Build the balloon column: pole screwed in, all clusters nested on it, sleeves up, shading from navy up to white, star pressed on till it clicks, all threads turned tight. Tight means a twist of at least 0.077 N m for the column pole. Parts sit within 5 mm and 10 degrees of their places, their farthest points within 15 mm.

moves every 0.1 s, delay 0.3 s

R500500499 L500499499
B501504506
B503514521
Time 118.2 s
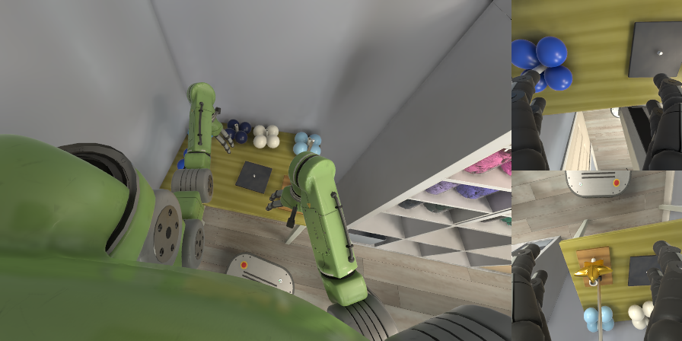C560 R535648294500600500407500536126t518426647i518574647m482574647r482426647e555613225 L461665378500600500593500464126t518574647i518426647m482426647r482574647e463617302

R499499499 B505526539
B506533549
B507532548
B505524535
B503511516
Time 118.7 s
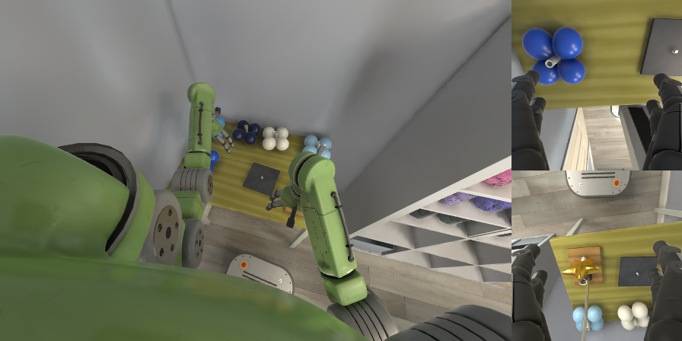C560 R534648295499600500407499536126t518426647i518574647m482574647r482426647e554613225 L459664379499600500593501464126t518574647i518426647m482426647r482574647e463617303

hold
hold
hold
hold
hold
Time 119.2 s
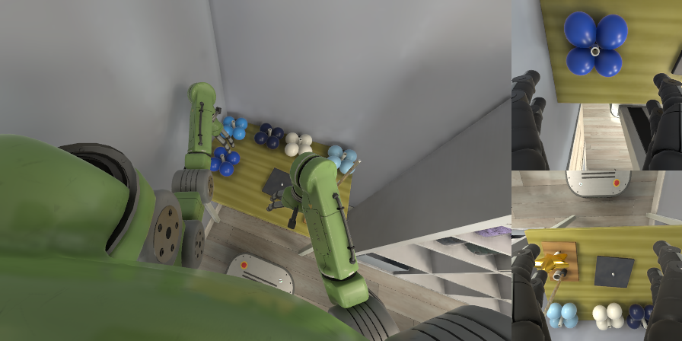C560 R537648293501600500407501536126t518426647i518574647m482574647r482426647e558613223 L463665377501600500593499464126t518574647i518426647m482426647r482574647e466617300

hold
hold
hold
hold
R504499497500499500500 L505497496501501499500t500499500i500501500m500501500r500499500
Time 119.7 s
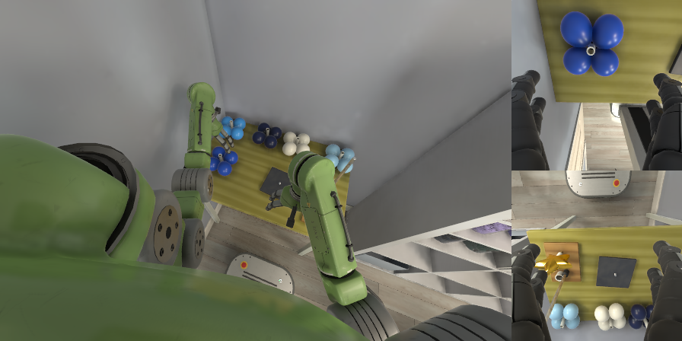C560 R535648294500600500407500536126t518426647i518574647m482574647r482426647e556613225 L461665378500600500593500464126t518574647i518426647m482426647r482574647e464617301

R503497503501493501500t500506500i500494500m500494500r500506500 L512498492502508493500t500494500i500506500m500506500r500494500
R502494509501485501500t500512500i500489500m500489500r500511500 L521499488503515487500t500488500i500512500m500512500r500488500
R502491514502477502500t500511500i500489500m500489500r500511500 L529499483504520482500t500489500i500511500m500511500r500489500
R504489517502471502500t500509499i500489499m500489499r500511499 L534498480505522478500t500491500i500511500m500511500r500489500
R506488518503469502500t500506500i500489500m500489500r500511500 L538498478506523476500t500494500i500511500m500511500r500489500
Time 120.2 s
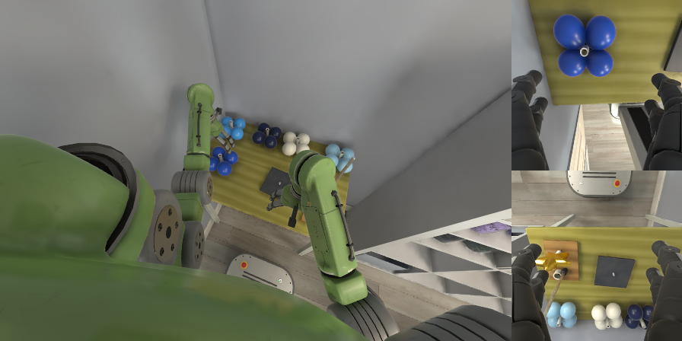C560 R535647296499600500404499530124t518430647i518570647m482570647r482430647e555612226 L463664376506600501590495458124t518570647i518430647m482430647r482570647e462617301

R507489518503468501500t500505500i500489500m500489500r500511500 L541498477507523476500t500495500i500511500m500511500r500489500
R507490518503468501500t500505500i500488500m500488500r500512500 L542498477509522475500t500495500i500511500m500511500r500489500
R506490519503468500500t500507500i500489500m500489500r500511500 L543498477510521474500t500493500i500511500m500511500r500489500e500517482
R506490519504469500500t500508500i500489500m500489500r500511500 L545499476510520474500t500492500i500511500m500511500r500489500
R506491520505469499500t500509500i500488500m500488500r500512500 L547499474511518473500t500492500i500511500m500511500r500489500
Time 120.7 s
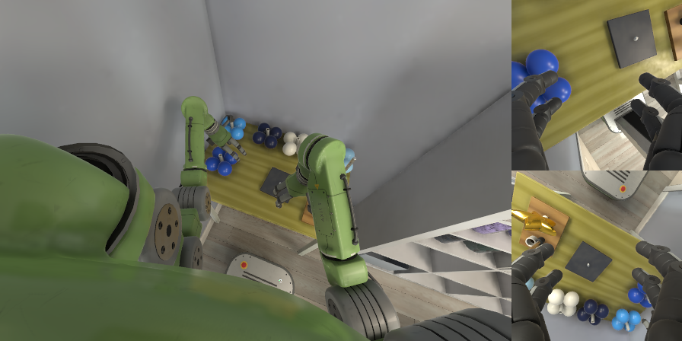C560 R538642305496600502402497478092t518444647i518552647m482552647r482448647e554609232 L483663366543590502561472426092t518556647i518448647m482448647r482551647e462621290

R506492519505468499500t500509500i500488500m500488500r500512500 L549499473512515472500t500492500i500512500m500512500r500488500
R507492518504468498500t500509500i500495500m500495500r500505500e499500518 L551499472513513472500t500491500i500505500m500505500r500495500e502511485
R508492518504468498500t500509500i500495500m500495500r500505500e500501518 L552499471513510473500t500491500i500505500m500505500r500495500e505516473
R509492518504469497500t500511500e500500517 L553500471513506474500t500489500i500504500m500504500r500496500e503511482
R510492518505469496500t500507499i500486497m500486497r500514497 L553500471512502475500t500497499i500508498m500508498r500492498
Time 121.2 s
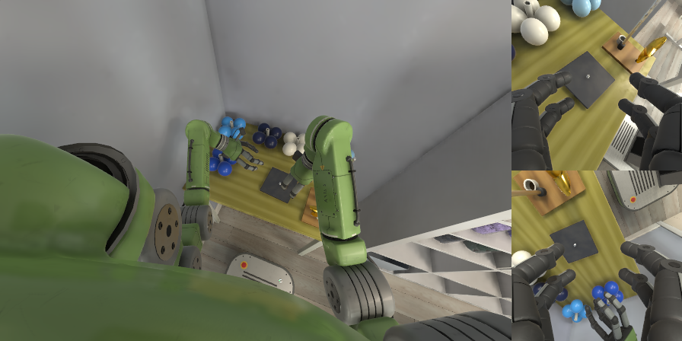C560 R541638315494600506429500429062t518457647i518534647m482534647r482466647e554607241 L508662354579561498520471407063t518544647i518465647m482465647r482535647e463630279

R510492517505469495500t500501500i500498500m500498500r500502500 L554498471512499477500t500486496i500524493m500524493r500476493
R511494515504469495500t500503500i500498500m500498500r500502500 L553500470511497479500t500497500i500499500m500499500r500501500
R512491514504469494500t500502500i500505501m500505501r500495501 L553499470510495482500t500499501i500493502m500493502r500507502
R513491514504469493500 L553499470509492485500
R513490513503469493500e501494504 L552499471508490488500e489510476
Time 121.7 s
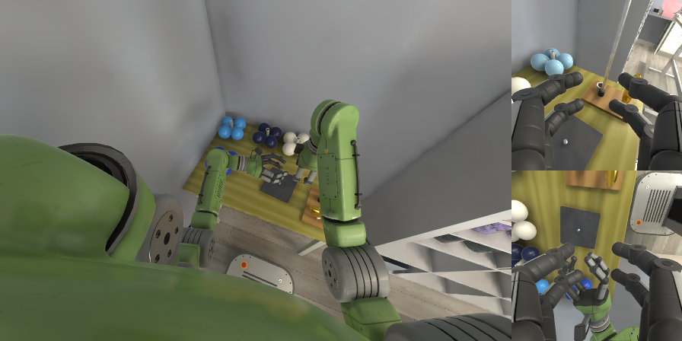C560 R546634325497599510478509403044t518467646i518527646m482527646r482473646e554605249 L535661340597524501504488401032t518528645i518481644m482481644r482519644e464635265

R514491512502469492500e501503514 L546499474506490491500e493507487
R514490511502470491500 L538499478505491494500
R515489511501470491500e501499511 L522499486503494497500e494499497
R515489509500470490500e501496508
R515489508500469490500e501497508 L501500498
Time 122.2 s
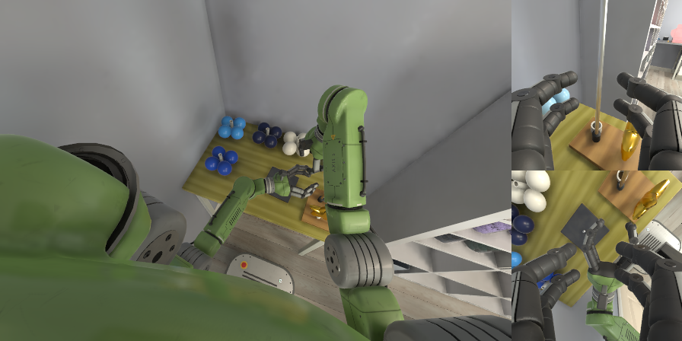C560 R553629333502599514533512406045t518469646i518530646m482530646r482470646e554600255 L561658327599502517517499401045t518531647i518470647m482470647r482530647e461638253

R515490507500470489500e501496506
R515489507499470489500e501495506
R516488506497470488500e501494506
R516489505496471488500e501495507
R515489505496472488500e501493506
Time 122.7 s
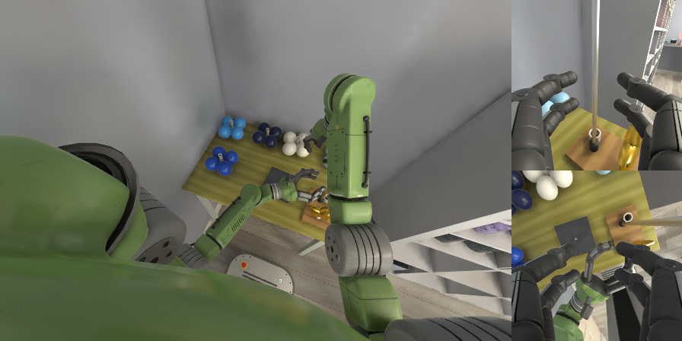C560 R561624338512598517577502437045t518469646i518530646m482530646r482470646e555599259 L564659325598500520520501402045t518531647i518470647m482470647r482530647e459638252

R513490504496476490500
R510492503497481492500
R505496501498489496500
hold
hold
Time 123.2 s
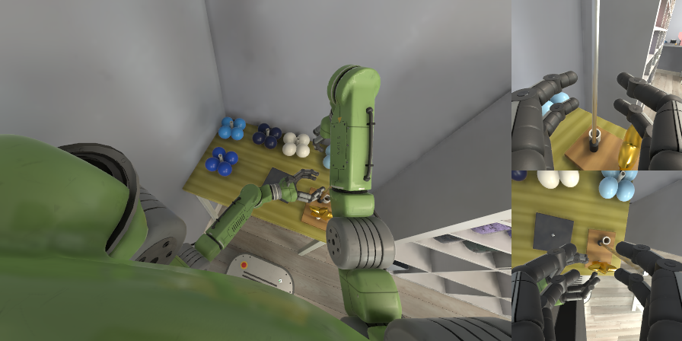C560 R568620341522596518596482480045t518469646i518530646m482530646r482470646e555597261 L564660325598500520520501402045t518531647i518470647m482470647r482530647e459638252

hold
hold
hold
R499499498 L499499498
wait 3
L509500503t500497500i500503500m500503500r500497500
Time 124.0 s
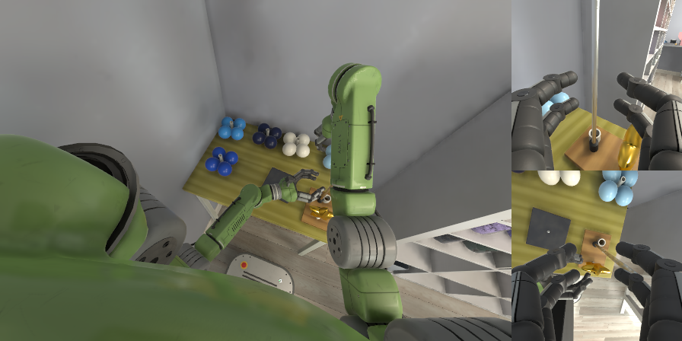C560 R569620341523596518597480486045t518469646i518530646m482530646r482470646e555596262 L564660325598500520520501402045t518531647i518470647m482470647r482530647e459638252

L518501507t500495500i500505500m500505500r500495500
L525501509499500500500t500495500i500505500m500505500r500495500
L527502509499499500500t500495500i500505500m500505500r500495500
L527501507t500492498i500511497m500511497r500489497
L525500505t500498500i500502500m500502500r500498500
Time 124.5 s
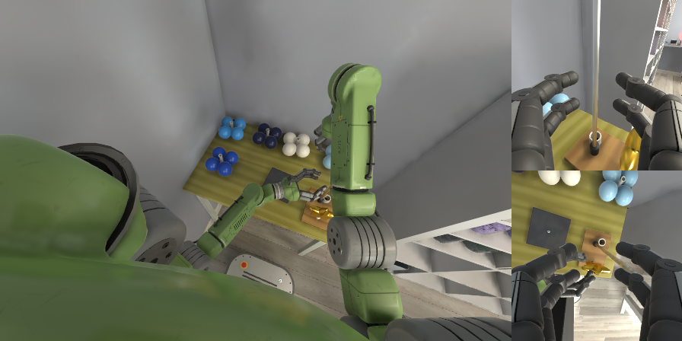C560 R569619341523596518597480486045t518469646i518530646m482530646r482470646e556596262 L568660326598500520520501402040t518528647i518472647m482472647r482528647e461638255

L522500503
Re500499501 L519499502e511507510
L511499501
hold
hold
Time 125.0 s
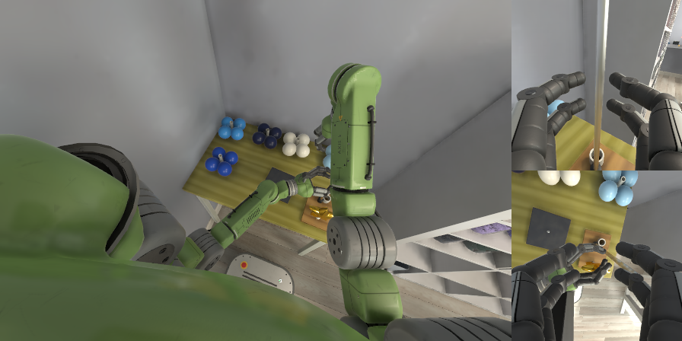C560 R569620341523596518597480486045t518469646i518530646m482530646r482470646e555596261 L581661330598499521521500402028t518522646i518478646m482478646r482522646e468639263

L499500499
hold
hold
Lt500495500i500505500m500505500r500495500
L499500498
Lt500495500i500505500m500505500r500495500
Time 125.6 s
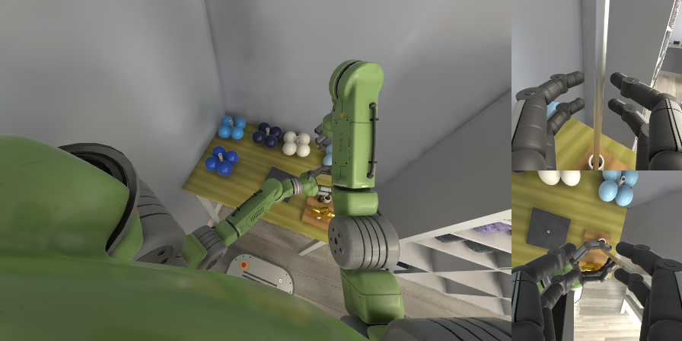C560 R569618341523596518597480486045t518469646i518530646m482530646r482470646e555594261 L584659331598500521521500402030t518523647i518477647m482477647r482523647e470639264

Lt500495500i500505500m500505500r500495500
Lt500495500i500505500m500505500r500495500
Lt500495500i500505500m500505500r500495500
Lt500495500i500505500m500505500r500495500
Lt500495500i500505500m500505500r500495500
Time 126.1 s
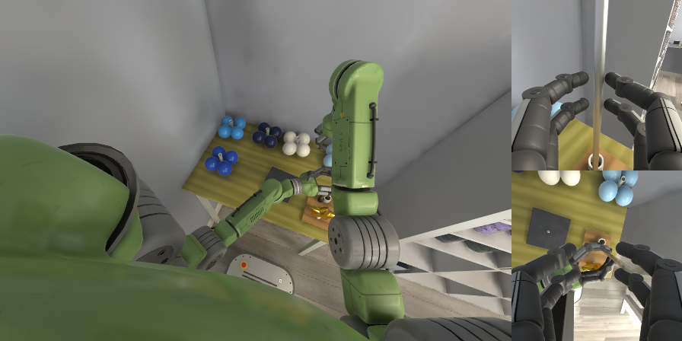C560 R569618341523596518597480486045t518469646i518530646m482530646r482470646e555594261 L583659330598500521521500402016t518515647i518484647m482483647r482516647e470639264

Lt500500499i500501500m500501500r500495500
Lt500497498i500505498m500504498r500496498
Lt500493497i500510496m500510496r500492496
Li500510496r500492496
Lt500494498
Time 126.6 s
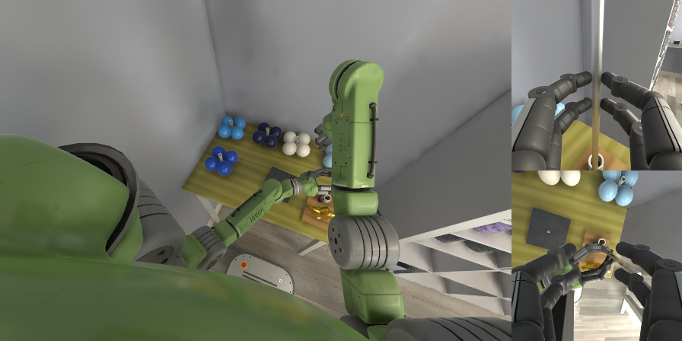C560 R569618341523596518597480486045t518469646i518530646m482530646r482470646e555594261 L583659330598500521521500402009t518512647i518487647m482487647r482512647e470639264

hold
hold
R494489500501496501500e499497502 L500494499
R488479501502492502500e498494506 L499487500
R479472504502488504500 L494479502e495497496
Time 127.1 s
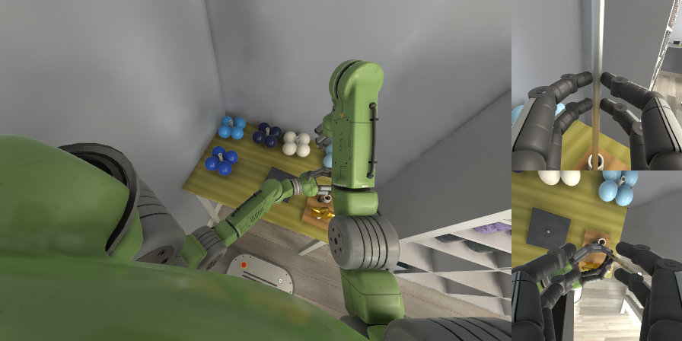C560 R569618341523596518597480486045t518469646i518530646m482530646r482470646e555594261 L583659330598500521521500402007t518511646i518488647m482488647r482511647e470639264

R471474506502485505500 L485477505500498500500
R465481508502483505500 L470483512500495500500
R461491508502482505500 L457492519500492499500
R459499509502483505500 L449499522500491499500
R459500510502483505500 L449500523501491499500
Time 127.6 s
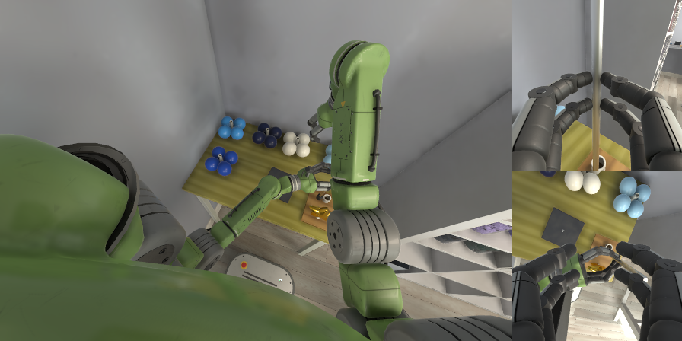C560 R559608344513596525599485504045t518469646i518530646m482530646r482470646e554591263 L579652332597500523523500403007t518511646i518488647m482488647r482511647e467639262

R466500508502486505500 L450501523501491500500
R476501505502490504500 L450501523500491500500
R487500502501494502500 L450501522500491500500
L453501521500491500500
L464506516500493500500
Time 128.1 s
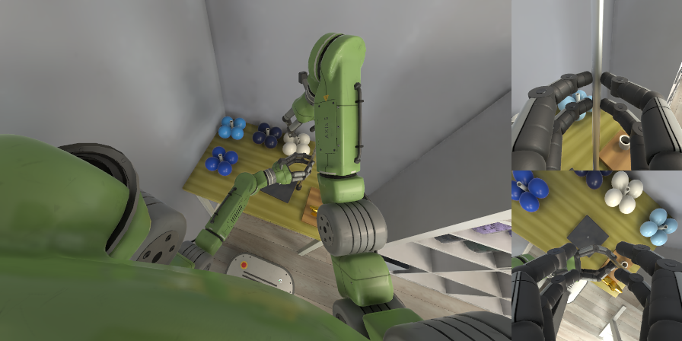C560 R540607349498596529595492531045t518469646i518530646m482530646r482470646e550591267 L554652344593500537537500407007t518511646i518488647m482488647r482511647e462638254

L477508510500495499500
L489507505
hold
hold
hold
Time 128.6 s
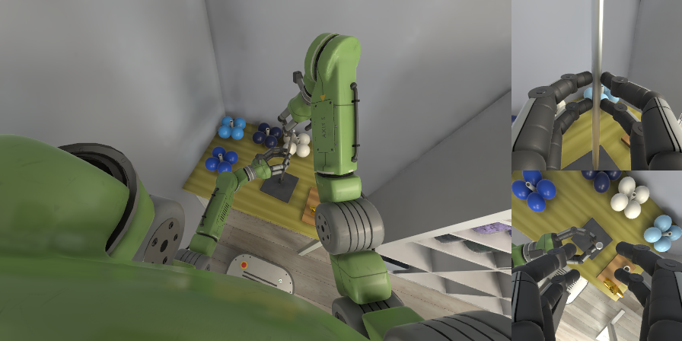C560 R538608350496596529594493534045t518469646i518530646m482530646r482470646e549591268 L536655353588500548548500412007t518511646i518488647m482488647r482511647e462639250

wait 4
R501499498
hold
hold
hold
L500500499
L500501499
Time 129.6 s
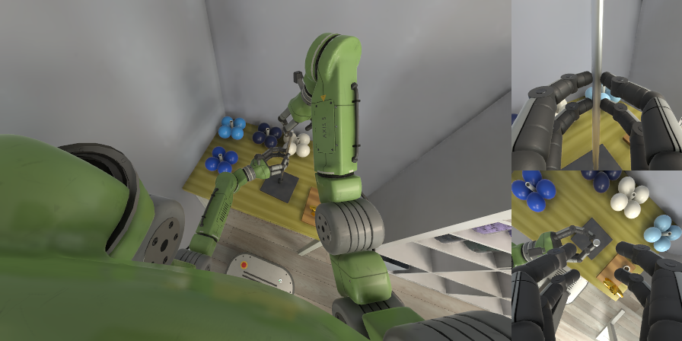C560 R538608349496596529594493534045t518469646i518530646m482530646r482470646e549591268 L535655354588499548548499412007t518511646i518488647m482488647r482511647e462639250

L500503499
L500504499
L500505499
L500505499
L500504499
L500502499
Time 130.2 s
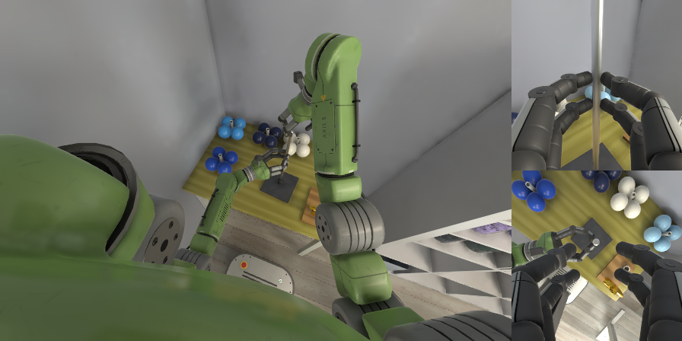C560 R538608349496596529594493534045t518469646i518530646m482530646r482470646e549591268 L535657354588499548548499412007t518511646i518488647m482488647r482511647e462639251

hold
hold
R500510498496500500500t500504500i500496500m500496500r500504500 Lt500497499i500506498m500505498r500495498
R501521499491500500500t500510500i500495500m500495500r500505500e500494504 Lt500499500i500501500m500501500r500499500e500501501
R501529499488500499500t500504500e500492508 L500500499t500501500i500499500m500499500r500501500
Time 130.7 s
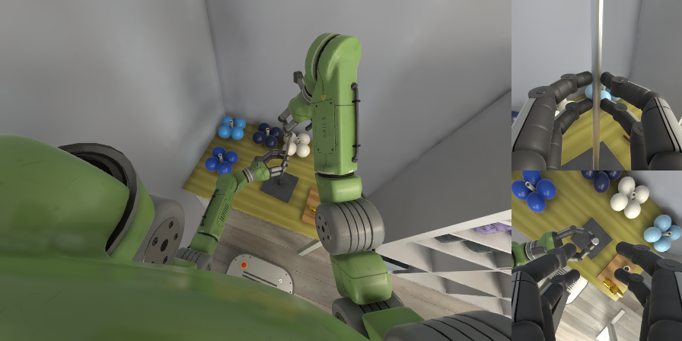C560 R538608349496596529594493534045t518469646i518530646m482530646r482470646e549591268 L535658354588499548548499412007t518511646i518488647m482488647r482511647e462639251

R501530500488500499500t500504500i500495500m500495500r500505500e499491508 Lt500501500i500498500m500498500r500501500e500499501
R500530500489500499500t500503500i500495500m500495500r500505500e499494509 Lt500501499i500497500m500497500r500501499e500501501
R499529500490500499500t500504499i500495499m500495499r500505499e499495509 Lt500501499i500497500m500497500r500501499e500503501
R499527500491500499500t500513496i500483494m500483494r500517494e498496509 Lt500506499i500493500m500493500r500506499e500503501
R500523500493500499500t500502499i500496499m500496499r500504499e498499509 Lt500512499i500489500m500488500r500512499
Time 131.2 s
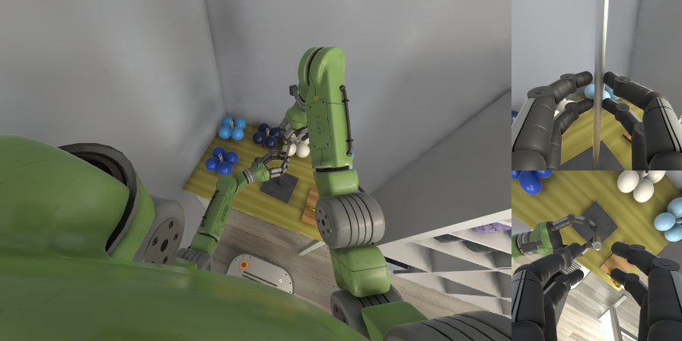C560 R538621349498599513594498535032t518477646i518524646m482524646r482476646e549589271 L535660354588499548548500412012t518514647i518487647m482487647r482515647e462640251

R500514499496500499500t500507498i500490497m500490497r500510497e499500505 Lt500518499i500486500m500485500r500518499
Rt500494502i500508503m500508503r500492503 Lt500511500r500512500
Rt500494502i500508503 Lt500503501r500505501
Ri500509503m500508503
Ri500503501 Lr500499500
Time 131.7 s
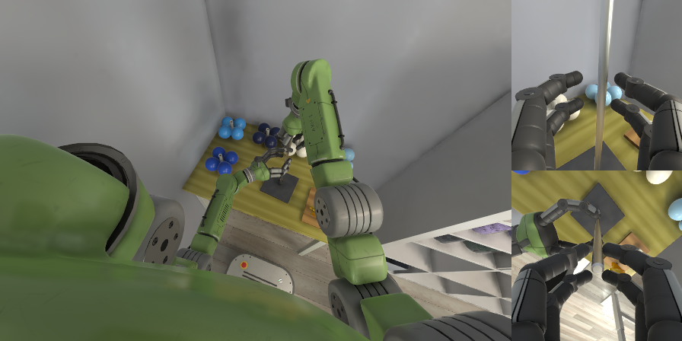C560 R538631349500600500594500535012t518486644i518513644m482512643r482488643e549587274 L535659354588499548548499412041t518531646i518474647m482473647r482529646e462641250

Lr500499500
R501500500i500499500
R501500500
hold
hold
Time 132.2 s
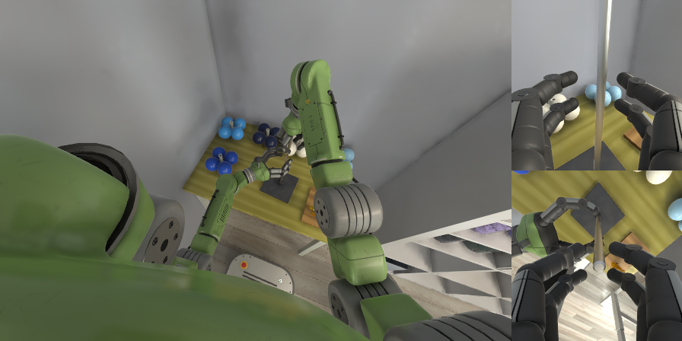C560 R538631349499600500594500535027t518479646i518522647m482521647r482479646e549587275 L535659354588499548548499412045t518530647i518470647m482469647r482531647e462640251

hold
R501499498t500505501i500494500m500495500r500505501 L502510499497499505500
R502499498t500510501r500510501 L503522499494497510500
Rt500507500i500494500m500495500r500507500 L503529499492497513500
Rt500506500i500494500m500495500r500506500 L503532498492497514500
Ri500495500m500495500 L504532499491496515500
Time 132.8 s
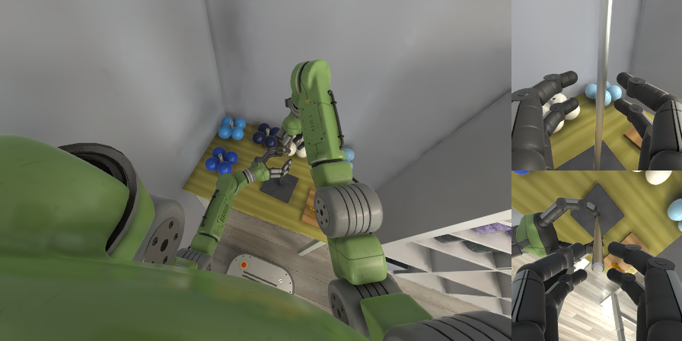C560 R538631349499600500594500535024t518480647i518520647m482520647r482480647e549587275 L535661354588502548548499412045t518530647i518470647m482469647r482531647e462640251

Rt500503499i500496499m500496499r500505499 L504533499491496515500
Rt500502499i500497499m500497500r500501499 L504532500491496515500
R500499499500504499500 L504533499491496515500
R497499498500523500500i500497499r500499500 L504533499490496515500
R494499498500544500500t500502499 L503532499491497515500
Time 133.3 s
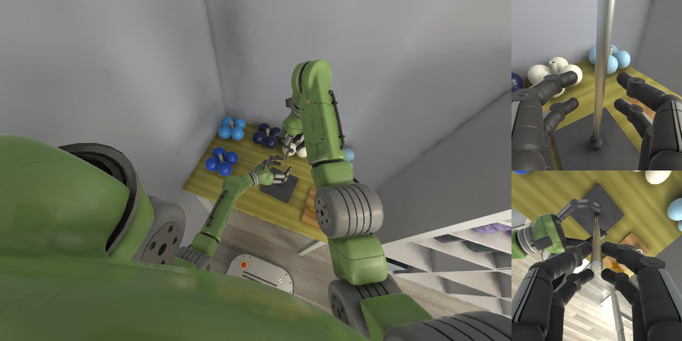C560 R539631349499600500594500535009t518488647i518513647m482512647r482489647e549587275 L537678354581530551554499416045t518530647i518470647m482469647r482531647e462639252

R492499499500557500500i500496499 L503529500493497512500
R492499500500559500500t500503499e496504505 L502528499495498508500
R492499502500559500500i500496499 L501527499
R493499503500559500500i500495499e497498506 L500526499
R494499505500560500500 L500524499e505500510
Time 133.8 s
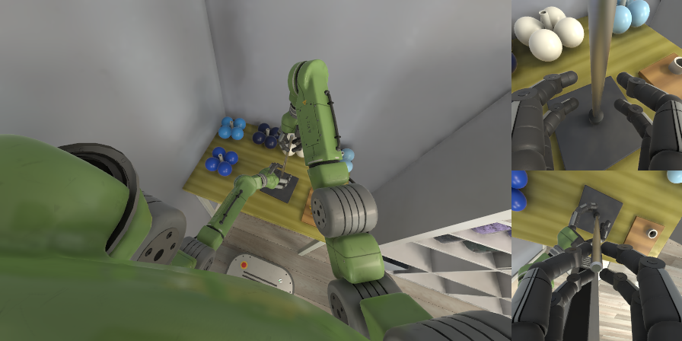C560 R537631349500600500599500484008t518488647i518512647m482511647r482489646e548590276 L538695354567556549559500419045t518530647i518470647m482469647r482531647e464637257

R496499506500560500500t500504499i500495498e498498507 L499521499
R498499507500559500500i500495498e498498508 L500511499
R499500507500559500500e499499509 L500505498e501501501
R501499507500559500500t500504498i500494498e500501509 Le501497502
R503499506501559500500e501501508 L500499499
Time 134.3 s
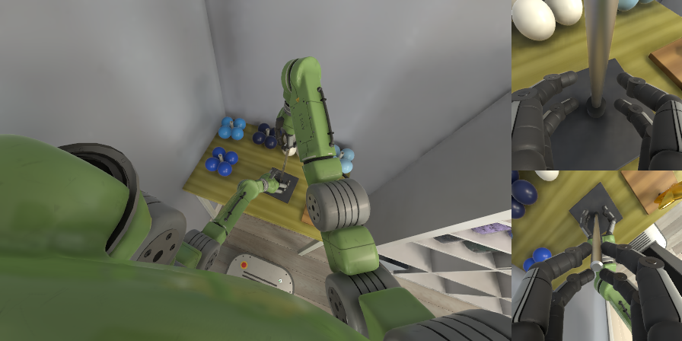C560 R533631352500600500535500406008t518488647i518512648m482511647r482489646e546590279 L539708354565559548559500420045t518530647i518470647m482469647r482531647e466638262

R505499506501559500500e502501506
R506499505500560500500t500505498i500494497e502500506
R507499503500560500500i500493497e503499505
R508499502500559500500e503501503
R508499501500559500500e504501502
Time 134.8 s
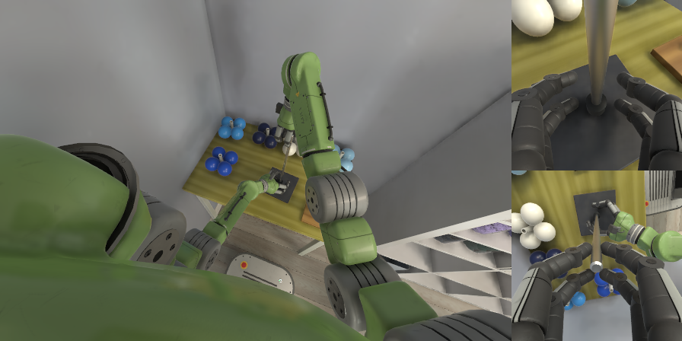C560 R534631356500600500437500422008t518488647i518512647m482511647r482489646e546589282 L539709354565559548559500420045t518530647i518470647m482469647r482531647e466638262

R509499499500559500500e504500500
R509499496500560500500t501506498i500493497e504500498
R508499495500560500500e504500496
R507498494500559500500e504500496
R506499492500559500500i500492497e503501495
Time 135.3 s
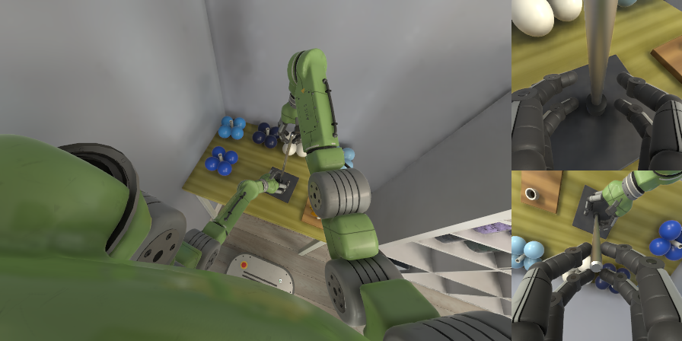C560 R538630357500600500401500515007t518488647i518512647m482511647r482489646e548589284 L539708354565559548559500420045t518530647i518470647m482469647r482531647e466638262

R504499491500560500500e502502495
R503499490500560500500e502501494
R501498490500559500500t500507497e501503495
R499499490500559500500e500506495
R497499490500559500500t499507497i500491496
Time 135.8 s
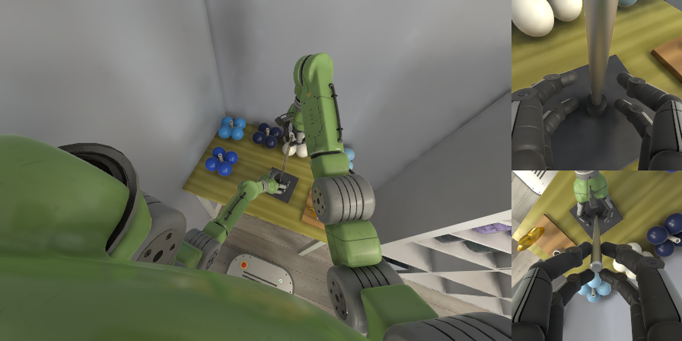C560 R541631355500600500464500593007t519489647i518512647m482511647r482489646e549590281 L538709354565559548559500420045t518530647i518470647m482469647r482531647e466638262

R497499491500556500500
R498499494500536500500
R499499497500514500500
Ri500490496
R501498499500500500500
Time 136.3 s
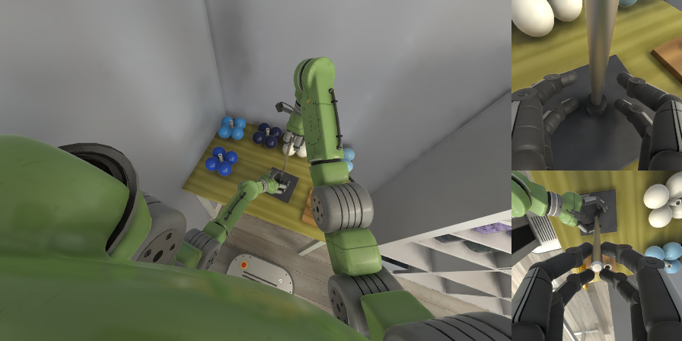C560 R541631350500600500562500579007t518489647i518512647m482511647r482489646e549594278 L539709354565559548559500420045t518530647i518470647m482469647r482531647e466638262

hold
hold
R500499498t500504497i500493496m500503500r500497500
R500500499500496500500t500500497i500497496m500506499r500494500 L500500499
R502500501500477500500t501499498i500498497m500506500 L500502499
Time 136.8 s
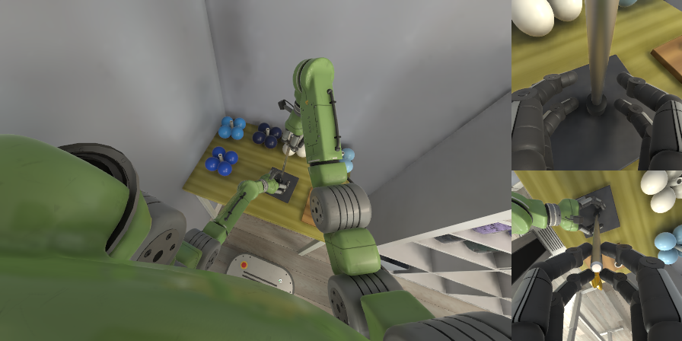C560 R540631350500600500571500570007t518489647i518512647m482511647r482489646e549595278 L539709354565559548559500420045t518530647i518470647m482469647r482531647e466638262

R504499504500455501500t501498498i500499497 L500504499
R503498506500443501500t500498499i500500498 L500505499
R502499506500441500500t500498500i500501499e501485505 L500505499
R500499507501441500500t500497502i500501501e500484503 L499504499e502500503
R499500507501441500500i500502502e500484504 L499505498
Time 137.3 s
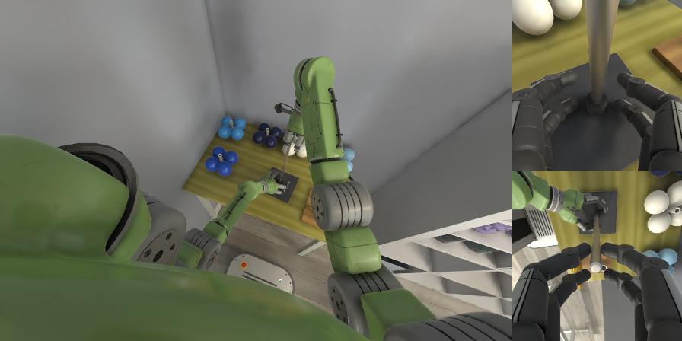C560 R541631352500600500537501593010t519487644i518512644m482516647r482484646e549593279 L538710354565559548559500420045t518530647i518470647m482469647r482531647e466638263

R497500507500440500500i500503502e499487505 L499506498r500499500e501501502
R495499506500440500500i500503502e498492506 L500507498e501503501
R494500505500441500500e497498506 L499508498e501504500
R493500505500441500500e497500505 Le501503500
R493499503500440500500e496499503 Lr500498500
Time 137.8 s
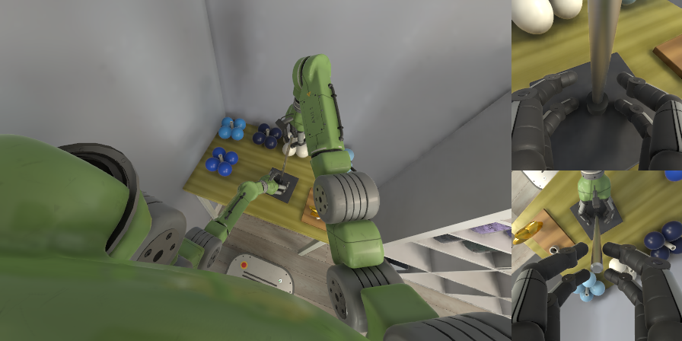C560 R540632356500600500438500578016t519483646i518515646m482517647r482483646e549587282 L539712355565558549560500420045t518530647i518470647m482470646r482532646e467639264

R492499501500440500500e496499501
R492500499500441500500e496500499 Lr500497501
R492500497500441500500e497501498 Lr500496501
R493500495500440501500e497502496 Lm500498501
R494499494500440501500e498503495 Lr500496501
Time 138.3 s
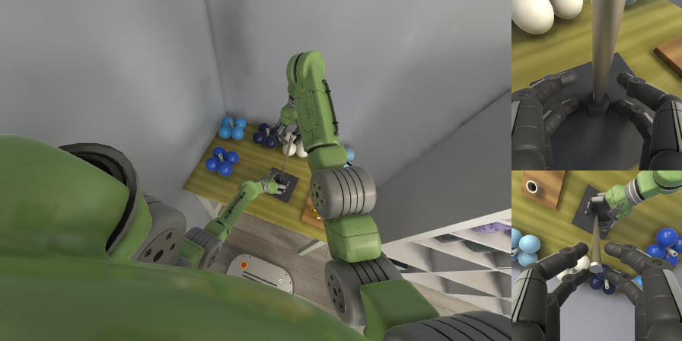C560 R537631358500600500401500485018t519483646i518517647m482517647r482483646e548585284 L539712356565558549560500420045t518530647i518470647m482470646r482533646e467639264

R495499493500441500500e498502494 Lr500495501
R497500492500441500500e499501493 Lm500498501
R499500491500440500500e500501492
R501501491500440500500e501502492 Lr500495500
R502500492500440500500e501500492 Lm500498501
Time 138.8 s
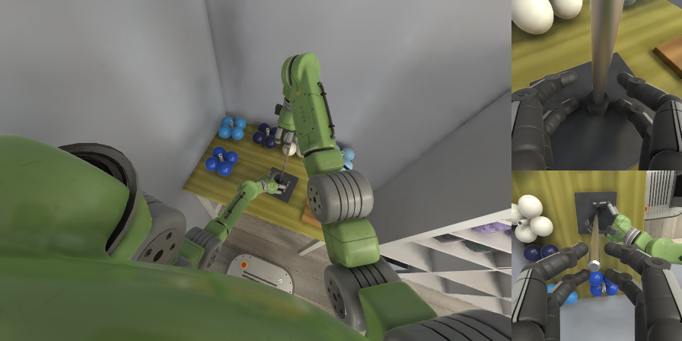C560 R533631355500600500464500407018t519483646i518517647m482517647r482483646e546586282 L539712356566558548559500420045t518530647i518470647m482470646r482532647e467639265

R504500493500441500500e502500493 Le501501501
R506500493500441500500e503501493
R507500494500440500500e503502494
R508500496500440500500e504500496 Lr500494500e501502501
R509500498500440500500e504499498
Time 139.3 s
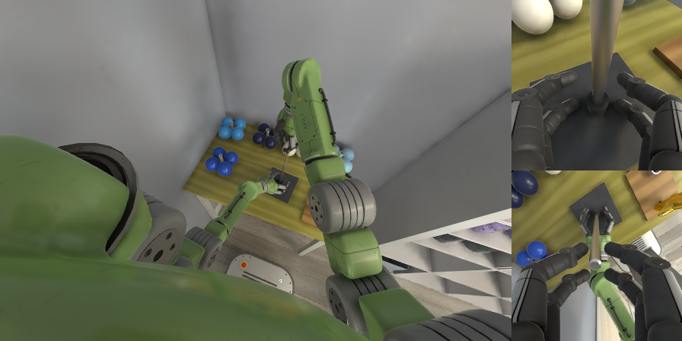C560 R534632351500600500563500422018t519483646i518517647m482517647r482483646e547587278 L539712356566558548559500420045t518530647i518470647m482470647r482531647e467639265

R509500500500441500500e504498499 Lm500497501e500502501
R509500501500444500500e503497500 Le500503501
R506500501500464500500e502498501
R502500501500485500500
hold
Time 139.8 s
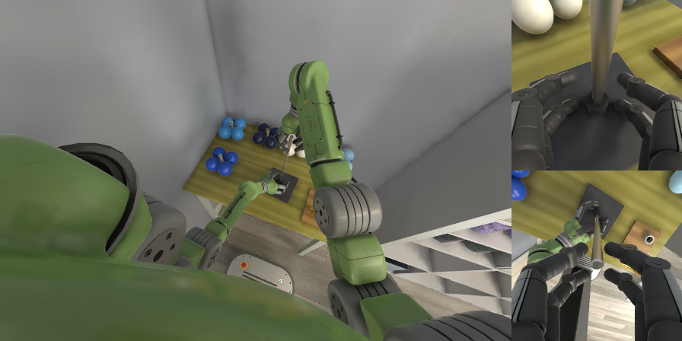C560 R538632350500600500599500516018t519483646i518517647m482517647r482483646e549587276 L539712356566558548559500420045t518530647i518470647m482470647r482531647e467639265

Lr500494499
hold
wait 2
R500500501
Lm500496501r500494500
hold
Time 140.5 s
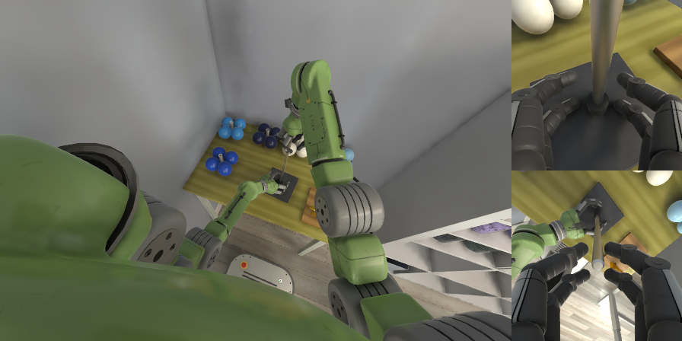C560 R539632350500600500593500538018t519483646i518517647m482517647r482483646e549587276 L539712356565558549560500420045t518530647i518470647m482470647r482530646e467640265

hold
R501501501t500504500i500495500m500495500r500505500
hold
Rt500504501i500495500m500495500 Lr500495500
R499500501500504499500t499500500i500498499m500498499
R496500500499523499500t500503499i500494498m500494498r500505498
R493500499500545500500t500506497i500489495m500490496r500510496
R492501500500557500500t500507497i500487494m500489495r500511495 Lr500496500
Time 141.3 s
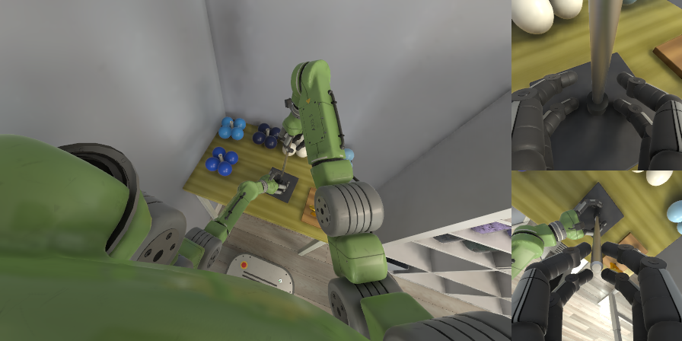C560 R539632350500600500593500537010t519487646i518513647m482512647r482488646e549587276 L539712356565558549560500420045t518530647i518470647m482470647r482530647e467640265

R492501501500559500500
R492500503500559500500t500507498i500487495m500492497r500508497e496505505
R492500505500559500500t500507497e496501505 Lm500496501
R493500506500559500500e497498506
R495500507500559500500e497499507
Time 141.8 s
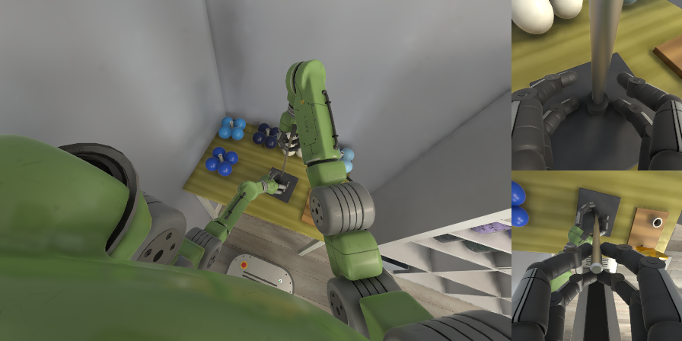C560 R536632350500600500594499466006t518489645i518511646m482506644r482494644e547591278 L539712355565558549560500420045t518530647i518470647m482470646r482530647e467640264

R496500508500559500500e498499508
R498500509500560500500e498499508 Lr500497500
R500500509500560500500e499501508 Le502499502
R502500509501560500500e500501508
R503500508501559500500e501502507
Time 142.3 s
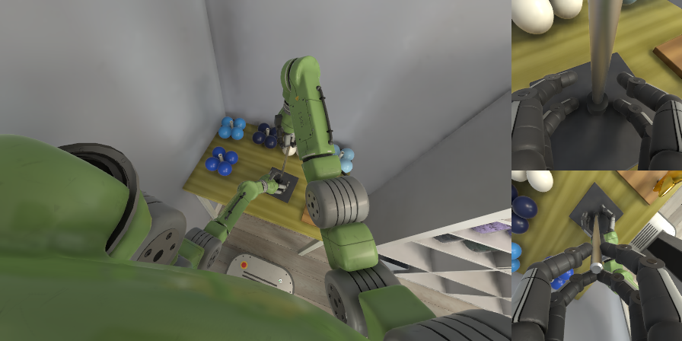C560 R533631354500600500518499402006t518489646i518511646m482506645r482494644e546590281 L539711356565558549560500420045t518530647i518470647m482470646r482530647e467639264

R505500507500559500500e502500505
R506500506500559500500e503498504
R508499505500559500500e503498502 Lr500498500
R508499503500560500500e504501501
R509500501500560500500e504502500
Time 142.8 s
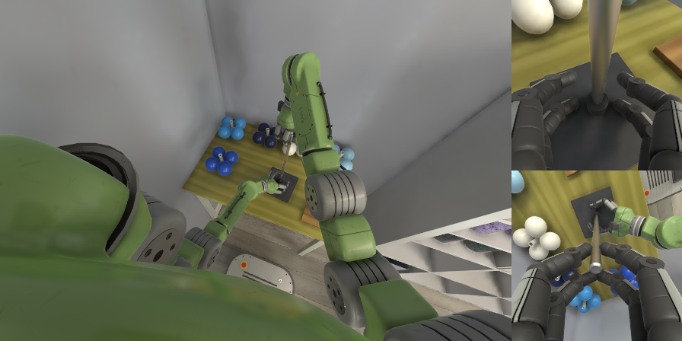C560 R534631358500600500424500435006t519488646i518510646m482506645r482494644e546590285 L539711356565558549560500420045t518530647i518470647m482470646r482530646e467639265

R509499499500560499500e504501498
R508499497500559499500e504500497
R507500496500559500500e504500495
R507499494501560500500e504500494 Lm500495502
R505499493500560500500e503500492
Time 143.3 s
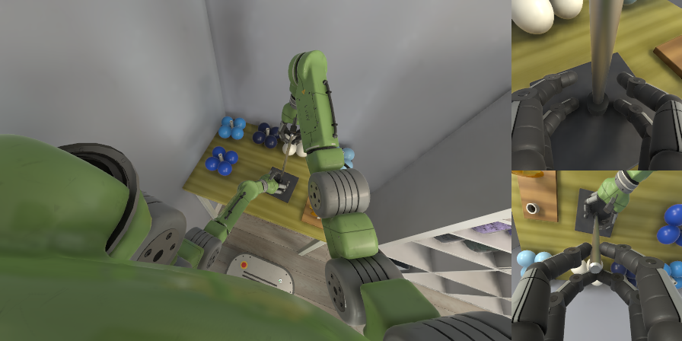C560 R539631358500600500406500534006t518488646i518510646m482506645r482494644e548590285 L539711356565558549560500420045t518530647i518470647m482470646r482530646e467639264

R504499492500559500500e502498492 Le501501501
R502500491500559500500e501499492 Lm500494501
R500500491500560500500e500504493
R498499492500560500500e499508495
R496499492500556500500
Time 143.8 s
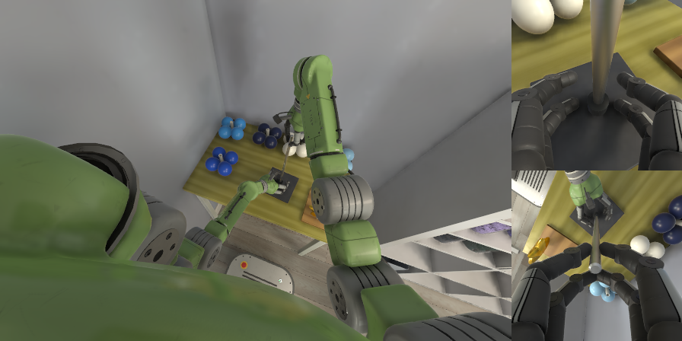C560 R541632355500600500482500598006t518488646i518510646m482506645r482494644e550591282 L539712356565558549560500420045t518530647i518470647m482470647r482531646e467639265

R497499495500536500500
Lm500493501
hold
Lm500493502
R500499499500500500500
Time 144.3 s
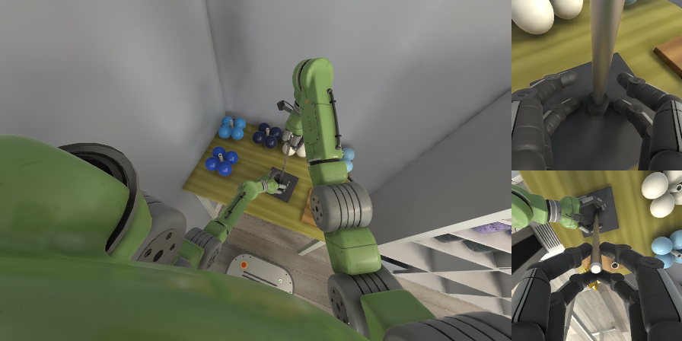C560 R540631351500600500569500572006t518488646i518510646m482506645r482494644e549594279 L539711355565558549560500420045t518530647i518470647m482470646r482531646e467639264

hold
R500500499t500504498i500494497m500496498r500504498
Rt500499500i500499500m500499500r500501500
R501501501500487500500i500501500m500501500r500499500
R503501504500465500500t500498500i500501500m500502500r500498500
R504501507499447500500t500498500i500502500m500502500r500498500 Lr500498501
R503500508499441500500t500497500i500502500m500503500r500497500 Lm500493502
R501499509500440501500t500499500i500502499e500484504
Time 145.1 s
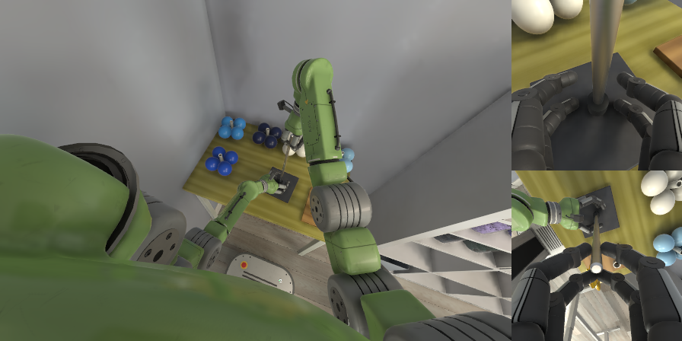C560 R540631351501600500566499575009t518487646i518512647m482507645r482493645e549594279 L539711356565558549560500420045t518530647i518470647m482470647r482530646e467639264

R499500509500440501500t500499500i500503499m500505500r500495500e500483503 Lm500493501e501500502
R498500509500440500500m500506501r500495501e499488505
R496501508500440500500t500499500i500502500r500495501e498496506
R494500507500440500500t500499501m500504502e497498506
R493500505500440500500t500499501m500502501r500498501e497499504 Lm500493501
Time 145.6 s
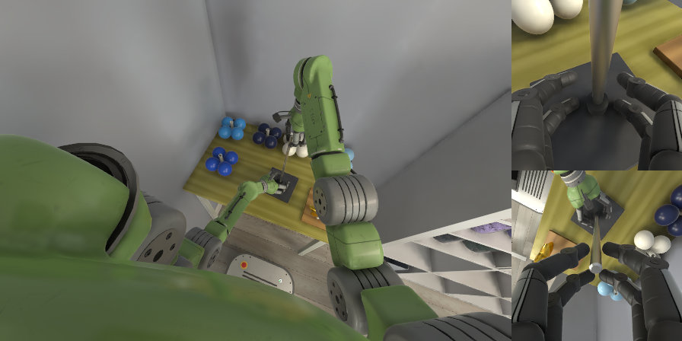C560 R541632355500600500473500596014t518485646i518515646m482511645r482489645e550588282 L539712356565558549560500420045t518530647i518470647m482470647r482530647e467640265

R492500503500441500500r500498501e496499503
R492500502500440500500m500501500e496499502 Lr500499500
R492500500500440500500e496500500
R492500498500440500500e497501499
R492500496499440500500e497501497
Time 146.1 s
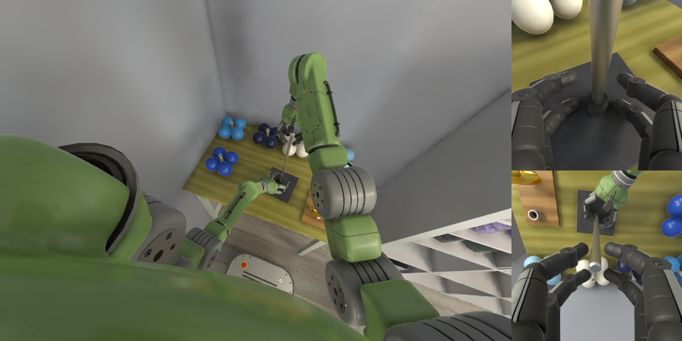C560 R538632358501600500403501524017t518483647i518517646m482516647r482484646e548586284 L539712356565558548559500420045t518530647i518470647m482469647r482530647e467640264

R493500494499440500500e497501496
R494500493500440500500e498502494
R496500492500440501500e499501493
R498500491499440500500e500500492 Lr500499501e501501501
R500500491499440500500e501502493
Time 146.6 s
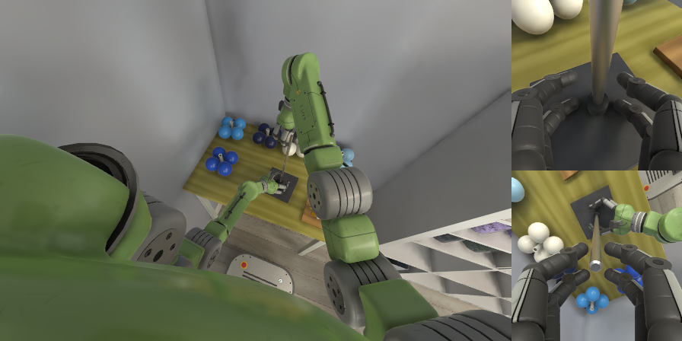C560 R534632357501600500432500427017t518483647i518517646m482517647r482483647e546586283 L539712356565558549560500420045t518530647i518470647m482470646r482530646e467640264

R502500492500440500500e501503493
R504500493500440501500e503501492 Lr500500501e501502501
R506500493500440500500e503501493
R507501493499440500500e503503494
R507500495500440500500e503502495
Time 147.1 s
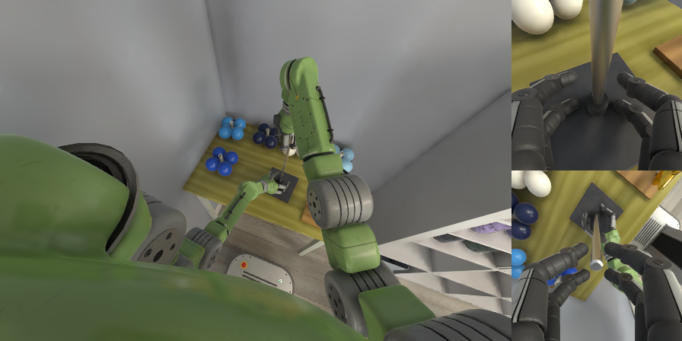C560 R533632353501600500530500405017t518483647i518517646m482517647r482483647e546587279 L539712356565558549560500420045t518530647i518470647m482470647r482530647e467640264

R508500497500440500500e504498496 Le501502501
R509500499499440500500e504498498
R509500501499440500500e504498500 Lm500492502
R507500502500452500500e503500501
R504500501500475500500 Lm500493501
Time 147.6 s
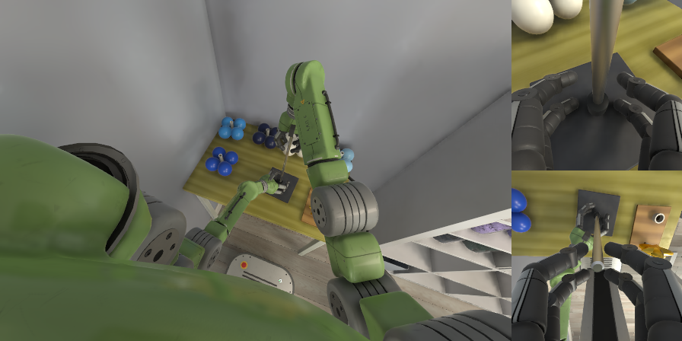C560 R536632350500600500598500479017t518483647i518517646m482517647r482483647e548588276 L539712356565558548559500420045t518530647i518470647m482470646r482530647e467640264

hold
hold
hold
Rt500505500i500496501m500495500r500505500
hold
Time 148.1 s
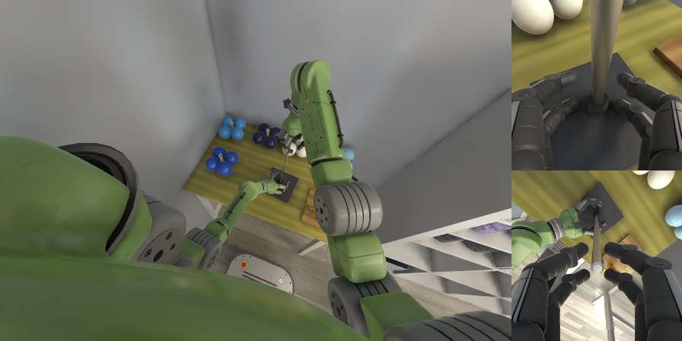C560 R539632350500600500591500542017t518483647i518517646m482517647r482483647e549587276 L539712356565558549559500420045t518530647i518470647m482469647r482530647e467640264

R501501500500500501500t500505500i500496500m500495500r500505500 Lm500494501
R500501500500504501500t500502499i500497499m500497499r500503499 Lr500501500
R497500500500523500500t500505498i500492497m500493497r500507497
R493500499500545500500t500508496i500488495m500489495r500511495 Lm500495501
R492500500500557500500 Lr500500501
R491500501500560500500t500508497i500488495m500492497r500507497e496508503
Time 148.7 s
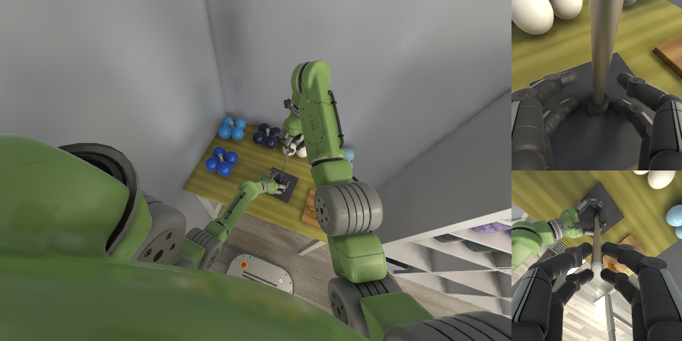C560 R539632350500600500591500541009t518488647i518513647m482512647r482488646e549587276 L539712356565558548559500420045t518530647i518470647m482469647r482530647e467640264

R492499503500560500500m500493497e496502504
R492499504500560500500e496500505
R493499505500560500500e496500506 Le502497503
R495500507500560500500e497500507
R496500508500560500500e498502508
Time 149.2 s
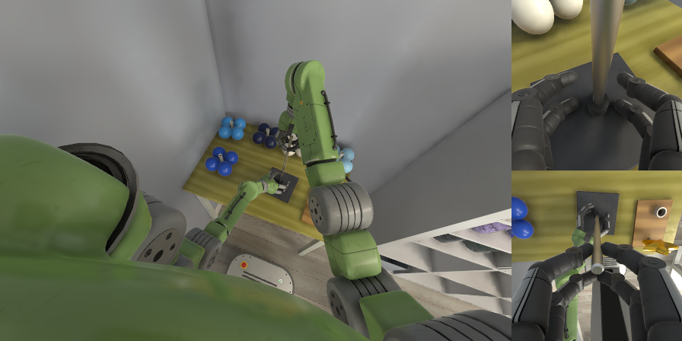C560 R535632351500600500587500451006t518490646i518512646m482506644r482494644e547591278 L539712356565558549560500420045t518530647i518470647m482469646r482531646e467640264

R498499508500560500500e498501508
R500499508500560500500e499499508 Lm500495501
R501499508500560500500e500499507 Lm500496501
R503499508500560500500t500507497i500489496m500495498r500505498e501500507 Le501499501
R504499507500560500500e502501507
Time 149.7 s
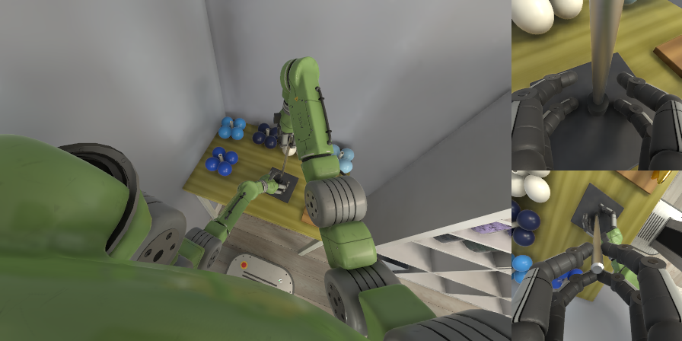C560 R533632354500600500501500400006t519490646i518512646m482506644r482494644e546591282 L539711356565558549560500420045t518530647i518470647m482469647r482531646e467639264

R506499506500561500500e503501505
R507499504500560500500t500507497i500490496e503500502
R508499503500560500500t500507497i500491496m500496498r500504498e504499501
R508499501500560500500i500492496e504499499
R508499499500561500500e504500498 Lm500497502
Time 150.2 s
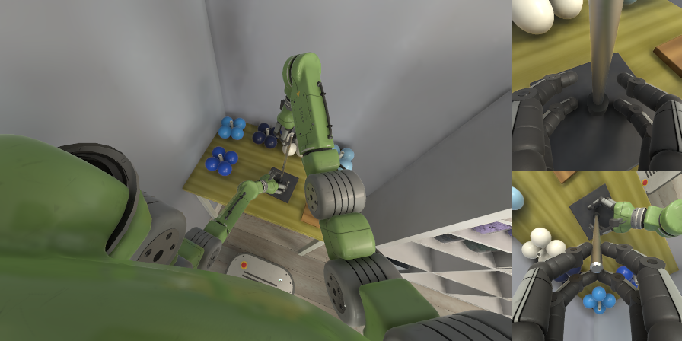C560 R535632358500600500413500451006t519489646i518511646m482506644r482494644e546591286 L538711356565558549560500420045t518530647i518470647m482469647r482530646e467639264

R508499497500561500500e504501497 Lr500500502
R507499496500560500500t500509496i500491496m500494497r500506497e504502496
R506499494500560500500i500490496e503500494 L500508497m500497501r500500501
R505499493500560500500m500493497e503498492 Le501501502
R504499492500560500500e501499492
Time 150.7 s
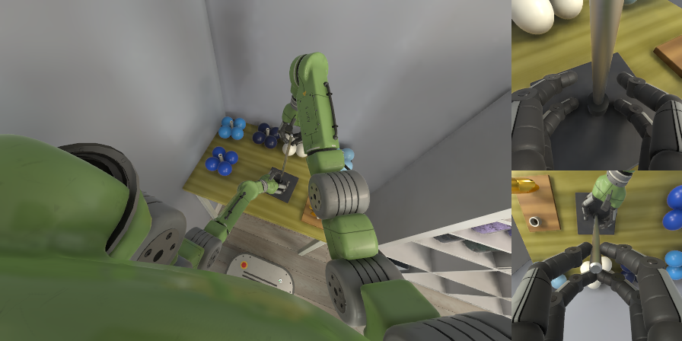C560 R539632358500600500415500552006t519489647i518511646m482506644r482494644e548591285 L538711356565558549560500420045t518530647i518470647m482469647r482531647e467639264

R502500492500561500500e501500492
R500500492500561500500e500506494
R498499492500560500500t500510496r500507497e499509496 Lm500497500
R497499492500556500500
R497499495500537500500
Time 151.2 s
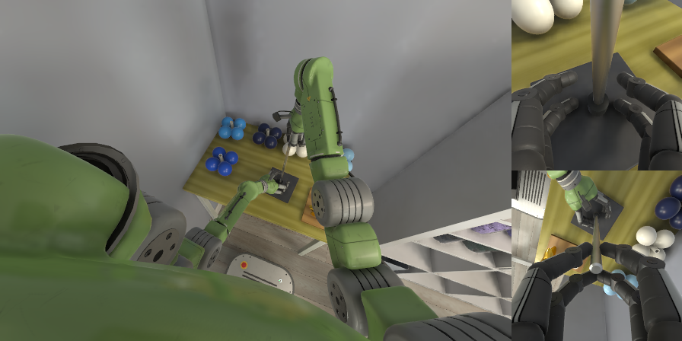C560 R541633354500600500503500600006t519489646i518511646m482506644r482494644e550592281 L539712356565558549560500420045t518530647i518470647m482469647r482531647e467639265

hold
Lm500498501
Rt500508497i501490496m500494498r500506498
hold
R501500500t499507497i501490496m500495498r500505498
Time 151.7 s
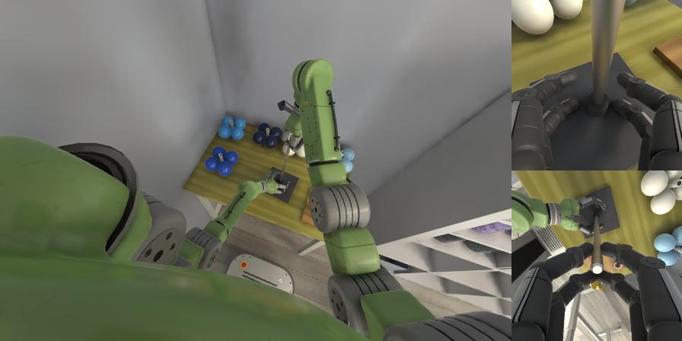C560 R540632351500600500571499571006t519490646i518512646m482506644r482494644e549596279 L539711355566558548559500420045t518530647i518470647m482469647r482530647e467639264

Rt500504498i500495498m500497499r500503499
Rt501500500i500499500m500500499r500500499 Lm500499500r500501500
R502501501500488500500t500499500i500501500m500501500r500499500
R504501504500465500500t500499500i500502500m500502500r500498500
R504501507500448500500t500498500i500502500m500502500r500498500 Lr500500501
R503500508500441500500t500497500i500503500m500503500r500497500
R502500509500440500500t500496499m500503500e501483504 Lm500499501e500502501
R500500509500440500500m500504501r500497501e500489502 Le501498502
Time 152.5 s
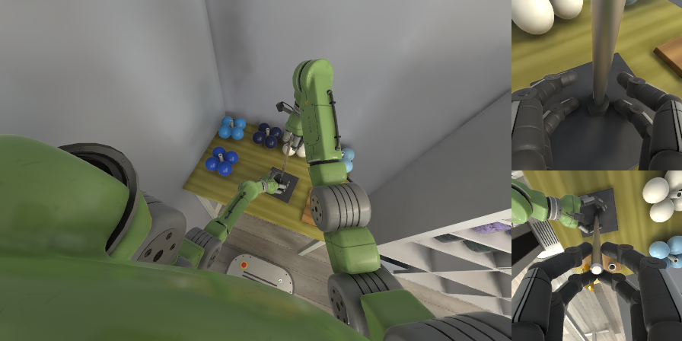C560 R541632352500600500554500584009t519488647i518513647m482507644r482492644e549595280 L539711356565558549560500420045t518530647i518470647m482469646r482531646e467639264

R498500508500441500500t500498500i500501500m500505501r500496501
R496500507500441500500i500501500m500505502r500495502
R494500506500440500500
R493499505500440500500m500503501r500497501e497494504
R493500503500440500500e496500503
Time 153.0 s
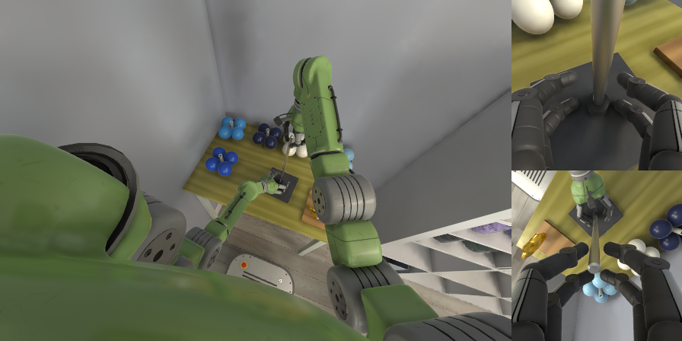C560 R541633356500600500454500589017t519483646i518516647m482512645r482488645e550589282 L539712356565558549560500420045t518530647i518470647m482469646r482531646e467640265

R492500501500440500500e496502502
R492500499500440500500r500499500e496500500 Lm500500501
R492500498500440500500e496500498
R493500496500441500500e497502497
R494500494500441500500
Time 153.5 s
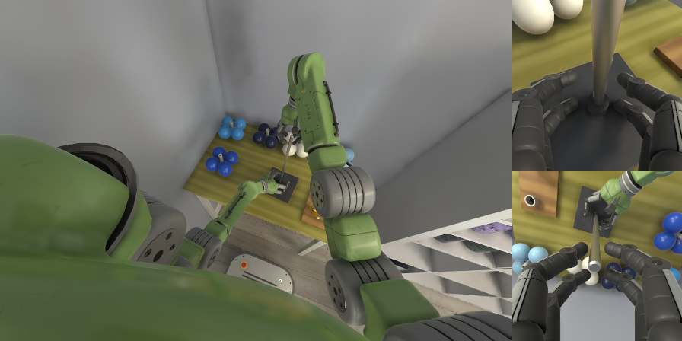C560 R537632359500600500400500504018t519483647i518517647m482517647r482484646e548586284 L539712356565558549560500420045t518530647i518470647m482469646r482531646e467639264

R495500493500440500500e498500494
R496499492500440501500e499502493 Lr500499502
R498500491500440501500e500503493
R500500491500440500500e501502492 Lr500499501
R502500491500440500500e501502492
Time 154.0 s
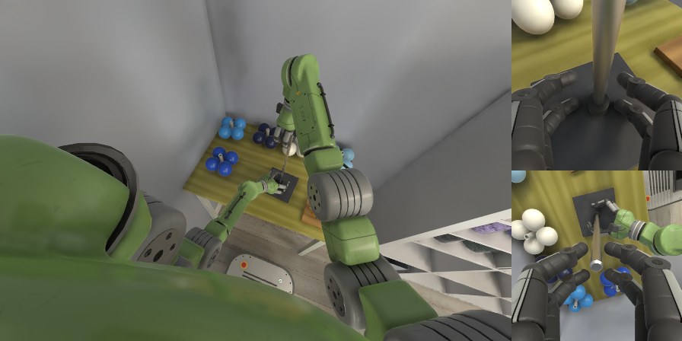C560 R534632357500600500447500415018t519483647i518517647m482517647r482483646e546586282 L539712356565558549560500420045t518530647i518470647m482469647r482531646e467639264

R504500492500440500500e502502492
R506500493500440500500e503500493
R507501493500440500500e503500494 Le501501501
R508500495500440500500e503502495
R509500496500440500500e504501497
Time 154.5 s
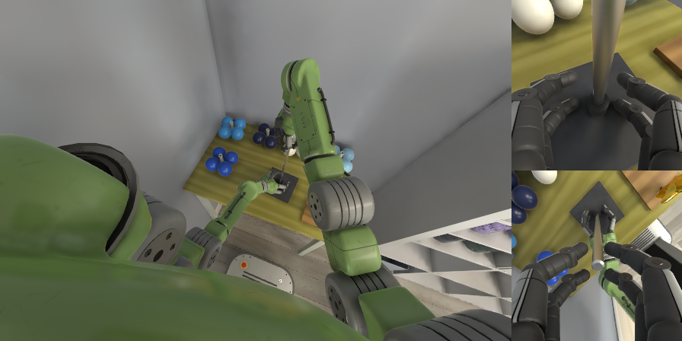C560 R533633352500600500548500412018t519483647i518517647m482517647r482483646e547588278 L539712356565558549560500420045t518530647i518470647m482469647r482531647e467639265

R509500498500441500500e504498498 Lr500499500e501502501
R510500500500440500500e504496499
R508500502500453500500e503499501 Lm500500499
R505500501500475500500
R501500500
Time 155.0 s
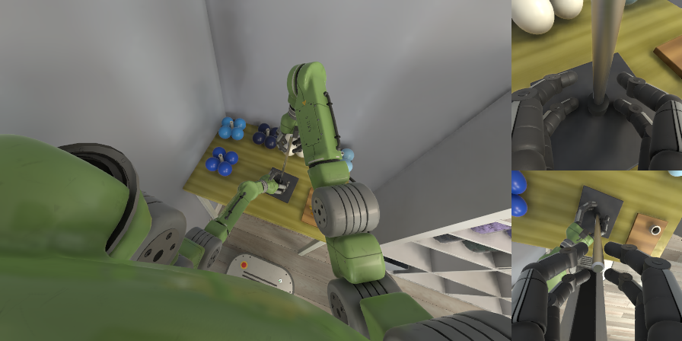C560 R537633350500600500600500499018t519483647i518517647m482517647r482483646e548588276 L539712356565558549560500420045t518530647i518470647m482469647r482531647e467640265

Lm500501501
Lm500501501
hold
Rt500503500i500497500m500497500r500502500
R501500500t500505500i500495500m500495500r500504500
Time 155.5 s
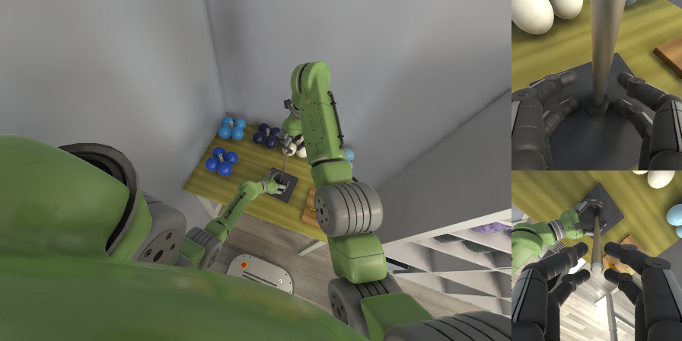C560 R539633350500600500591500541018t519483647i518517647m482517647r482483646e549587276 L539712356565558548560500420045t518530647i518470647m482469646r482530646e467640265

Rt500505500i500495500
R501500499t500504500i500496500m500496500r500504500
R500500499500504500500t500502499i500496499m500497499r500503499 Lm500501501
R497500499500523500500t500504498i500493497m500494497r500505498
R494500499500545500500t500503498i500494497m500496498r500503498
R492500499500557500500t500504499i500493498m500496499r500504499
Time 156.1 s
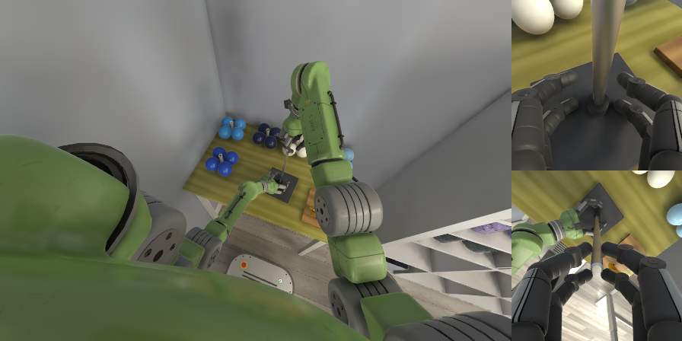C560 R539633350500600500592500540009t519488647i518513647m482512647r482487646e549587276 L539712356565558549560500420045t518530647i518470647m482469646r482531646e467640264

R492500500500559500500t500505498i500492497m500497499r500504499
R492500503500559500500i500491497m500496499e495505506
R493500504500560500500r500503499e496500506
R494500505500560500500e497498506
R495499506500560500500e497500507
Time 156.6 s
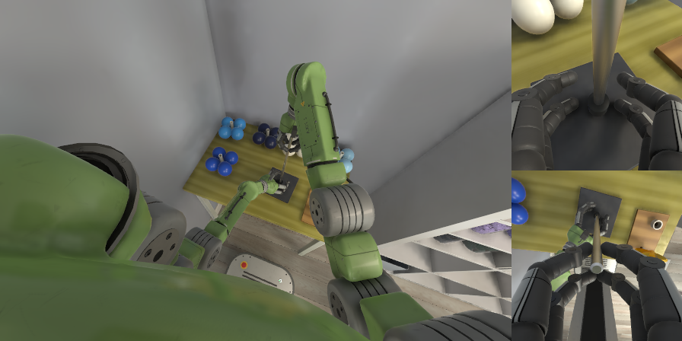C560 R536633350500600500595500469007t519489646i518512647m482507644r482492644e548592277 L539712356565558549560500420045t518530647i518470647m482469647r482531647e467640264

R497499508500560500500e498500508
R498499508500560500500e499499508 Lm500501500r500498501e501500501
R500499508500559500500e499500508
R502499508501559500500e500500508
R504499508501560500500e501500506
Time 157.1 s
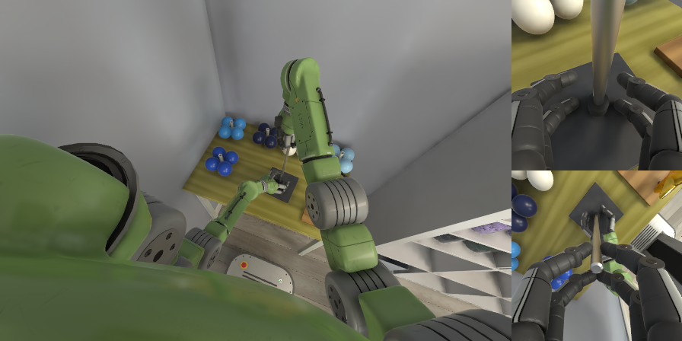C560 R533632353500600500520500402007t519489646i518511647m482506644r482493644e546591281 L539711356565558549560500420045t518530647i518470647m482469647r482531646e467639264

R505499507501560500500e502501506 Le501499501
R507500505500560500500e503501505
R508499504500560500500e503500504
R508499503500560500500e504500501
R509499501500560500500e504501500
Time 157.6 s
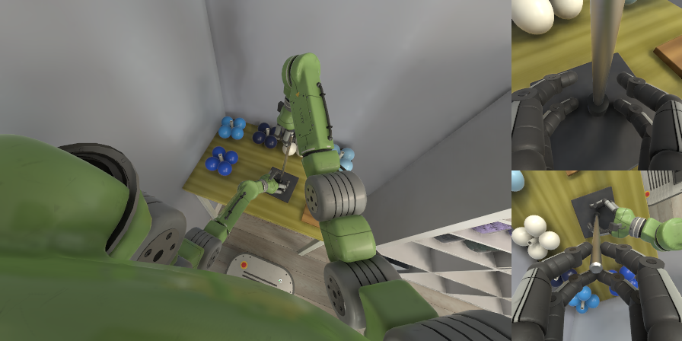C560 R535632357500600500425500434007t519489646i518511647m482506644r482493644e546591284 L539711356565558549560500420045t518530647i518470647m482469647r482530647e467639264

R509499499500560500500e504501498
R509499497500560500500e504500496
R508499495500560500500e504500495
R507499494500560500500e503500494
R505500492500560500500e502499492 Le501501501
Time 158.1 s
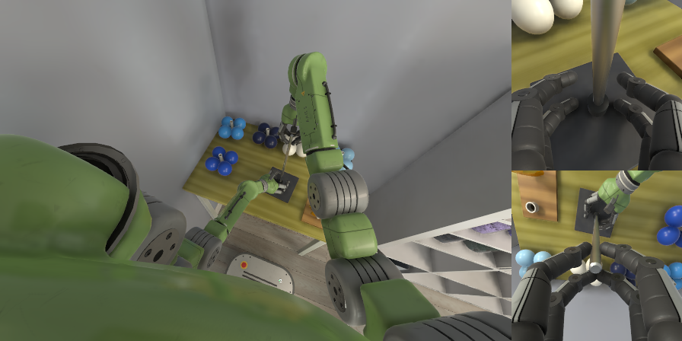C560 R539632358500600500406500533007t519488646i518511647m482506644r482493644e548591285 L539711356565558549560500420045t518530647i518470647m482469647r482530647e467639264

R504499491500559500500e501499492
R502499491500559500500e501499492 Lm500502500e500502501
R500500491500560500500e500504494 Lr500499500
R498500491500560500500e499507495
R497500492500556500500
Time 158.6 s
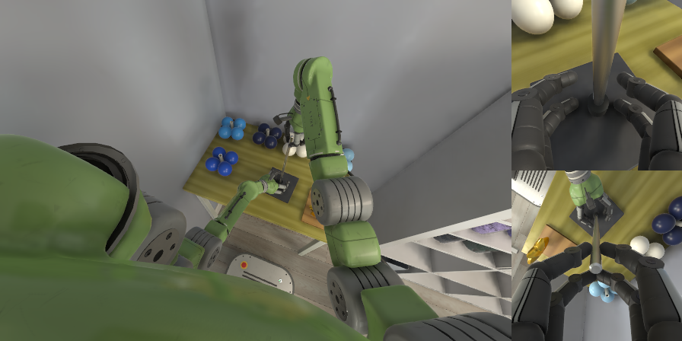C560 R541633355500600500482500598007t519488646i518511647m482506644r482493644e550592282 L539712356565558548560500420045t518530647i518470647m482469647r482530647e467639265

R499500495500537500500
R500500497
hold
Lr500497501
R501500499500500500500
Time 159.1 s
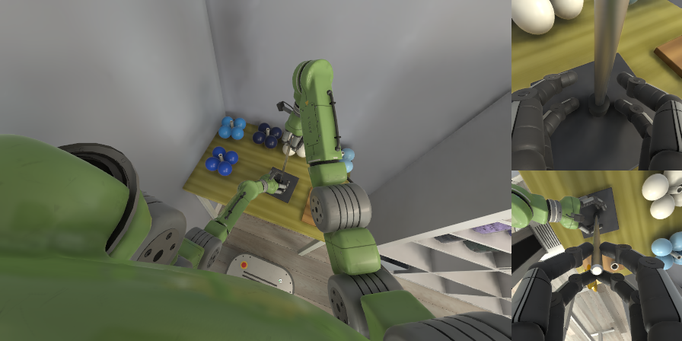C560 R540632351500600500568500573005t519490646i518511647m482506644r482493644e550595279 L539711356565558549560500420045t518530647i518470647m482470646r482531646e467639264

Lm500500501
hold
hold
Ri500493497m500498499 L500504496t500497499i500503499m500502500r500496500
Rt500501500i500497499m500499500r500501500 L500500496t500496499i500505499m500504499r500495499
Rt500499500i500501500m500501500r500499500 L500496497t500490498i500513497m500514497r500487497
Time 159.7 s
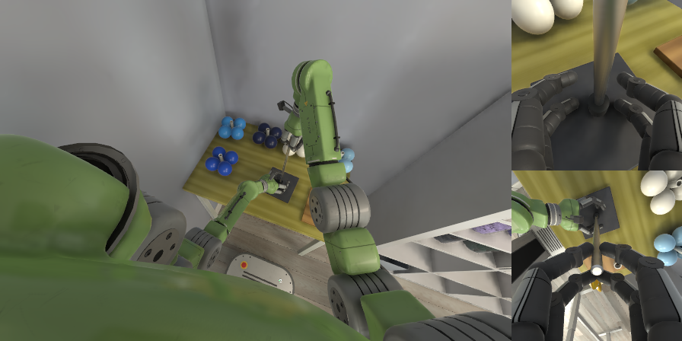C560 R540632351500600500571499571005t519490646i518511647m482506644r482493644e549595279 L539711355565558549560500420045t518530647i518470647m482470647r482531647e467639264

Rt500499500i500502500r500499500 L500492498t500485495i500521493m500522493r500478493
R501499497t500499500i500503500m500502500r500498500 L500492499t500502501i500498501m500499501r500502501
Rt500498500i500503500m500503500r500497500 Lt500507502m500491503
Rt500496499i500505500m500506500r500495500 Lm500489503r500509503
Rt500490500i500510500m500513501r500489501 Lm500495501r500504501
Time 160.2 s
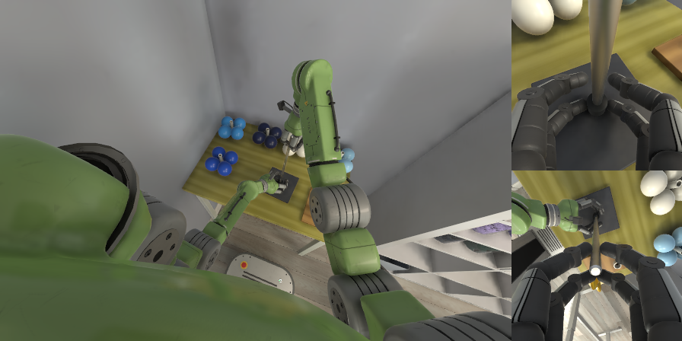C560 R540632351500600500570500571008t519488646i518512647m482507645r482491645e549595278 L538709354565559548559500420016t518518644i518486643m482482644r482519644e466639262

Rr500489501 Li500498500m500499500r500501500
Rm500509502r500492502
Rm500505501r500496501
R500499497r500498501 L501500498
Rt499500500
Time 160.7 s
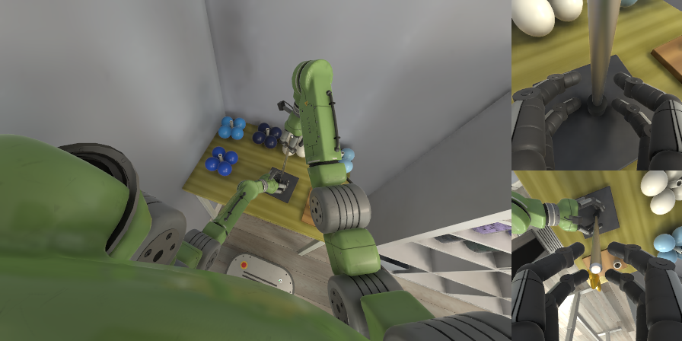C560 R540632351500600500570500571028t519478646i518522647m482519646r482480646e549595278 L538709354565559548559500420037t518527646i518474647m482472647r482527647e466638262

Rr500499500
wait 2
Lm500509501r500491501
Lm500518494r500482494
Lm500518494r500482494
Lm500518493r500482493
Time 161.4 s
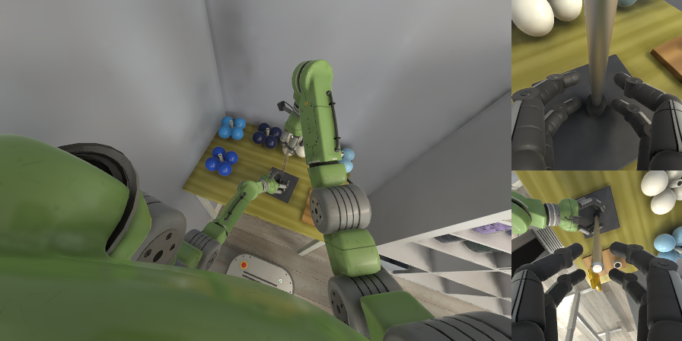C560 R540632350500600500570500571030t518477646i518523647m482523646r482477647e549595278 L538709354565559548559500420038t518527646i518473647m482472647r482527647e466638262

L500499499m500517493r500483493
Lr500483493
Lm500517493
hold
hold
hold
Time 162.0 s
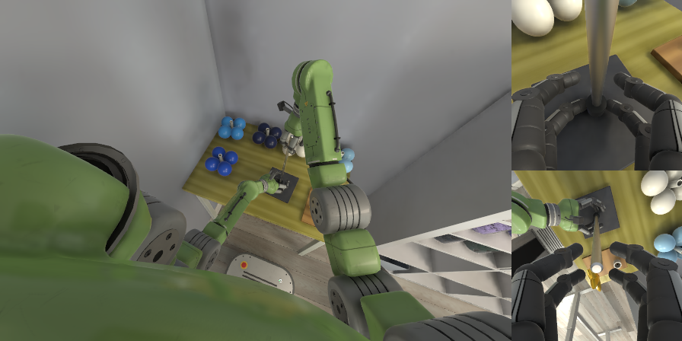C560 R540632350500600500570500571030t518477646i518523647m482523646r482477647e549595278 L539709354565559548560500420038t518527646i518473647m482482645r482518645e466638262

hold
L499498498
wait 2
L499498499500507500500
L499498499499514500500
L499498500499518500500
L499498500500519500500
L499498500500519500500
L500498500500518500500
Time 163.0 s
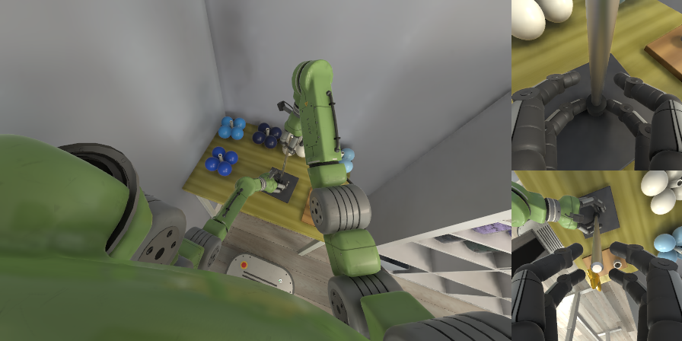C560 R540632350500600500570500571030t518477646i518523647m482523646r482477647e549595278 L538709354570559540549500413038t518527646i518473647m482482645r482518645e466639264

L501498500500518501500
L501498499500518501500
L501499499500518500500
L500499499500518500500
L501498499500518500500
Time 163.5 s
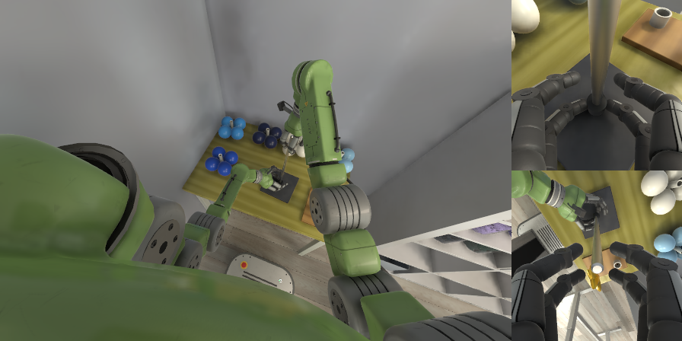C560 R540632350500600500570499571030t518477646i518523647m482523646r482477647e549595278 L539709353579559515519500402038t518527646i518473646m482482645r482518645e469638275

L501498499500517500500
L501498499500511500500
hold
hold
hold
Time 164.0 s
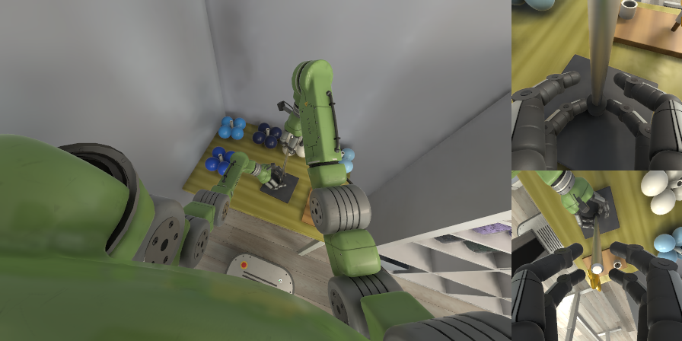C560 R540632350500600500570499571030t518477646i518523647m482523646r482477647e549595277 L539709353581558491489500401038t518527646i518473646m482483644r482518645e472634292

hold
Lm500512496r500487495
Lm500504499r500495499
Lm500499500r500501500
R501499498 Lt500502500i500498500m500499500r500501500
Lt500503500i500497500m500499500r500502500
Lt500503500i500496500m500498500r500502500
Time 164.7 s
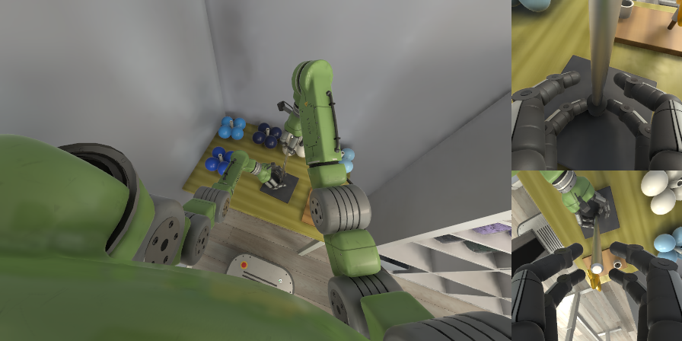C560 R540632350500600500570500571030t518477646i518523647m482523646r482477647e549595277 L539709353580559490488500401038t518527646i518473646m482482645r482519646e473633294

Lt500503500m500497500r500503500
Lt500501500i500499500
Lm500494501r500506500
Lm500493501r500507500
Lm500493501
Lr500504500
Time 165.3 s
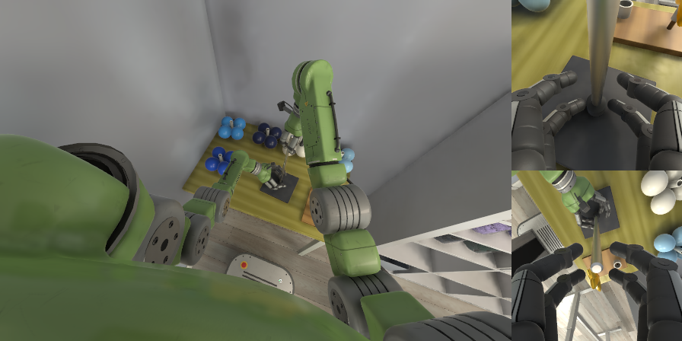C560 R540632350500600500570500571030t518477646i518523647m482523646r482477647e549595277 L539709353580559490488500401045t518531647i518469647m482478645r482523646e473633294

hold
hold
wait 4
L500499499500493500500i500501500
L501499498501486500500t500492498i500512497m500510498r500489498
L501500497501483500500t500498500i500502500m500501500r500498500
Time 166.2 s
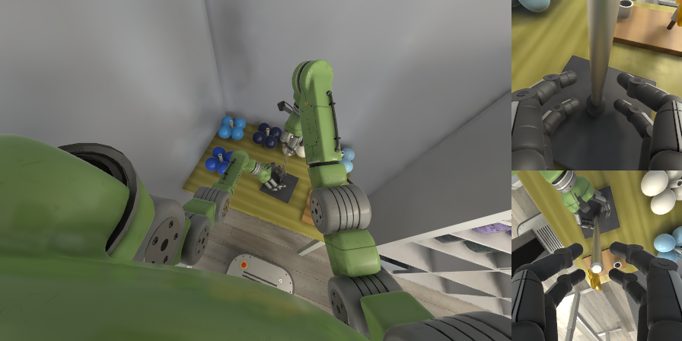C560 R540632350500600500570500571030t518477646i518523647m482523646r482477647e549595277 L539709353580559490488500401045t518531647i518469647m482470646r482530646e473633294

L500499498501482500500t500494499i500508499m500508499r500492499
L500499499500482500500t500501501i500497501m500498501r500502501
L501499498500482500500m500498501
L501499499500482500500
L500500498500482500500
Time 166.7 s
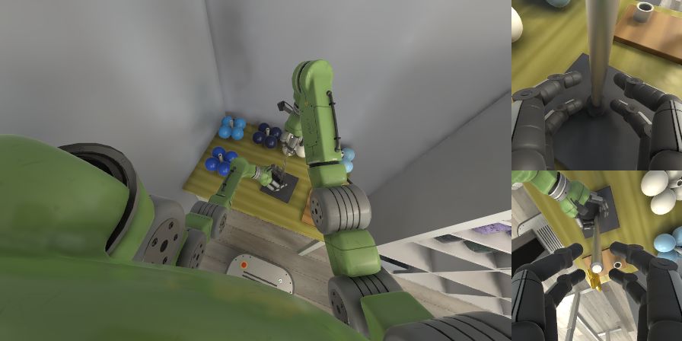C560 R540632350500600500570500571030t518477646i518523647m482523646r482477647e549595278 L539709353580559508509500400035t518526646i518475646m482475645r482525646e470637282

L500499499501482500500
L500499498501482500500
L500499498501482500500
L501499498501483499500
L501499499501489499500
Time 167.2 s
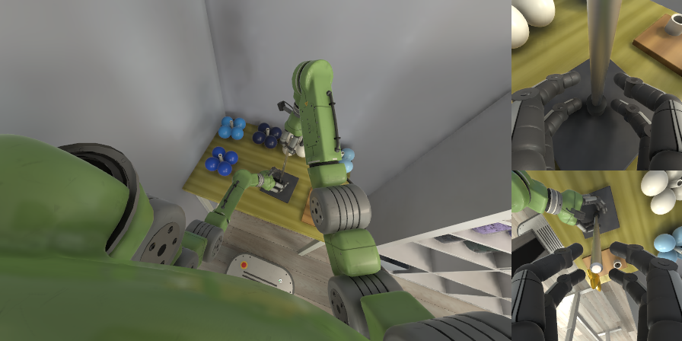C560 R540632350500600500570500571030t518477646i518523647m482523646r482477647e549595278 L539709354574559532540500408038t518527647i518473646m482473646r482526646e468639268

hold
hold
hold
hold
hold
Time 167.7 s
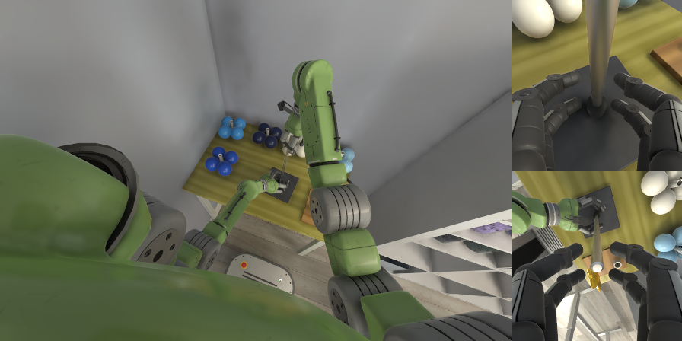C560 R540632350500600500570500571030t518477646i518523647m482523646r482477647e549595278 L539709355565558548559500419038t518527647i518473646m482473646r482527646e466638262

Lm500508502r500492502
Lm500518494r500482494
Lm500518494r500482494
Lm500518493r500482493
Lm500517493r500483493
Lr500483493
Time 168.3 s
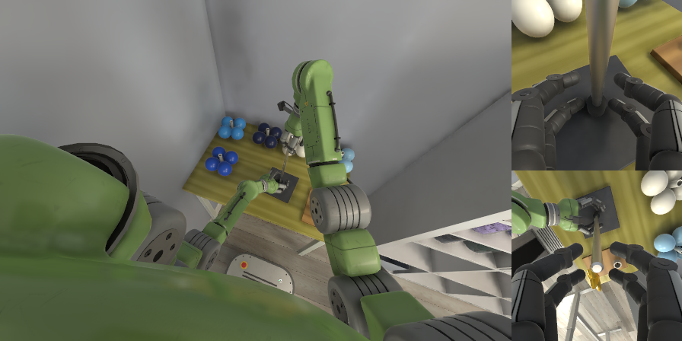C560 R540632350500600500570500571030t518477646i518523647m482523646r482477647e549595278 L538709354565558548559500419038t518527647i518473646m482480646r482520647e466639262

Lm500517493
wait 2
L499499499499506500500
L499499499499513500500
L499499499499517500500
L499499499500518501500
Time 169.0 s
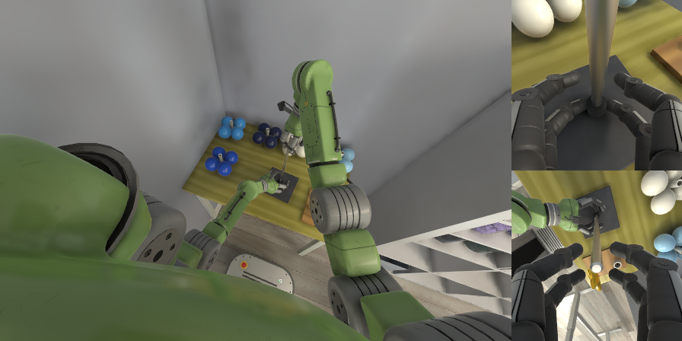C560 R540632350500600500570500571030t518477646i518523647m482523646r482477647e549595278 L539709354565558548559500419038t518527647i518473646m482482645r482518645e466639262

L499499499500519501500
L500499499500518500500
L500499500500518500500
L501498500500518500500
L502498500500518500500
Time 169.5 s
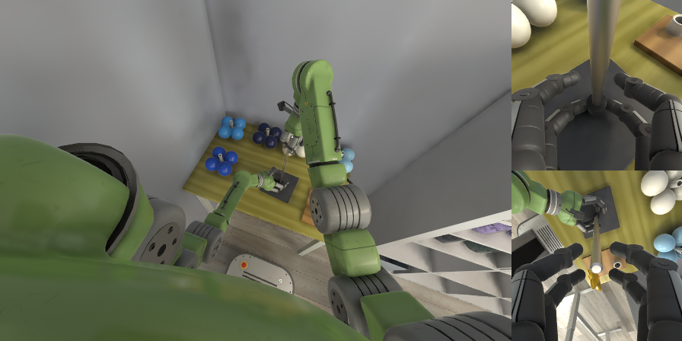C560 R540632350500600500570500571030t518477646i518523647m482523646r482477647e549595278 L539709354576559528535500406038t518527647i518473646m482483644r482518645e468639270

L502498500500518500500
L502498500500519500500
L503498499500517500500
L503498499500511500500
hold
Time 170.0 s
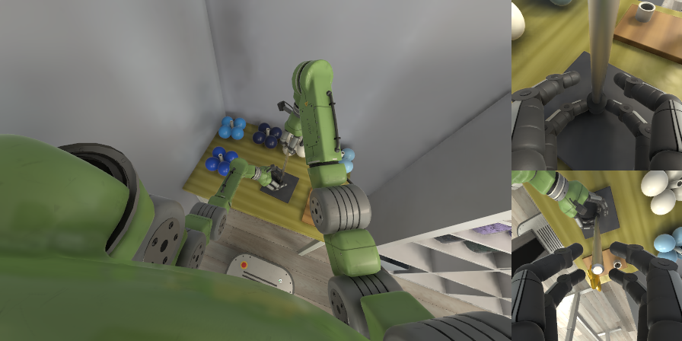C560 R540632350501600500570499571030t518477646i518523647m482523646r482477647e549595277 L538709353581559504505500400038t518527647i518473646m482484644r482518645e471636284

hold
hold
R501485497t500494500i500506500m500506500r500494500 Lm500507498r500492497
R503471498500499500500t500492500i500507500m500508500r500492500 Lm500501500r500500501
R508463501501495499500 Lt500501500i500499500m500499500r500501500
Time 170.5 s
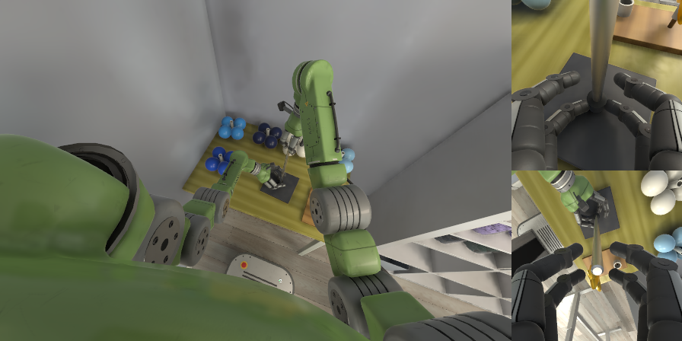C560 R540632350500600500570499571030t518477646i518523647m482523646r482477647e549595277 L538709353580559490488500401038t518527647i518473646m482485643r482517644e473633293

R514468503501491497500 L504499498t500502500i500498500m500499500r500501500
R518483506503482493500 L504499498500500500500t500503500i500497500m500499500r500502500
R521498507505475490500i500501500 Lt500504500i500496500m500499500r500502500
R524508508508473489500 L501495499t500502500i500498500m500499500r500503500
R528509508509474490500e506522490 L498490499i500501500m500499500
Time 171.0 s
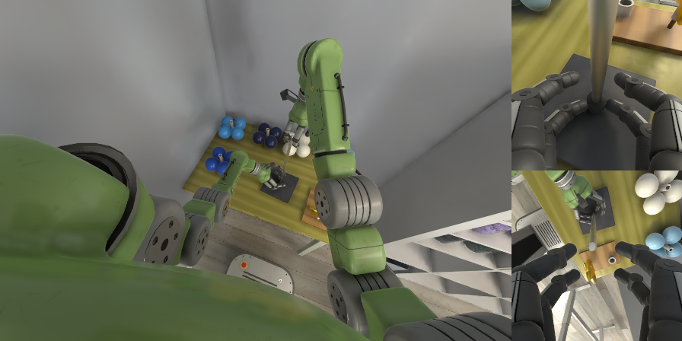C560 R543620351502600501566498575044t518469646i518530647m482530647r482470647e550585278 L538709353580559490488500401040t518528647i518472646m482482644r482519645e473633294

R530509508510476490500e509523488 L490484501i500501500r500501500
R530507508510477490500e509522486 L482480506m500496500r500503500e497498499
R530508508510478488500 L479477521m500493502r500506501e494494513
R530508509509478486500 L480475535i500499500m500492502r500507501
R529508509508479484500 L483472544500497500500m500493502
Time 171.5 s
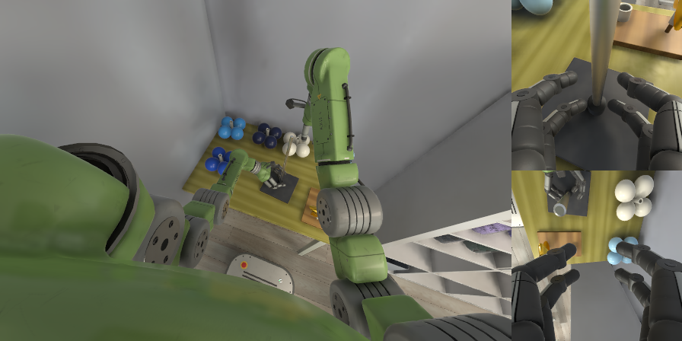C560 R556622356516597518525479594045t518469646i518530647m482531647r482469647e552592274 L537706353580559490488500401045t518531647i518470646m482480644r482522645e472633292

R528508509507480482500 L486471544501492499500
R526507507506481480500 L491468540501484499500
R526506506505482478500 L495464537502477498500r500501500
R524506505503482476500 L498461535503473498500
R523507505501483474500 L499460534503472497500
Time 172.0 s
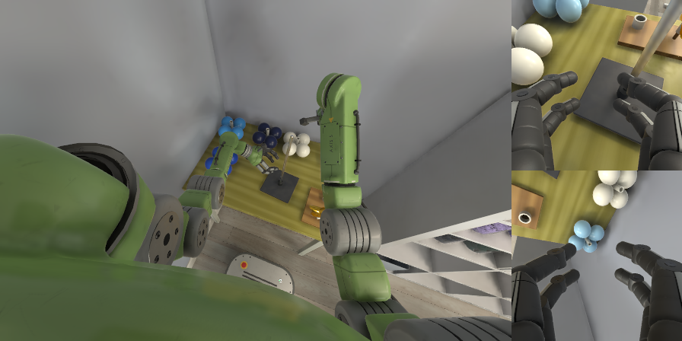C560 R571626362528587540481464591045t518469646i518530647m482531647r482469647e555603266 L528693370581558494493500400045t518531647i518470646m482471646r482529646e469627302

R521507505499484473500 L501459535503472497500
R519508505497484471500e499510488 L501461536502472497500e503501492
R516507505495485469500 L501461537503472497500e506499492
R513507504493485468500 L501461536503472497500
R511507503491485467500 L501461535503472497500
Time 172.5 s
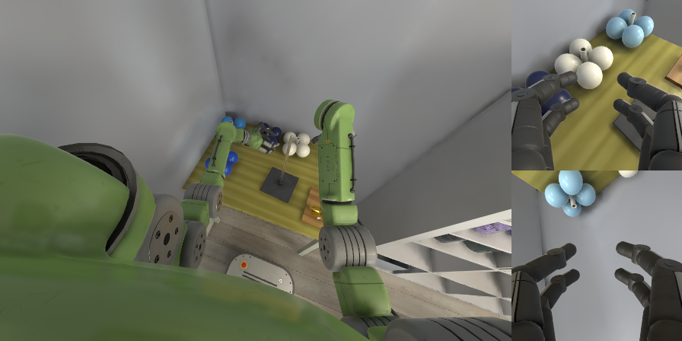C560 R584629367547570554441479578045t518469646i518530647m482531647r482469647e555612261 L526674391577555532537503407046t518531647i518470646m482470646r482530646e468628295

R510508502489485467500 L501460535503472497500
R508506502488485466500 L502459535503472498500
R507506501486485465500 L502460536502472498500
R506507501485484464500 L502462538503472498500
R506506502484484465500 L502468537503473498500
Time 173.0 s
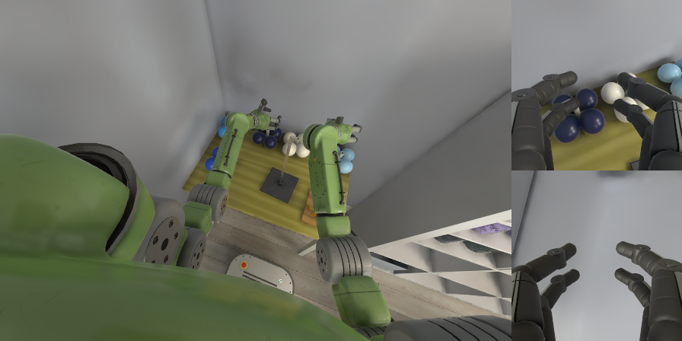C560 R591633369564547561424529557045t518469646i518530647m482531647r482469647e554617255 L525654411555549567576503435046t518531647i518469646m482470646r482530646e473626294

R506505502484484465500 L502488525502478498500
R506502501484484465500 L502508511502484499500
R506501501484483465500 L501514501501491500500
R508499501484483466500 L500505498
R510498502484483466500
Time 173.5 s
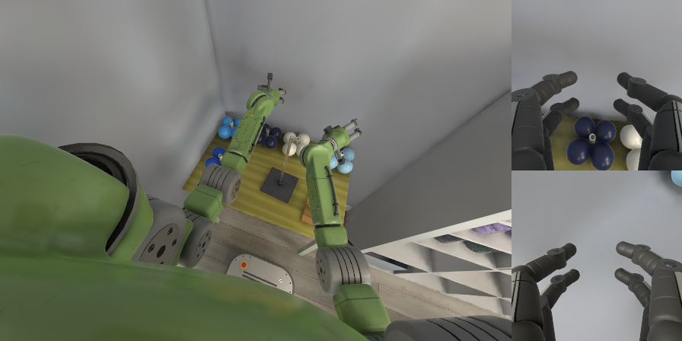C560 R594635371567523570448583522045t518469646i518530647m482531647r482469647e555622249 L525638430522544587597500475046t518531647i518469646m482470646r482530646e482616303

R511498503485483467500
R513498506485482468500 L500500499
R515497508486482469500
R516498510488482471500
R516500512488482472500
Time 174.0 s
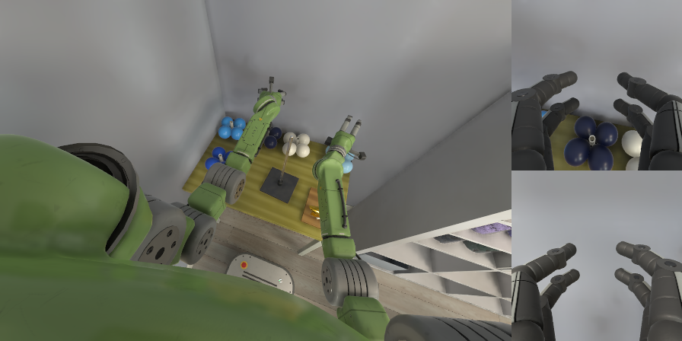C560 R598635373553509584505599486045t518469646i518530647m482531647r482469647e558623244 L525642430515544589599500483046t518531647i518469646m482470646r482530646e484617304

R514502513489482473500
R512504512490482473500
R511506511491482474500e518495517
R511506510492482475500e519498518 Le501502502
R512507508492483477500
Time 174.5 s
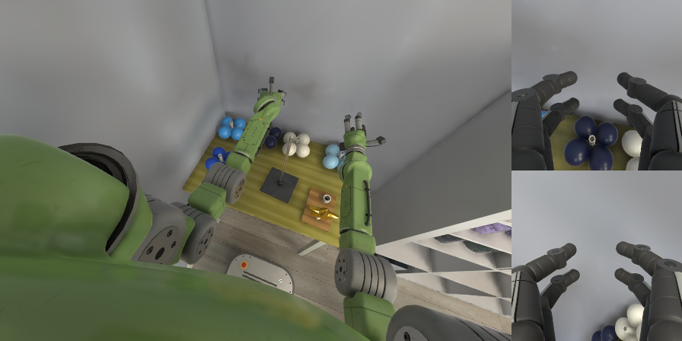C560 R605635380529508595559577476045t518469646i518530647m482531647r482469647e564614247 L525642430515544589599500483046t518531647i518469646m482470646r482530646e484617304

R512504508493483477500
R513505507494482477500
R515505507494481478500
R516505506494482479500
R516504505495482480500
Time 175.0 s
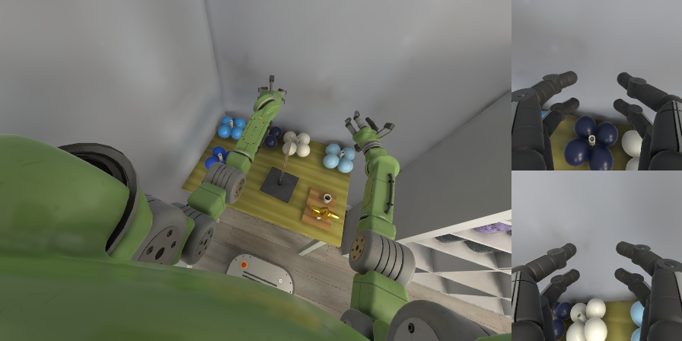C560 R611638385503515599591541491045t518469646i518530647m482531647r482469647e573611256 L525641430515544589599500483046t518531647i518469646m482470646r482530646e484616304

R514503502496485483500
R511501500497489487500
R505501499498494493500
hold
hold
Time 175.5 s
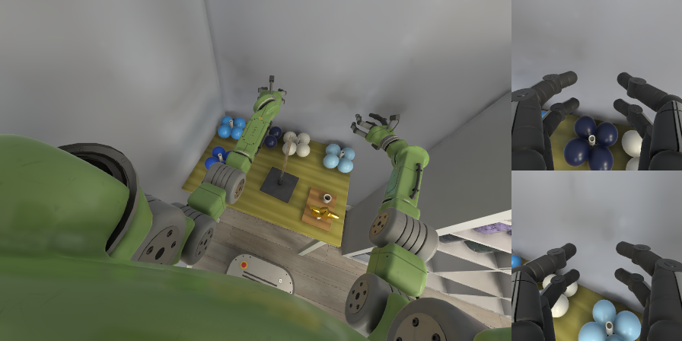C560 R618641388481527594598506519045t518469646i518530647m482531647r482469647e587607267 L525641430515544589599500483046t518531647i518469646m482470646r482530646e484616303

R499498499
hold
hold
R499498500
L499500499
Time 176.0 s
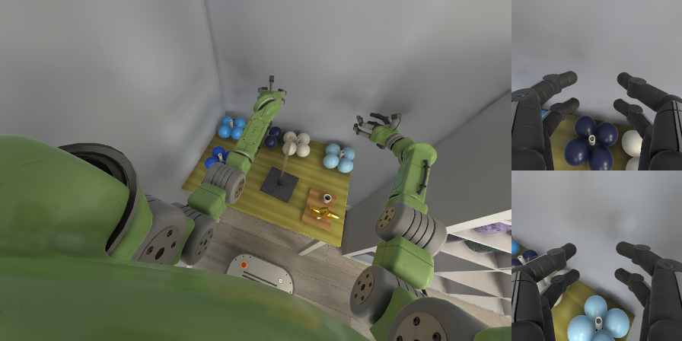C560 R620642388477530593597501524045t518469646i518530647m482531647r482469647e589605269 L525641430515544589599500483046t518531647i518469646m482470646r482530646e484616304

hold
hold
hold
R499500499 L499500499
R499505499e500511501 L499505499
R499511499e500517501 L499511499
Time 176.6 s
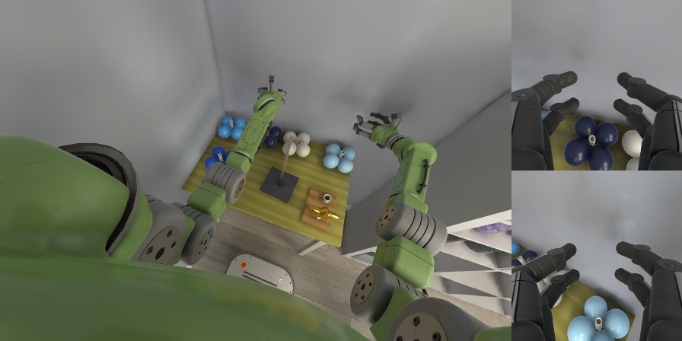C560 R620641389477530593597501524045t518469646i518530647m482531647r482469647e589605269 L525641430515544589599500483046t518531647i518469646m482470646r482530646e484616304

R498518498e500522501 L499518499
R499520499e501522502 L499521500e501516502
R499528499e501527502 L499528499e501521502
R499531499e502528503 L499531499e501524502
R499529499e502527503 L500529499e501526502
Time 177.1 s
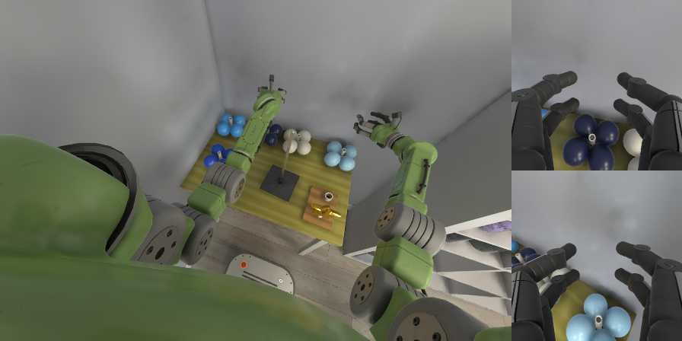C560 R619641388477530593597501524045t518469646i518530647m482531647r482469647e589605269 L525640430515544589599500483046t518531647i518469646m482470646r482530646e484615304

R499526499e501525502 L500526499e501524502
R499522499e501523502 L499522499e501523502
R499522498e501522502 L499522498e501523502
R499522498e501522502 L499522498e501523502
R499522499e501523502 L499522499e501522502
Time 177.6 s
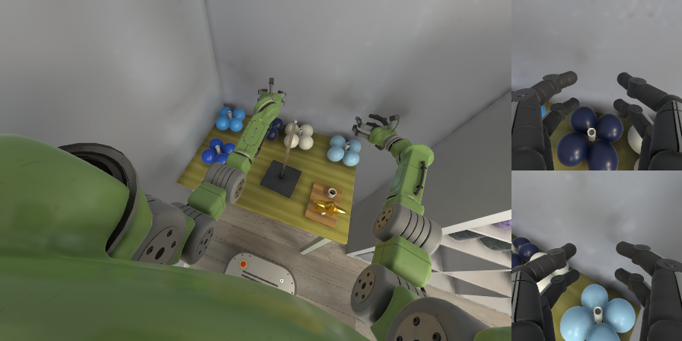C560 R619644389477530593597501524045t518469646i518530647m482531647r482469647e589607269 L525643430515544589599500483046t518531647i518469646m482470646r482530646e484615304

R499522499e501523502 L499522499e501522502
R499521499e501522502 L499521499e501522502
R499522499e501522502 L499523499e501522502
R499522499e501522502 L499522499e501522502
R499519499e501521502 L499519499e501521502
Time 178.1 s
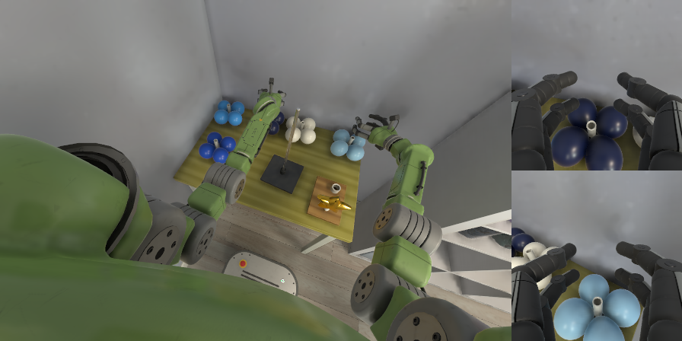C560 R619644389477530593597501524045t518469646i518530647m482531647r482469647e589607269 L525643430515544589599500483046t518531647i518469646m482470646r482530646e484616304

R499513499e501519501 L499513499e501519502
R499506499 L500507499e501512502
hold
hold
hold
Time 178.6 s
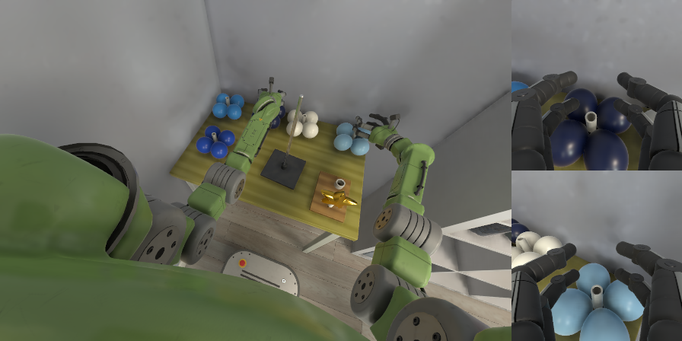C560 R619643389477530593597501524045t518469646i518530647m482531647r482469647e589607269 L525642430515544589599500483046t518531647i518469646m482470646r482530646e484616304

hold
hold
L497508499t500495500i500504500m500504500r500496500
L496516499500499500500t500491498i500512498m500512497r500488498
L495521499t500498500i500501500m500501500r500499500
L496520499t500496499i500505499m500505499r500495499
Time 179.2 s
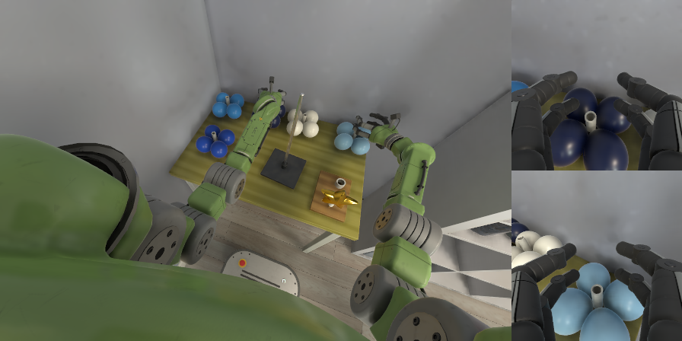C560 R619642389477530593597501524045t518469646i518530647m482531647r482469647e589608269 L525642430515544589599500483046t518531647i518469646m482470646r482530646e484617304

L495520499t500501501i500498501m500497501r500503501
L496518499i500499501m500498501
L497511499t500502501
hold
hold
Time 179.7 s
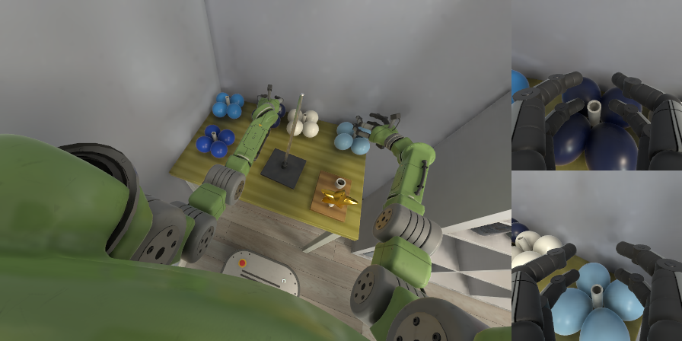C560 R619642389477530593597501524045t518469646i518530647m482531647r482469647e589608269 L523651430514544589599500484032t518524646i518476646m482477645r482524646e483619304

hold
Lm500510501r500490501
Lm500518494r500482494
Lm500518494r500482494
Lm500518493r500483493
Lm500517492r500483492
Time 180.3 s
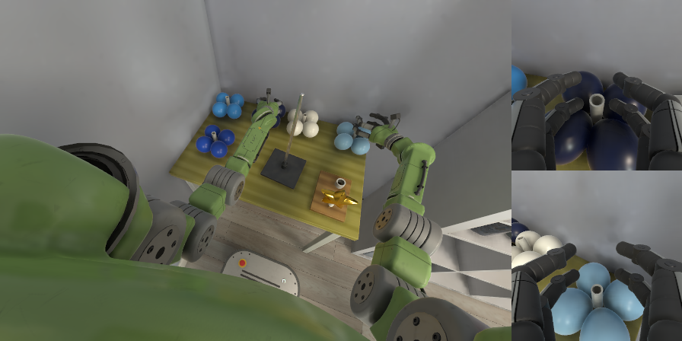C560 R619642389477530593597501524045t518469646i518530647m482531647r482469647e589608269 L523654430514544589599500484036t518526647i518474647m482479647r482521647e483620304

hold
hold
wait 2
L499485499
L499470499
L499454499
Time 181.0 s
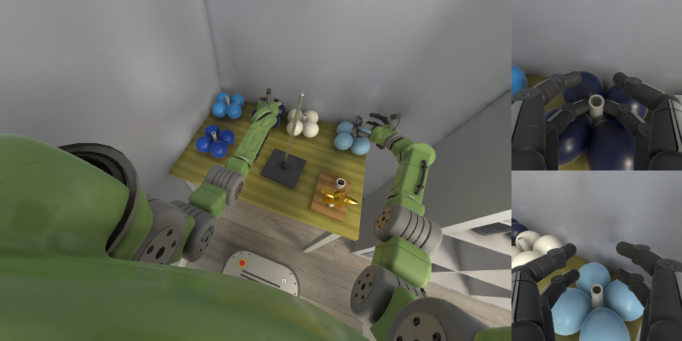C560 R619642389477530593597501524045t518469646i518530647m482531647r482469647e589608269 L523654430514544589599500484036t518526647i518474647m482486644r482514644e483620304

L499448498
L500442496
L501445492500502500500
L501451489500508500500
L500456487500515500500
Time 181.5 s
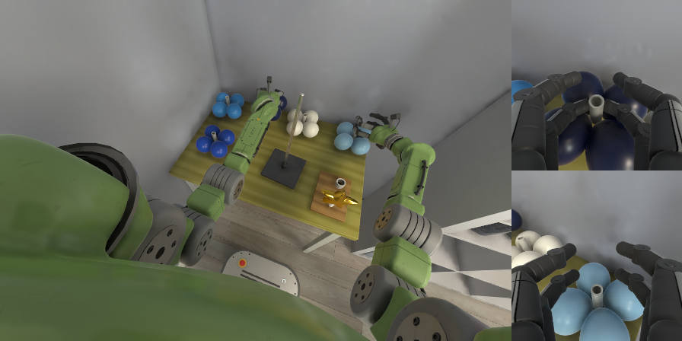C560 R619642389477529593597501524045t518469646i518530647m482531647r482469647e589608269 L523639430515544589599500484036t518526647i518474647m482486644r482514644e483616303

L500460485500519500500
R499499499 L500461483500520499500
L501461481500520499500
L502461480500520500500
L503461480500520500500
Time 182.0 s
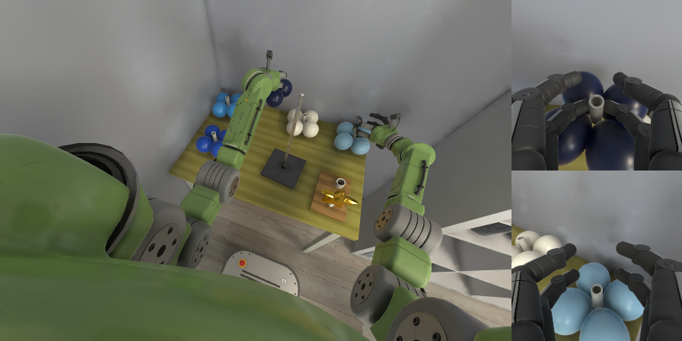C560 R619642389477529593597501524045t518469646i518530647m482531647r482469647e589608269 L524614425529544585594501467036t518526647i518474647m482486644r482514644e480611302

L502462480500521500500
L502462480500521500500
L502461481500520500500
L502461481499520500500
L502461481499520500500
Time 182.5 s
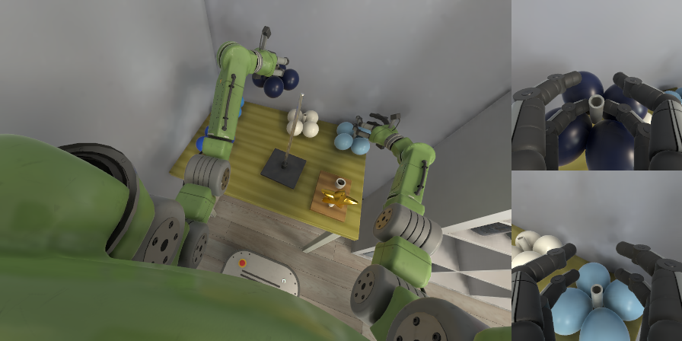C560 R620642389477529593597501524045t518469646i518530647m482531647r482469647e589608269 L526595414557543570577501437036t518526647i518474647m482486644r482514644e474604304

L502461481500520500500
L502462481500520500500
L502463480500520500500
L503464478500520500500
L504468476499520500500
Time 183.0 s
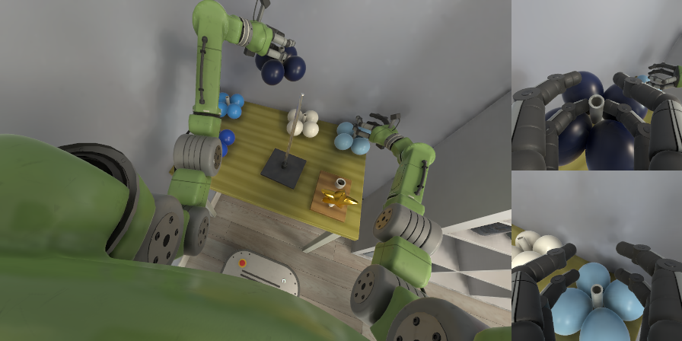C560 R620642389477530593597501524045t518469646i518530647m482531647r482469647e589608269 L528575404577544547551501414036t518526647i518474647m482486644r482514644e471592312

L505472473499520500500
L506477465500518499500
L508481455500517499500
L510488448500515500500
L511494445500514500500
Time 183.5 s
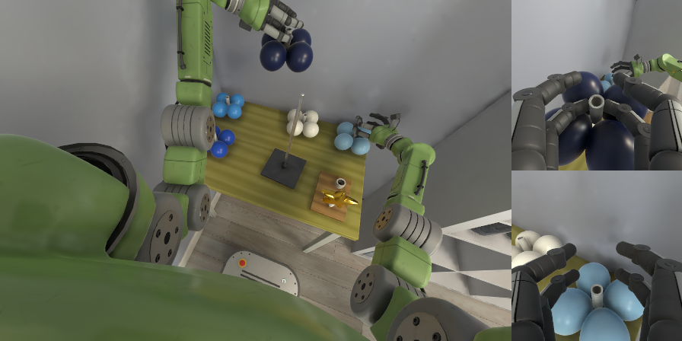C560 R620642389477530593597501524045t518469646i518530647m482531647r482469647e589608269 L530558392588544517519501402036t518526647i518474647m482486644r482514644e469576318

Re501498502 L512500444500514500500e507511484
L511503446499514500500
L509508457499511501500
L506513470499508500500
L503519484499505500500
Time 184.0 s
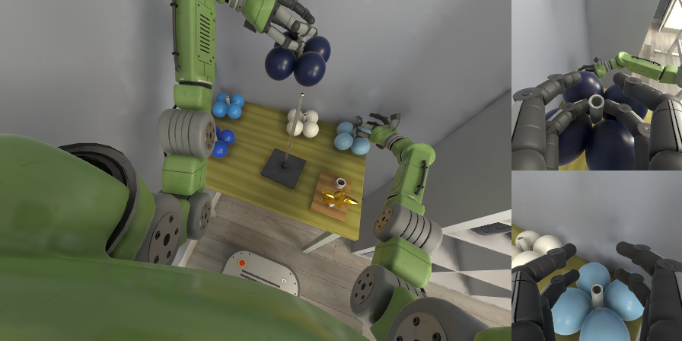C560 R620642389477529593597501524045t518469646i518530647m482531647r482469647e589607269 L535553366590543494493502400036t518526647i518474647m482486644r482514644e471575311

L501521493
L500514498
hold
hold
hold
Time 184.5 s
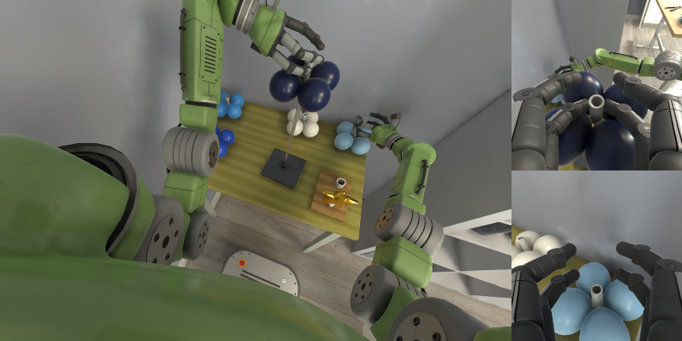C560 R620642389477529593597501524045t518469646i518530647m482531647r482469647e589607269 L538560353589543483481501402036t518526647i518474647m482486644r482514644e472581305

L500505498501499501500
Re501498502 L500510498e501512499
L500514498
L500515499
L500515499
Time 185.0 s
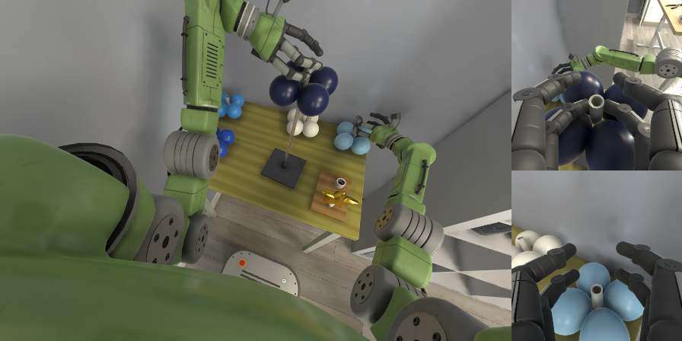C560 R620642389477530593597501524045t518469646i518530647m482531647r482469647e589607269 L538563353588544484482502402036t518526647i518474647m482486644r482514644e472583304

L499517499
L499522498
L499530499
L499540499
L499548499
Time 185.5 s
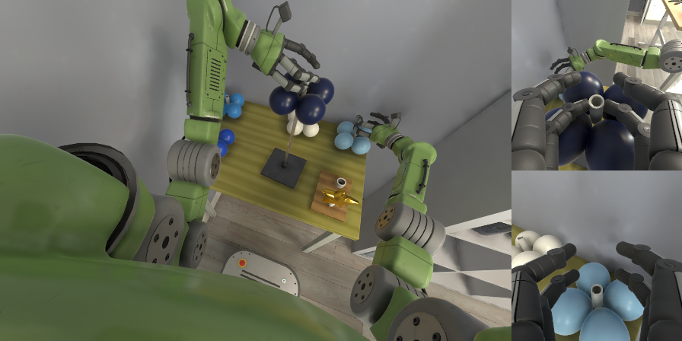C560 R620641389477530593597501524045t518469646i518530647m482531647r482469647e589606269 L538570353588544484482502402036t518526647i518474647m482486644r482514644e472588302

L499552499
L499552499
L499551499
L500551499500499500500
L500552499
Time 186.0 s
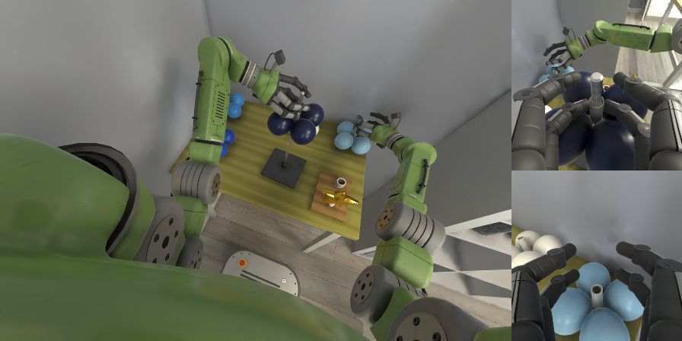C560 R620641389477530593597501524045t518469646i518530647m482531647r482469647e589606269 L538593353588544484482502402036t518526647i518474647m482486644r482514644e470600296

L499552499
L499551499
L499552499500500500500
L499551499
L499550499
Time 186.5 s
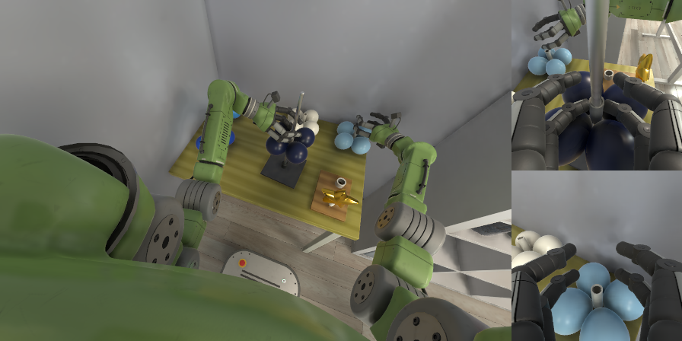C560 R620641389477530593597501524045t518469646i518530647m482531647r482469647e589606269 L538620353588544485482502402036t518526647i518474647m482486644r482514644e469612290

L499544499
L500536499
L500525499
L499517499
L499507499
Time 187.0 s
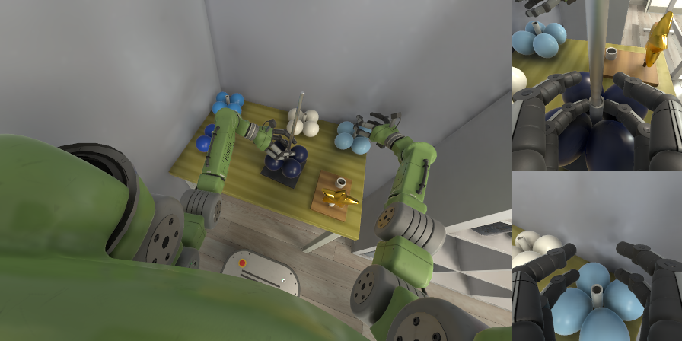C560 R620641389477530593597501524045t518469646i518530647m482531647r482469647e589606269 L538645353589544484482501402036t518526647i518474647m482486644r482514644e469620287

L499502499
hold
hold
Lm500513495r500487495
Lm500504498r500496498
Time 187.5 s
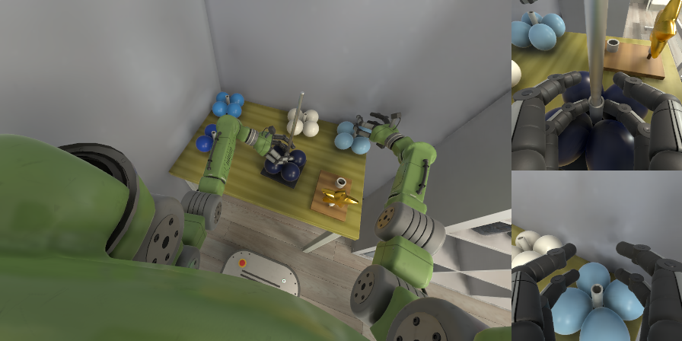C560 R620641389477529593597501524045t518469646i518530647m482531647r482469647e589606269 L538651353589544485482502402036t518526647i518474647m482486644r482514643e469623287

Lm500499500r500501500
Lt500502500i500498500m500499500r500501500
Lt500503500i500497500m500499500r500501500
Lt500503500i500496500m500498500r500502500
Lt500505500i500495500m500492501r500507501
Lt500502500i500497500m500489502r500511502
Li500499500m500489502r500511502
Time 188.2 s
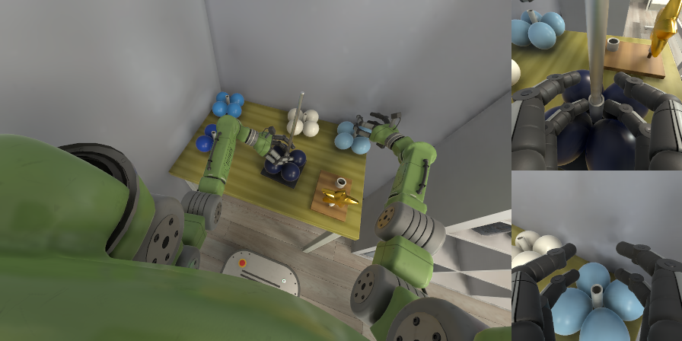C560 R620641389477530593597501524045t518469646i518530647m482531647r482469647e589606269 L538651353588544485482501402039t518528647i518473647m482484644r482516644e469623286

hold
Lr500504501
Lm500497501
Lr500502501
Lm500498500
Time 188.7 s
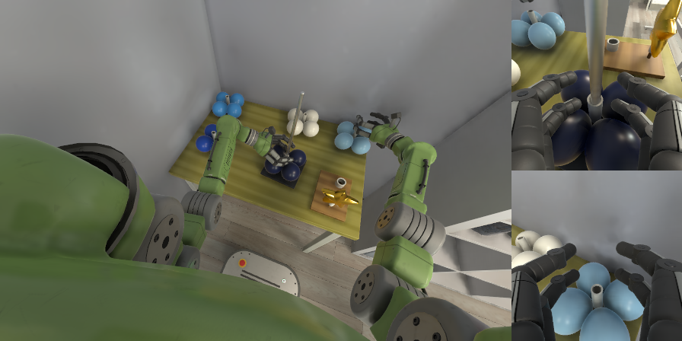C560 R620641389477530593597501524045t518469646i518530647m482531647r482469647e589606269 L538651353588544485482502402046t518531647i518469647m482472646r482528646e469623286

hold
L499495499r500502500
L497491500
L486488502
L473488504
L460487506m500501500
L452486509500498500500
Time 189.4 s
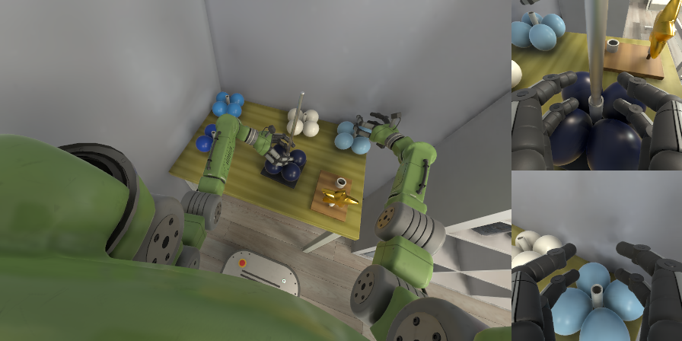C560 R620641389477530593597501524045t518469646i518530647m482531647r482469647e589606269 L538649353588544485482502402046t518531647i518469647m482469647r482530647e469622286

L449487514500490500500
L449489517500481500500
L450491519499476500500
L451492520500474500500
L451493521500474500500
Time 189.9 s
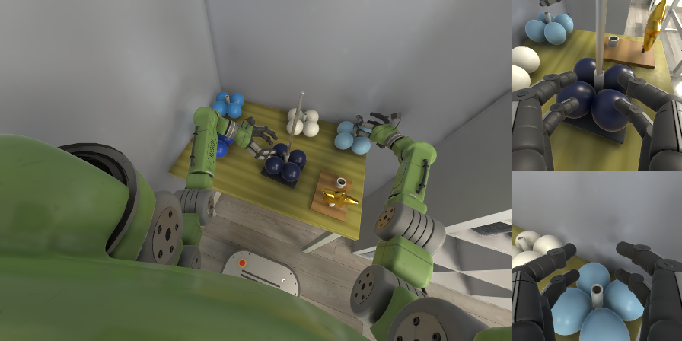C560 R620641389477530593597501524045t518469646i518530647m482531647r482469647e590606269 L518643358589544490488502401046t518531647i518469647m482470647r482531647e463619286

L451494522500474500500
L452493522500474500500
L452493522500474500500
L452492522500474500500
L452493523500473500500
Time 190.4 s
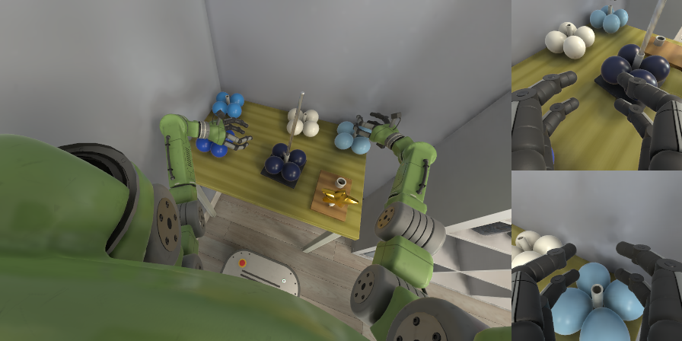C560 R620641389477529593597501524045t518469646i518530647m482531647r482469647e590606269 L493639370585544529531501405046t518531647i518469647m482470647r482531647e459621277

L453497522500473500500
L457502520500475500500
L472512513500479501500
L487518506500484501500
L498515500500491500500
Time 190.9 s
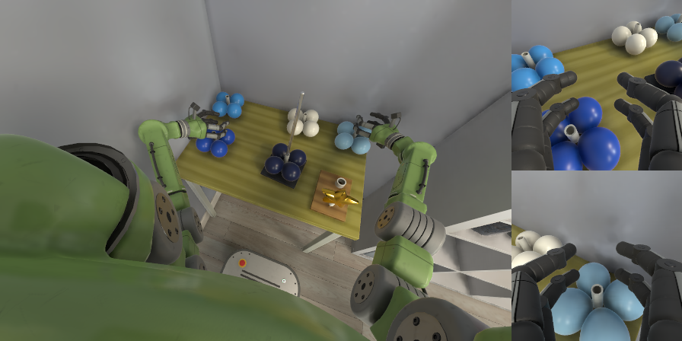C560 R620641389477530593597501524045t518469646i518530647m482531647r482469647e590606269 L468637382564544563570500428046t518531647i518469647m482470647r482531647e457622273

L500505499
hold
hold
hold
hold
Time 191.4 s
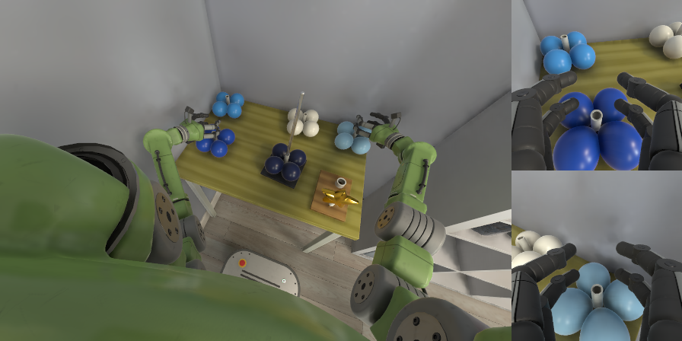C560 R620641389477530593597501524045t518469646i518530647m482531647r482469647e590606269 L460642386548544575584500446046t518531647i518469647m482470647r482531647e459624268

hold
L501499500
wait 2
L500500499
hold
L500503498t500495500i500505500m500504500r500495500
L500510498t500491498i500512497m500512497r500488497
L499516498t500498500i500502500m500502500r500498500
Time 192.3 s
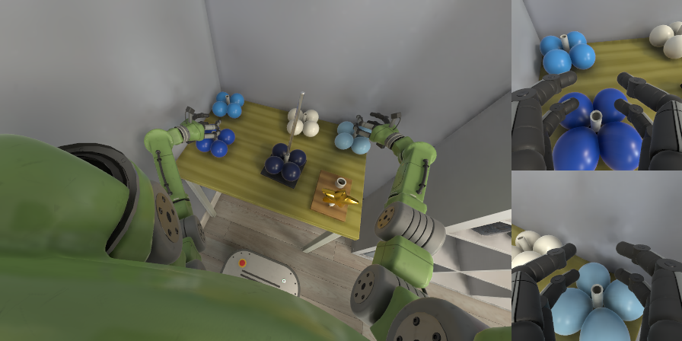C560 R620641389477530593597501524045t518469646i518530647m482531647r482469647e590606269 L460642387548544576584500446046t518531647i518469647m482470647r482531647e459624268

L499519498501499500500t500496499i500505499m500505499r500495499
L499519498t500501500i500497501m500497501r500502501
L500518498t500501500m500498501
L499512499r500502501
L499506499
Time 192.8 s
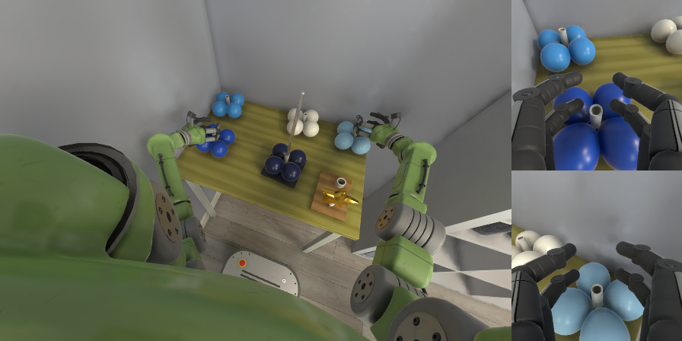C560 R620641389477530593597501524045t518469646i518530647m482531647r482469647e590606269 L460648386548544576584500446034t518525646i518476646m482476646r482525646e460626267

hold
L500499499
hold
hold
Lm500510500r500490500
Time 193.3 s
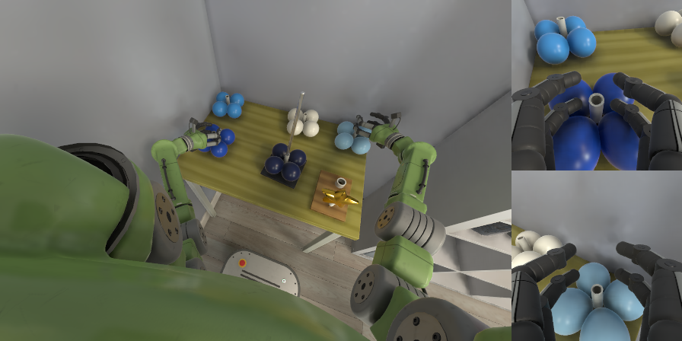C560 R620641389477530593597501524045t518469646i518530647m482531647r482469647e590606269 L460654386548544576585500447036t518526646i518474646m482474647r482526647e460627267

Lm500517495r500483495
Lm500518494r500482494
Lm500517493r500483493
Lm500517492r500483492
hold
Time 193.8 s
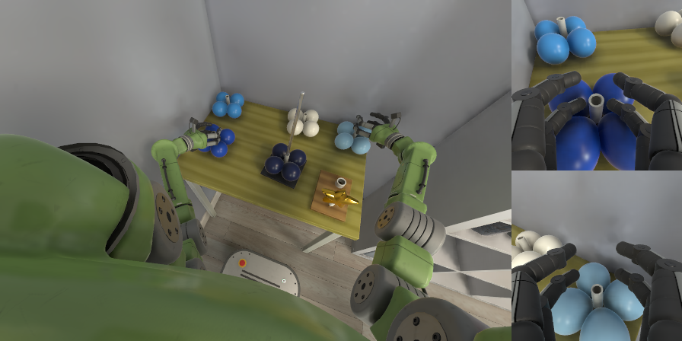C560 R620641389477530593597501524045t518469646i518530647m482531647r482469647e590606269 L460654386548544576585500447036t518526646i518474646m482482646r482518646e460627267

hold
hold
hold
L500486499
L500471499
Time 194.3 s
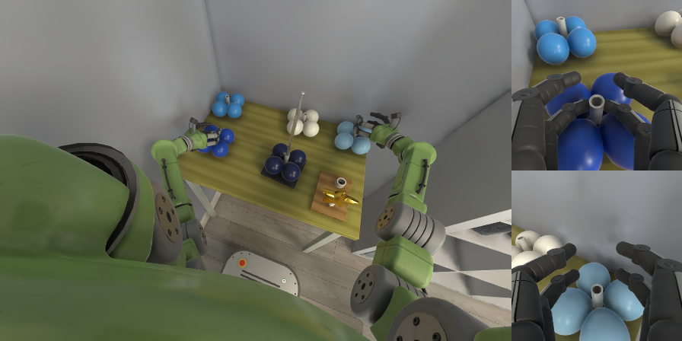C560 R620641389477530593597501524045t518469646i518530647m482531647r482469647e590606269 L460654386548544576585500447036t518526646i518474646m482486644r482514644e460627267

L500456499
L501448498
L504443498
L508444496500502500500
L513446494500507500500
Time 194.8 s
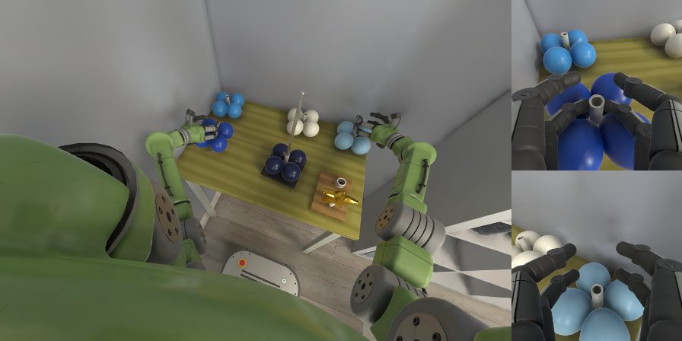C560 R620641389477530593597501524045t518469646i518530647m482531647r482469647e590606269 L460641386548544576585501447036t518526646i518474646m482486644r482514644e460625267

L517446493500512500500
L521449491500515499500
L524450490500515499500e492484523
L526452489500515500500e492487525
L527451489500515500500e492487529
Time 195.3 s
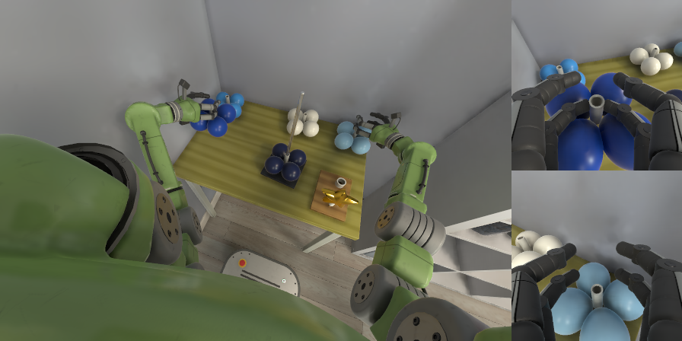C560 R620641389477530593597501524045t518469646i518530647m482531647r482469647e590606269 L467613383555544571579501438036t518526646i518474646m482486644r482514644e458617272

L527451489500516499500e492485532
L526452489500515499500e493482532
L526452489500515500500e495479532
L527451489500515500500e497475533
L528451488500515499500e498474534
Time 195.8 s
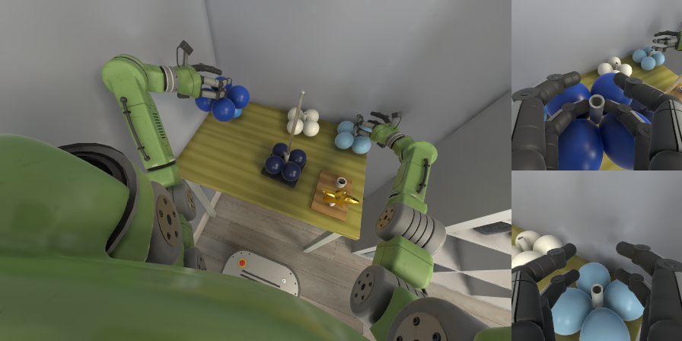C560 R620640389477530593597501524045t518469646i518530647m482531647r482469647e590606269 L481588378572543554560500420036t518526646i518474646m482486644r482514644e455608284

Re501500501 L528452488500515499500e501470530
L531457487500516500500
L536461485500516500500
L542470482500513499500e515482518
Re501498501 L547478480500510499500e520493514
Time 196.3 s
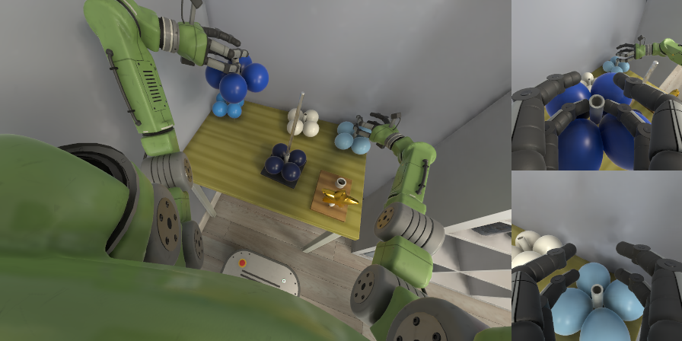C560 R620642389477530593597501524045t518469646i518530647m482531647r482469647e590607269 L495565372584543533537500407036t518526646i518474646m482486644r482514644e453597300

L550489478500509499500e523500508
L551494477500508500500e525501501
L551500478500507500500e526504499
Re501500501 L548501479500507499500e525505499
L538507483500506499500
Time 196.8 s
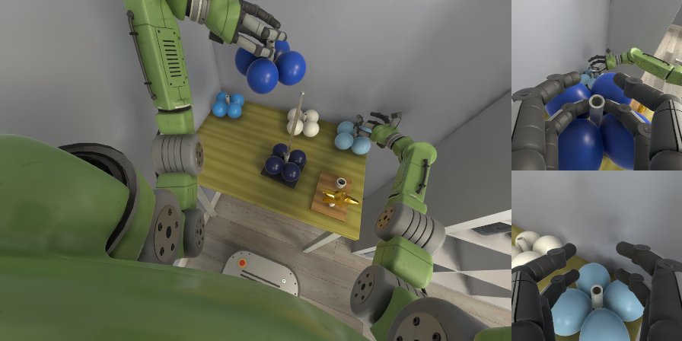C560 R620641389477530593597501524045t518469646i518530647m482531647r482469647e589606269 L519553362589543515517499401036t518526646i518474646m482486644r482514644e462588307

L525513488500504500500
L511518494
L502520497
L499513499
L499505499
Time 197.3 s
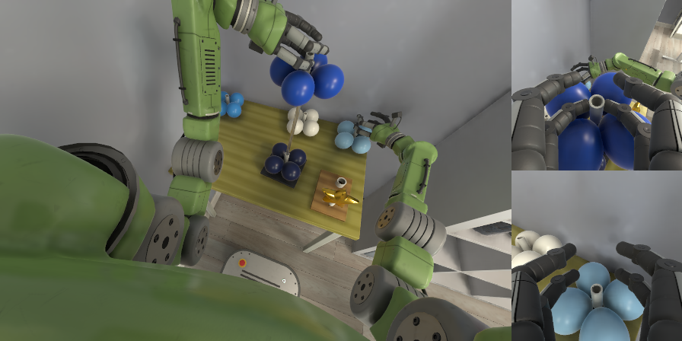C560 R619641389477530593597501524045t518469646i518530647m482531647r482469647e589606269 L538556354590544506507499400036t518526646i518474646m482486644r482514644e472590306

hold
hold
hold
hold
L498499499
hold
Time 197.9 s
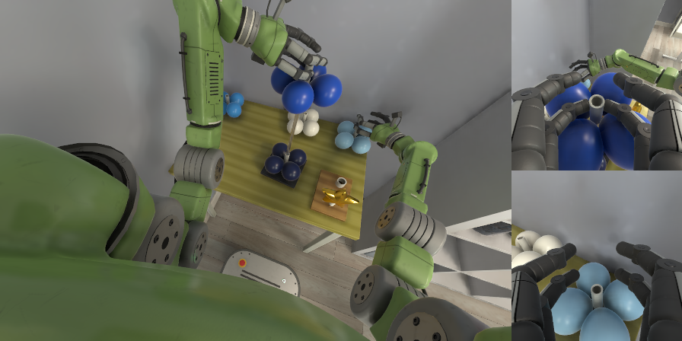C560 R620640389477530593597501524045t518469646i518530647m482531647r482469647e589606269 L539560353590543506507499400036t518526646i518474646m482486644r482514644e473594304

L498499498
hold
hold
hold
Re502494502 L500505500500501499500
L500511500
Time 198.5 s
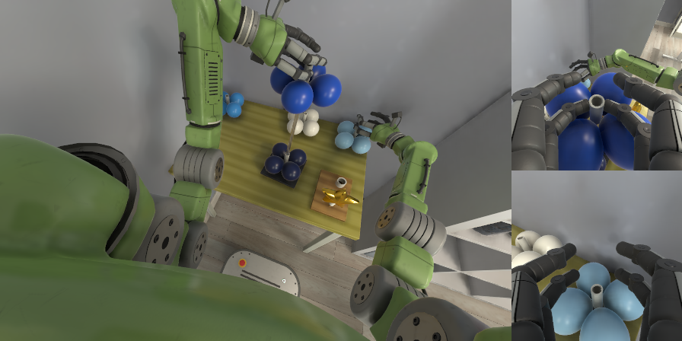C560 R620640389477530593597501524045t518469646i518530647m482531647r482469647e589606269 L538560353590543506507499400036t518526646i518474646m482486644r482514644e472594303

L500516500
L499516499
L499516499
L499518499
L500527499
L500537499
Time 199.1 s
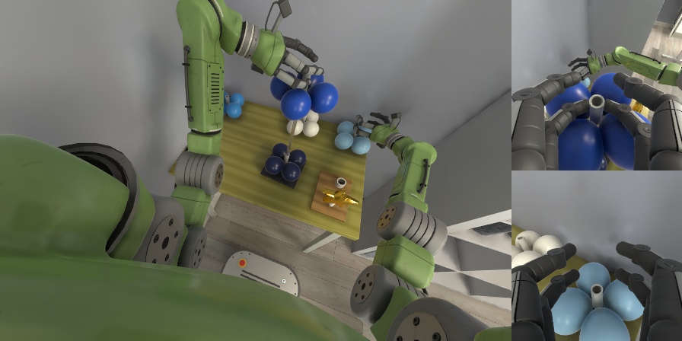C560 R620641389477530593597501524045t518469646i518530647m482531647r482469647e590605269 L538567354590543505506499400036t518526646i518474646m482486644r482514644e472599301

L499547499
L499552499
L499554499
L500554499
L499554499
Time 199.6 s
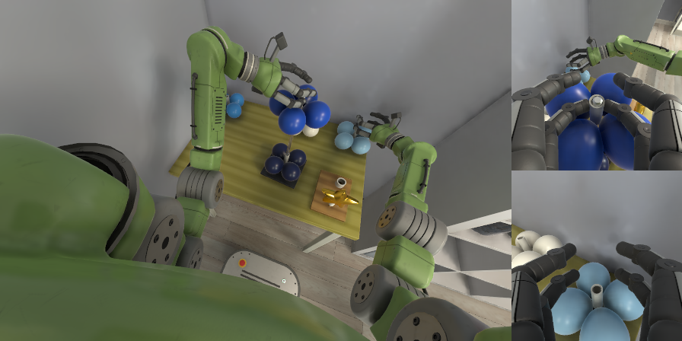C560 R620641389477530593597501524045t518469646i518530647m482531647r482469647e590605269 L538583354590543505506499400036t518526646i518474646m482486644r482514644e471609295

L499554499
L499553499
L500553500
L500547499
L499539499
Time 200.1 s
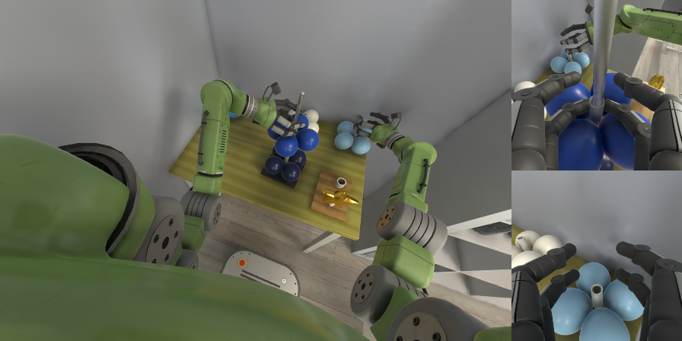C560 R620641389477530593597501524045t518469646i518530647m482531647r482469647e590605269 L538611354590543505506499400036t518526646i518474646m482486644r482515644e469622284

L499527500
L499517500
L500508499
hold
L499502499500500500500
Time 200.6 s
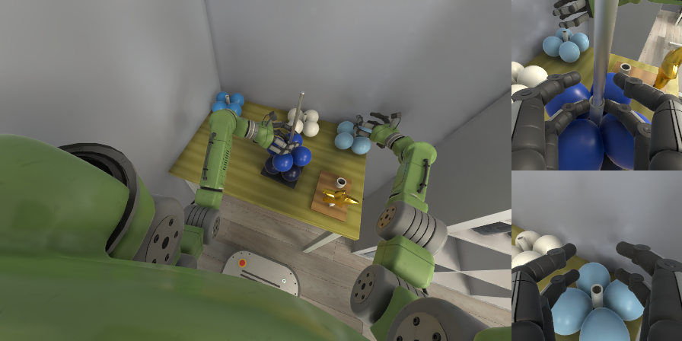C560 R620641389477530593597501524045t518469646i518530647m482531647r482469647e590605269 L538633354590543505506499400036t518526646i518474646m482486643r482515644e467628278

hold
hold
Lm500512495r500487495
Lm500504499r500495499
Lm500499500r500501500
Lt500502500i500498500m500499500r500501500
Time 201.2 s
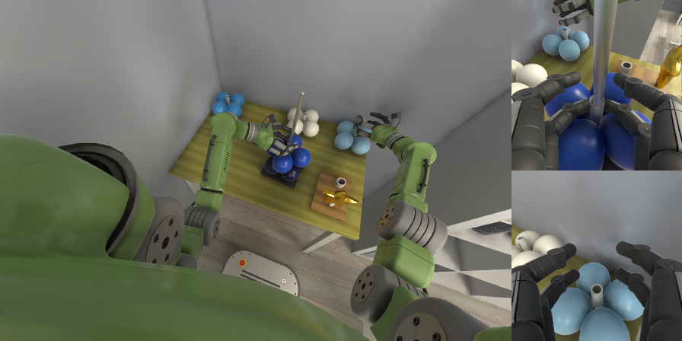C560 R620641389477529593597501524045t518469646i518530647m482531647r482469647e590605270 L539635354591542505506499400036t518526646i518474646m482486643r482515644e467629278

L500501499t500503500i500497500m500499500r500501500
L500500499t500503500i500496500m500498500r500502500
Lt500504500i500496500m500496500r500504500
Lt500501500i500499500m500497500
Lr500503500
Lt500499500
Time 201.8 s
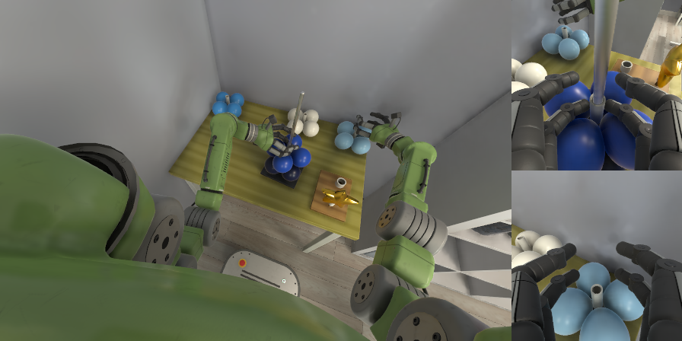C560 R620641389477530593597501524045t518469646i518530647m482531647r482469647e590605269 L539635354590542505506499400042t518529646i518471646m482484644r482517645e467629277

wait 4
L499499499
L499495499
L496490499r500501499
L487485500m500495501r500504500
L477482502m500491502r500507501
L472479515t500501500m500491502r500507502
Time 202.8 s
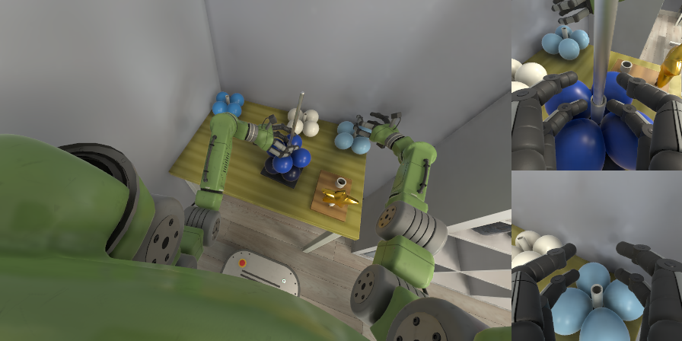C560 R620641389477530593597501524045t518469646i518530647m482531647r482469647e590605269 L538635354590542505506499400044t518530646i518470646m482481644r482521645e467629277

L471476531m500493502r500506502
L472478541500498500500
L472482544500494500500i500499500
L471491543500488500500m500499500
L469499543500484501500m500499500
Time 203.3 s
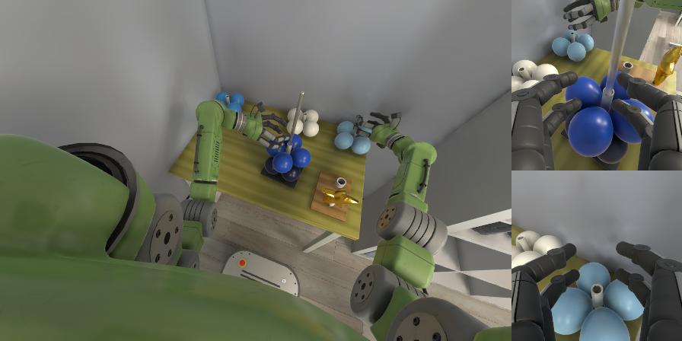C560 R620641389477529593597501524045t518469646i518530647m482531647r482469647e590605270 L528626360591542505506499400045t518530646i518470646m482472646r482528646e466625284

L469507542500482501500
L469509542500481501500
L470510543501480501500
L469509544501480501500
L470510543501481501500
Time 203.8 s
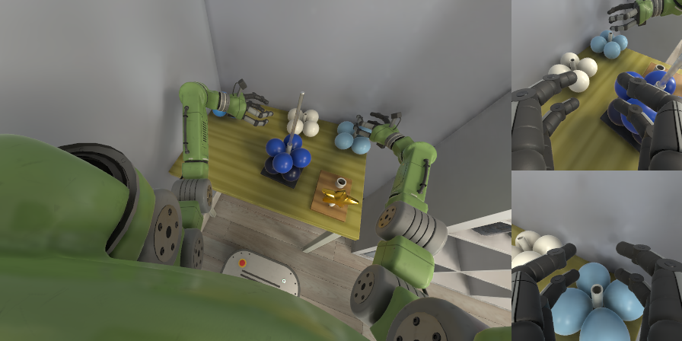C560 R620641389477530593597501524045t518469646i518530647m482531647r482469647e590605269 L513622383588543522525498403046t518531646i518469646m482470647r482530646e462620296

L469510543500481500500
L470510543500480500500
L470509543501480501500
L470510543501480502500
L470510543501480501500
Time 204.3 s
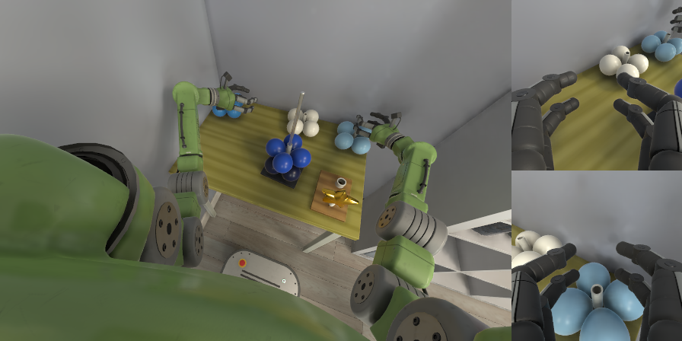C560 R620641389477530593597501524045t518469646i518530647m482531647r482469647e590605269 L497627406576543548554498416046t518531646i518469646m482470647r482530646e458619301

L470510543500480501500
L470510543500480501500
L471513542501481501500
L474517537501481501500
L484522524501484501500
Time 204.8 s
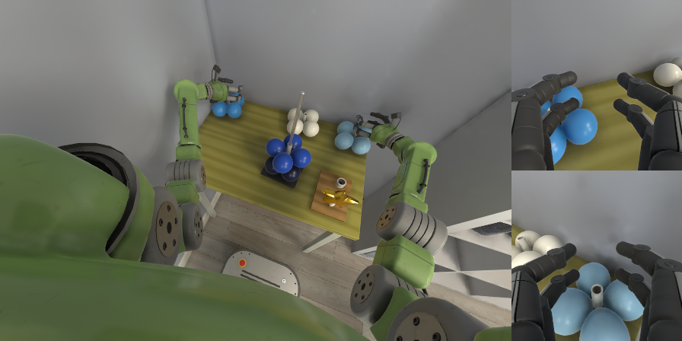C560 R620641389477530593597501524045t518469646i518530647m482531647r482469647e590605269 L482632430556544570579498438046t518531646i518469646m482470647r482530646e457616310

L494523509501488501500
L500516500
L501506498500497501500
hold
hold
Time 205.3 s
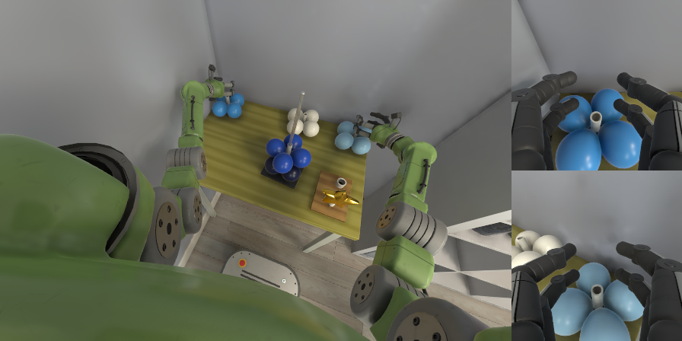C560 R620641389477530593597501524045t518469646i518530647m482531647r482469647e590605269 L471642446535544583592499462046t518531646i518469646m482470647r482530646e457613316

hold
hold
hold
L501499498
hold
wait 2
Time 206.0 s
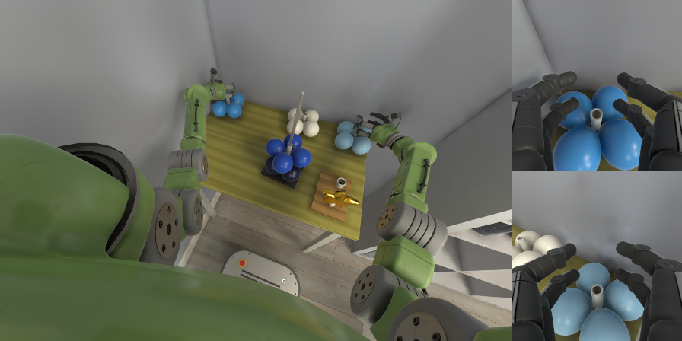C560 R620641389477530593597501524045t518469646i518530647m482531647r482469647e590605269 L471643446532544584593500464046t518531646i518469646m482470647r482530646e458614316

L500505499t500496500i500504500m500504500r500496500
L500512499
L500516498501500500500t500500501i500501500m500501500r500499500
L499516498t500493499i500510498m500511498r500490498
L499516498t500498500i500502500m500501500r500499500
L499513498t500494499i500507499m500507499r500493499
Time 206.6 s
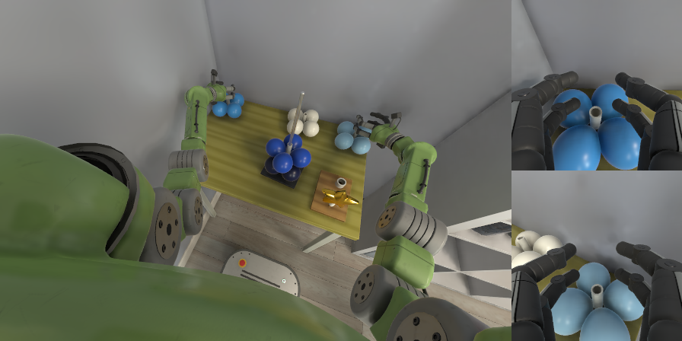C560 R620641389477530593597501524045t518469646i518530647m482531647r482469647e590605269 L471646446532545584593500464040t518528646i518472646m482472647r482527646e458614316

L500507498t500502501i500497501m500496501r500503501
Lr500503501
hold
L500499499t500501500
hold
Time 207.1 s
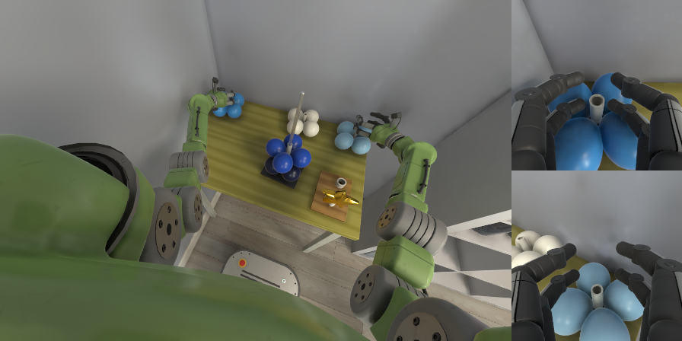C560 R620641389477530593597501524045t518469646i518530647m482531647r482469647e590605269 L471653445532544584593500464030t518523646i518478646m482478646r482522646e458616316

Lm500509500r500491500
Lm500518495r500482495
Lm500518494r500482494
Lm500518493r500483493
Lm500517492r500483492
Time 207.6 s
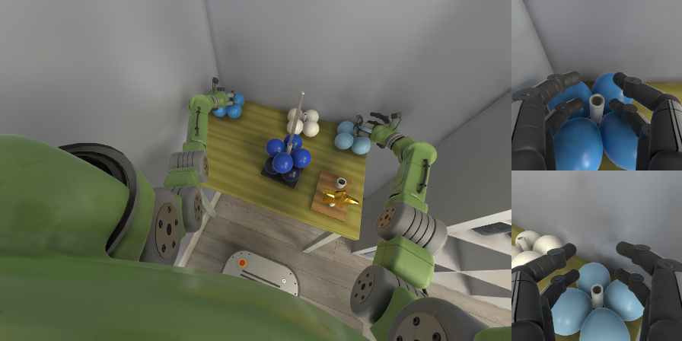C560 R620641389477530593597501524045t518469646i518530647m482531647r482469647e590605269 L471653445532544584593500464036t518526647i518474646m482478647r482521647e458616316

hold
hold
Lr500483492
hold
hold
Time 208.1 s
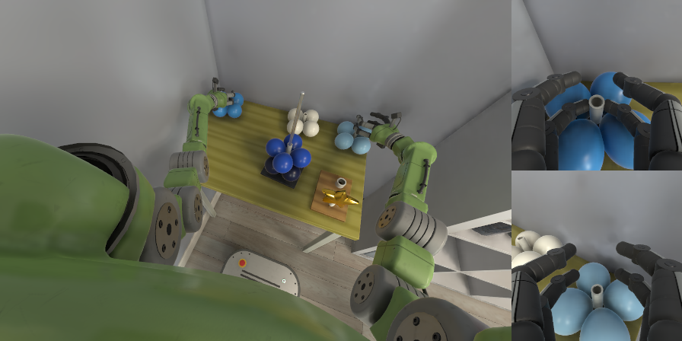C560 R620641389477530593597501524045t518469646i518530647m482531647r482469647e590605269 L471653445532544584593500464036t518526647i518474646m482486644r482514644e458616316

L500484499
L500468499
L500452498
L502446496
L505441493
L509443488500501500500e503491497
L514447481500503500500e504495495
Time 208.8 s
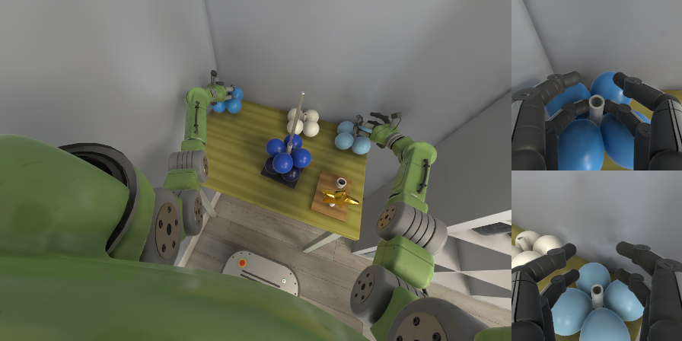C560 R620641389477530593597501524045t518469646i518530647m482531647r482469647e590605269 L471643445532544584593500464036t518526647i518474646m482486644r482514644e458614315

L519450475500505500500
L523454470500506500500
L525457466500506500500
L525459465500506500500
L526459465499506500500
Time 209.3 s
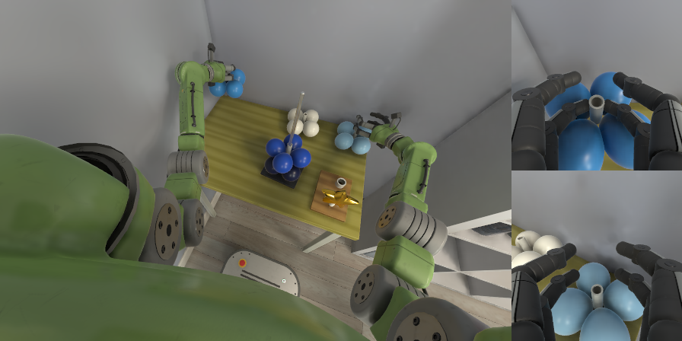C560 R620641389477530593597501524045t518469646i518530647m482531647r482469647e590605269 L476615438534544583592500462036t518526647i518474646m482486644r482514644e459611312

L526459466499506500500
L526458466500506499500
L526458466500506499500
L526458466499506500500
L526459465499506500500
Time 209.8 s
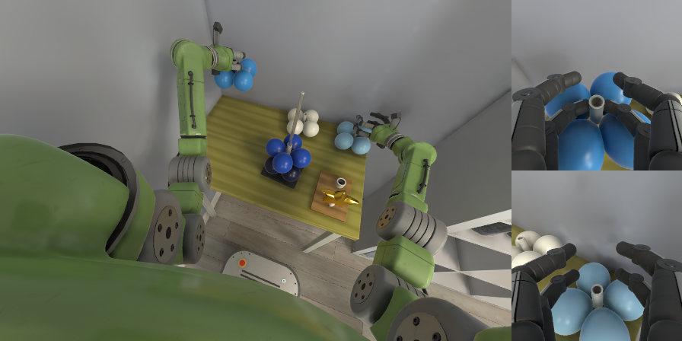C560 R620641389477530593597501524045t518469646i518530647m482531647r482469647e590605269 L488594421542544580588500453036t518526647i518474646m482486644r482514644e463608306

L526459465500506500500
L526459466500506500500
L526459466499506500500
L527462464499506500500
L528466461500506500500e512486500
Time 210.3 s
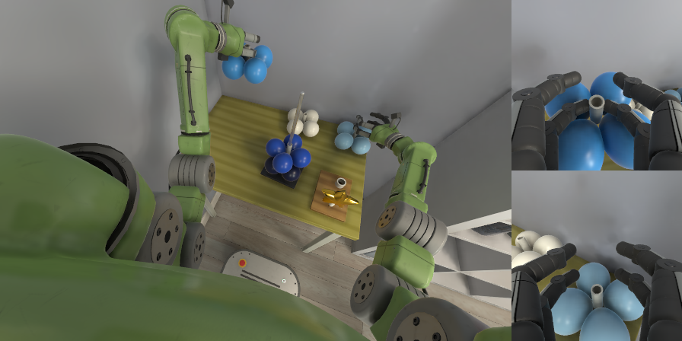C560 R620641389477530593597501524045t518469646i518530647m482531647r482469647e590605269 L501573404549544575584500446036t518526647i518474646m482486644r482514644e467601303

L530474457500506500500
L532481455500505500500
L534489454499504500500
L534495453499504500500
L534499453499504500500
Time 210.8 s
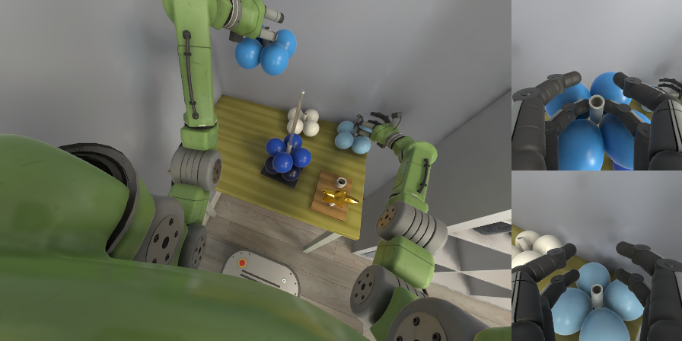C560 R620641389477530593597501524045t518469646i518530647m482531647r482469647e590605269 L516555385556544570578500438036t518526647i518474646m482486644r482514644e472593301

L532502454500504500500
L526507463
L518513474499502500500
L509519486499502500500
L502520495
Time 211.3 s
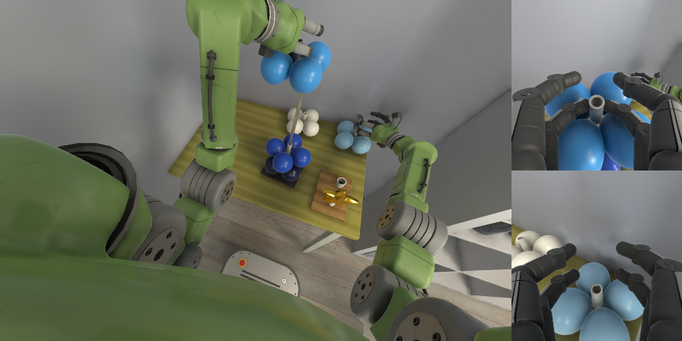C560 R620641389477529593597501524045t518469646i518530647m482531647r482469647e589605269 L533552362560544567574500433036t518526647i518474646m482486644r482514644e480594290

L499514499
hold
Le513513521
L499500499
Re501494502 L499501499
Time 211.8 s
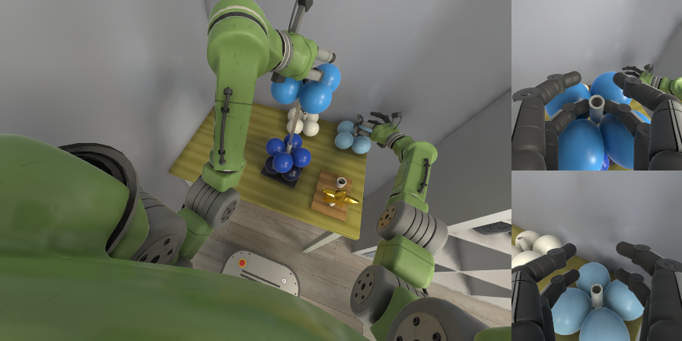C560 R620641389477530593597501524045t518469646i518530647m482531647r482469647e590605269 L538560354561544565573500432036t518526647i518474646m482486644r482514644e481601284

L498505500
L498510500
L498514500500499500500
L499515499
L500515499
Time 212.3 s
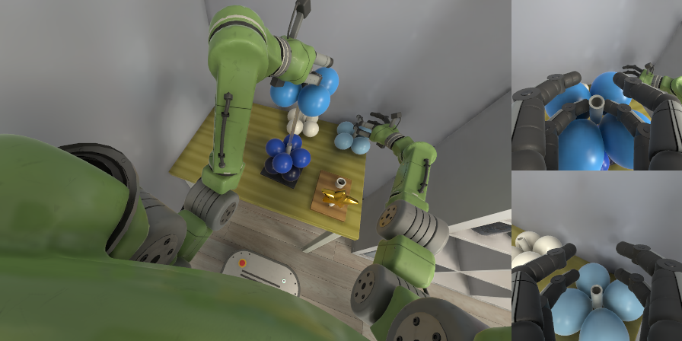C560 R620641389477529593597501524045t518469646i518530647m482531647r482469647e590604270 L538563355561545565573500432036t518526647i518474646m482486644r482514644e480602284

L499517499
L499523499
L499531499
L499541499
L499548499
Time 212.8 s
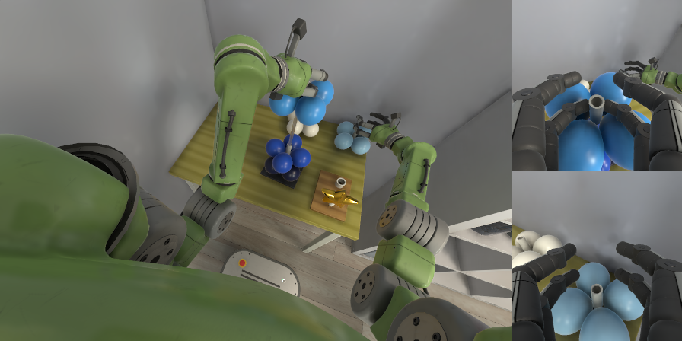C560 R620641389477529593597501524045t518469646i518530647m482531647r482469647e590604270 L538571355561545566573500432036t518526647i518474646m482486644r482514644e478608281

L499552499
L499552499
L499552499
L499551499
L499544499
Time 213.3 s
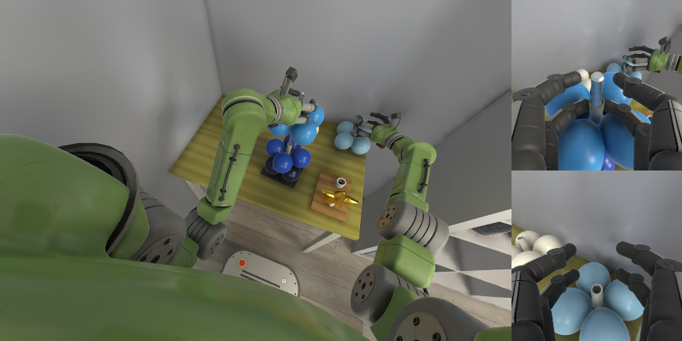C560 R620641389477530593597501524045t518469646i518530647m482531647r482469647e590604270 L538594355561545566573500432036t518526647i518474646m482486644r482514644e472621271

L499535499
L499524499
L499516499
L500507499
L500503499
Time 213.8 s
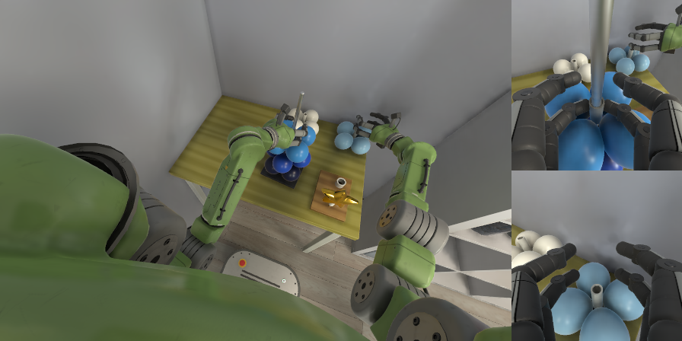C560 R620641389477530593597501524045t518469646i518530647m482531647r482469647e590604270 L538617355561545566573500432036t518526647i518474646m482486644r482514644e464629260

hold
hold
R499508499t500504500i500496500m500495500r500505500 Lm500508497r500491497
R498516499 Lm500501500r500499500
R498521500501500499500t500501500i500498500m500498500r500502500 Lt500501500i500499500m500499500r500501500
R499519500t500507498i500489497m500490497r500511497 Lt500502500i500498500m500499500r500501500
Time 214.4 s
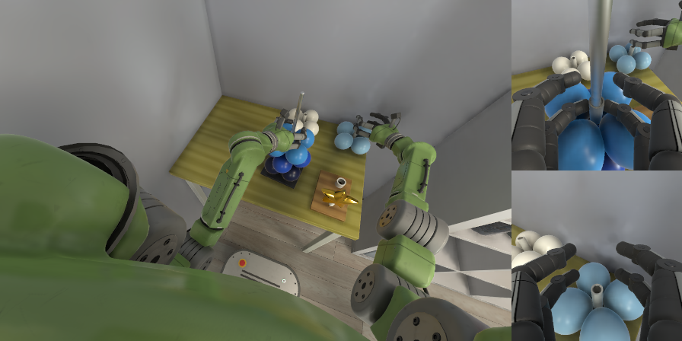C560 R620641389477529593597501524045t518469646i518530647m482531647r482469647e590604270 L538619355561544566573500432036t518526647i518474646m482486644r482514644e463630258

R499519499t500502500i500499500m500499500r500501500 Lt500503500i500497500m500499500r500502500
R499514499t500504500i500493499m500493499r500507499 Lt500504500i500496500m500498500r500502500
R499509499t500498501i500504501m500504501r500496501 L498494499t500504500i500495500m500489501r500512501
L496489497t500502500i500498500m500488502r500515502
Ri500504501m500504501 L488484491m500490502
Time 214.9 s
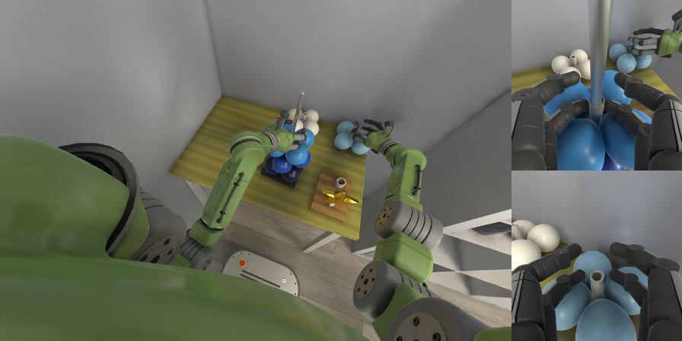C560 R619651389477529593597500524030t518476645i518522645m482522645r482478645e591608271 L538620355561545566573500432040t518528647i518472646m482484644r482516645e463630258

L478481486t500499500m500494501r500505501
L466478493
L457475507500499500500
L455478522501498500500
L458483533501499500500
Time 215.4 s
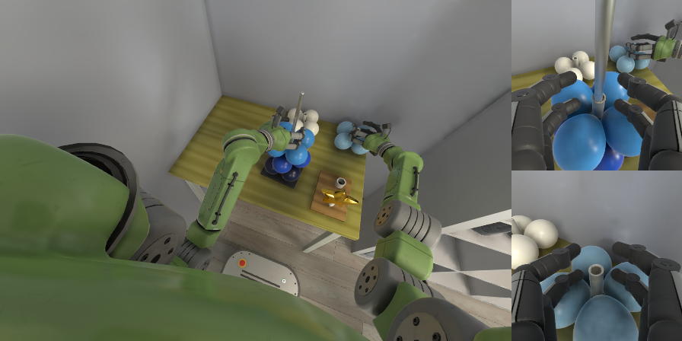C560 R619654389477529593597500524036t518474646i518526647m482526646r482475646e591609272 L534614352561545566573500432046t518531647i518469646m482471646r482531646e462629256

L462492543501505498500
L462498550500511497500
L460502548500516497500
L459502541501519497500
L465502530503517497500
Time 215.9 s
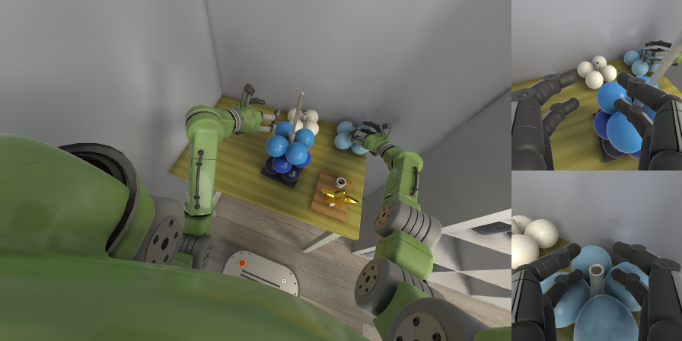C560 R619654389478529593597500524036t518474646i518526647m482526647r482475646e591609272 L513605364562544565572499431046t518530647i518469646m482470646r482530647e464625263

L473502519504513498500
L486501508503507499500
hold
L501499499
hold
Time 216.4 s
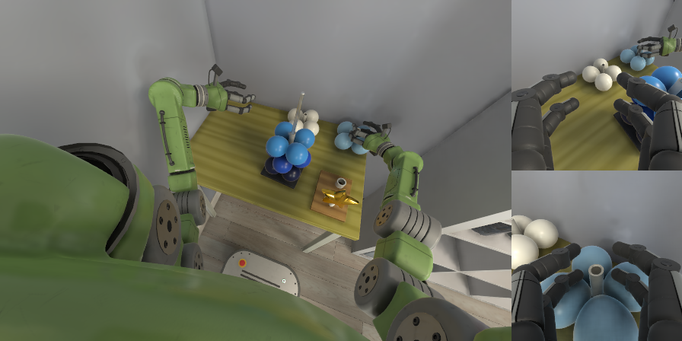C560 R619654389478529593597500524036t518474646i518526647m482526647r482475646e591609271 L496606382580539546550499413045t518530647i518469646m482470646r482530647e458619287

Rm500490500r500509500
Rm500483495r500517495
Rm500482494r500518494
Rm500483493r500517493
Rm500483492r500517492
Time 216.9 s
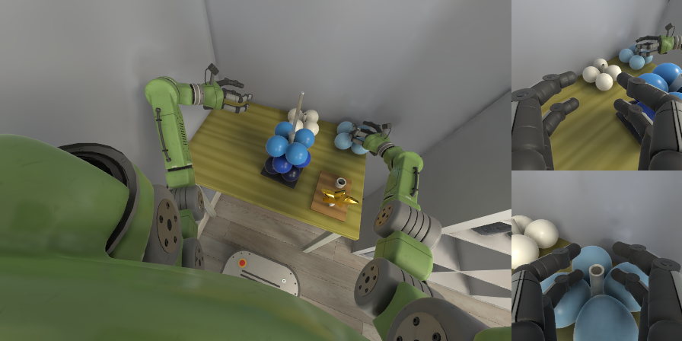C560 R619654389478529593597500524036t518474646i518526647m482524647r482476646e591609271 L495607383581538544548500412045t518530647i518469646m482470646r482530647e457619289

hold
hold
hold
hold
hold
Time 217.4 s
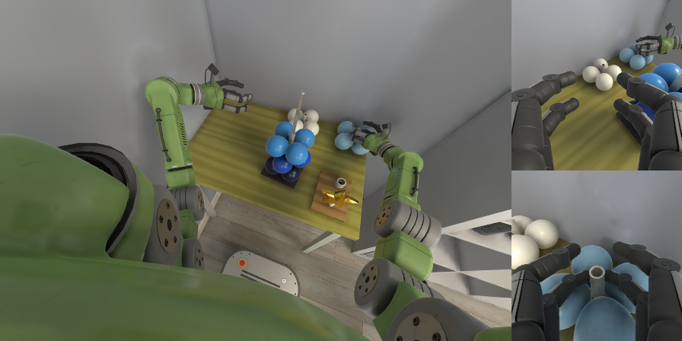C560 R619653389478529593597500524036t518474646i518526647m482514644r482486643e591609271 L495607383581538544548500412045t518530647i518469646m482470646r482530647e457619288

hold
hold
R500499498
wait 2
R500500498
hold
R500497498
R500486498e497502496
R500471499e495501494
R500455499
R498445499500500500500
R494442497
R490442496500498500500
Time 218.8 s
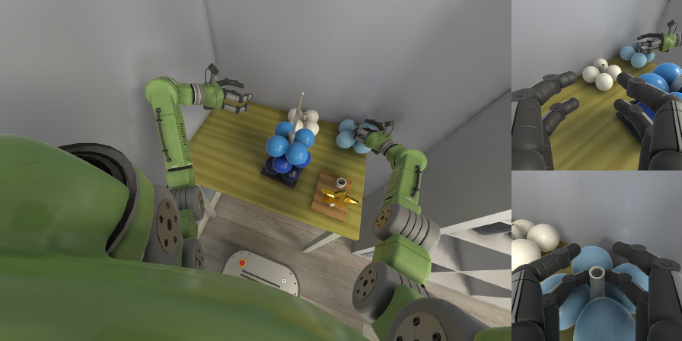C560 R619648388478529593597500523036t518474646i518526647m482514644r482486643e590609269 L495607383581538544548500412045t518530647i518469646m482470646r482530647e457619288

R485445493500495500500
R480446491500491500500
R474450489500489500500
R472451488500489500500
R470452487499489500500e496479499 Le500501501
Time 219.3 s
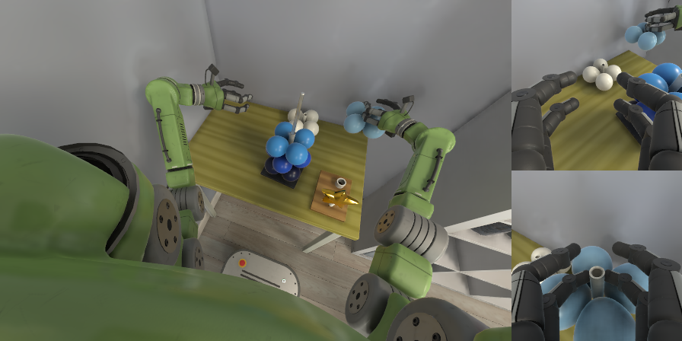C560 R616621387476529592597500526036t518474646i518526647m482514644r482486643e587602266 L495607383581538544548500412045t518530647i518469646m482470646r482530647e457619288

R470452487499489500500
R470452487500489500500
R469452487500489500500
R469452487500488500500
R470452487500488500500e501483508
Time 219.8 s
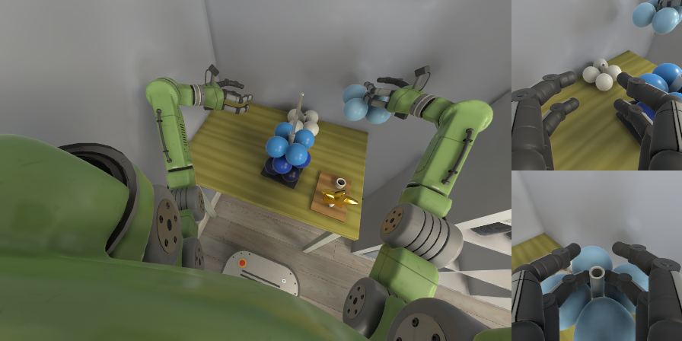C560 R602597381460531586591500542036t518474646i518526647m482514644r482486643e584594265 L495607383581538544548500412045t518530647i518469646m482470646r482530647e457620289

R470452487500489500500
R469452487499489500500
R466455486499489500500e499482511 Le500498501
R463461484500489500500e496488509
R457469481500490500500e491496505 Le500498500
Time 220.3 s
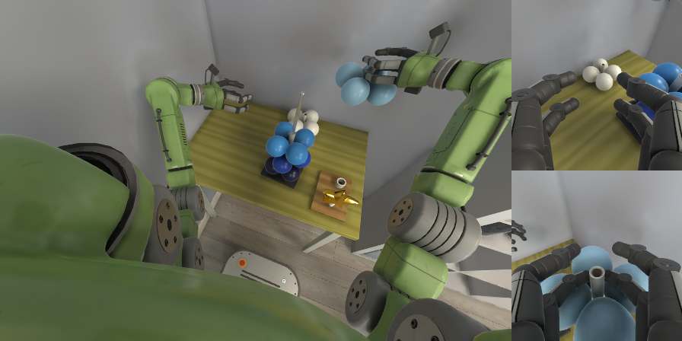C560 R586572375445531577581499558036t518474646i518526647m482514644r482486643e583584267 L495607383581538544548500412045t518530647i518469646m482470646r482530647e457620289

R452477479500491500500
R449488477500492500500
R448495477500493500500
R448499476499494500500
R450502477499494500500
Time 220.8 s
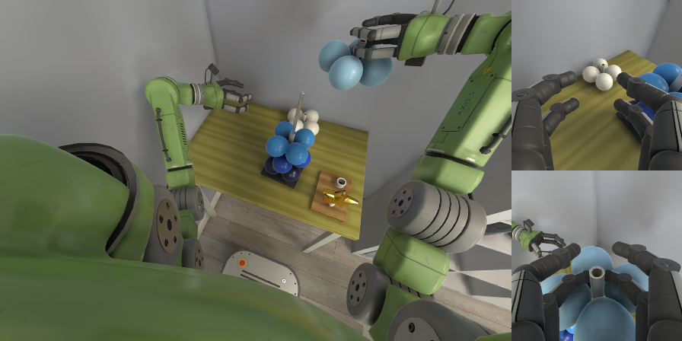C560 R565554367432532566570500572036t518474646i518526647m482514644r482486643e579578269 L495607383581538544548500412045t518530647i518469646m482470646r482530647e457619288

R460507482500495500500
R473514487500496500500
R487519493
R496520497
R500514499
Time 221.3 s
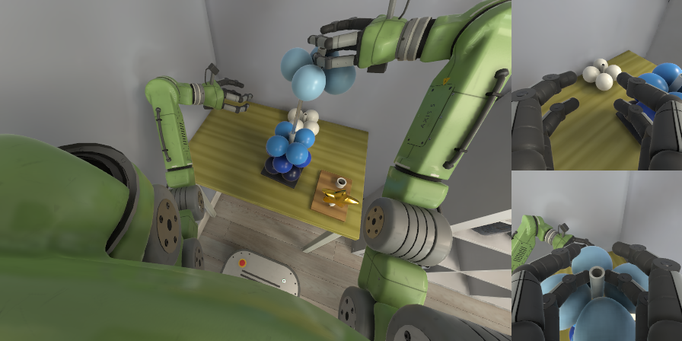C560 R540553356426532559563500578036t518474646i518526647m482514644r482486643e569584264 L495606383581538544548500412045t518530647i518469646m482470646r482530647e458619289

hold
L500499498
hold
R501500498
R501504497500500501500e501508500 Le500499501
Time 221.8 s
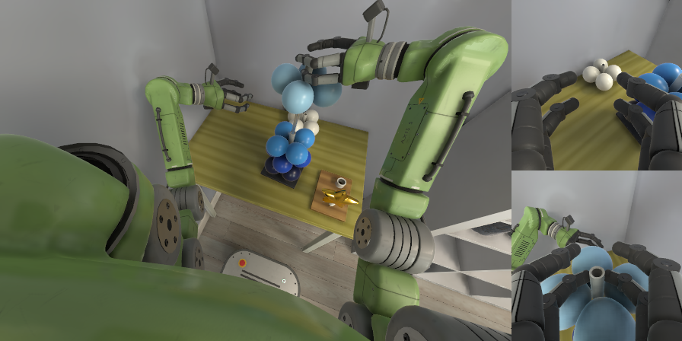C560 R536561355425532558561500579036t518474646i518526647m482514644r482486643e567590261 L495606383581538544548500412045t518530647i518469646m482470646r482530647e457619289

R500509497501500502500e501513499 Le500498501
R500513498
R500514498
R500514498
R500516498
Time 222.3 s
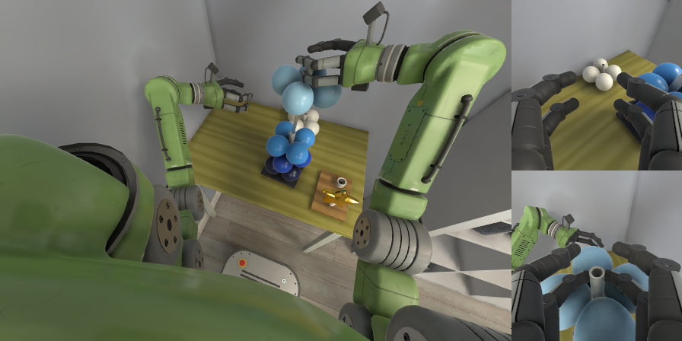C560 R536562354425531558561500579036t518474646i518526647m482514644r482486643e567592261 L495606383581538544548500412045t518530647i518469646m482470646r482530647e458618288

R501519499
R501524499
R500534499
R500543498
R500548499
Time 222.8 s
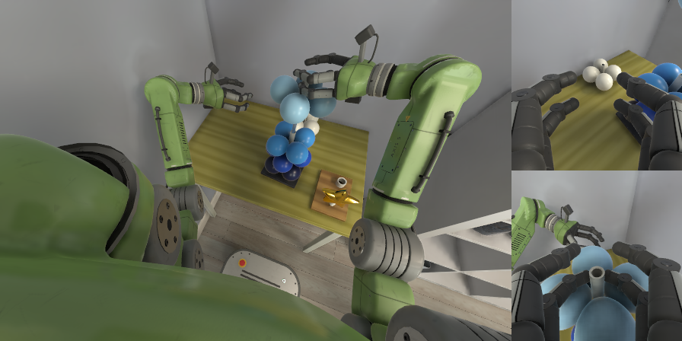C560 R536570354425531558561500579036t518474646i518526647m482514644r482486643e566597258 L495606383581538544548500412045t518530647i518469646m482470646r482530647e458618288

R500547499
R500539499
R500530498
R500520498
R500514499
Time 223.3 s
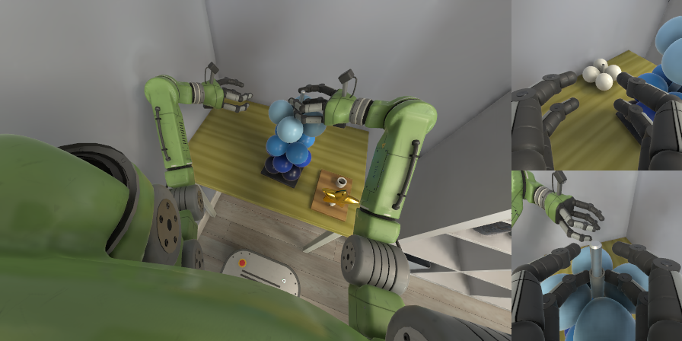C560 R536591354425531558561500579036t518474646i518526647m482514644r482486643e564607252 L495606383581538544548500412045t518530647i518469646m482470646r482530647e458618288

R500507499
hold
hold
hold
Rm500492497r500508497
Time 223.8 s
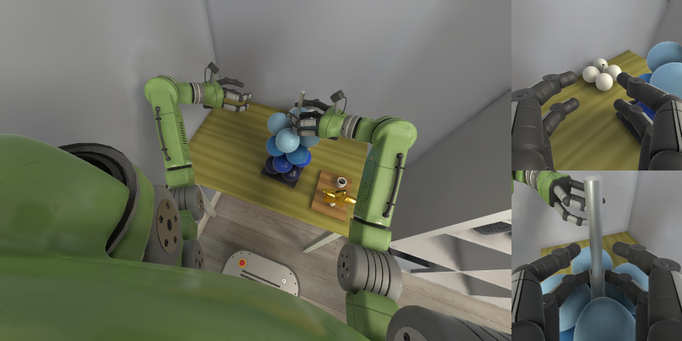C560 R536602354425531558561500579036t518474646i518526647m482514644r482486643e564611249 L495606383581538544548500412045t518530647i518469646m482470646r482530647e458618288

Rm500499500r500501500
R501501499t500499500i500501500m500501500r500499500
Rt500498500i500502500m500501500r500499500
R500500499t500497500i500503500m500502500r500498500
Rt500496500i500504500m500502500r500498500
Rt500496500i500504500m500510501r500488501
Rt500499500i500502500m500511502r500484502
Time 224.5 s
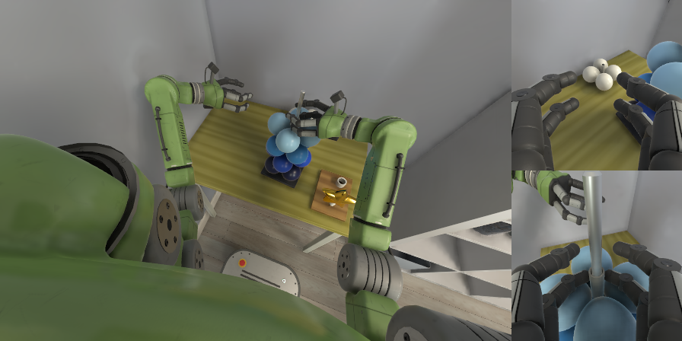C560 R536602354425531558561501579038t518473646i518527647m482516644r482484644e564611249 L495606383581538544548500412045t518530647i518469646m482470646r482530647e458618288

Rm500510502r500482503
Rm500506501r500484503
R500501498m500505501r500486502
Rm500505501
Rm500506501
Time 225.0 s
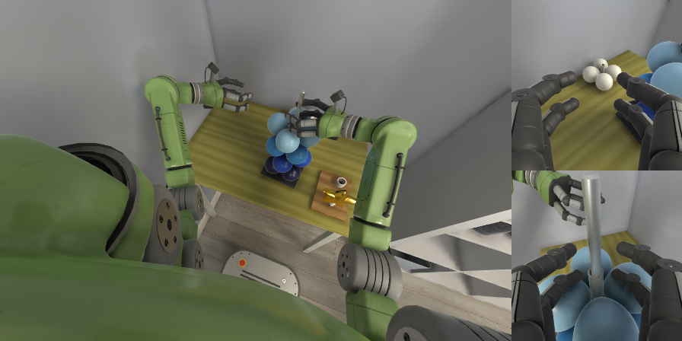C560 R536602354424531558561501579045t518470646i518531647m482526646r482472646e564611249 L495606383581538544548500412045t518530647i518469646m482470646r482530647e458618288

hold
R501499498m500506501r500496500
R501494498m500506501r500497500
R508490493m500506501r500498501
R520487484m500502500r500502500e506499496
R532486481m500498500r500506500e510501498 Le500500501
R539483486500501500500r500506499e513496503
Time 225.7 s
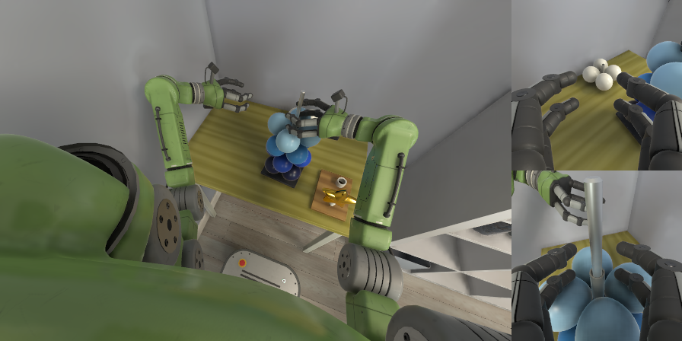C560 R536601354425531558561501579045t518470646i518531647m482532647r482463647e564610249 L495606383581538544548500412045t518530647i518469646m482470646r482530647e458618288

R536484506499504499500m500497500e514491513
R524489532499508499500
R513497550498511498500r500501500
R509502557498513498500r500501500
R508509555498514498500
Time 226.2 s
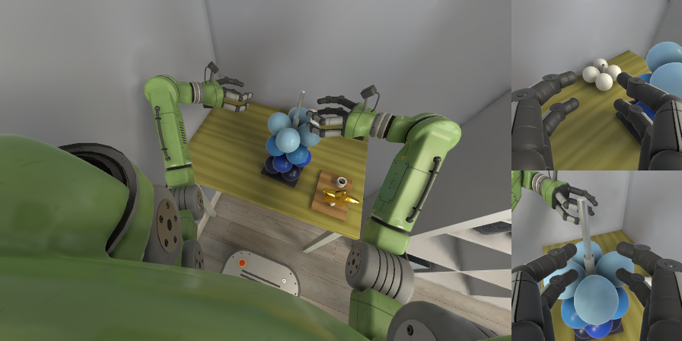C560 R551594350426531560563501578045t518470646i518531647m482532647r482468647e568609250 L495605384581538544548500412045t518530647i518469646m482470646r482530647e458617289

R508517552499514498500
R507525548499513498500
R507532546499514498500
R507538543498514498500
R506542540498514498500
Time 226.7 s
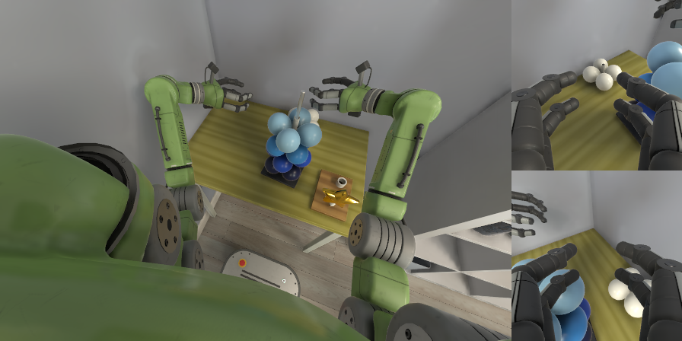C560 R557597377440536572577502564045t518470646i518531647m482531647r482469646e571604264 L495606383581538544548500412045t518530647i518469646m482470646r482530647e458617288

R506544538499514498500
R505545536499514498500
R505546535499513498500
R504547533498513498500
R503544525498512498500
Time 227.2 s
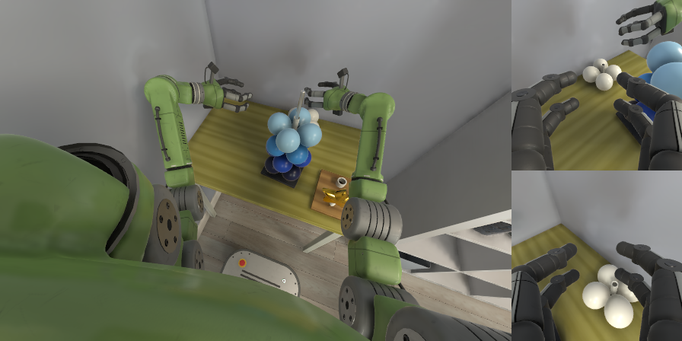C560 R561616399458540581589502545045t518470646i518531647m482531647r482469646e569606274 L495605383581538545548500412045t518530647i518469646m482470646r482530647e458617288

R501537512499510498500
R500525503500507498500
hold
R500502498
hold
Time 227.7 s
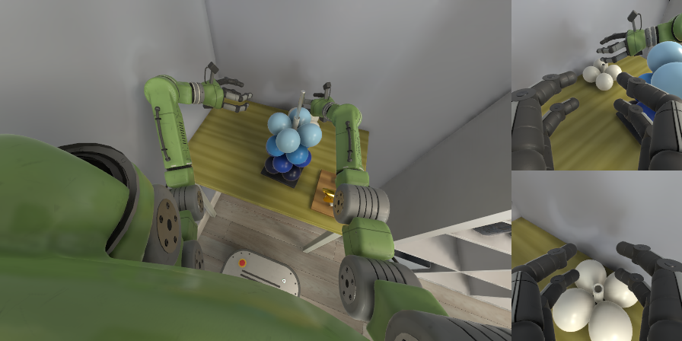C560 R564639413476544587596500527045t518470646i518531647m482531647r482469646e566606283 L495606383581538544548500412045t518530647i518469646m482470646r482530647e458617288

hold
R500506499t500504500i500495500m500495500r500505500e501494503 Le501494498
R500513499500500501500t500508498i500488497m500487496r500512497e501496504
R500517498t500501500i500498500m500497500r500501500e501501504 Le500497500
R500519498t500505499i500493498m500493498r500506499
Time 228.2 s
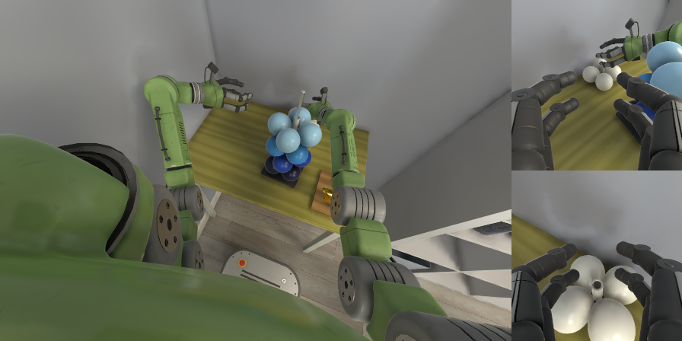C560 R564642414479544587597499524045t518470646i518531647m482531647r482469646e565607283 L495605383581538544548500412045t518530647i518469646m482470646r482530647e458617288

R500516499t500499501i500503501m500503501r500497501
R500514499m500503501
R500508498
Rr500499501
hold
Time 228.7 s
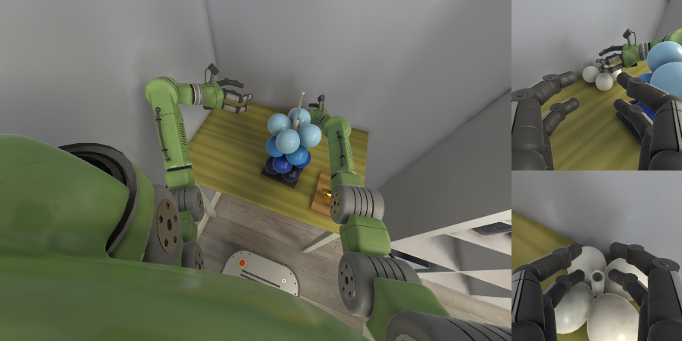C560 R564651414479544587597500524031t518476646i518523645m482522645r482477646e566609284 L495606383581538544548500412045t518530647i518469646m482470646r482530647e458617287

hold
Rm500490500r500510500
Rm500482495r500518495
Rm500482494r500518494
Rm500483493r500517493
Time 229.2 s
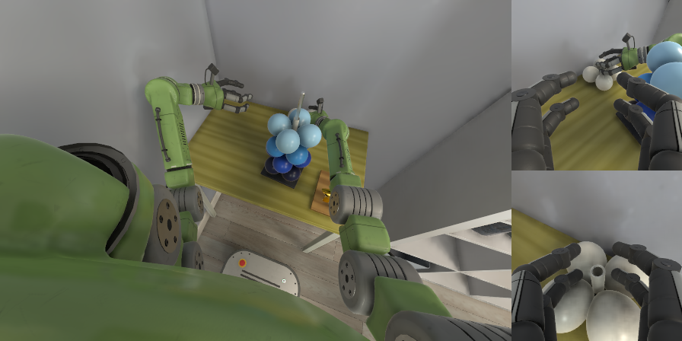C560 R564654414479544587597500524036t518474646i518526646m482526647r482474647e566609284 L495606383581538544548500412045t518530647i518469646m482470646r482530647e458617287

Rm500483492r500517492
hold
hold
hold
hold
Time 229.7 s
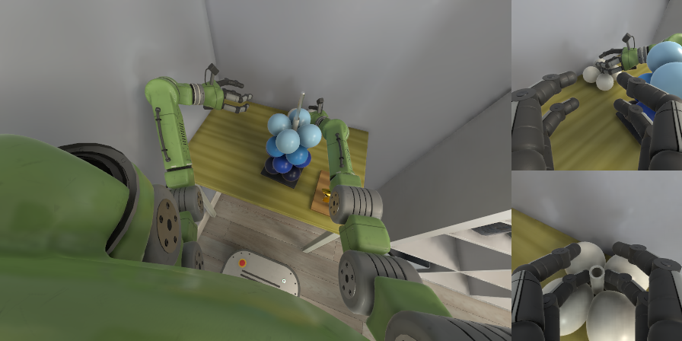C560 R564654414479544587597500524036t518474646i518526646m482514644r482486644e566609284 L495606383581538544548500412045t518530647i518469646m482470646r482530647e458617287

R501485499
R501470499
R500454499
R500447497
R499441496
R498442494500501501500
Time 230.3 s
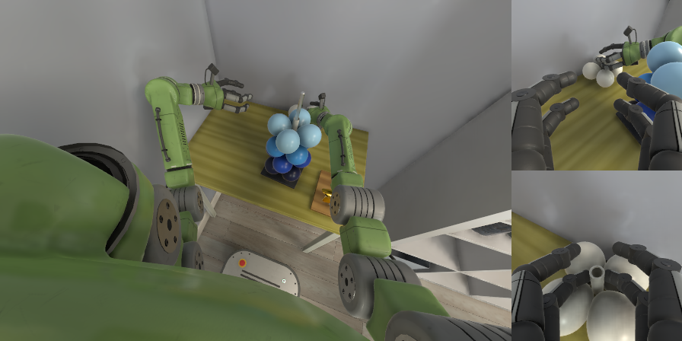C560 R564646414479544587597500524036t518474646i518526646m482514644r482486644e565608283 L495607383581538544548500412045t518530647i518469646m482470646r482530647e458617287

R496443491500503501500
R495444488500505500500e494486492
R494444485500506500500e492488492
R493444483500506500500
R492445482499506500500
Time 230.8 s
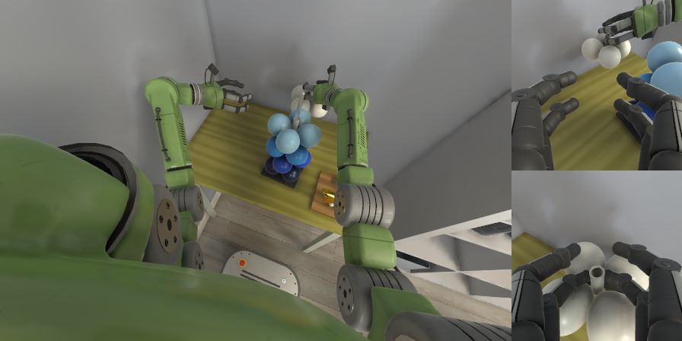C560 R563617411481544588598501521036t518474646i518526646m482514644r482486644e564600280 L495607383581538544548500412045t518530647i518469646m482470646r482530647e458617287

R492445482499507500500
R493445482500507500500
R492446482500506500500
R492445482500506500500
R492445481500506500500
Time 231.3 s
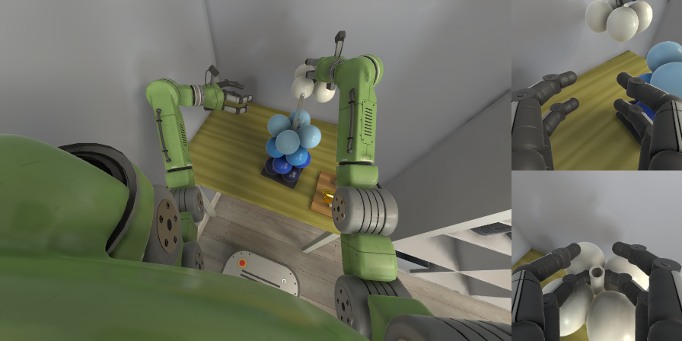C560 R559591403492544589600501509036t518474646i518526646m482514644r482486644e560593276 L495608383581538544548500412045t518530647i518469646m482470646r482530647e458617287

R491448477500507500500
R488452471500507500500e488487501 Le500499501
R484461463499506500500
R481471456499505500500
R479484450500504500500
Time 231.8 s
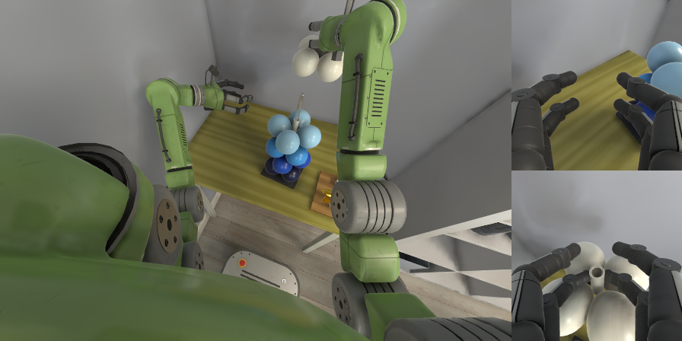C560 R555564393502544590600501498036t518474646i518526646m482514644r482486644e556582274 L495608383581538544548500412045t518530647i518469646m482470646r482530647e458617287

R478494447500504500500e494506483 Le500504503
R478500447499503500500
R478503449499503500500
R482510459499502499500
R488514472
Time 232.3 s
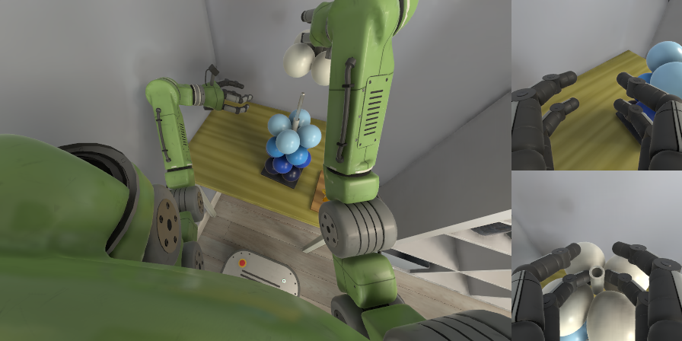C560 R545553370509544589599501489036t518474646i518526646m482514644r482486644e549583266 L495607383581538544548500412045t518530647i518469646m482470646r482530647e458618287

R494520485499501500500
R498522494
R500515499
hold
hold
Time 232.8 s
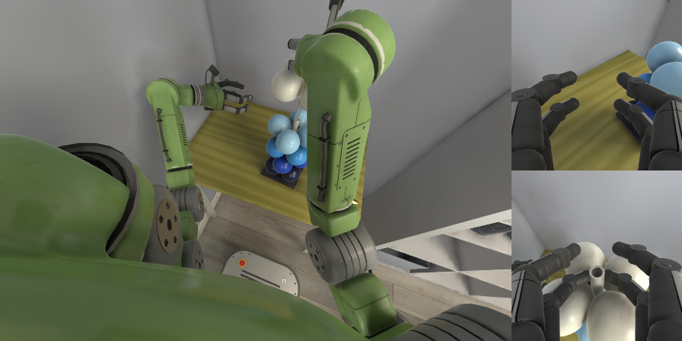C560 R538559355512544589599500486036t518474646i518526646m482514644r482486644e545594258 L495607383581538544548500412045t518530647i518469646m482470646r482530647e458618288

hold
R500505498500499499500
R500511497e500511499 Le500499501
R500515498e500516500 Le500498500
R500515498
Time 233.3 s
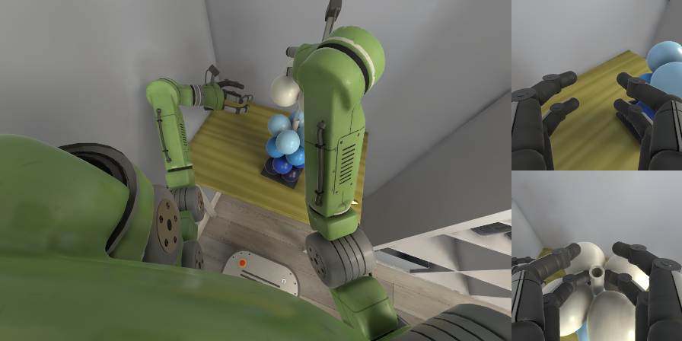C560 R538562355512545589599500486036t518474646i518526646m482514644r482486644e545596256 L495608383581538544548500412045t518530647i518469646m482470646r482530647e458618288

R500515499
R501517499
R501523498
R501530498
R500533498
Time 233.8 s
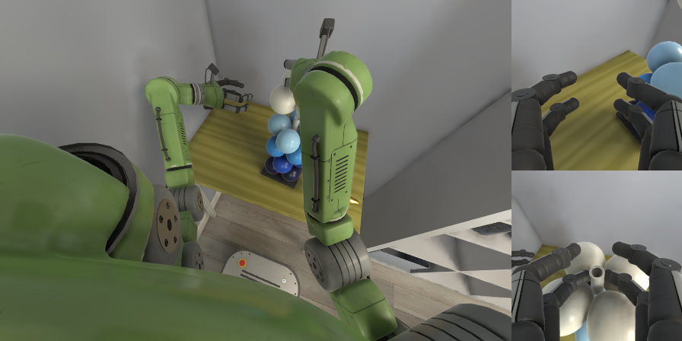C560 R538569355512545589599499487036t518474646i518526646m482514644r482486644e545601255 L495606383581538544548500412045t518530647i518469646m482470646r482530647e458617288

R500531499
R501524499
R501516498
R501507498
hold
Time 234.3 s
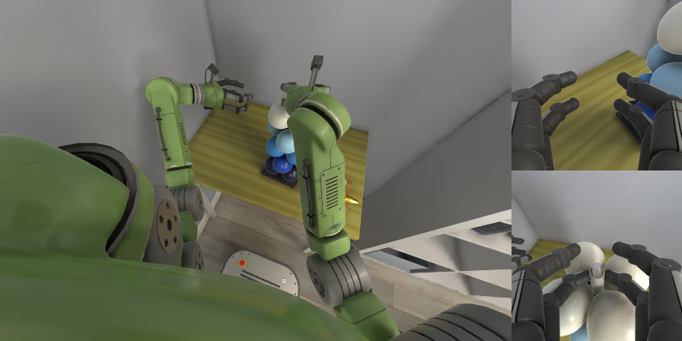C560 R538584355512545589599499487036t518474646i518526646m482514644r482486644e547610248 L495607383581538544548500412045t518530647i518469646m482470646r482530647e458617288

R500501499
hold
Rm500487495r500512495
Rm500496499r500504499
Rm500501500r500499500
Rt500498500i500502500m500501500r500499500
Rt500497500i500503500m500501500r500498500
Rt500497500i500504500m500502500r500498500
Rt500495500i500505500m500507500r500493500
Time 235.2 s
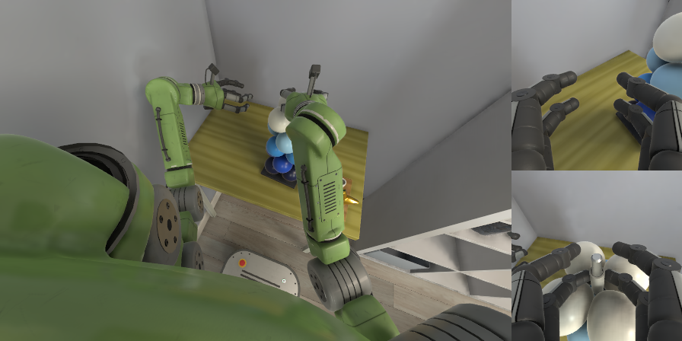C560 R538587355512545589599499487036t518474646i518526646m482516645r482485644e548612246 L495607384581538544548500412045t518530647i518469646m482470646r482530647e458617288

Rt500498500i500503500m500511501r500489501
Ri500501500m500511501r500489502
Ri500499500m500508501r500492502
Rm500504501
Rm500502501r500497501
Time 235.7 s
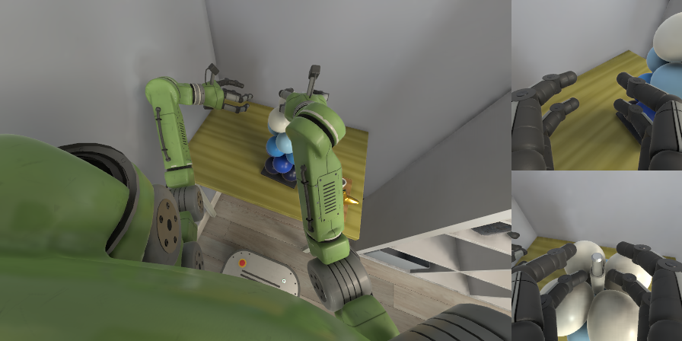C560 R538587355512545589599499487046t518469646i518531646m482522645r482478645e548612246 L495606383581538544548500412045t518530647i518469646m482470646r482530647e458617288

Rr500497500
hold
Rr500498500
R501495498m500501500
R500490495
R499486484r500500501
R498485471r500501500
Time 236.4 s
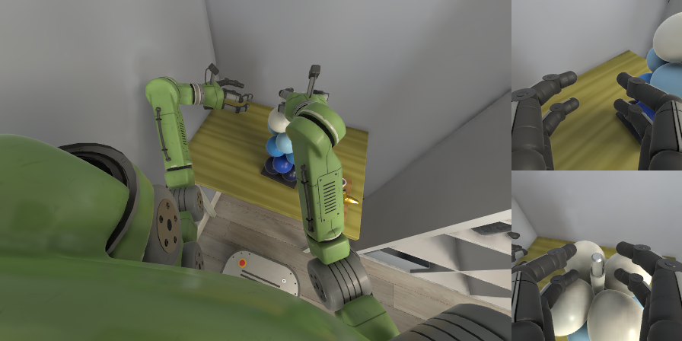C560 R538587355512545589599499487045t518469646i518530646m482530646r482469646e548612246 L495607383581538544548500412045t518530647i518469646m482470646r482530647e458617288

R505481460
R515478457499500499500
R531480465496499498500
R543489475490498496500
R546508485483497494500
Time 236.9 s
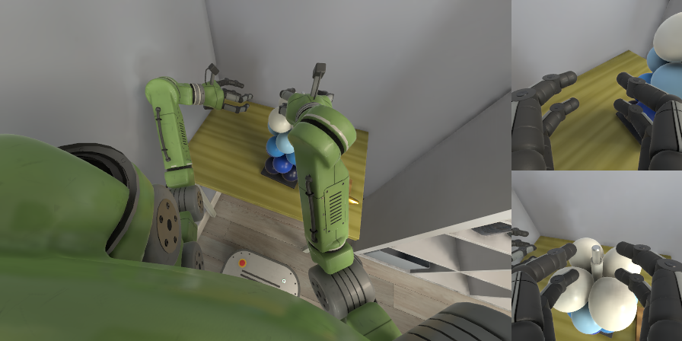C560 R538580345512544589599499487045t518469646i518530646m482531646r482469647e549611242 L495607383581538544548500412045t518530647i518469646m482470646r482530647e458617287

R543527490477495492500
R538539492475493492500
R535542492475491495500
R534542491477489498500
R535543490479488500500
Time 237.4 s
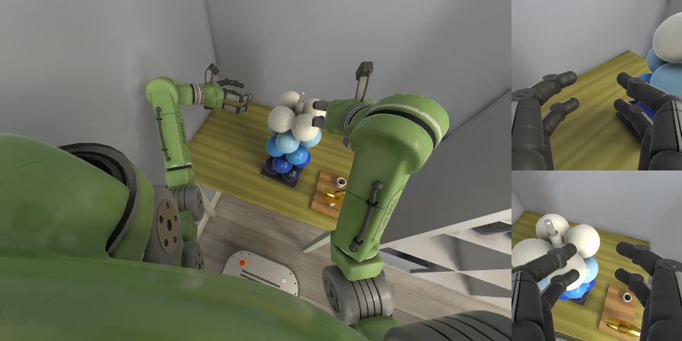C560 R556581333512561578599489494045t518470646i518530646m482531646r482469647e554607242 L495607384581538544548500412045t518530647i518469646m482470646r482530647e458617288

R535543489481487503500
R534543487483486505500
R534543486487485507500
R534544485490485509500
R534544484493485511500
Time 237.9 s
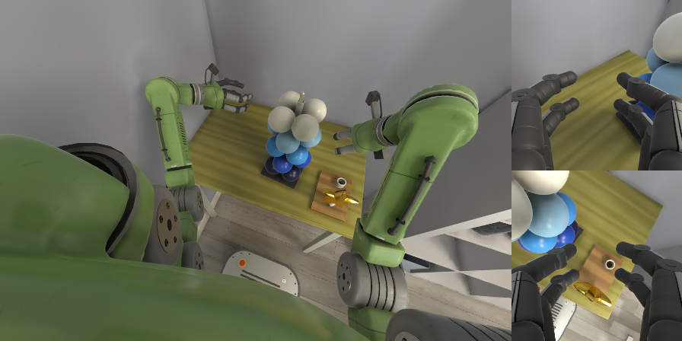C560 R574604328501587550598488518045t518470646i518530646m482531646r482469647e561605245 L495606383581538544548500412045t518530647i518469646m482470646r482530647e458617288

R534544483496486512500
R533544483501486513500
R531545481504487513500
R529546479508487513500
R527546476512488512500
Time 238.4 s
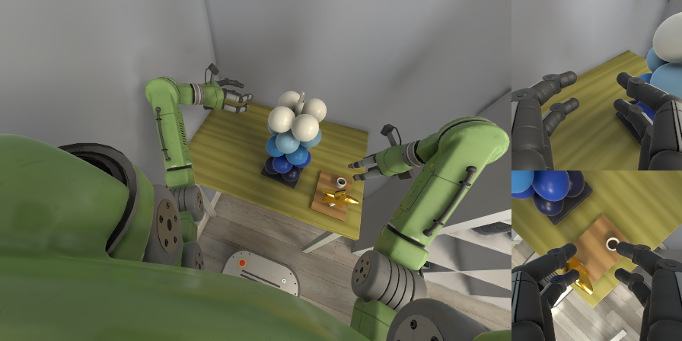C560 R591627320475591532589509544045t518470646i518530646m482531646r482469647e570606243 L495606383581538544548500412045t518530647i518469646m482470646r482530647e458617288

R521546471515490511500
R513543465518492510500
R501535458521493508500
R491526453522495506500
R486516458520497504500
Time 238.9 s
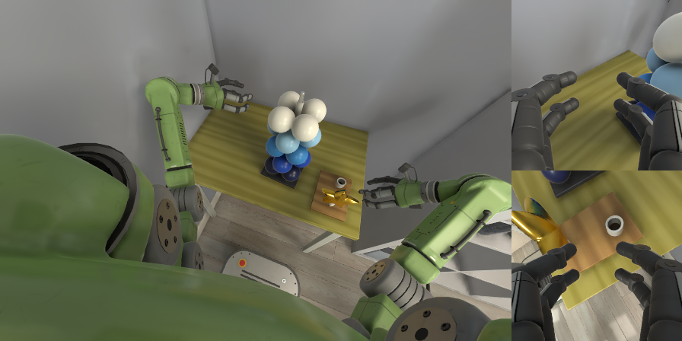C560 R604650309448577537574519565045t518470646i518530646m482531646r482469647e577616239 L495606383581538544548500412045t518530647i518469646m482470646r482530647e458617288

R486508469515498502500
R492503484508498501500
R497501494
hold
R500499500500500500500
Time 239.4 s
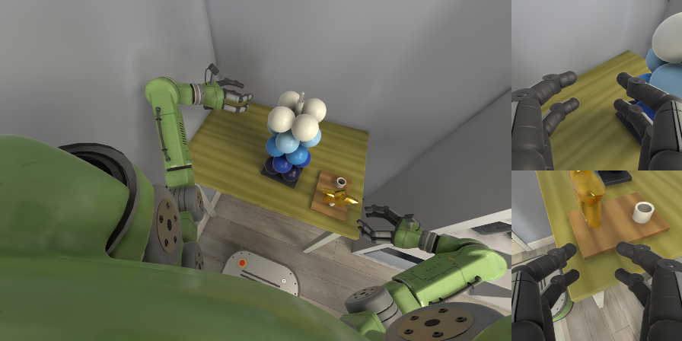C560 R601661290438555556567501574045t518470646i518530646m482531646r482469647e568623228 L495606384581538544548500412045t518530647i518469646m482470646r482530647e458617288

hold
hold
R491504506
R482509513
R478511516499500500500
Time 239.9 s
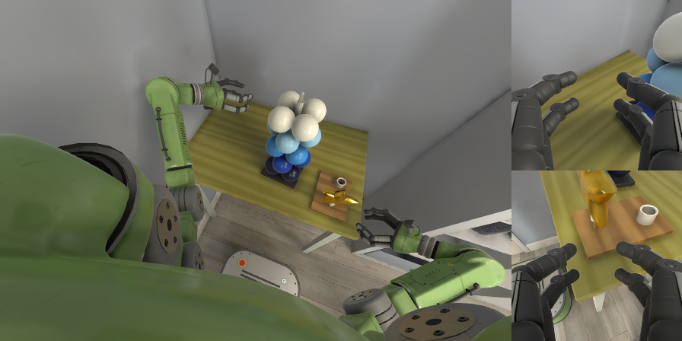C560 R600662289437553557566500575045t518470646i518530646m482531646r482469647e567623227 L495606384581538544548500412045t518530647i518469646m482470646r482530647e458617288

R479508516
R480504516
R481502515
R482501515
R482501515
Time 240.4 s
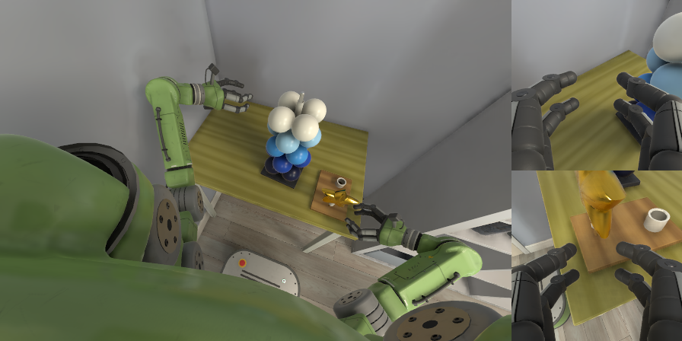C560 R592665295437554556566500575045t518470646i518530646m482531646r482469647e563627226 L495607384581538544548500412045t518530647i518469646m482470646r482530647e458617288

R483501515
R484501512
R490500507
hold
hold
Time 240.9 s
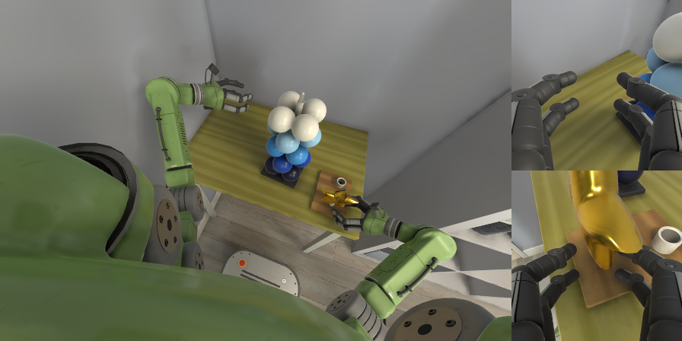C560 R583666303437554556566500575045t518470646i518530646m482531646r482469647e559629225 L495606384581538544548500412045t518530647i518469646m482470646r482530647e458617288

hold
R501499500501500500500t500505500i500495500m500495500r500506500
Rt500511500i500489500m500489500r500511500
Rt500512500i500488500m500488500r500512500
Rt500512500i500488500m500488500r500512500
Rt500502499i500498499m500498499r500503499
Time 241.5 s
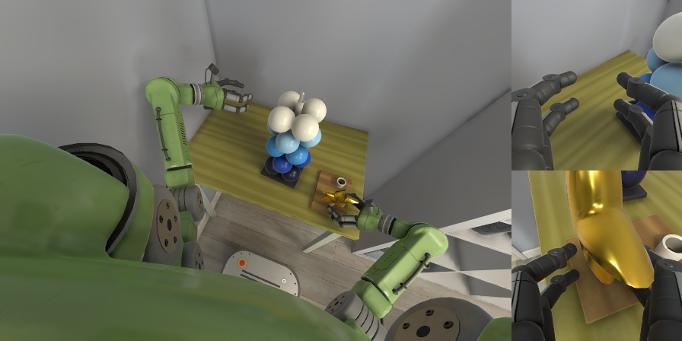C560 R581666305437553556566500575043t518471646i518529646m482530646r482470647e558629225 L495606384581538544548500412045t518530647i518469646m482470646r482530647e458617288

Rt500507497i500489496m500489496r500511496
Rt500513495i500481492m500481492r500519492
Rt500510497i500486496m500487496r500513496
hold
Rt500509497i500487496
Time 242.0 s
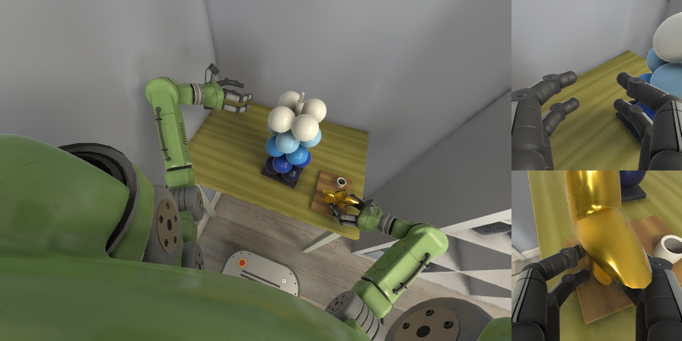C560 R581666305437553556566500575017t518484646i518517645m482516645r482485645e558629225 L495606384581538544548500412045t518530647i518469646m482470646r482530647e458617288

Rt500510496i500486495m500495498r500505498
Rt500512496i500485494m500493498r500507497
Ri500484493m500493497
Rm500493497r500507497
Rt500512495i500483493m500492497r500508497
Rt500513494m500492496r500508496
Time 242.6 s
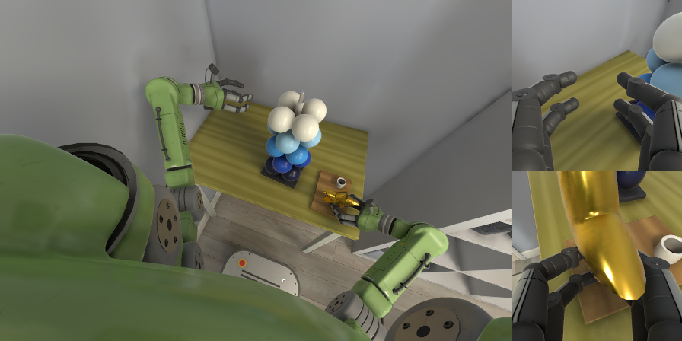C560 R581666305437553556566500575013t518485646i518515646m482506643r482494643e558629225 L495606384581538544548500412045t518530647i518469646m482470646r482530647e458617288

Ri500482493r500509496
Rm500491495
Rt500513494i500481492r500510495
Rt500514494i500480491m500490495
Rr500511495
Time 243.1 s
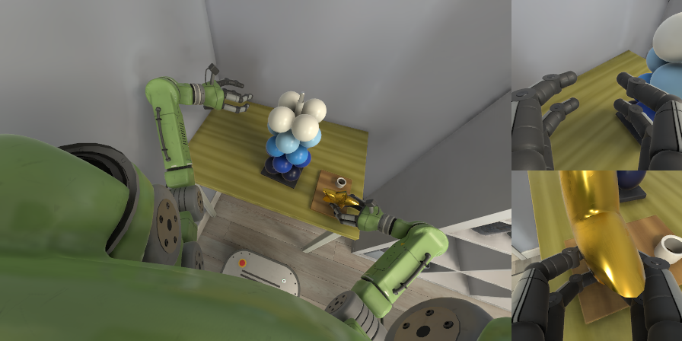C560 R581666305437553556566500575013t518486646i518515646m482506643r482494643e558629225 L495606384581538544548500412045t518530647i518469646m482470646r482530647e458617288

Ri500479491
R500498499t500515493m500489494r500512494
R500491499i500478490m500488494
R500482499
R500476500t500516493i500477490m500487494r500513494
R501473502i500477489r500513493
R503465507i500476489m500487493r500514493
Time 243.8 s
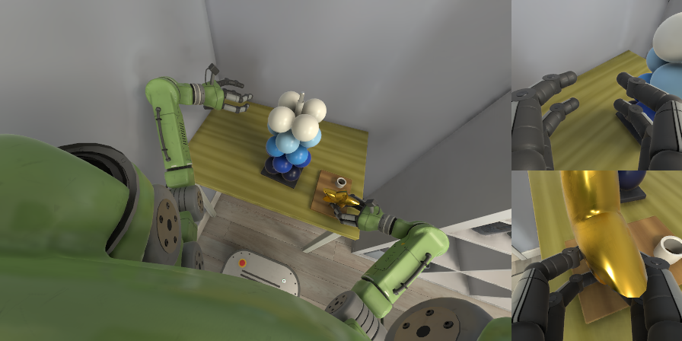C560 R581665305437553556567500575013t518486646i518515646m482506643r482495643e558629225 L495606384581538544548500412045t518530647i518469646m482470646r482530647e458617288

R506456513t501517492m500486492r500514492
R507448518i500475488r500515492
R507445519
R505443518
R503443517
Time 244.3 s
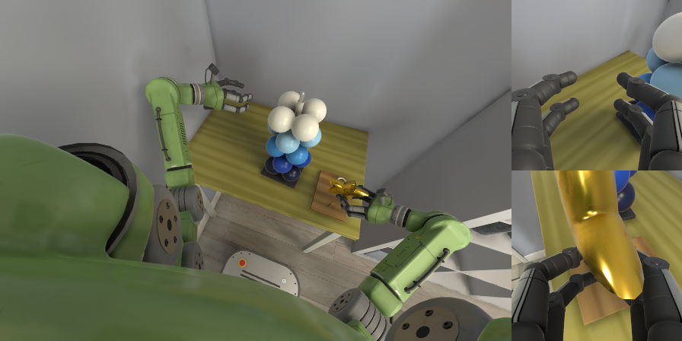C560 R582649309437553556567500575013t518486646i518515646m482506643r482495643e561624227 L495606384581538544548500412045t518530647i518469646m482470646r482530647e458617288

R499443516
R495443515500501501500
R492442513
R489442512500502500500
R486443511500502500500
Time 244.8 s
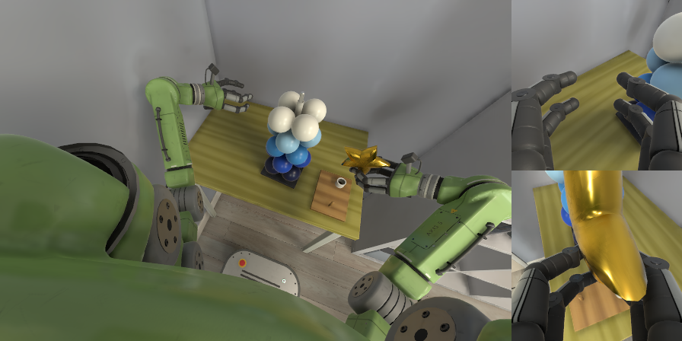C560 R584621318437554556566500575013t519486646i518514646m482505643r482495643e569613235 L495606383581538544548500412045t518530647i518469646m482470646r482530647e458617288

R484443510500502500500
R482444510
R480445512500502501500
R474451517500502501500
R466459521500502500500
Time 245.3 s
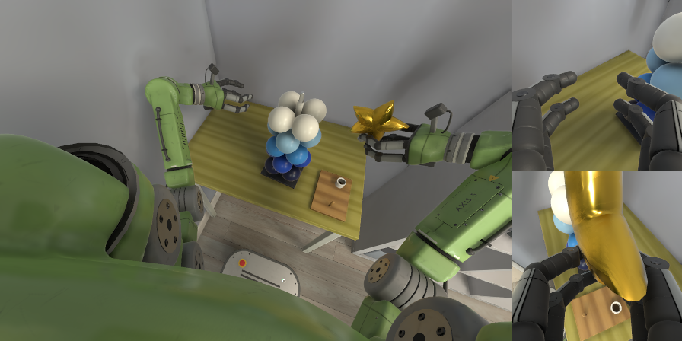C560 R578591325438554557569501573013t519486646i518514646m482505643r482495643e574602243 L495606383581538544548500412045t518530647i518469646m482470646r482530647e458617288

R459473526
R454485530
R451494532500501501500
R452500531t499518492i501476488
R460505526501501500500i501476488
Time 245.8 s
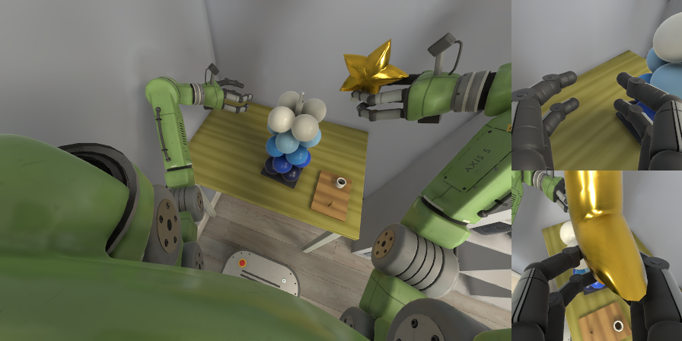C560 R563569335440555558570501571013t519486646i518514646m482505643r482495643e575593255 L495606383581538545548500412045t518530647i518469646m482470646r482530647e458617288

R470509519i501475488
R483515510501501500500i501475488
R494519503i501475488
R500514499i501475488
Ri501475488
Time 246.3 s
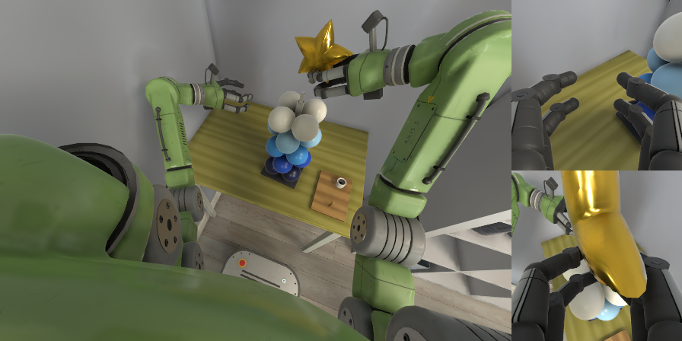C560 R542569349440555559571502570012t518486646i518515646m482505643r482495643e567594264 L495607383581538544548500412045t518530647i518469646m482470646r482530647e458617287

Ri501475488
Ri501475488
R500500499i501475488
R500503499499500499500i501475488
R500506499498500499500i501475488
R500507499498500499500i501475488
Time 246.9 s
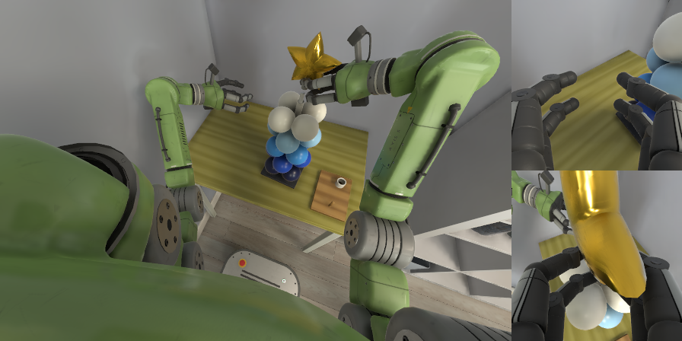C560 R540574351441554559571502570012t518486646i518515646m482505643r482495643e566598263 L495606383581538544548500412045t518530647i518469646m482470646r482530647e458617287

R500508498i501475488
R500509498499500500500i501475488
R500508498i501475488
R500504499i501475488
Ri501475488
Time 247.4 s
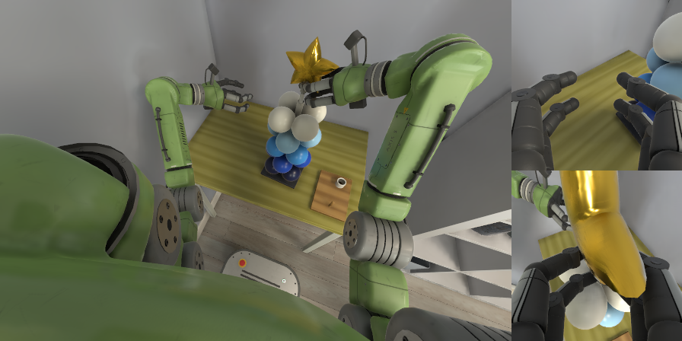C560 R540577351441556558571502570012t518486646i518515646m482505643r482495643e565598263 L495606383581538544548500412045t518530647i518469646m482470646r482530647e458617287

Ri501475488
Ri501475488
Rt500518491i501474487m500484491r500516491
R500502498t500519491i501473487r500517491
R500505498i501473487m500483491
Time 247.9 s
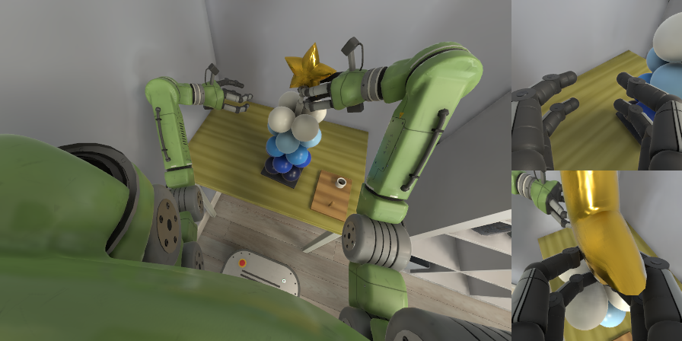C560 R540580351441557558571503570012t518486646i518515646m482505643r482495643e565600262 L495606383581538544548500412045t518530647i518469646m482470646r482530647e458617287

R500506499i501473486r500518490
R501505499
R500504499
R500504499
R500503500
R500503500
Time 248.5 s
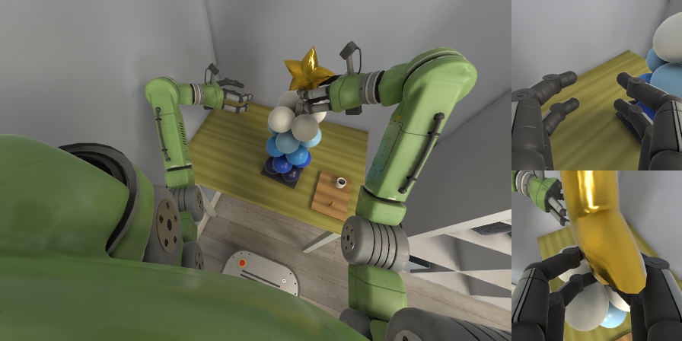C560 R540582351441557558571503570012t518486646i518514646m482505643r482495643e565601261 L495606383581538544548500412045t518530647i518469646m482470646r482530647e458617287

R499503500
R499505500
R499506500
R499507501
hold
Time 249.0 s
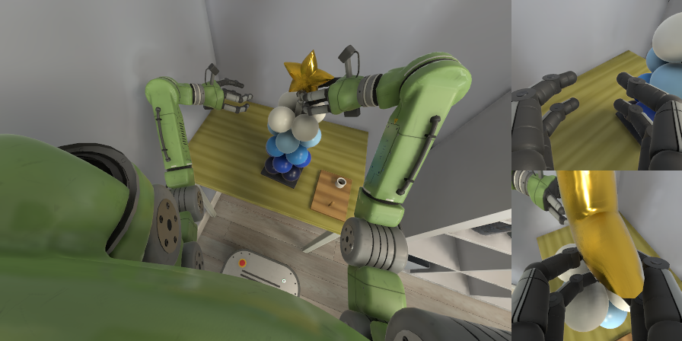C560 R540583351441556558571503570012t518486646i518514645m482505643r482495643e565602261 L495606383581538544548500412045t518530647i518469646m482470646r482530647e458617288

Rt500520490i501473487m500482490
Ri501473487
Ri501473487
Rt500524487i501467482m500477486r500523485
R499507501t500530481i501459473m500469477r500531477
R498508501t500531481i501458472m500468476r500533476
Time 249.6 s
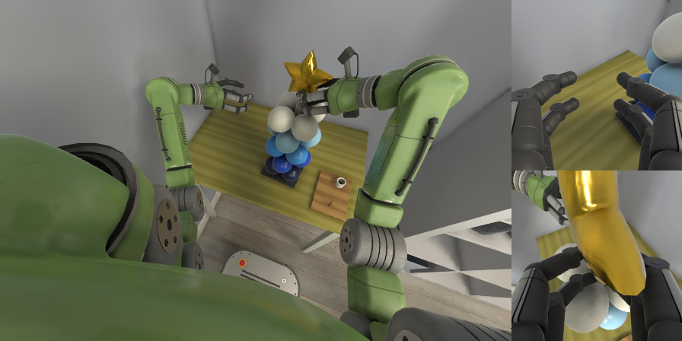C560 R540584351441556558571503570012t518487646i518514645m482505643r482495643e565603261 L495606384581538544548500412045t518530647i518469646m482470646r482530647e458617288

R498509502i501458472
R498510502i501458472
Ri501458472r500532476
Ri501458472
Ri501461474
hold
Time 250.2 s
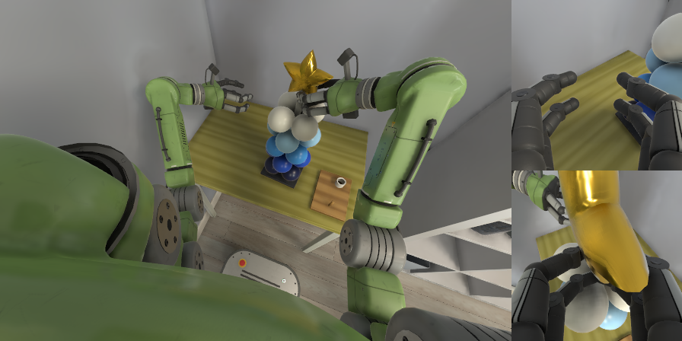C560 R540584352441555559571502570010t519488645i518514645m482505642r482496642e564603261 L495606384581538545548500412045t518530647i518469646m482470646r482530647e458617289

hold
R498507503
R498509503
R498510503
R498511503
hold
Ri500460473
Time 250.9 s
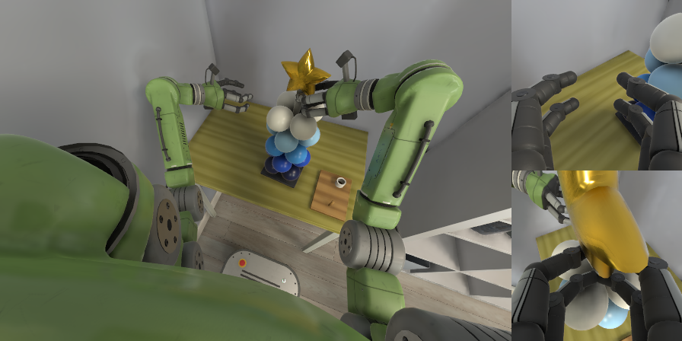C560 R539585352441555559571502570008t519488645i518512644m482505642r482496642e564604261 L495606384581538545548500412045t518530647i518469646m482470646r482530647e458617289

R498510504
hold
R498509503
R499506502
R500502501
R500500500
R499498500
hold
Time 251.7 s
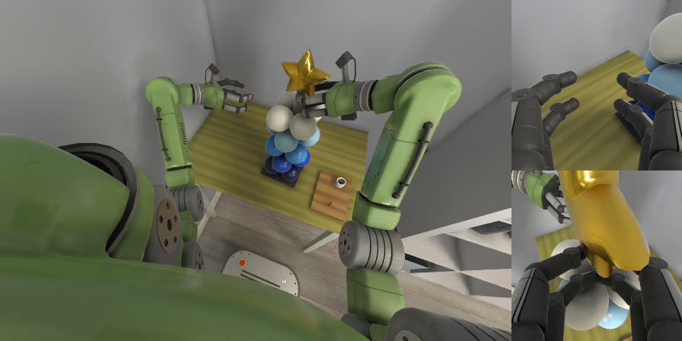C560 R539586352441555559571502570008t519488645i518512644m482505642r482496642e564604261 L495606384581538545548500412045t518530647i518469646m482470646r482530647e458617289

hold
R499499499
hold
hold
R500500499
hold
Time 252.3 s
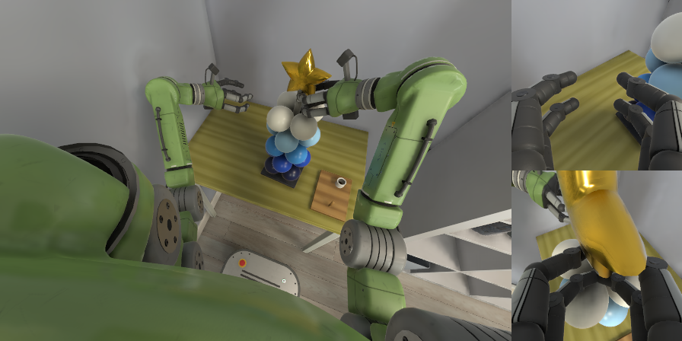C560 R540585351441556558571503570007t518488645i518511644m482505642r482496642e564603260 L495606384581538544548500412045t518530647i518469646m482470646r482530647e458617288

hold
R499499500
Rt501525486i500465478m500472481r500528481
R498499500t500511495i500484493m500487493r500513493
R498500500t500499500i500500501m500501500r500499500
R498500500i500501500m500502500r500498500
Rt500499500i500501500m500503500r500497500
Rt500499500i500501500
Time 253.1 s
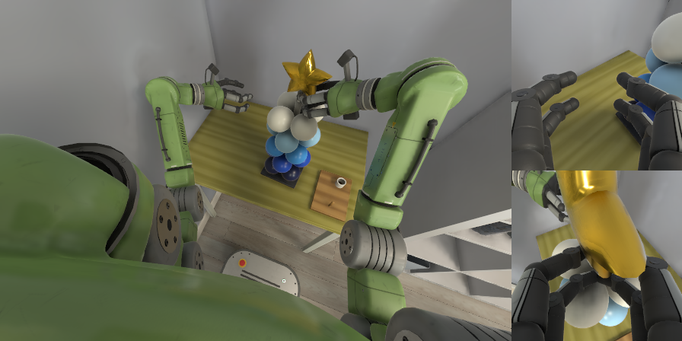C560 R540585351441557558572503570009t518487645i518512645m482505642r482495643e564603260 L495606383581538544548500412045t518530647i518469646m482470646r482530647e458617288

Rt500496500i500504500m500505500r500495500
Rt500488501i500511501m500515503r500485503
Rt500483500i500518500m500519503r500480503
Rt500489501i500513501m500516503r500483503
Ri500506501
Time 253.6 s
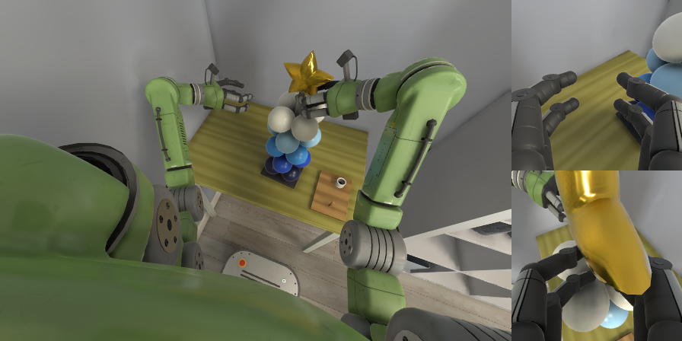C560 R540585351441557558572503570019t518483645i518517645m482511643r482490643e564603260 L495606383581538544548500412045t518530647i518469646m482470646r482530647e458617288

Rm500505501
hold
Rr500499500
hold
hold
hold
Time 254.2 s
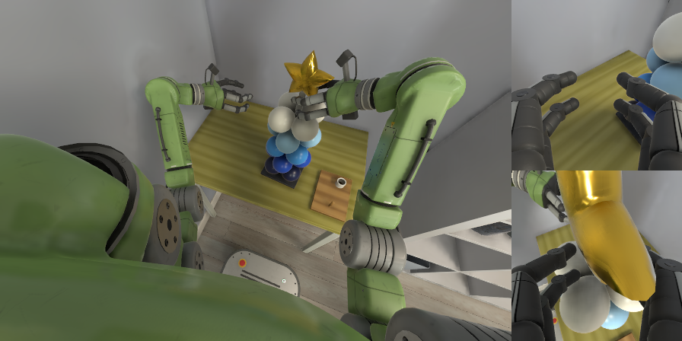C560 R539585351441557558571503570046t518469647i518531647m482530646r482470646e564603260 L495606383581538544548500412045t518530647i518469646m482470646r482530647e458617287

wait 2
R507496495
R515493491
R522491487
R524491486e511498500 Le500499501
R524490486e512498500
R524490486e512497500
R524491485e512496499
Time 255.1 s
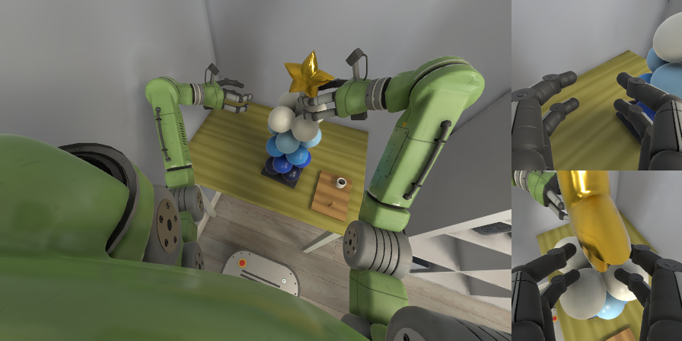C560 R544583348441557558572503570046t518469647i518531647m482530646r482470646e566601258 L495607383581538544548500412045t518530647i518469646m482470646r482530647e458617287

R524492484e511496499
R526491479e513496495
R529491474e515497493
R527493473e514499493
R522494478e512498494
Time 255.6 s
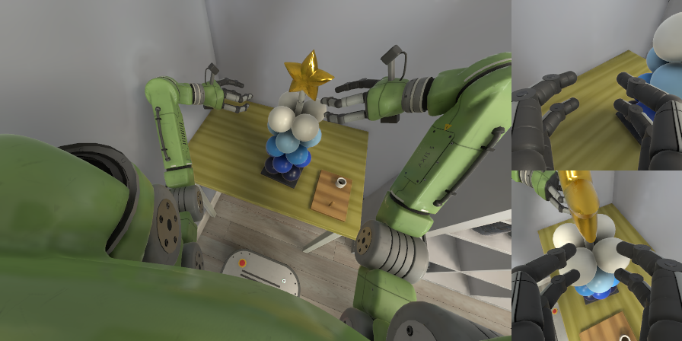C560 R557578341441556558572503570046t518469647i518531647m482530646r482470646e572600258 L495606383581538544548500412045t518530647i518469646m482470646r482530647e458616287

R513496486e508498497
R505498494e504498499
Re501499501
hold
R500500499
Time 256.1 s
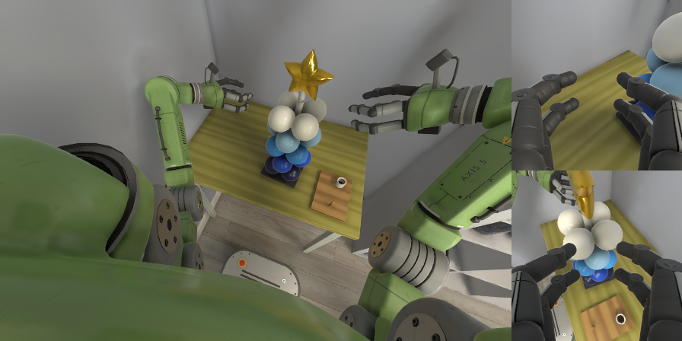C560 R568575330441556558572503570046t518469647i518531647m482530646r482470646e578599254 L495606383581538544548500412045t518530647i518469646m482470646r482530647e458616288

hold
hold
R501500498
hold
hold
hold
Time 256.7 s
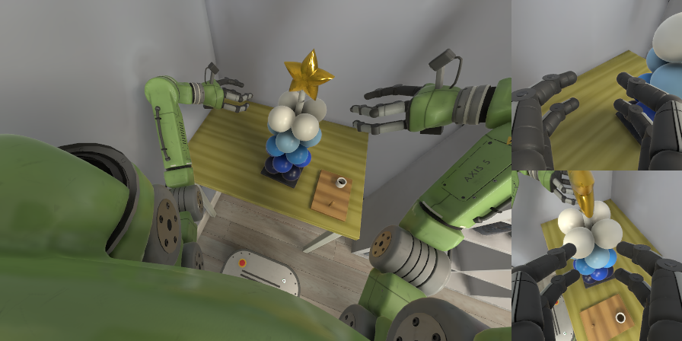C560 R569575330441557558571503570046t518469647i518531647m482530646r482470646e578599254 L495606383581538544548500412045t518530647i518469646m482470646r482530647e458616288

hold
hold
hold
hold
hold
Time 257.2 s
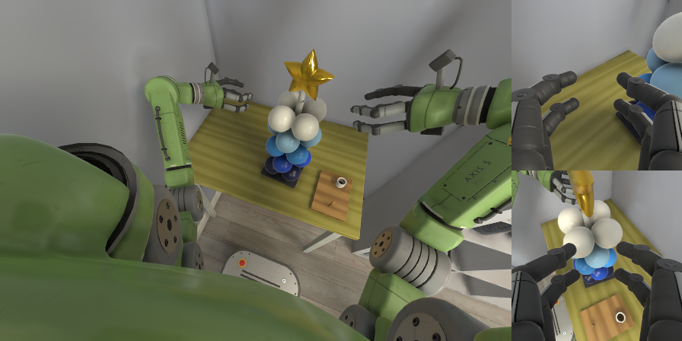C560 R569575330441557558571503570046t518469647i518531647m482530646r482470646e578599254 L495606383581538544548500412045t518530647i518469646m482470646r482530647e458616288

hold
hold
hold
hold
hold
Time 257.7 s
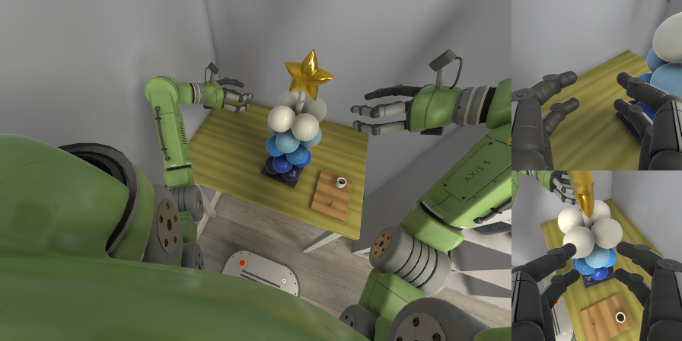C560 R569575330441557558571503570046t518469647i518531647m482530646r482470646e578599254 L495606383581538544548500412045t518530647i518469646m482470646r482530647e458616288

done
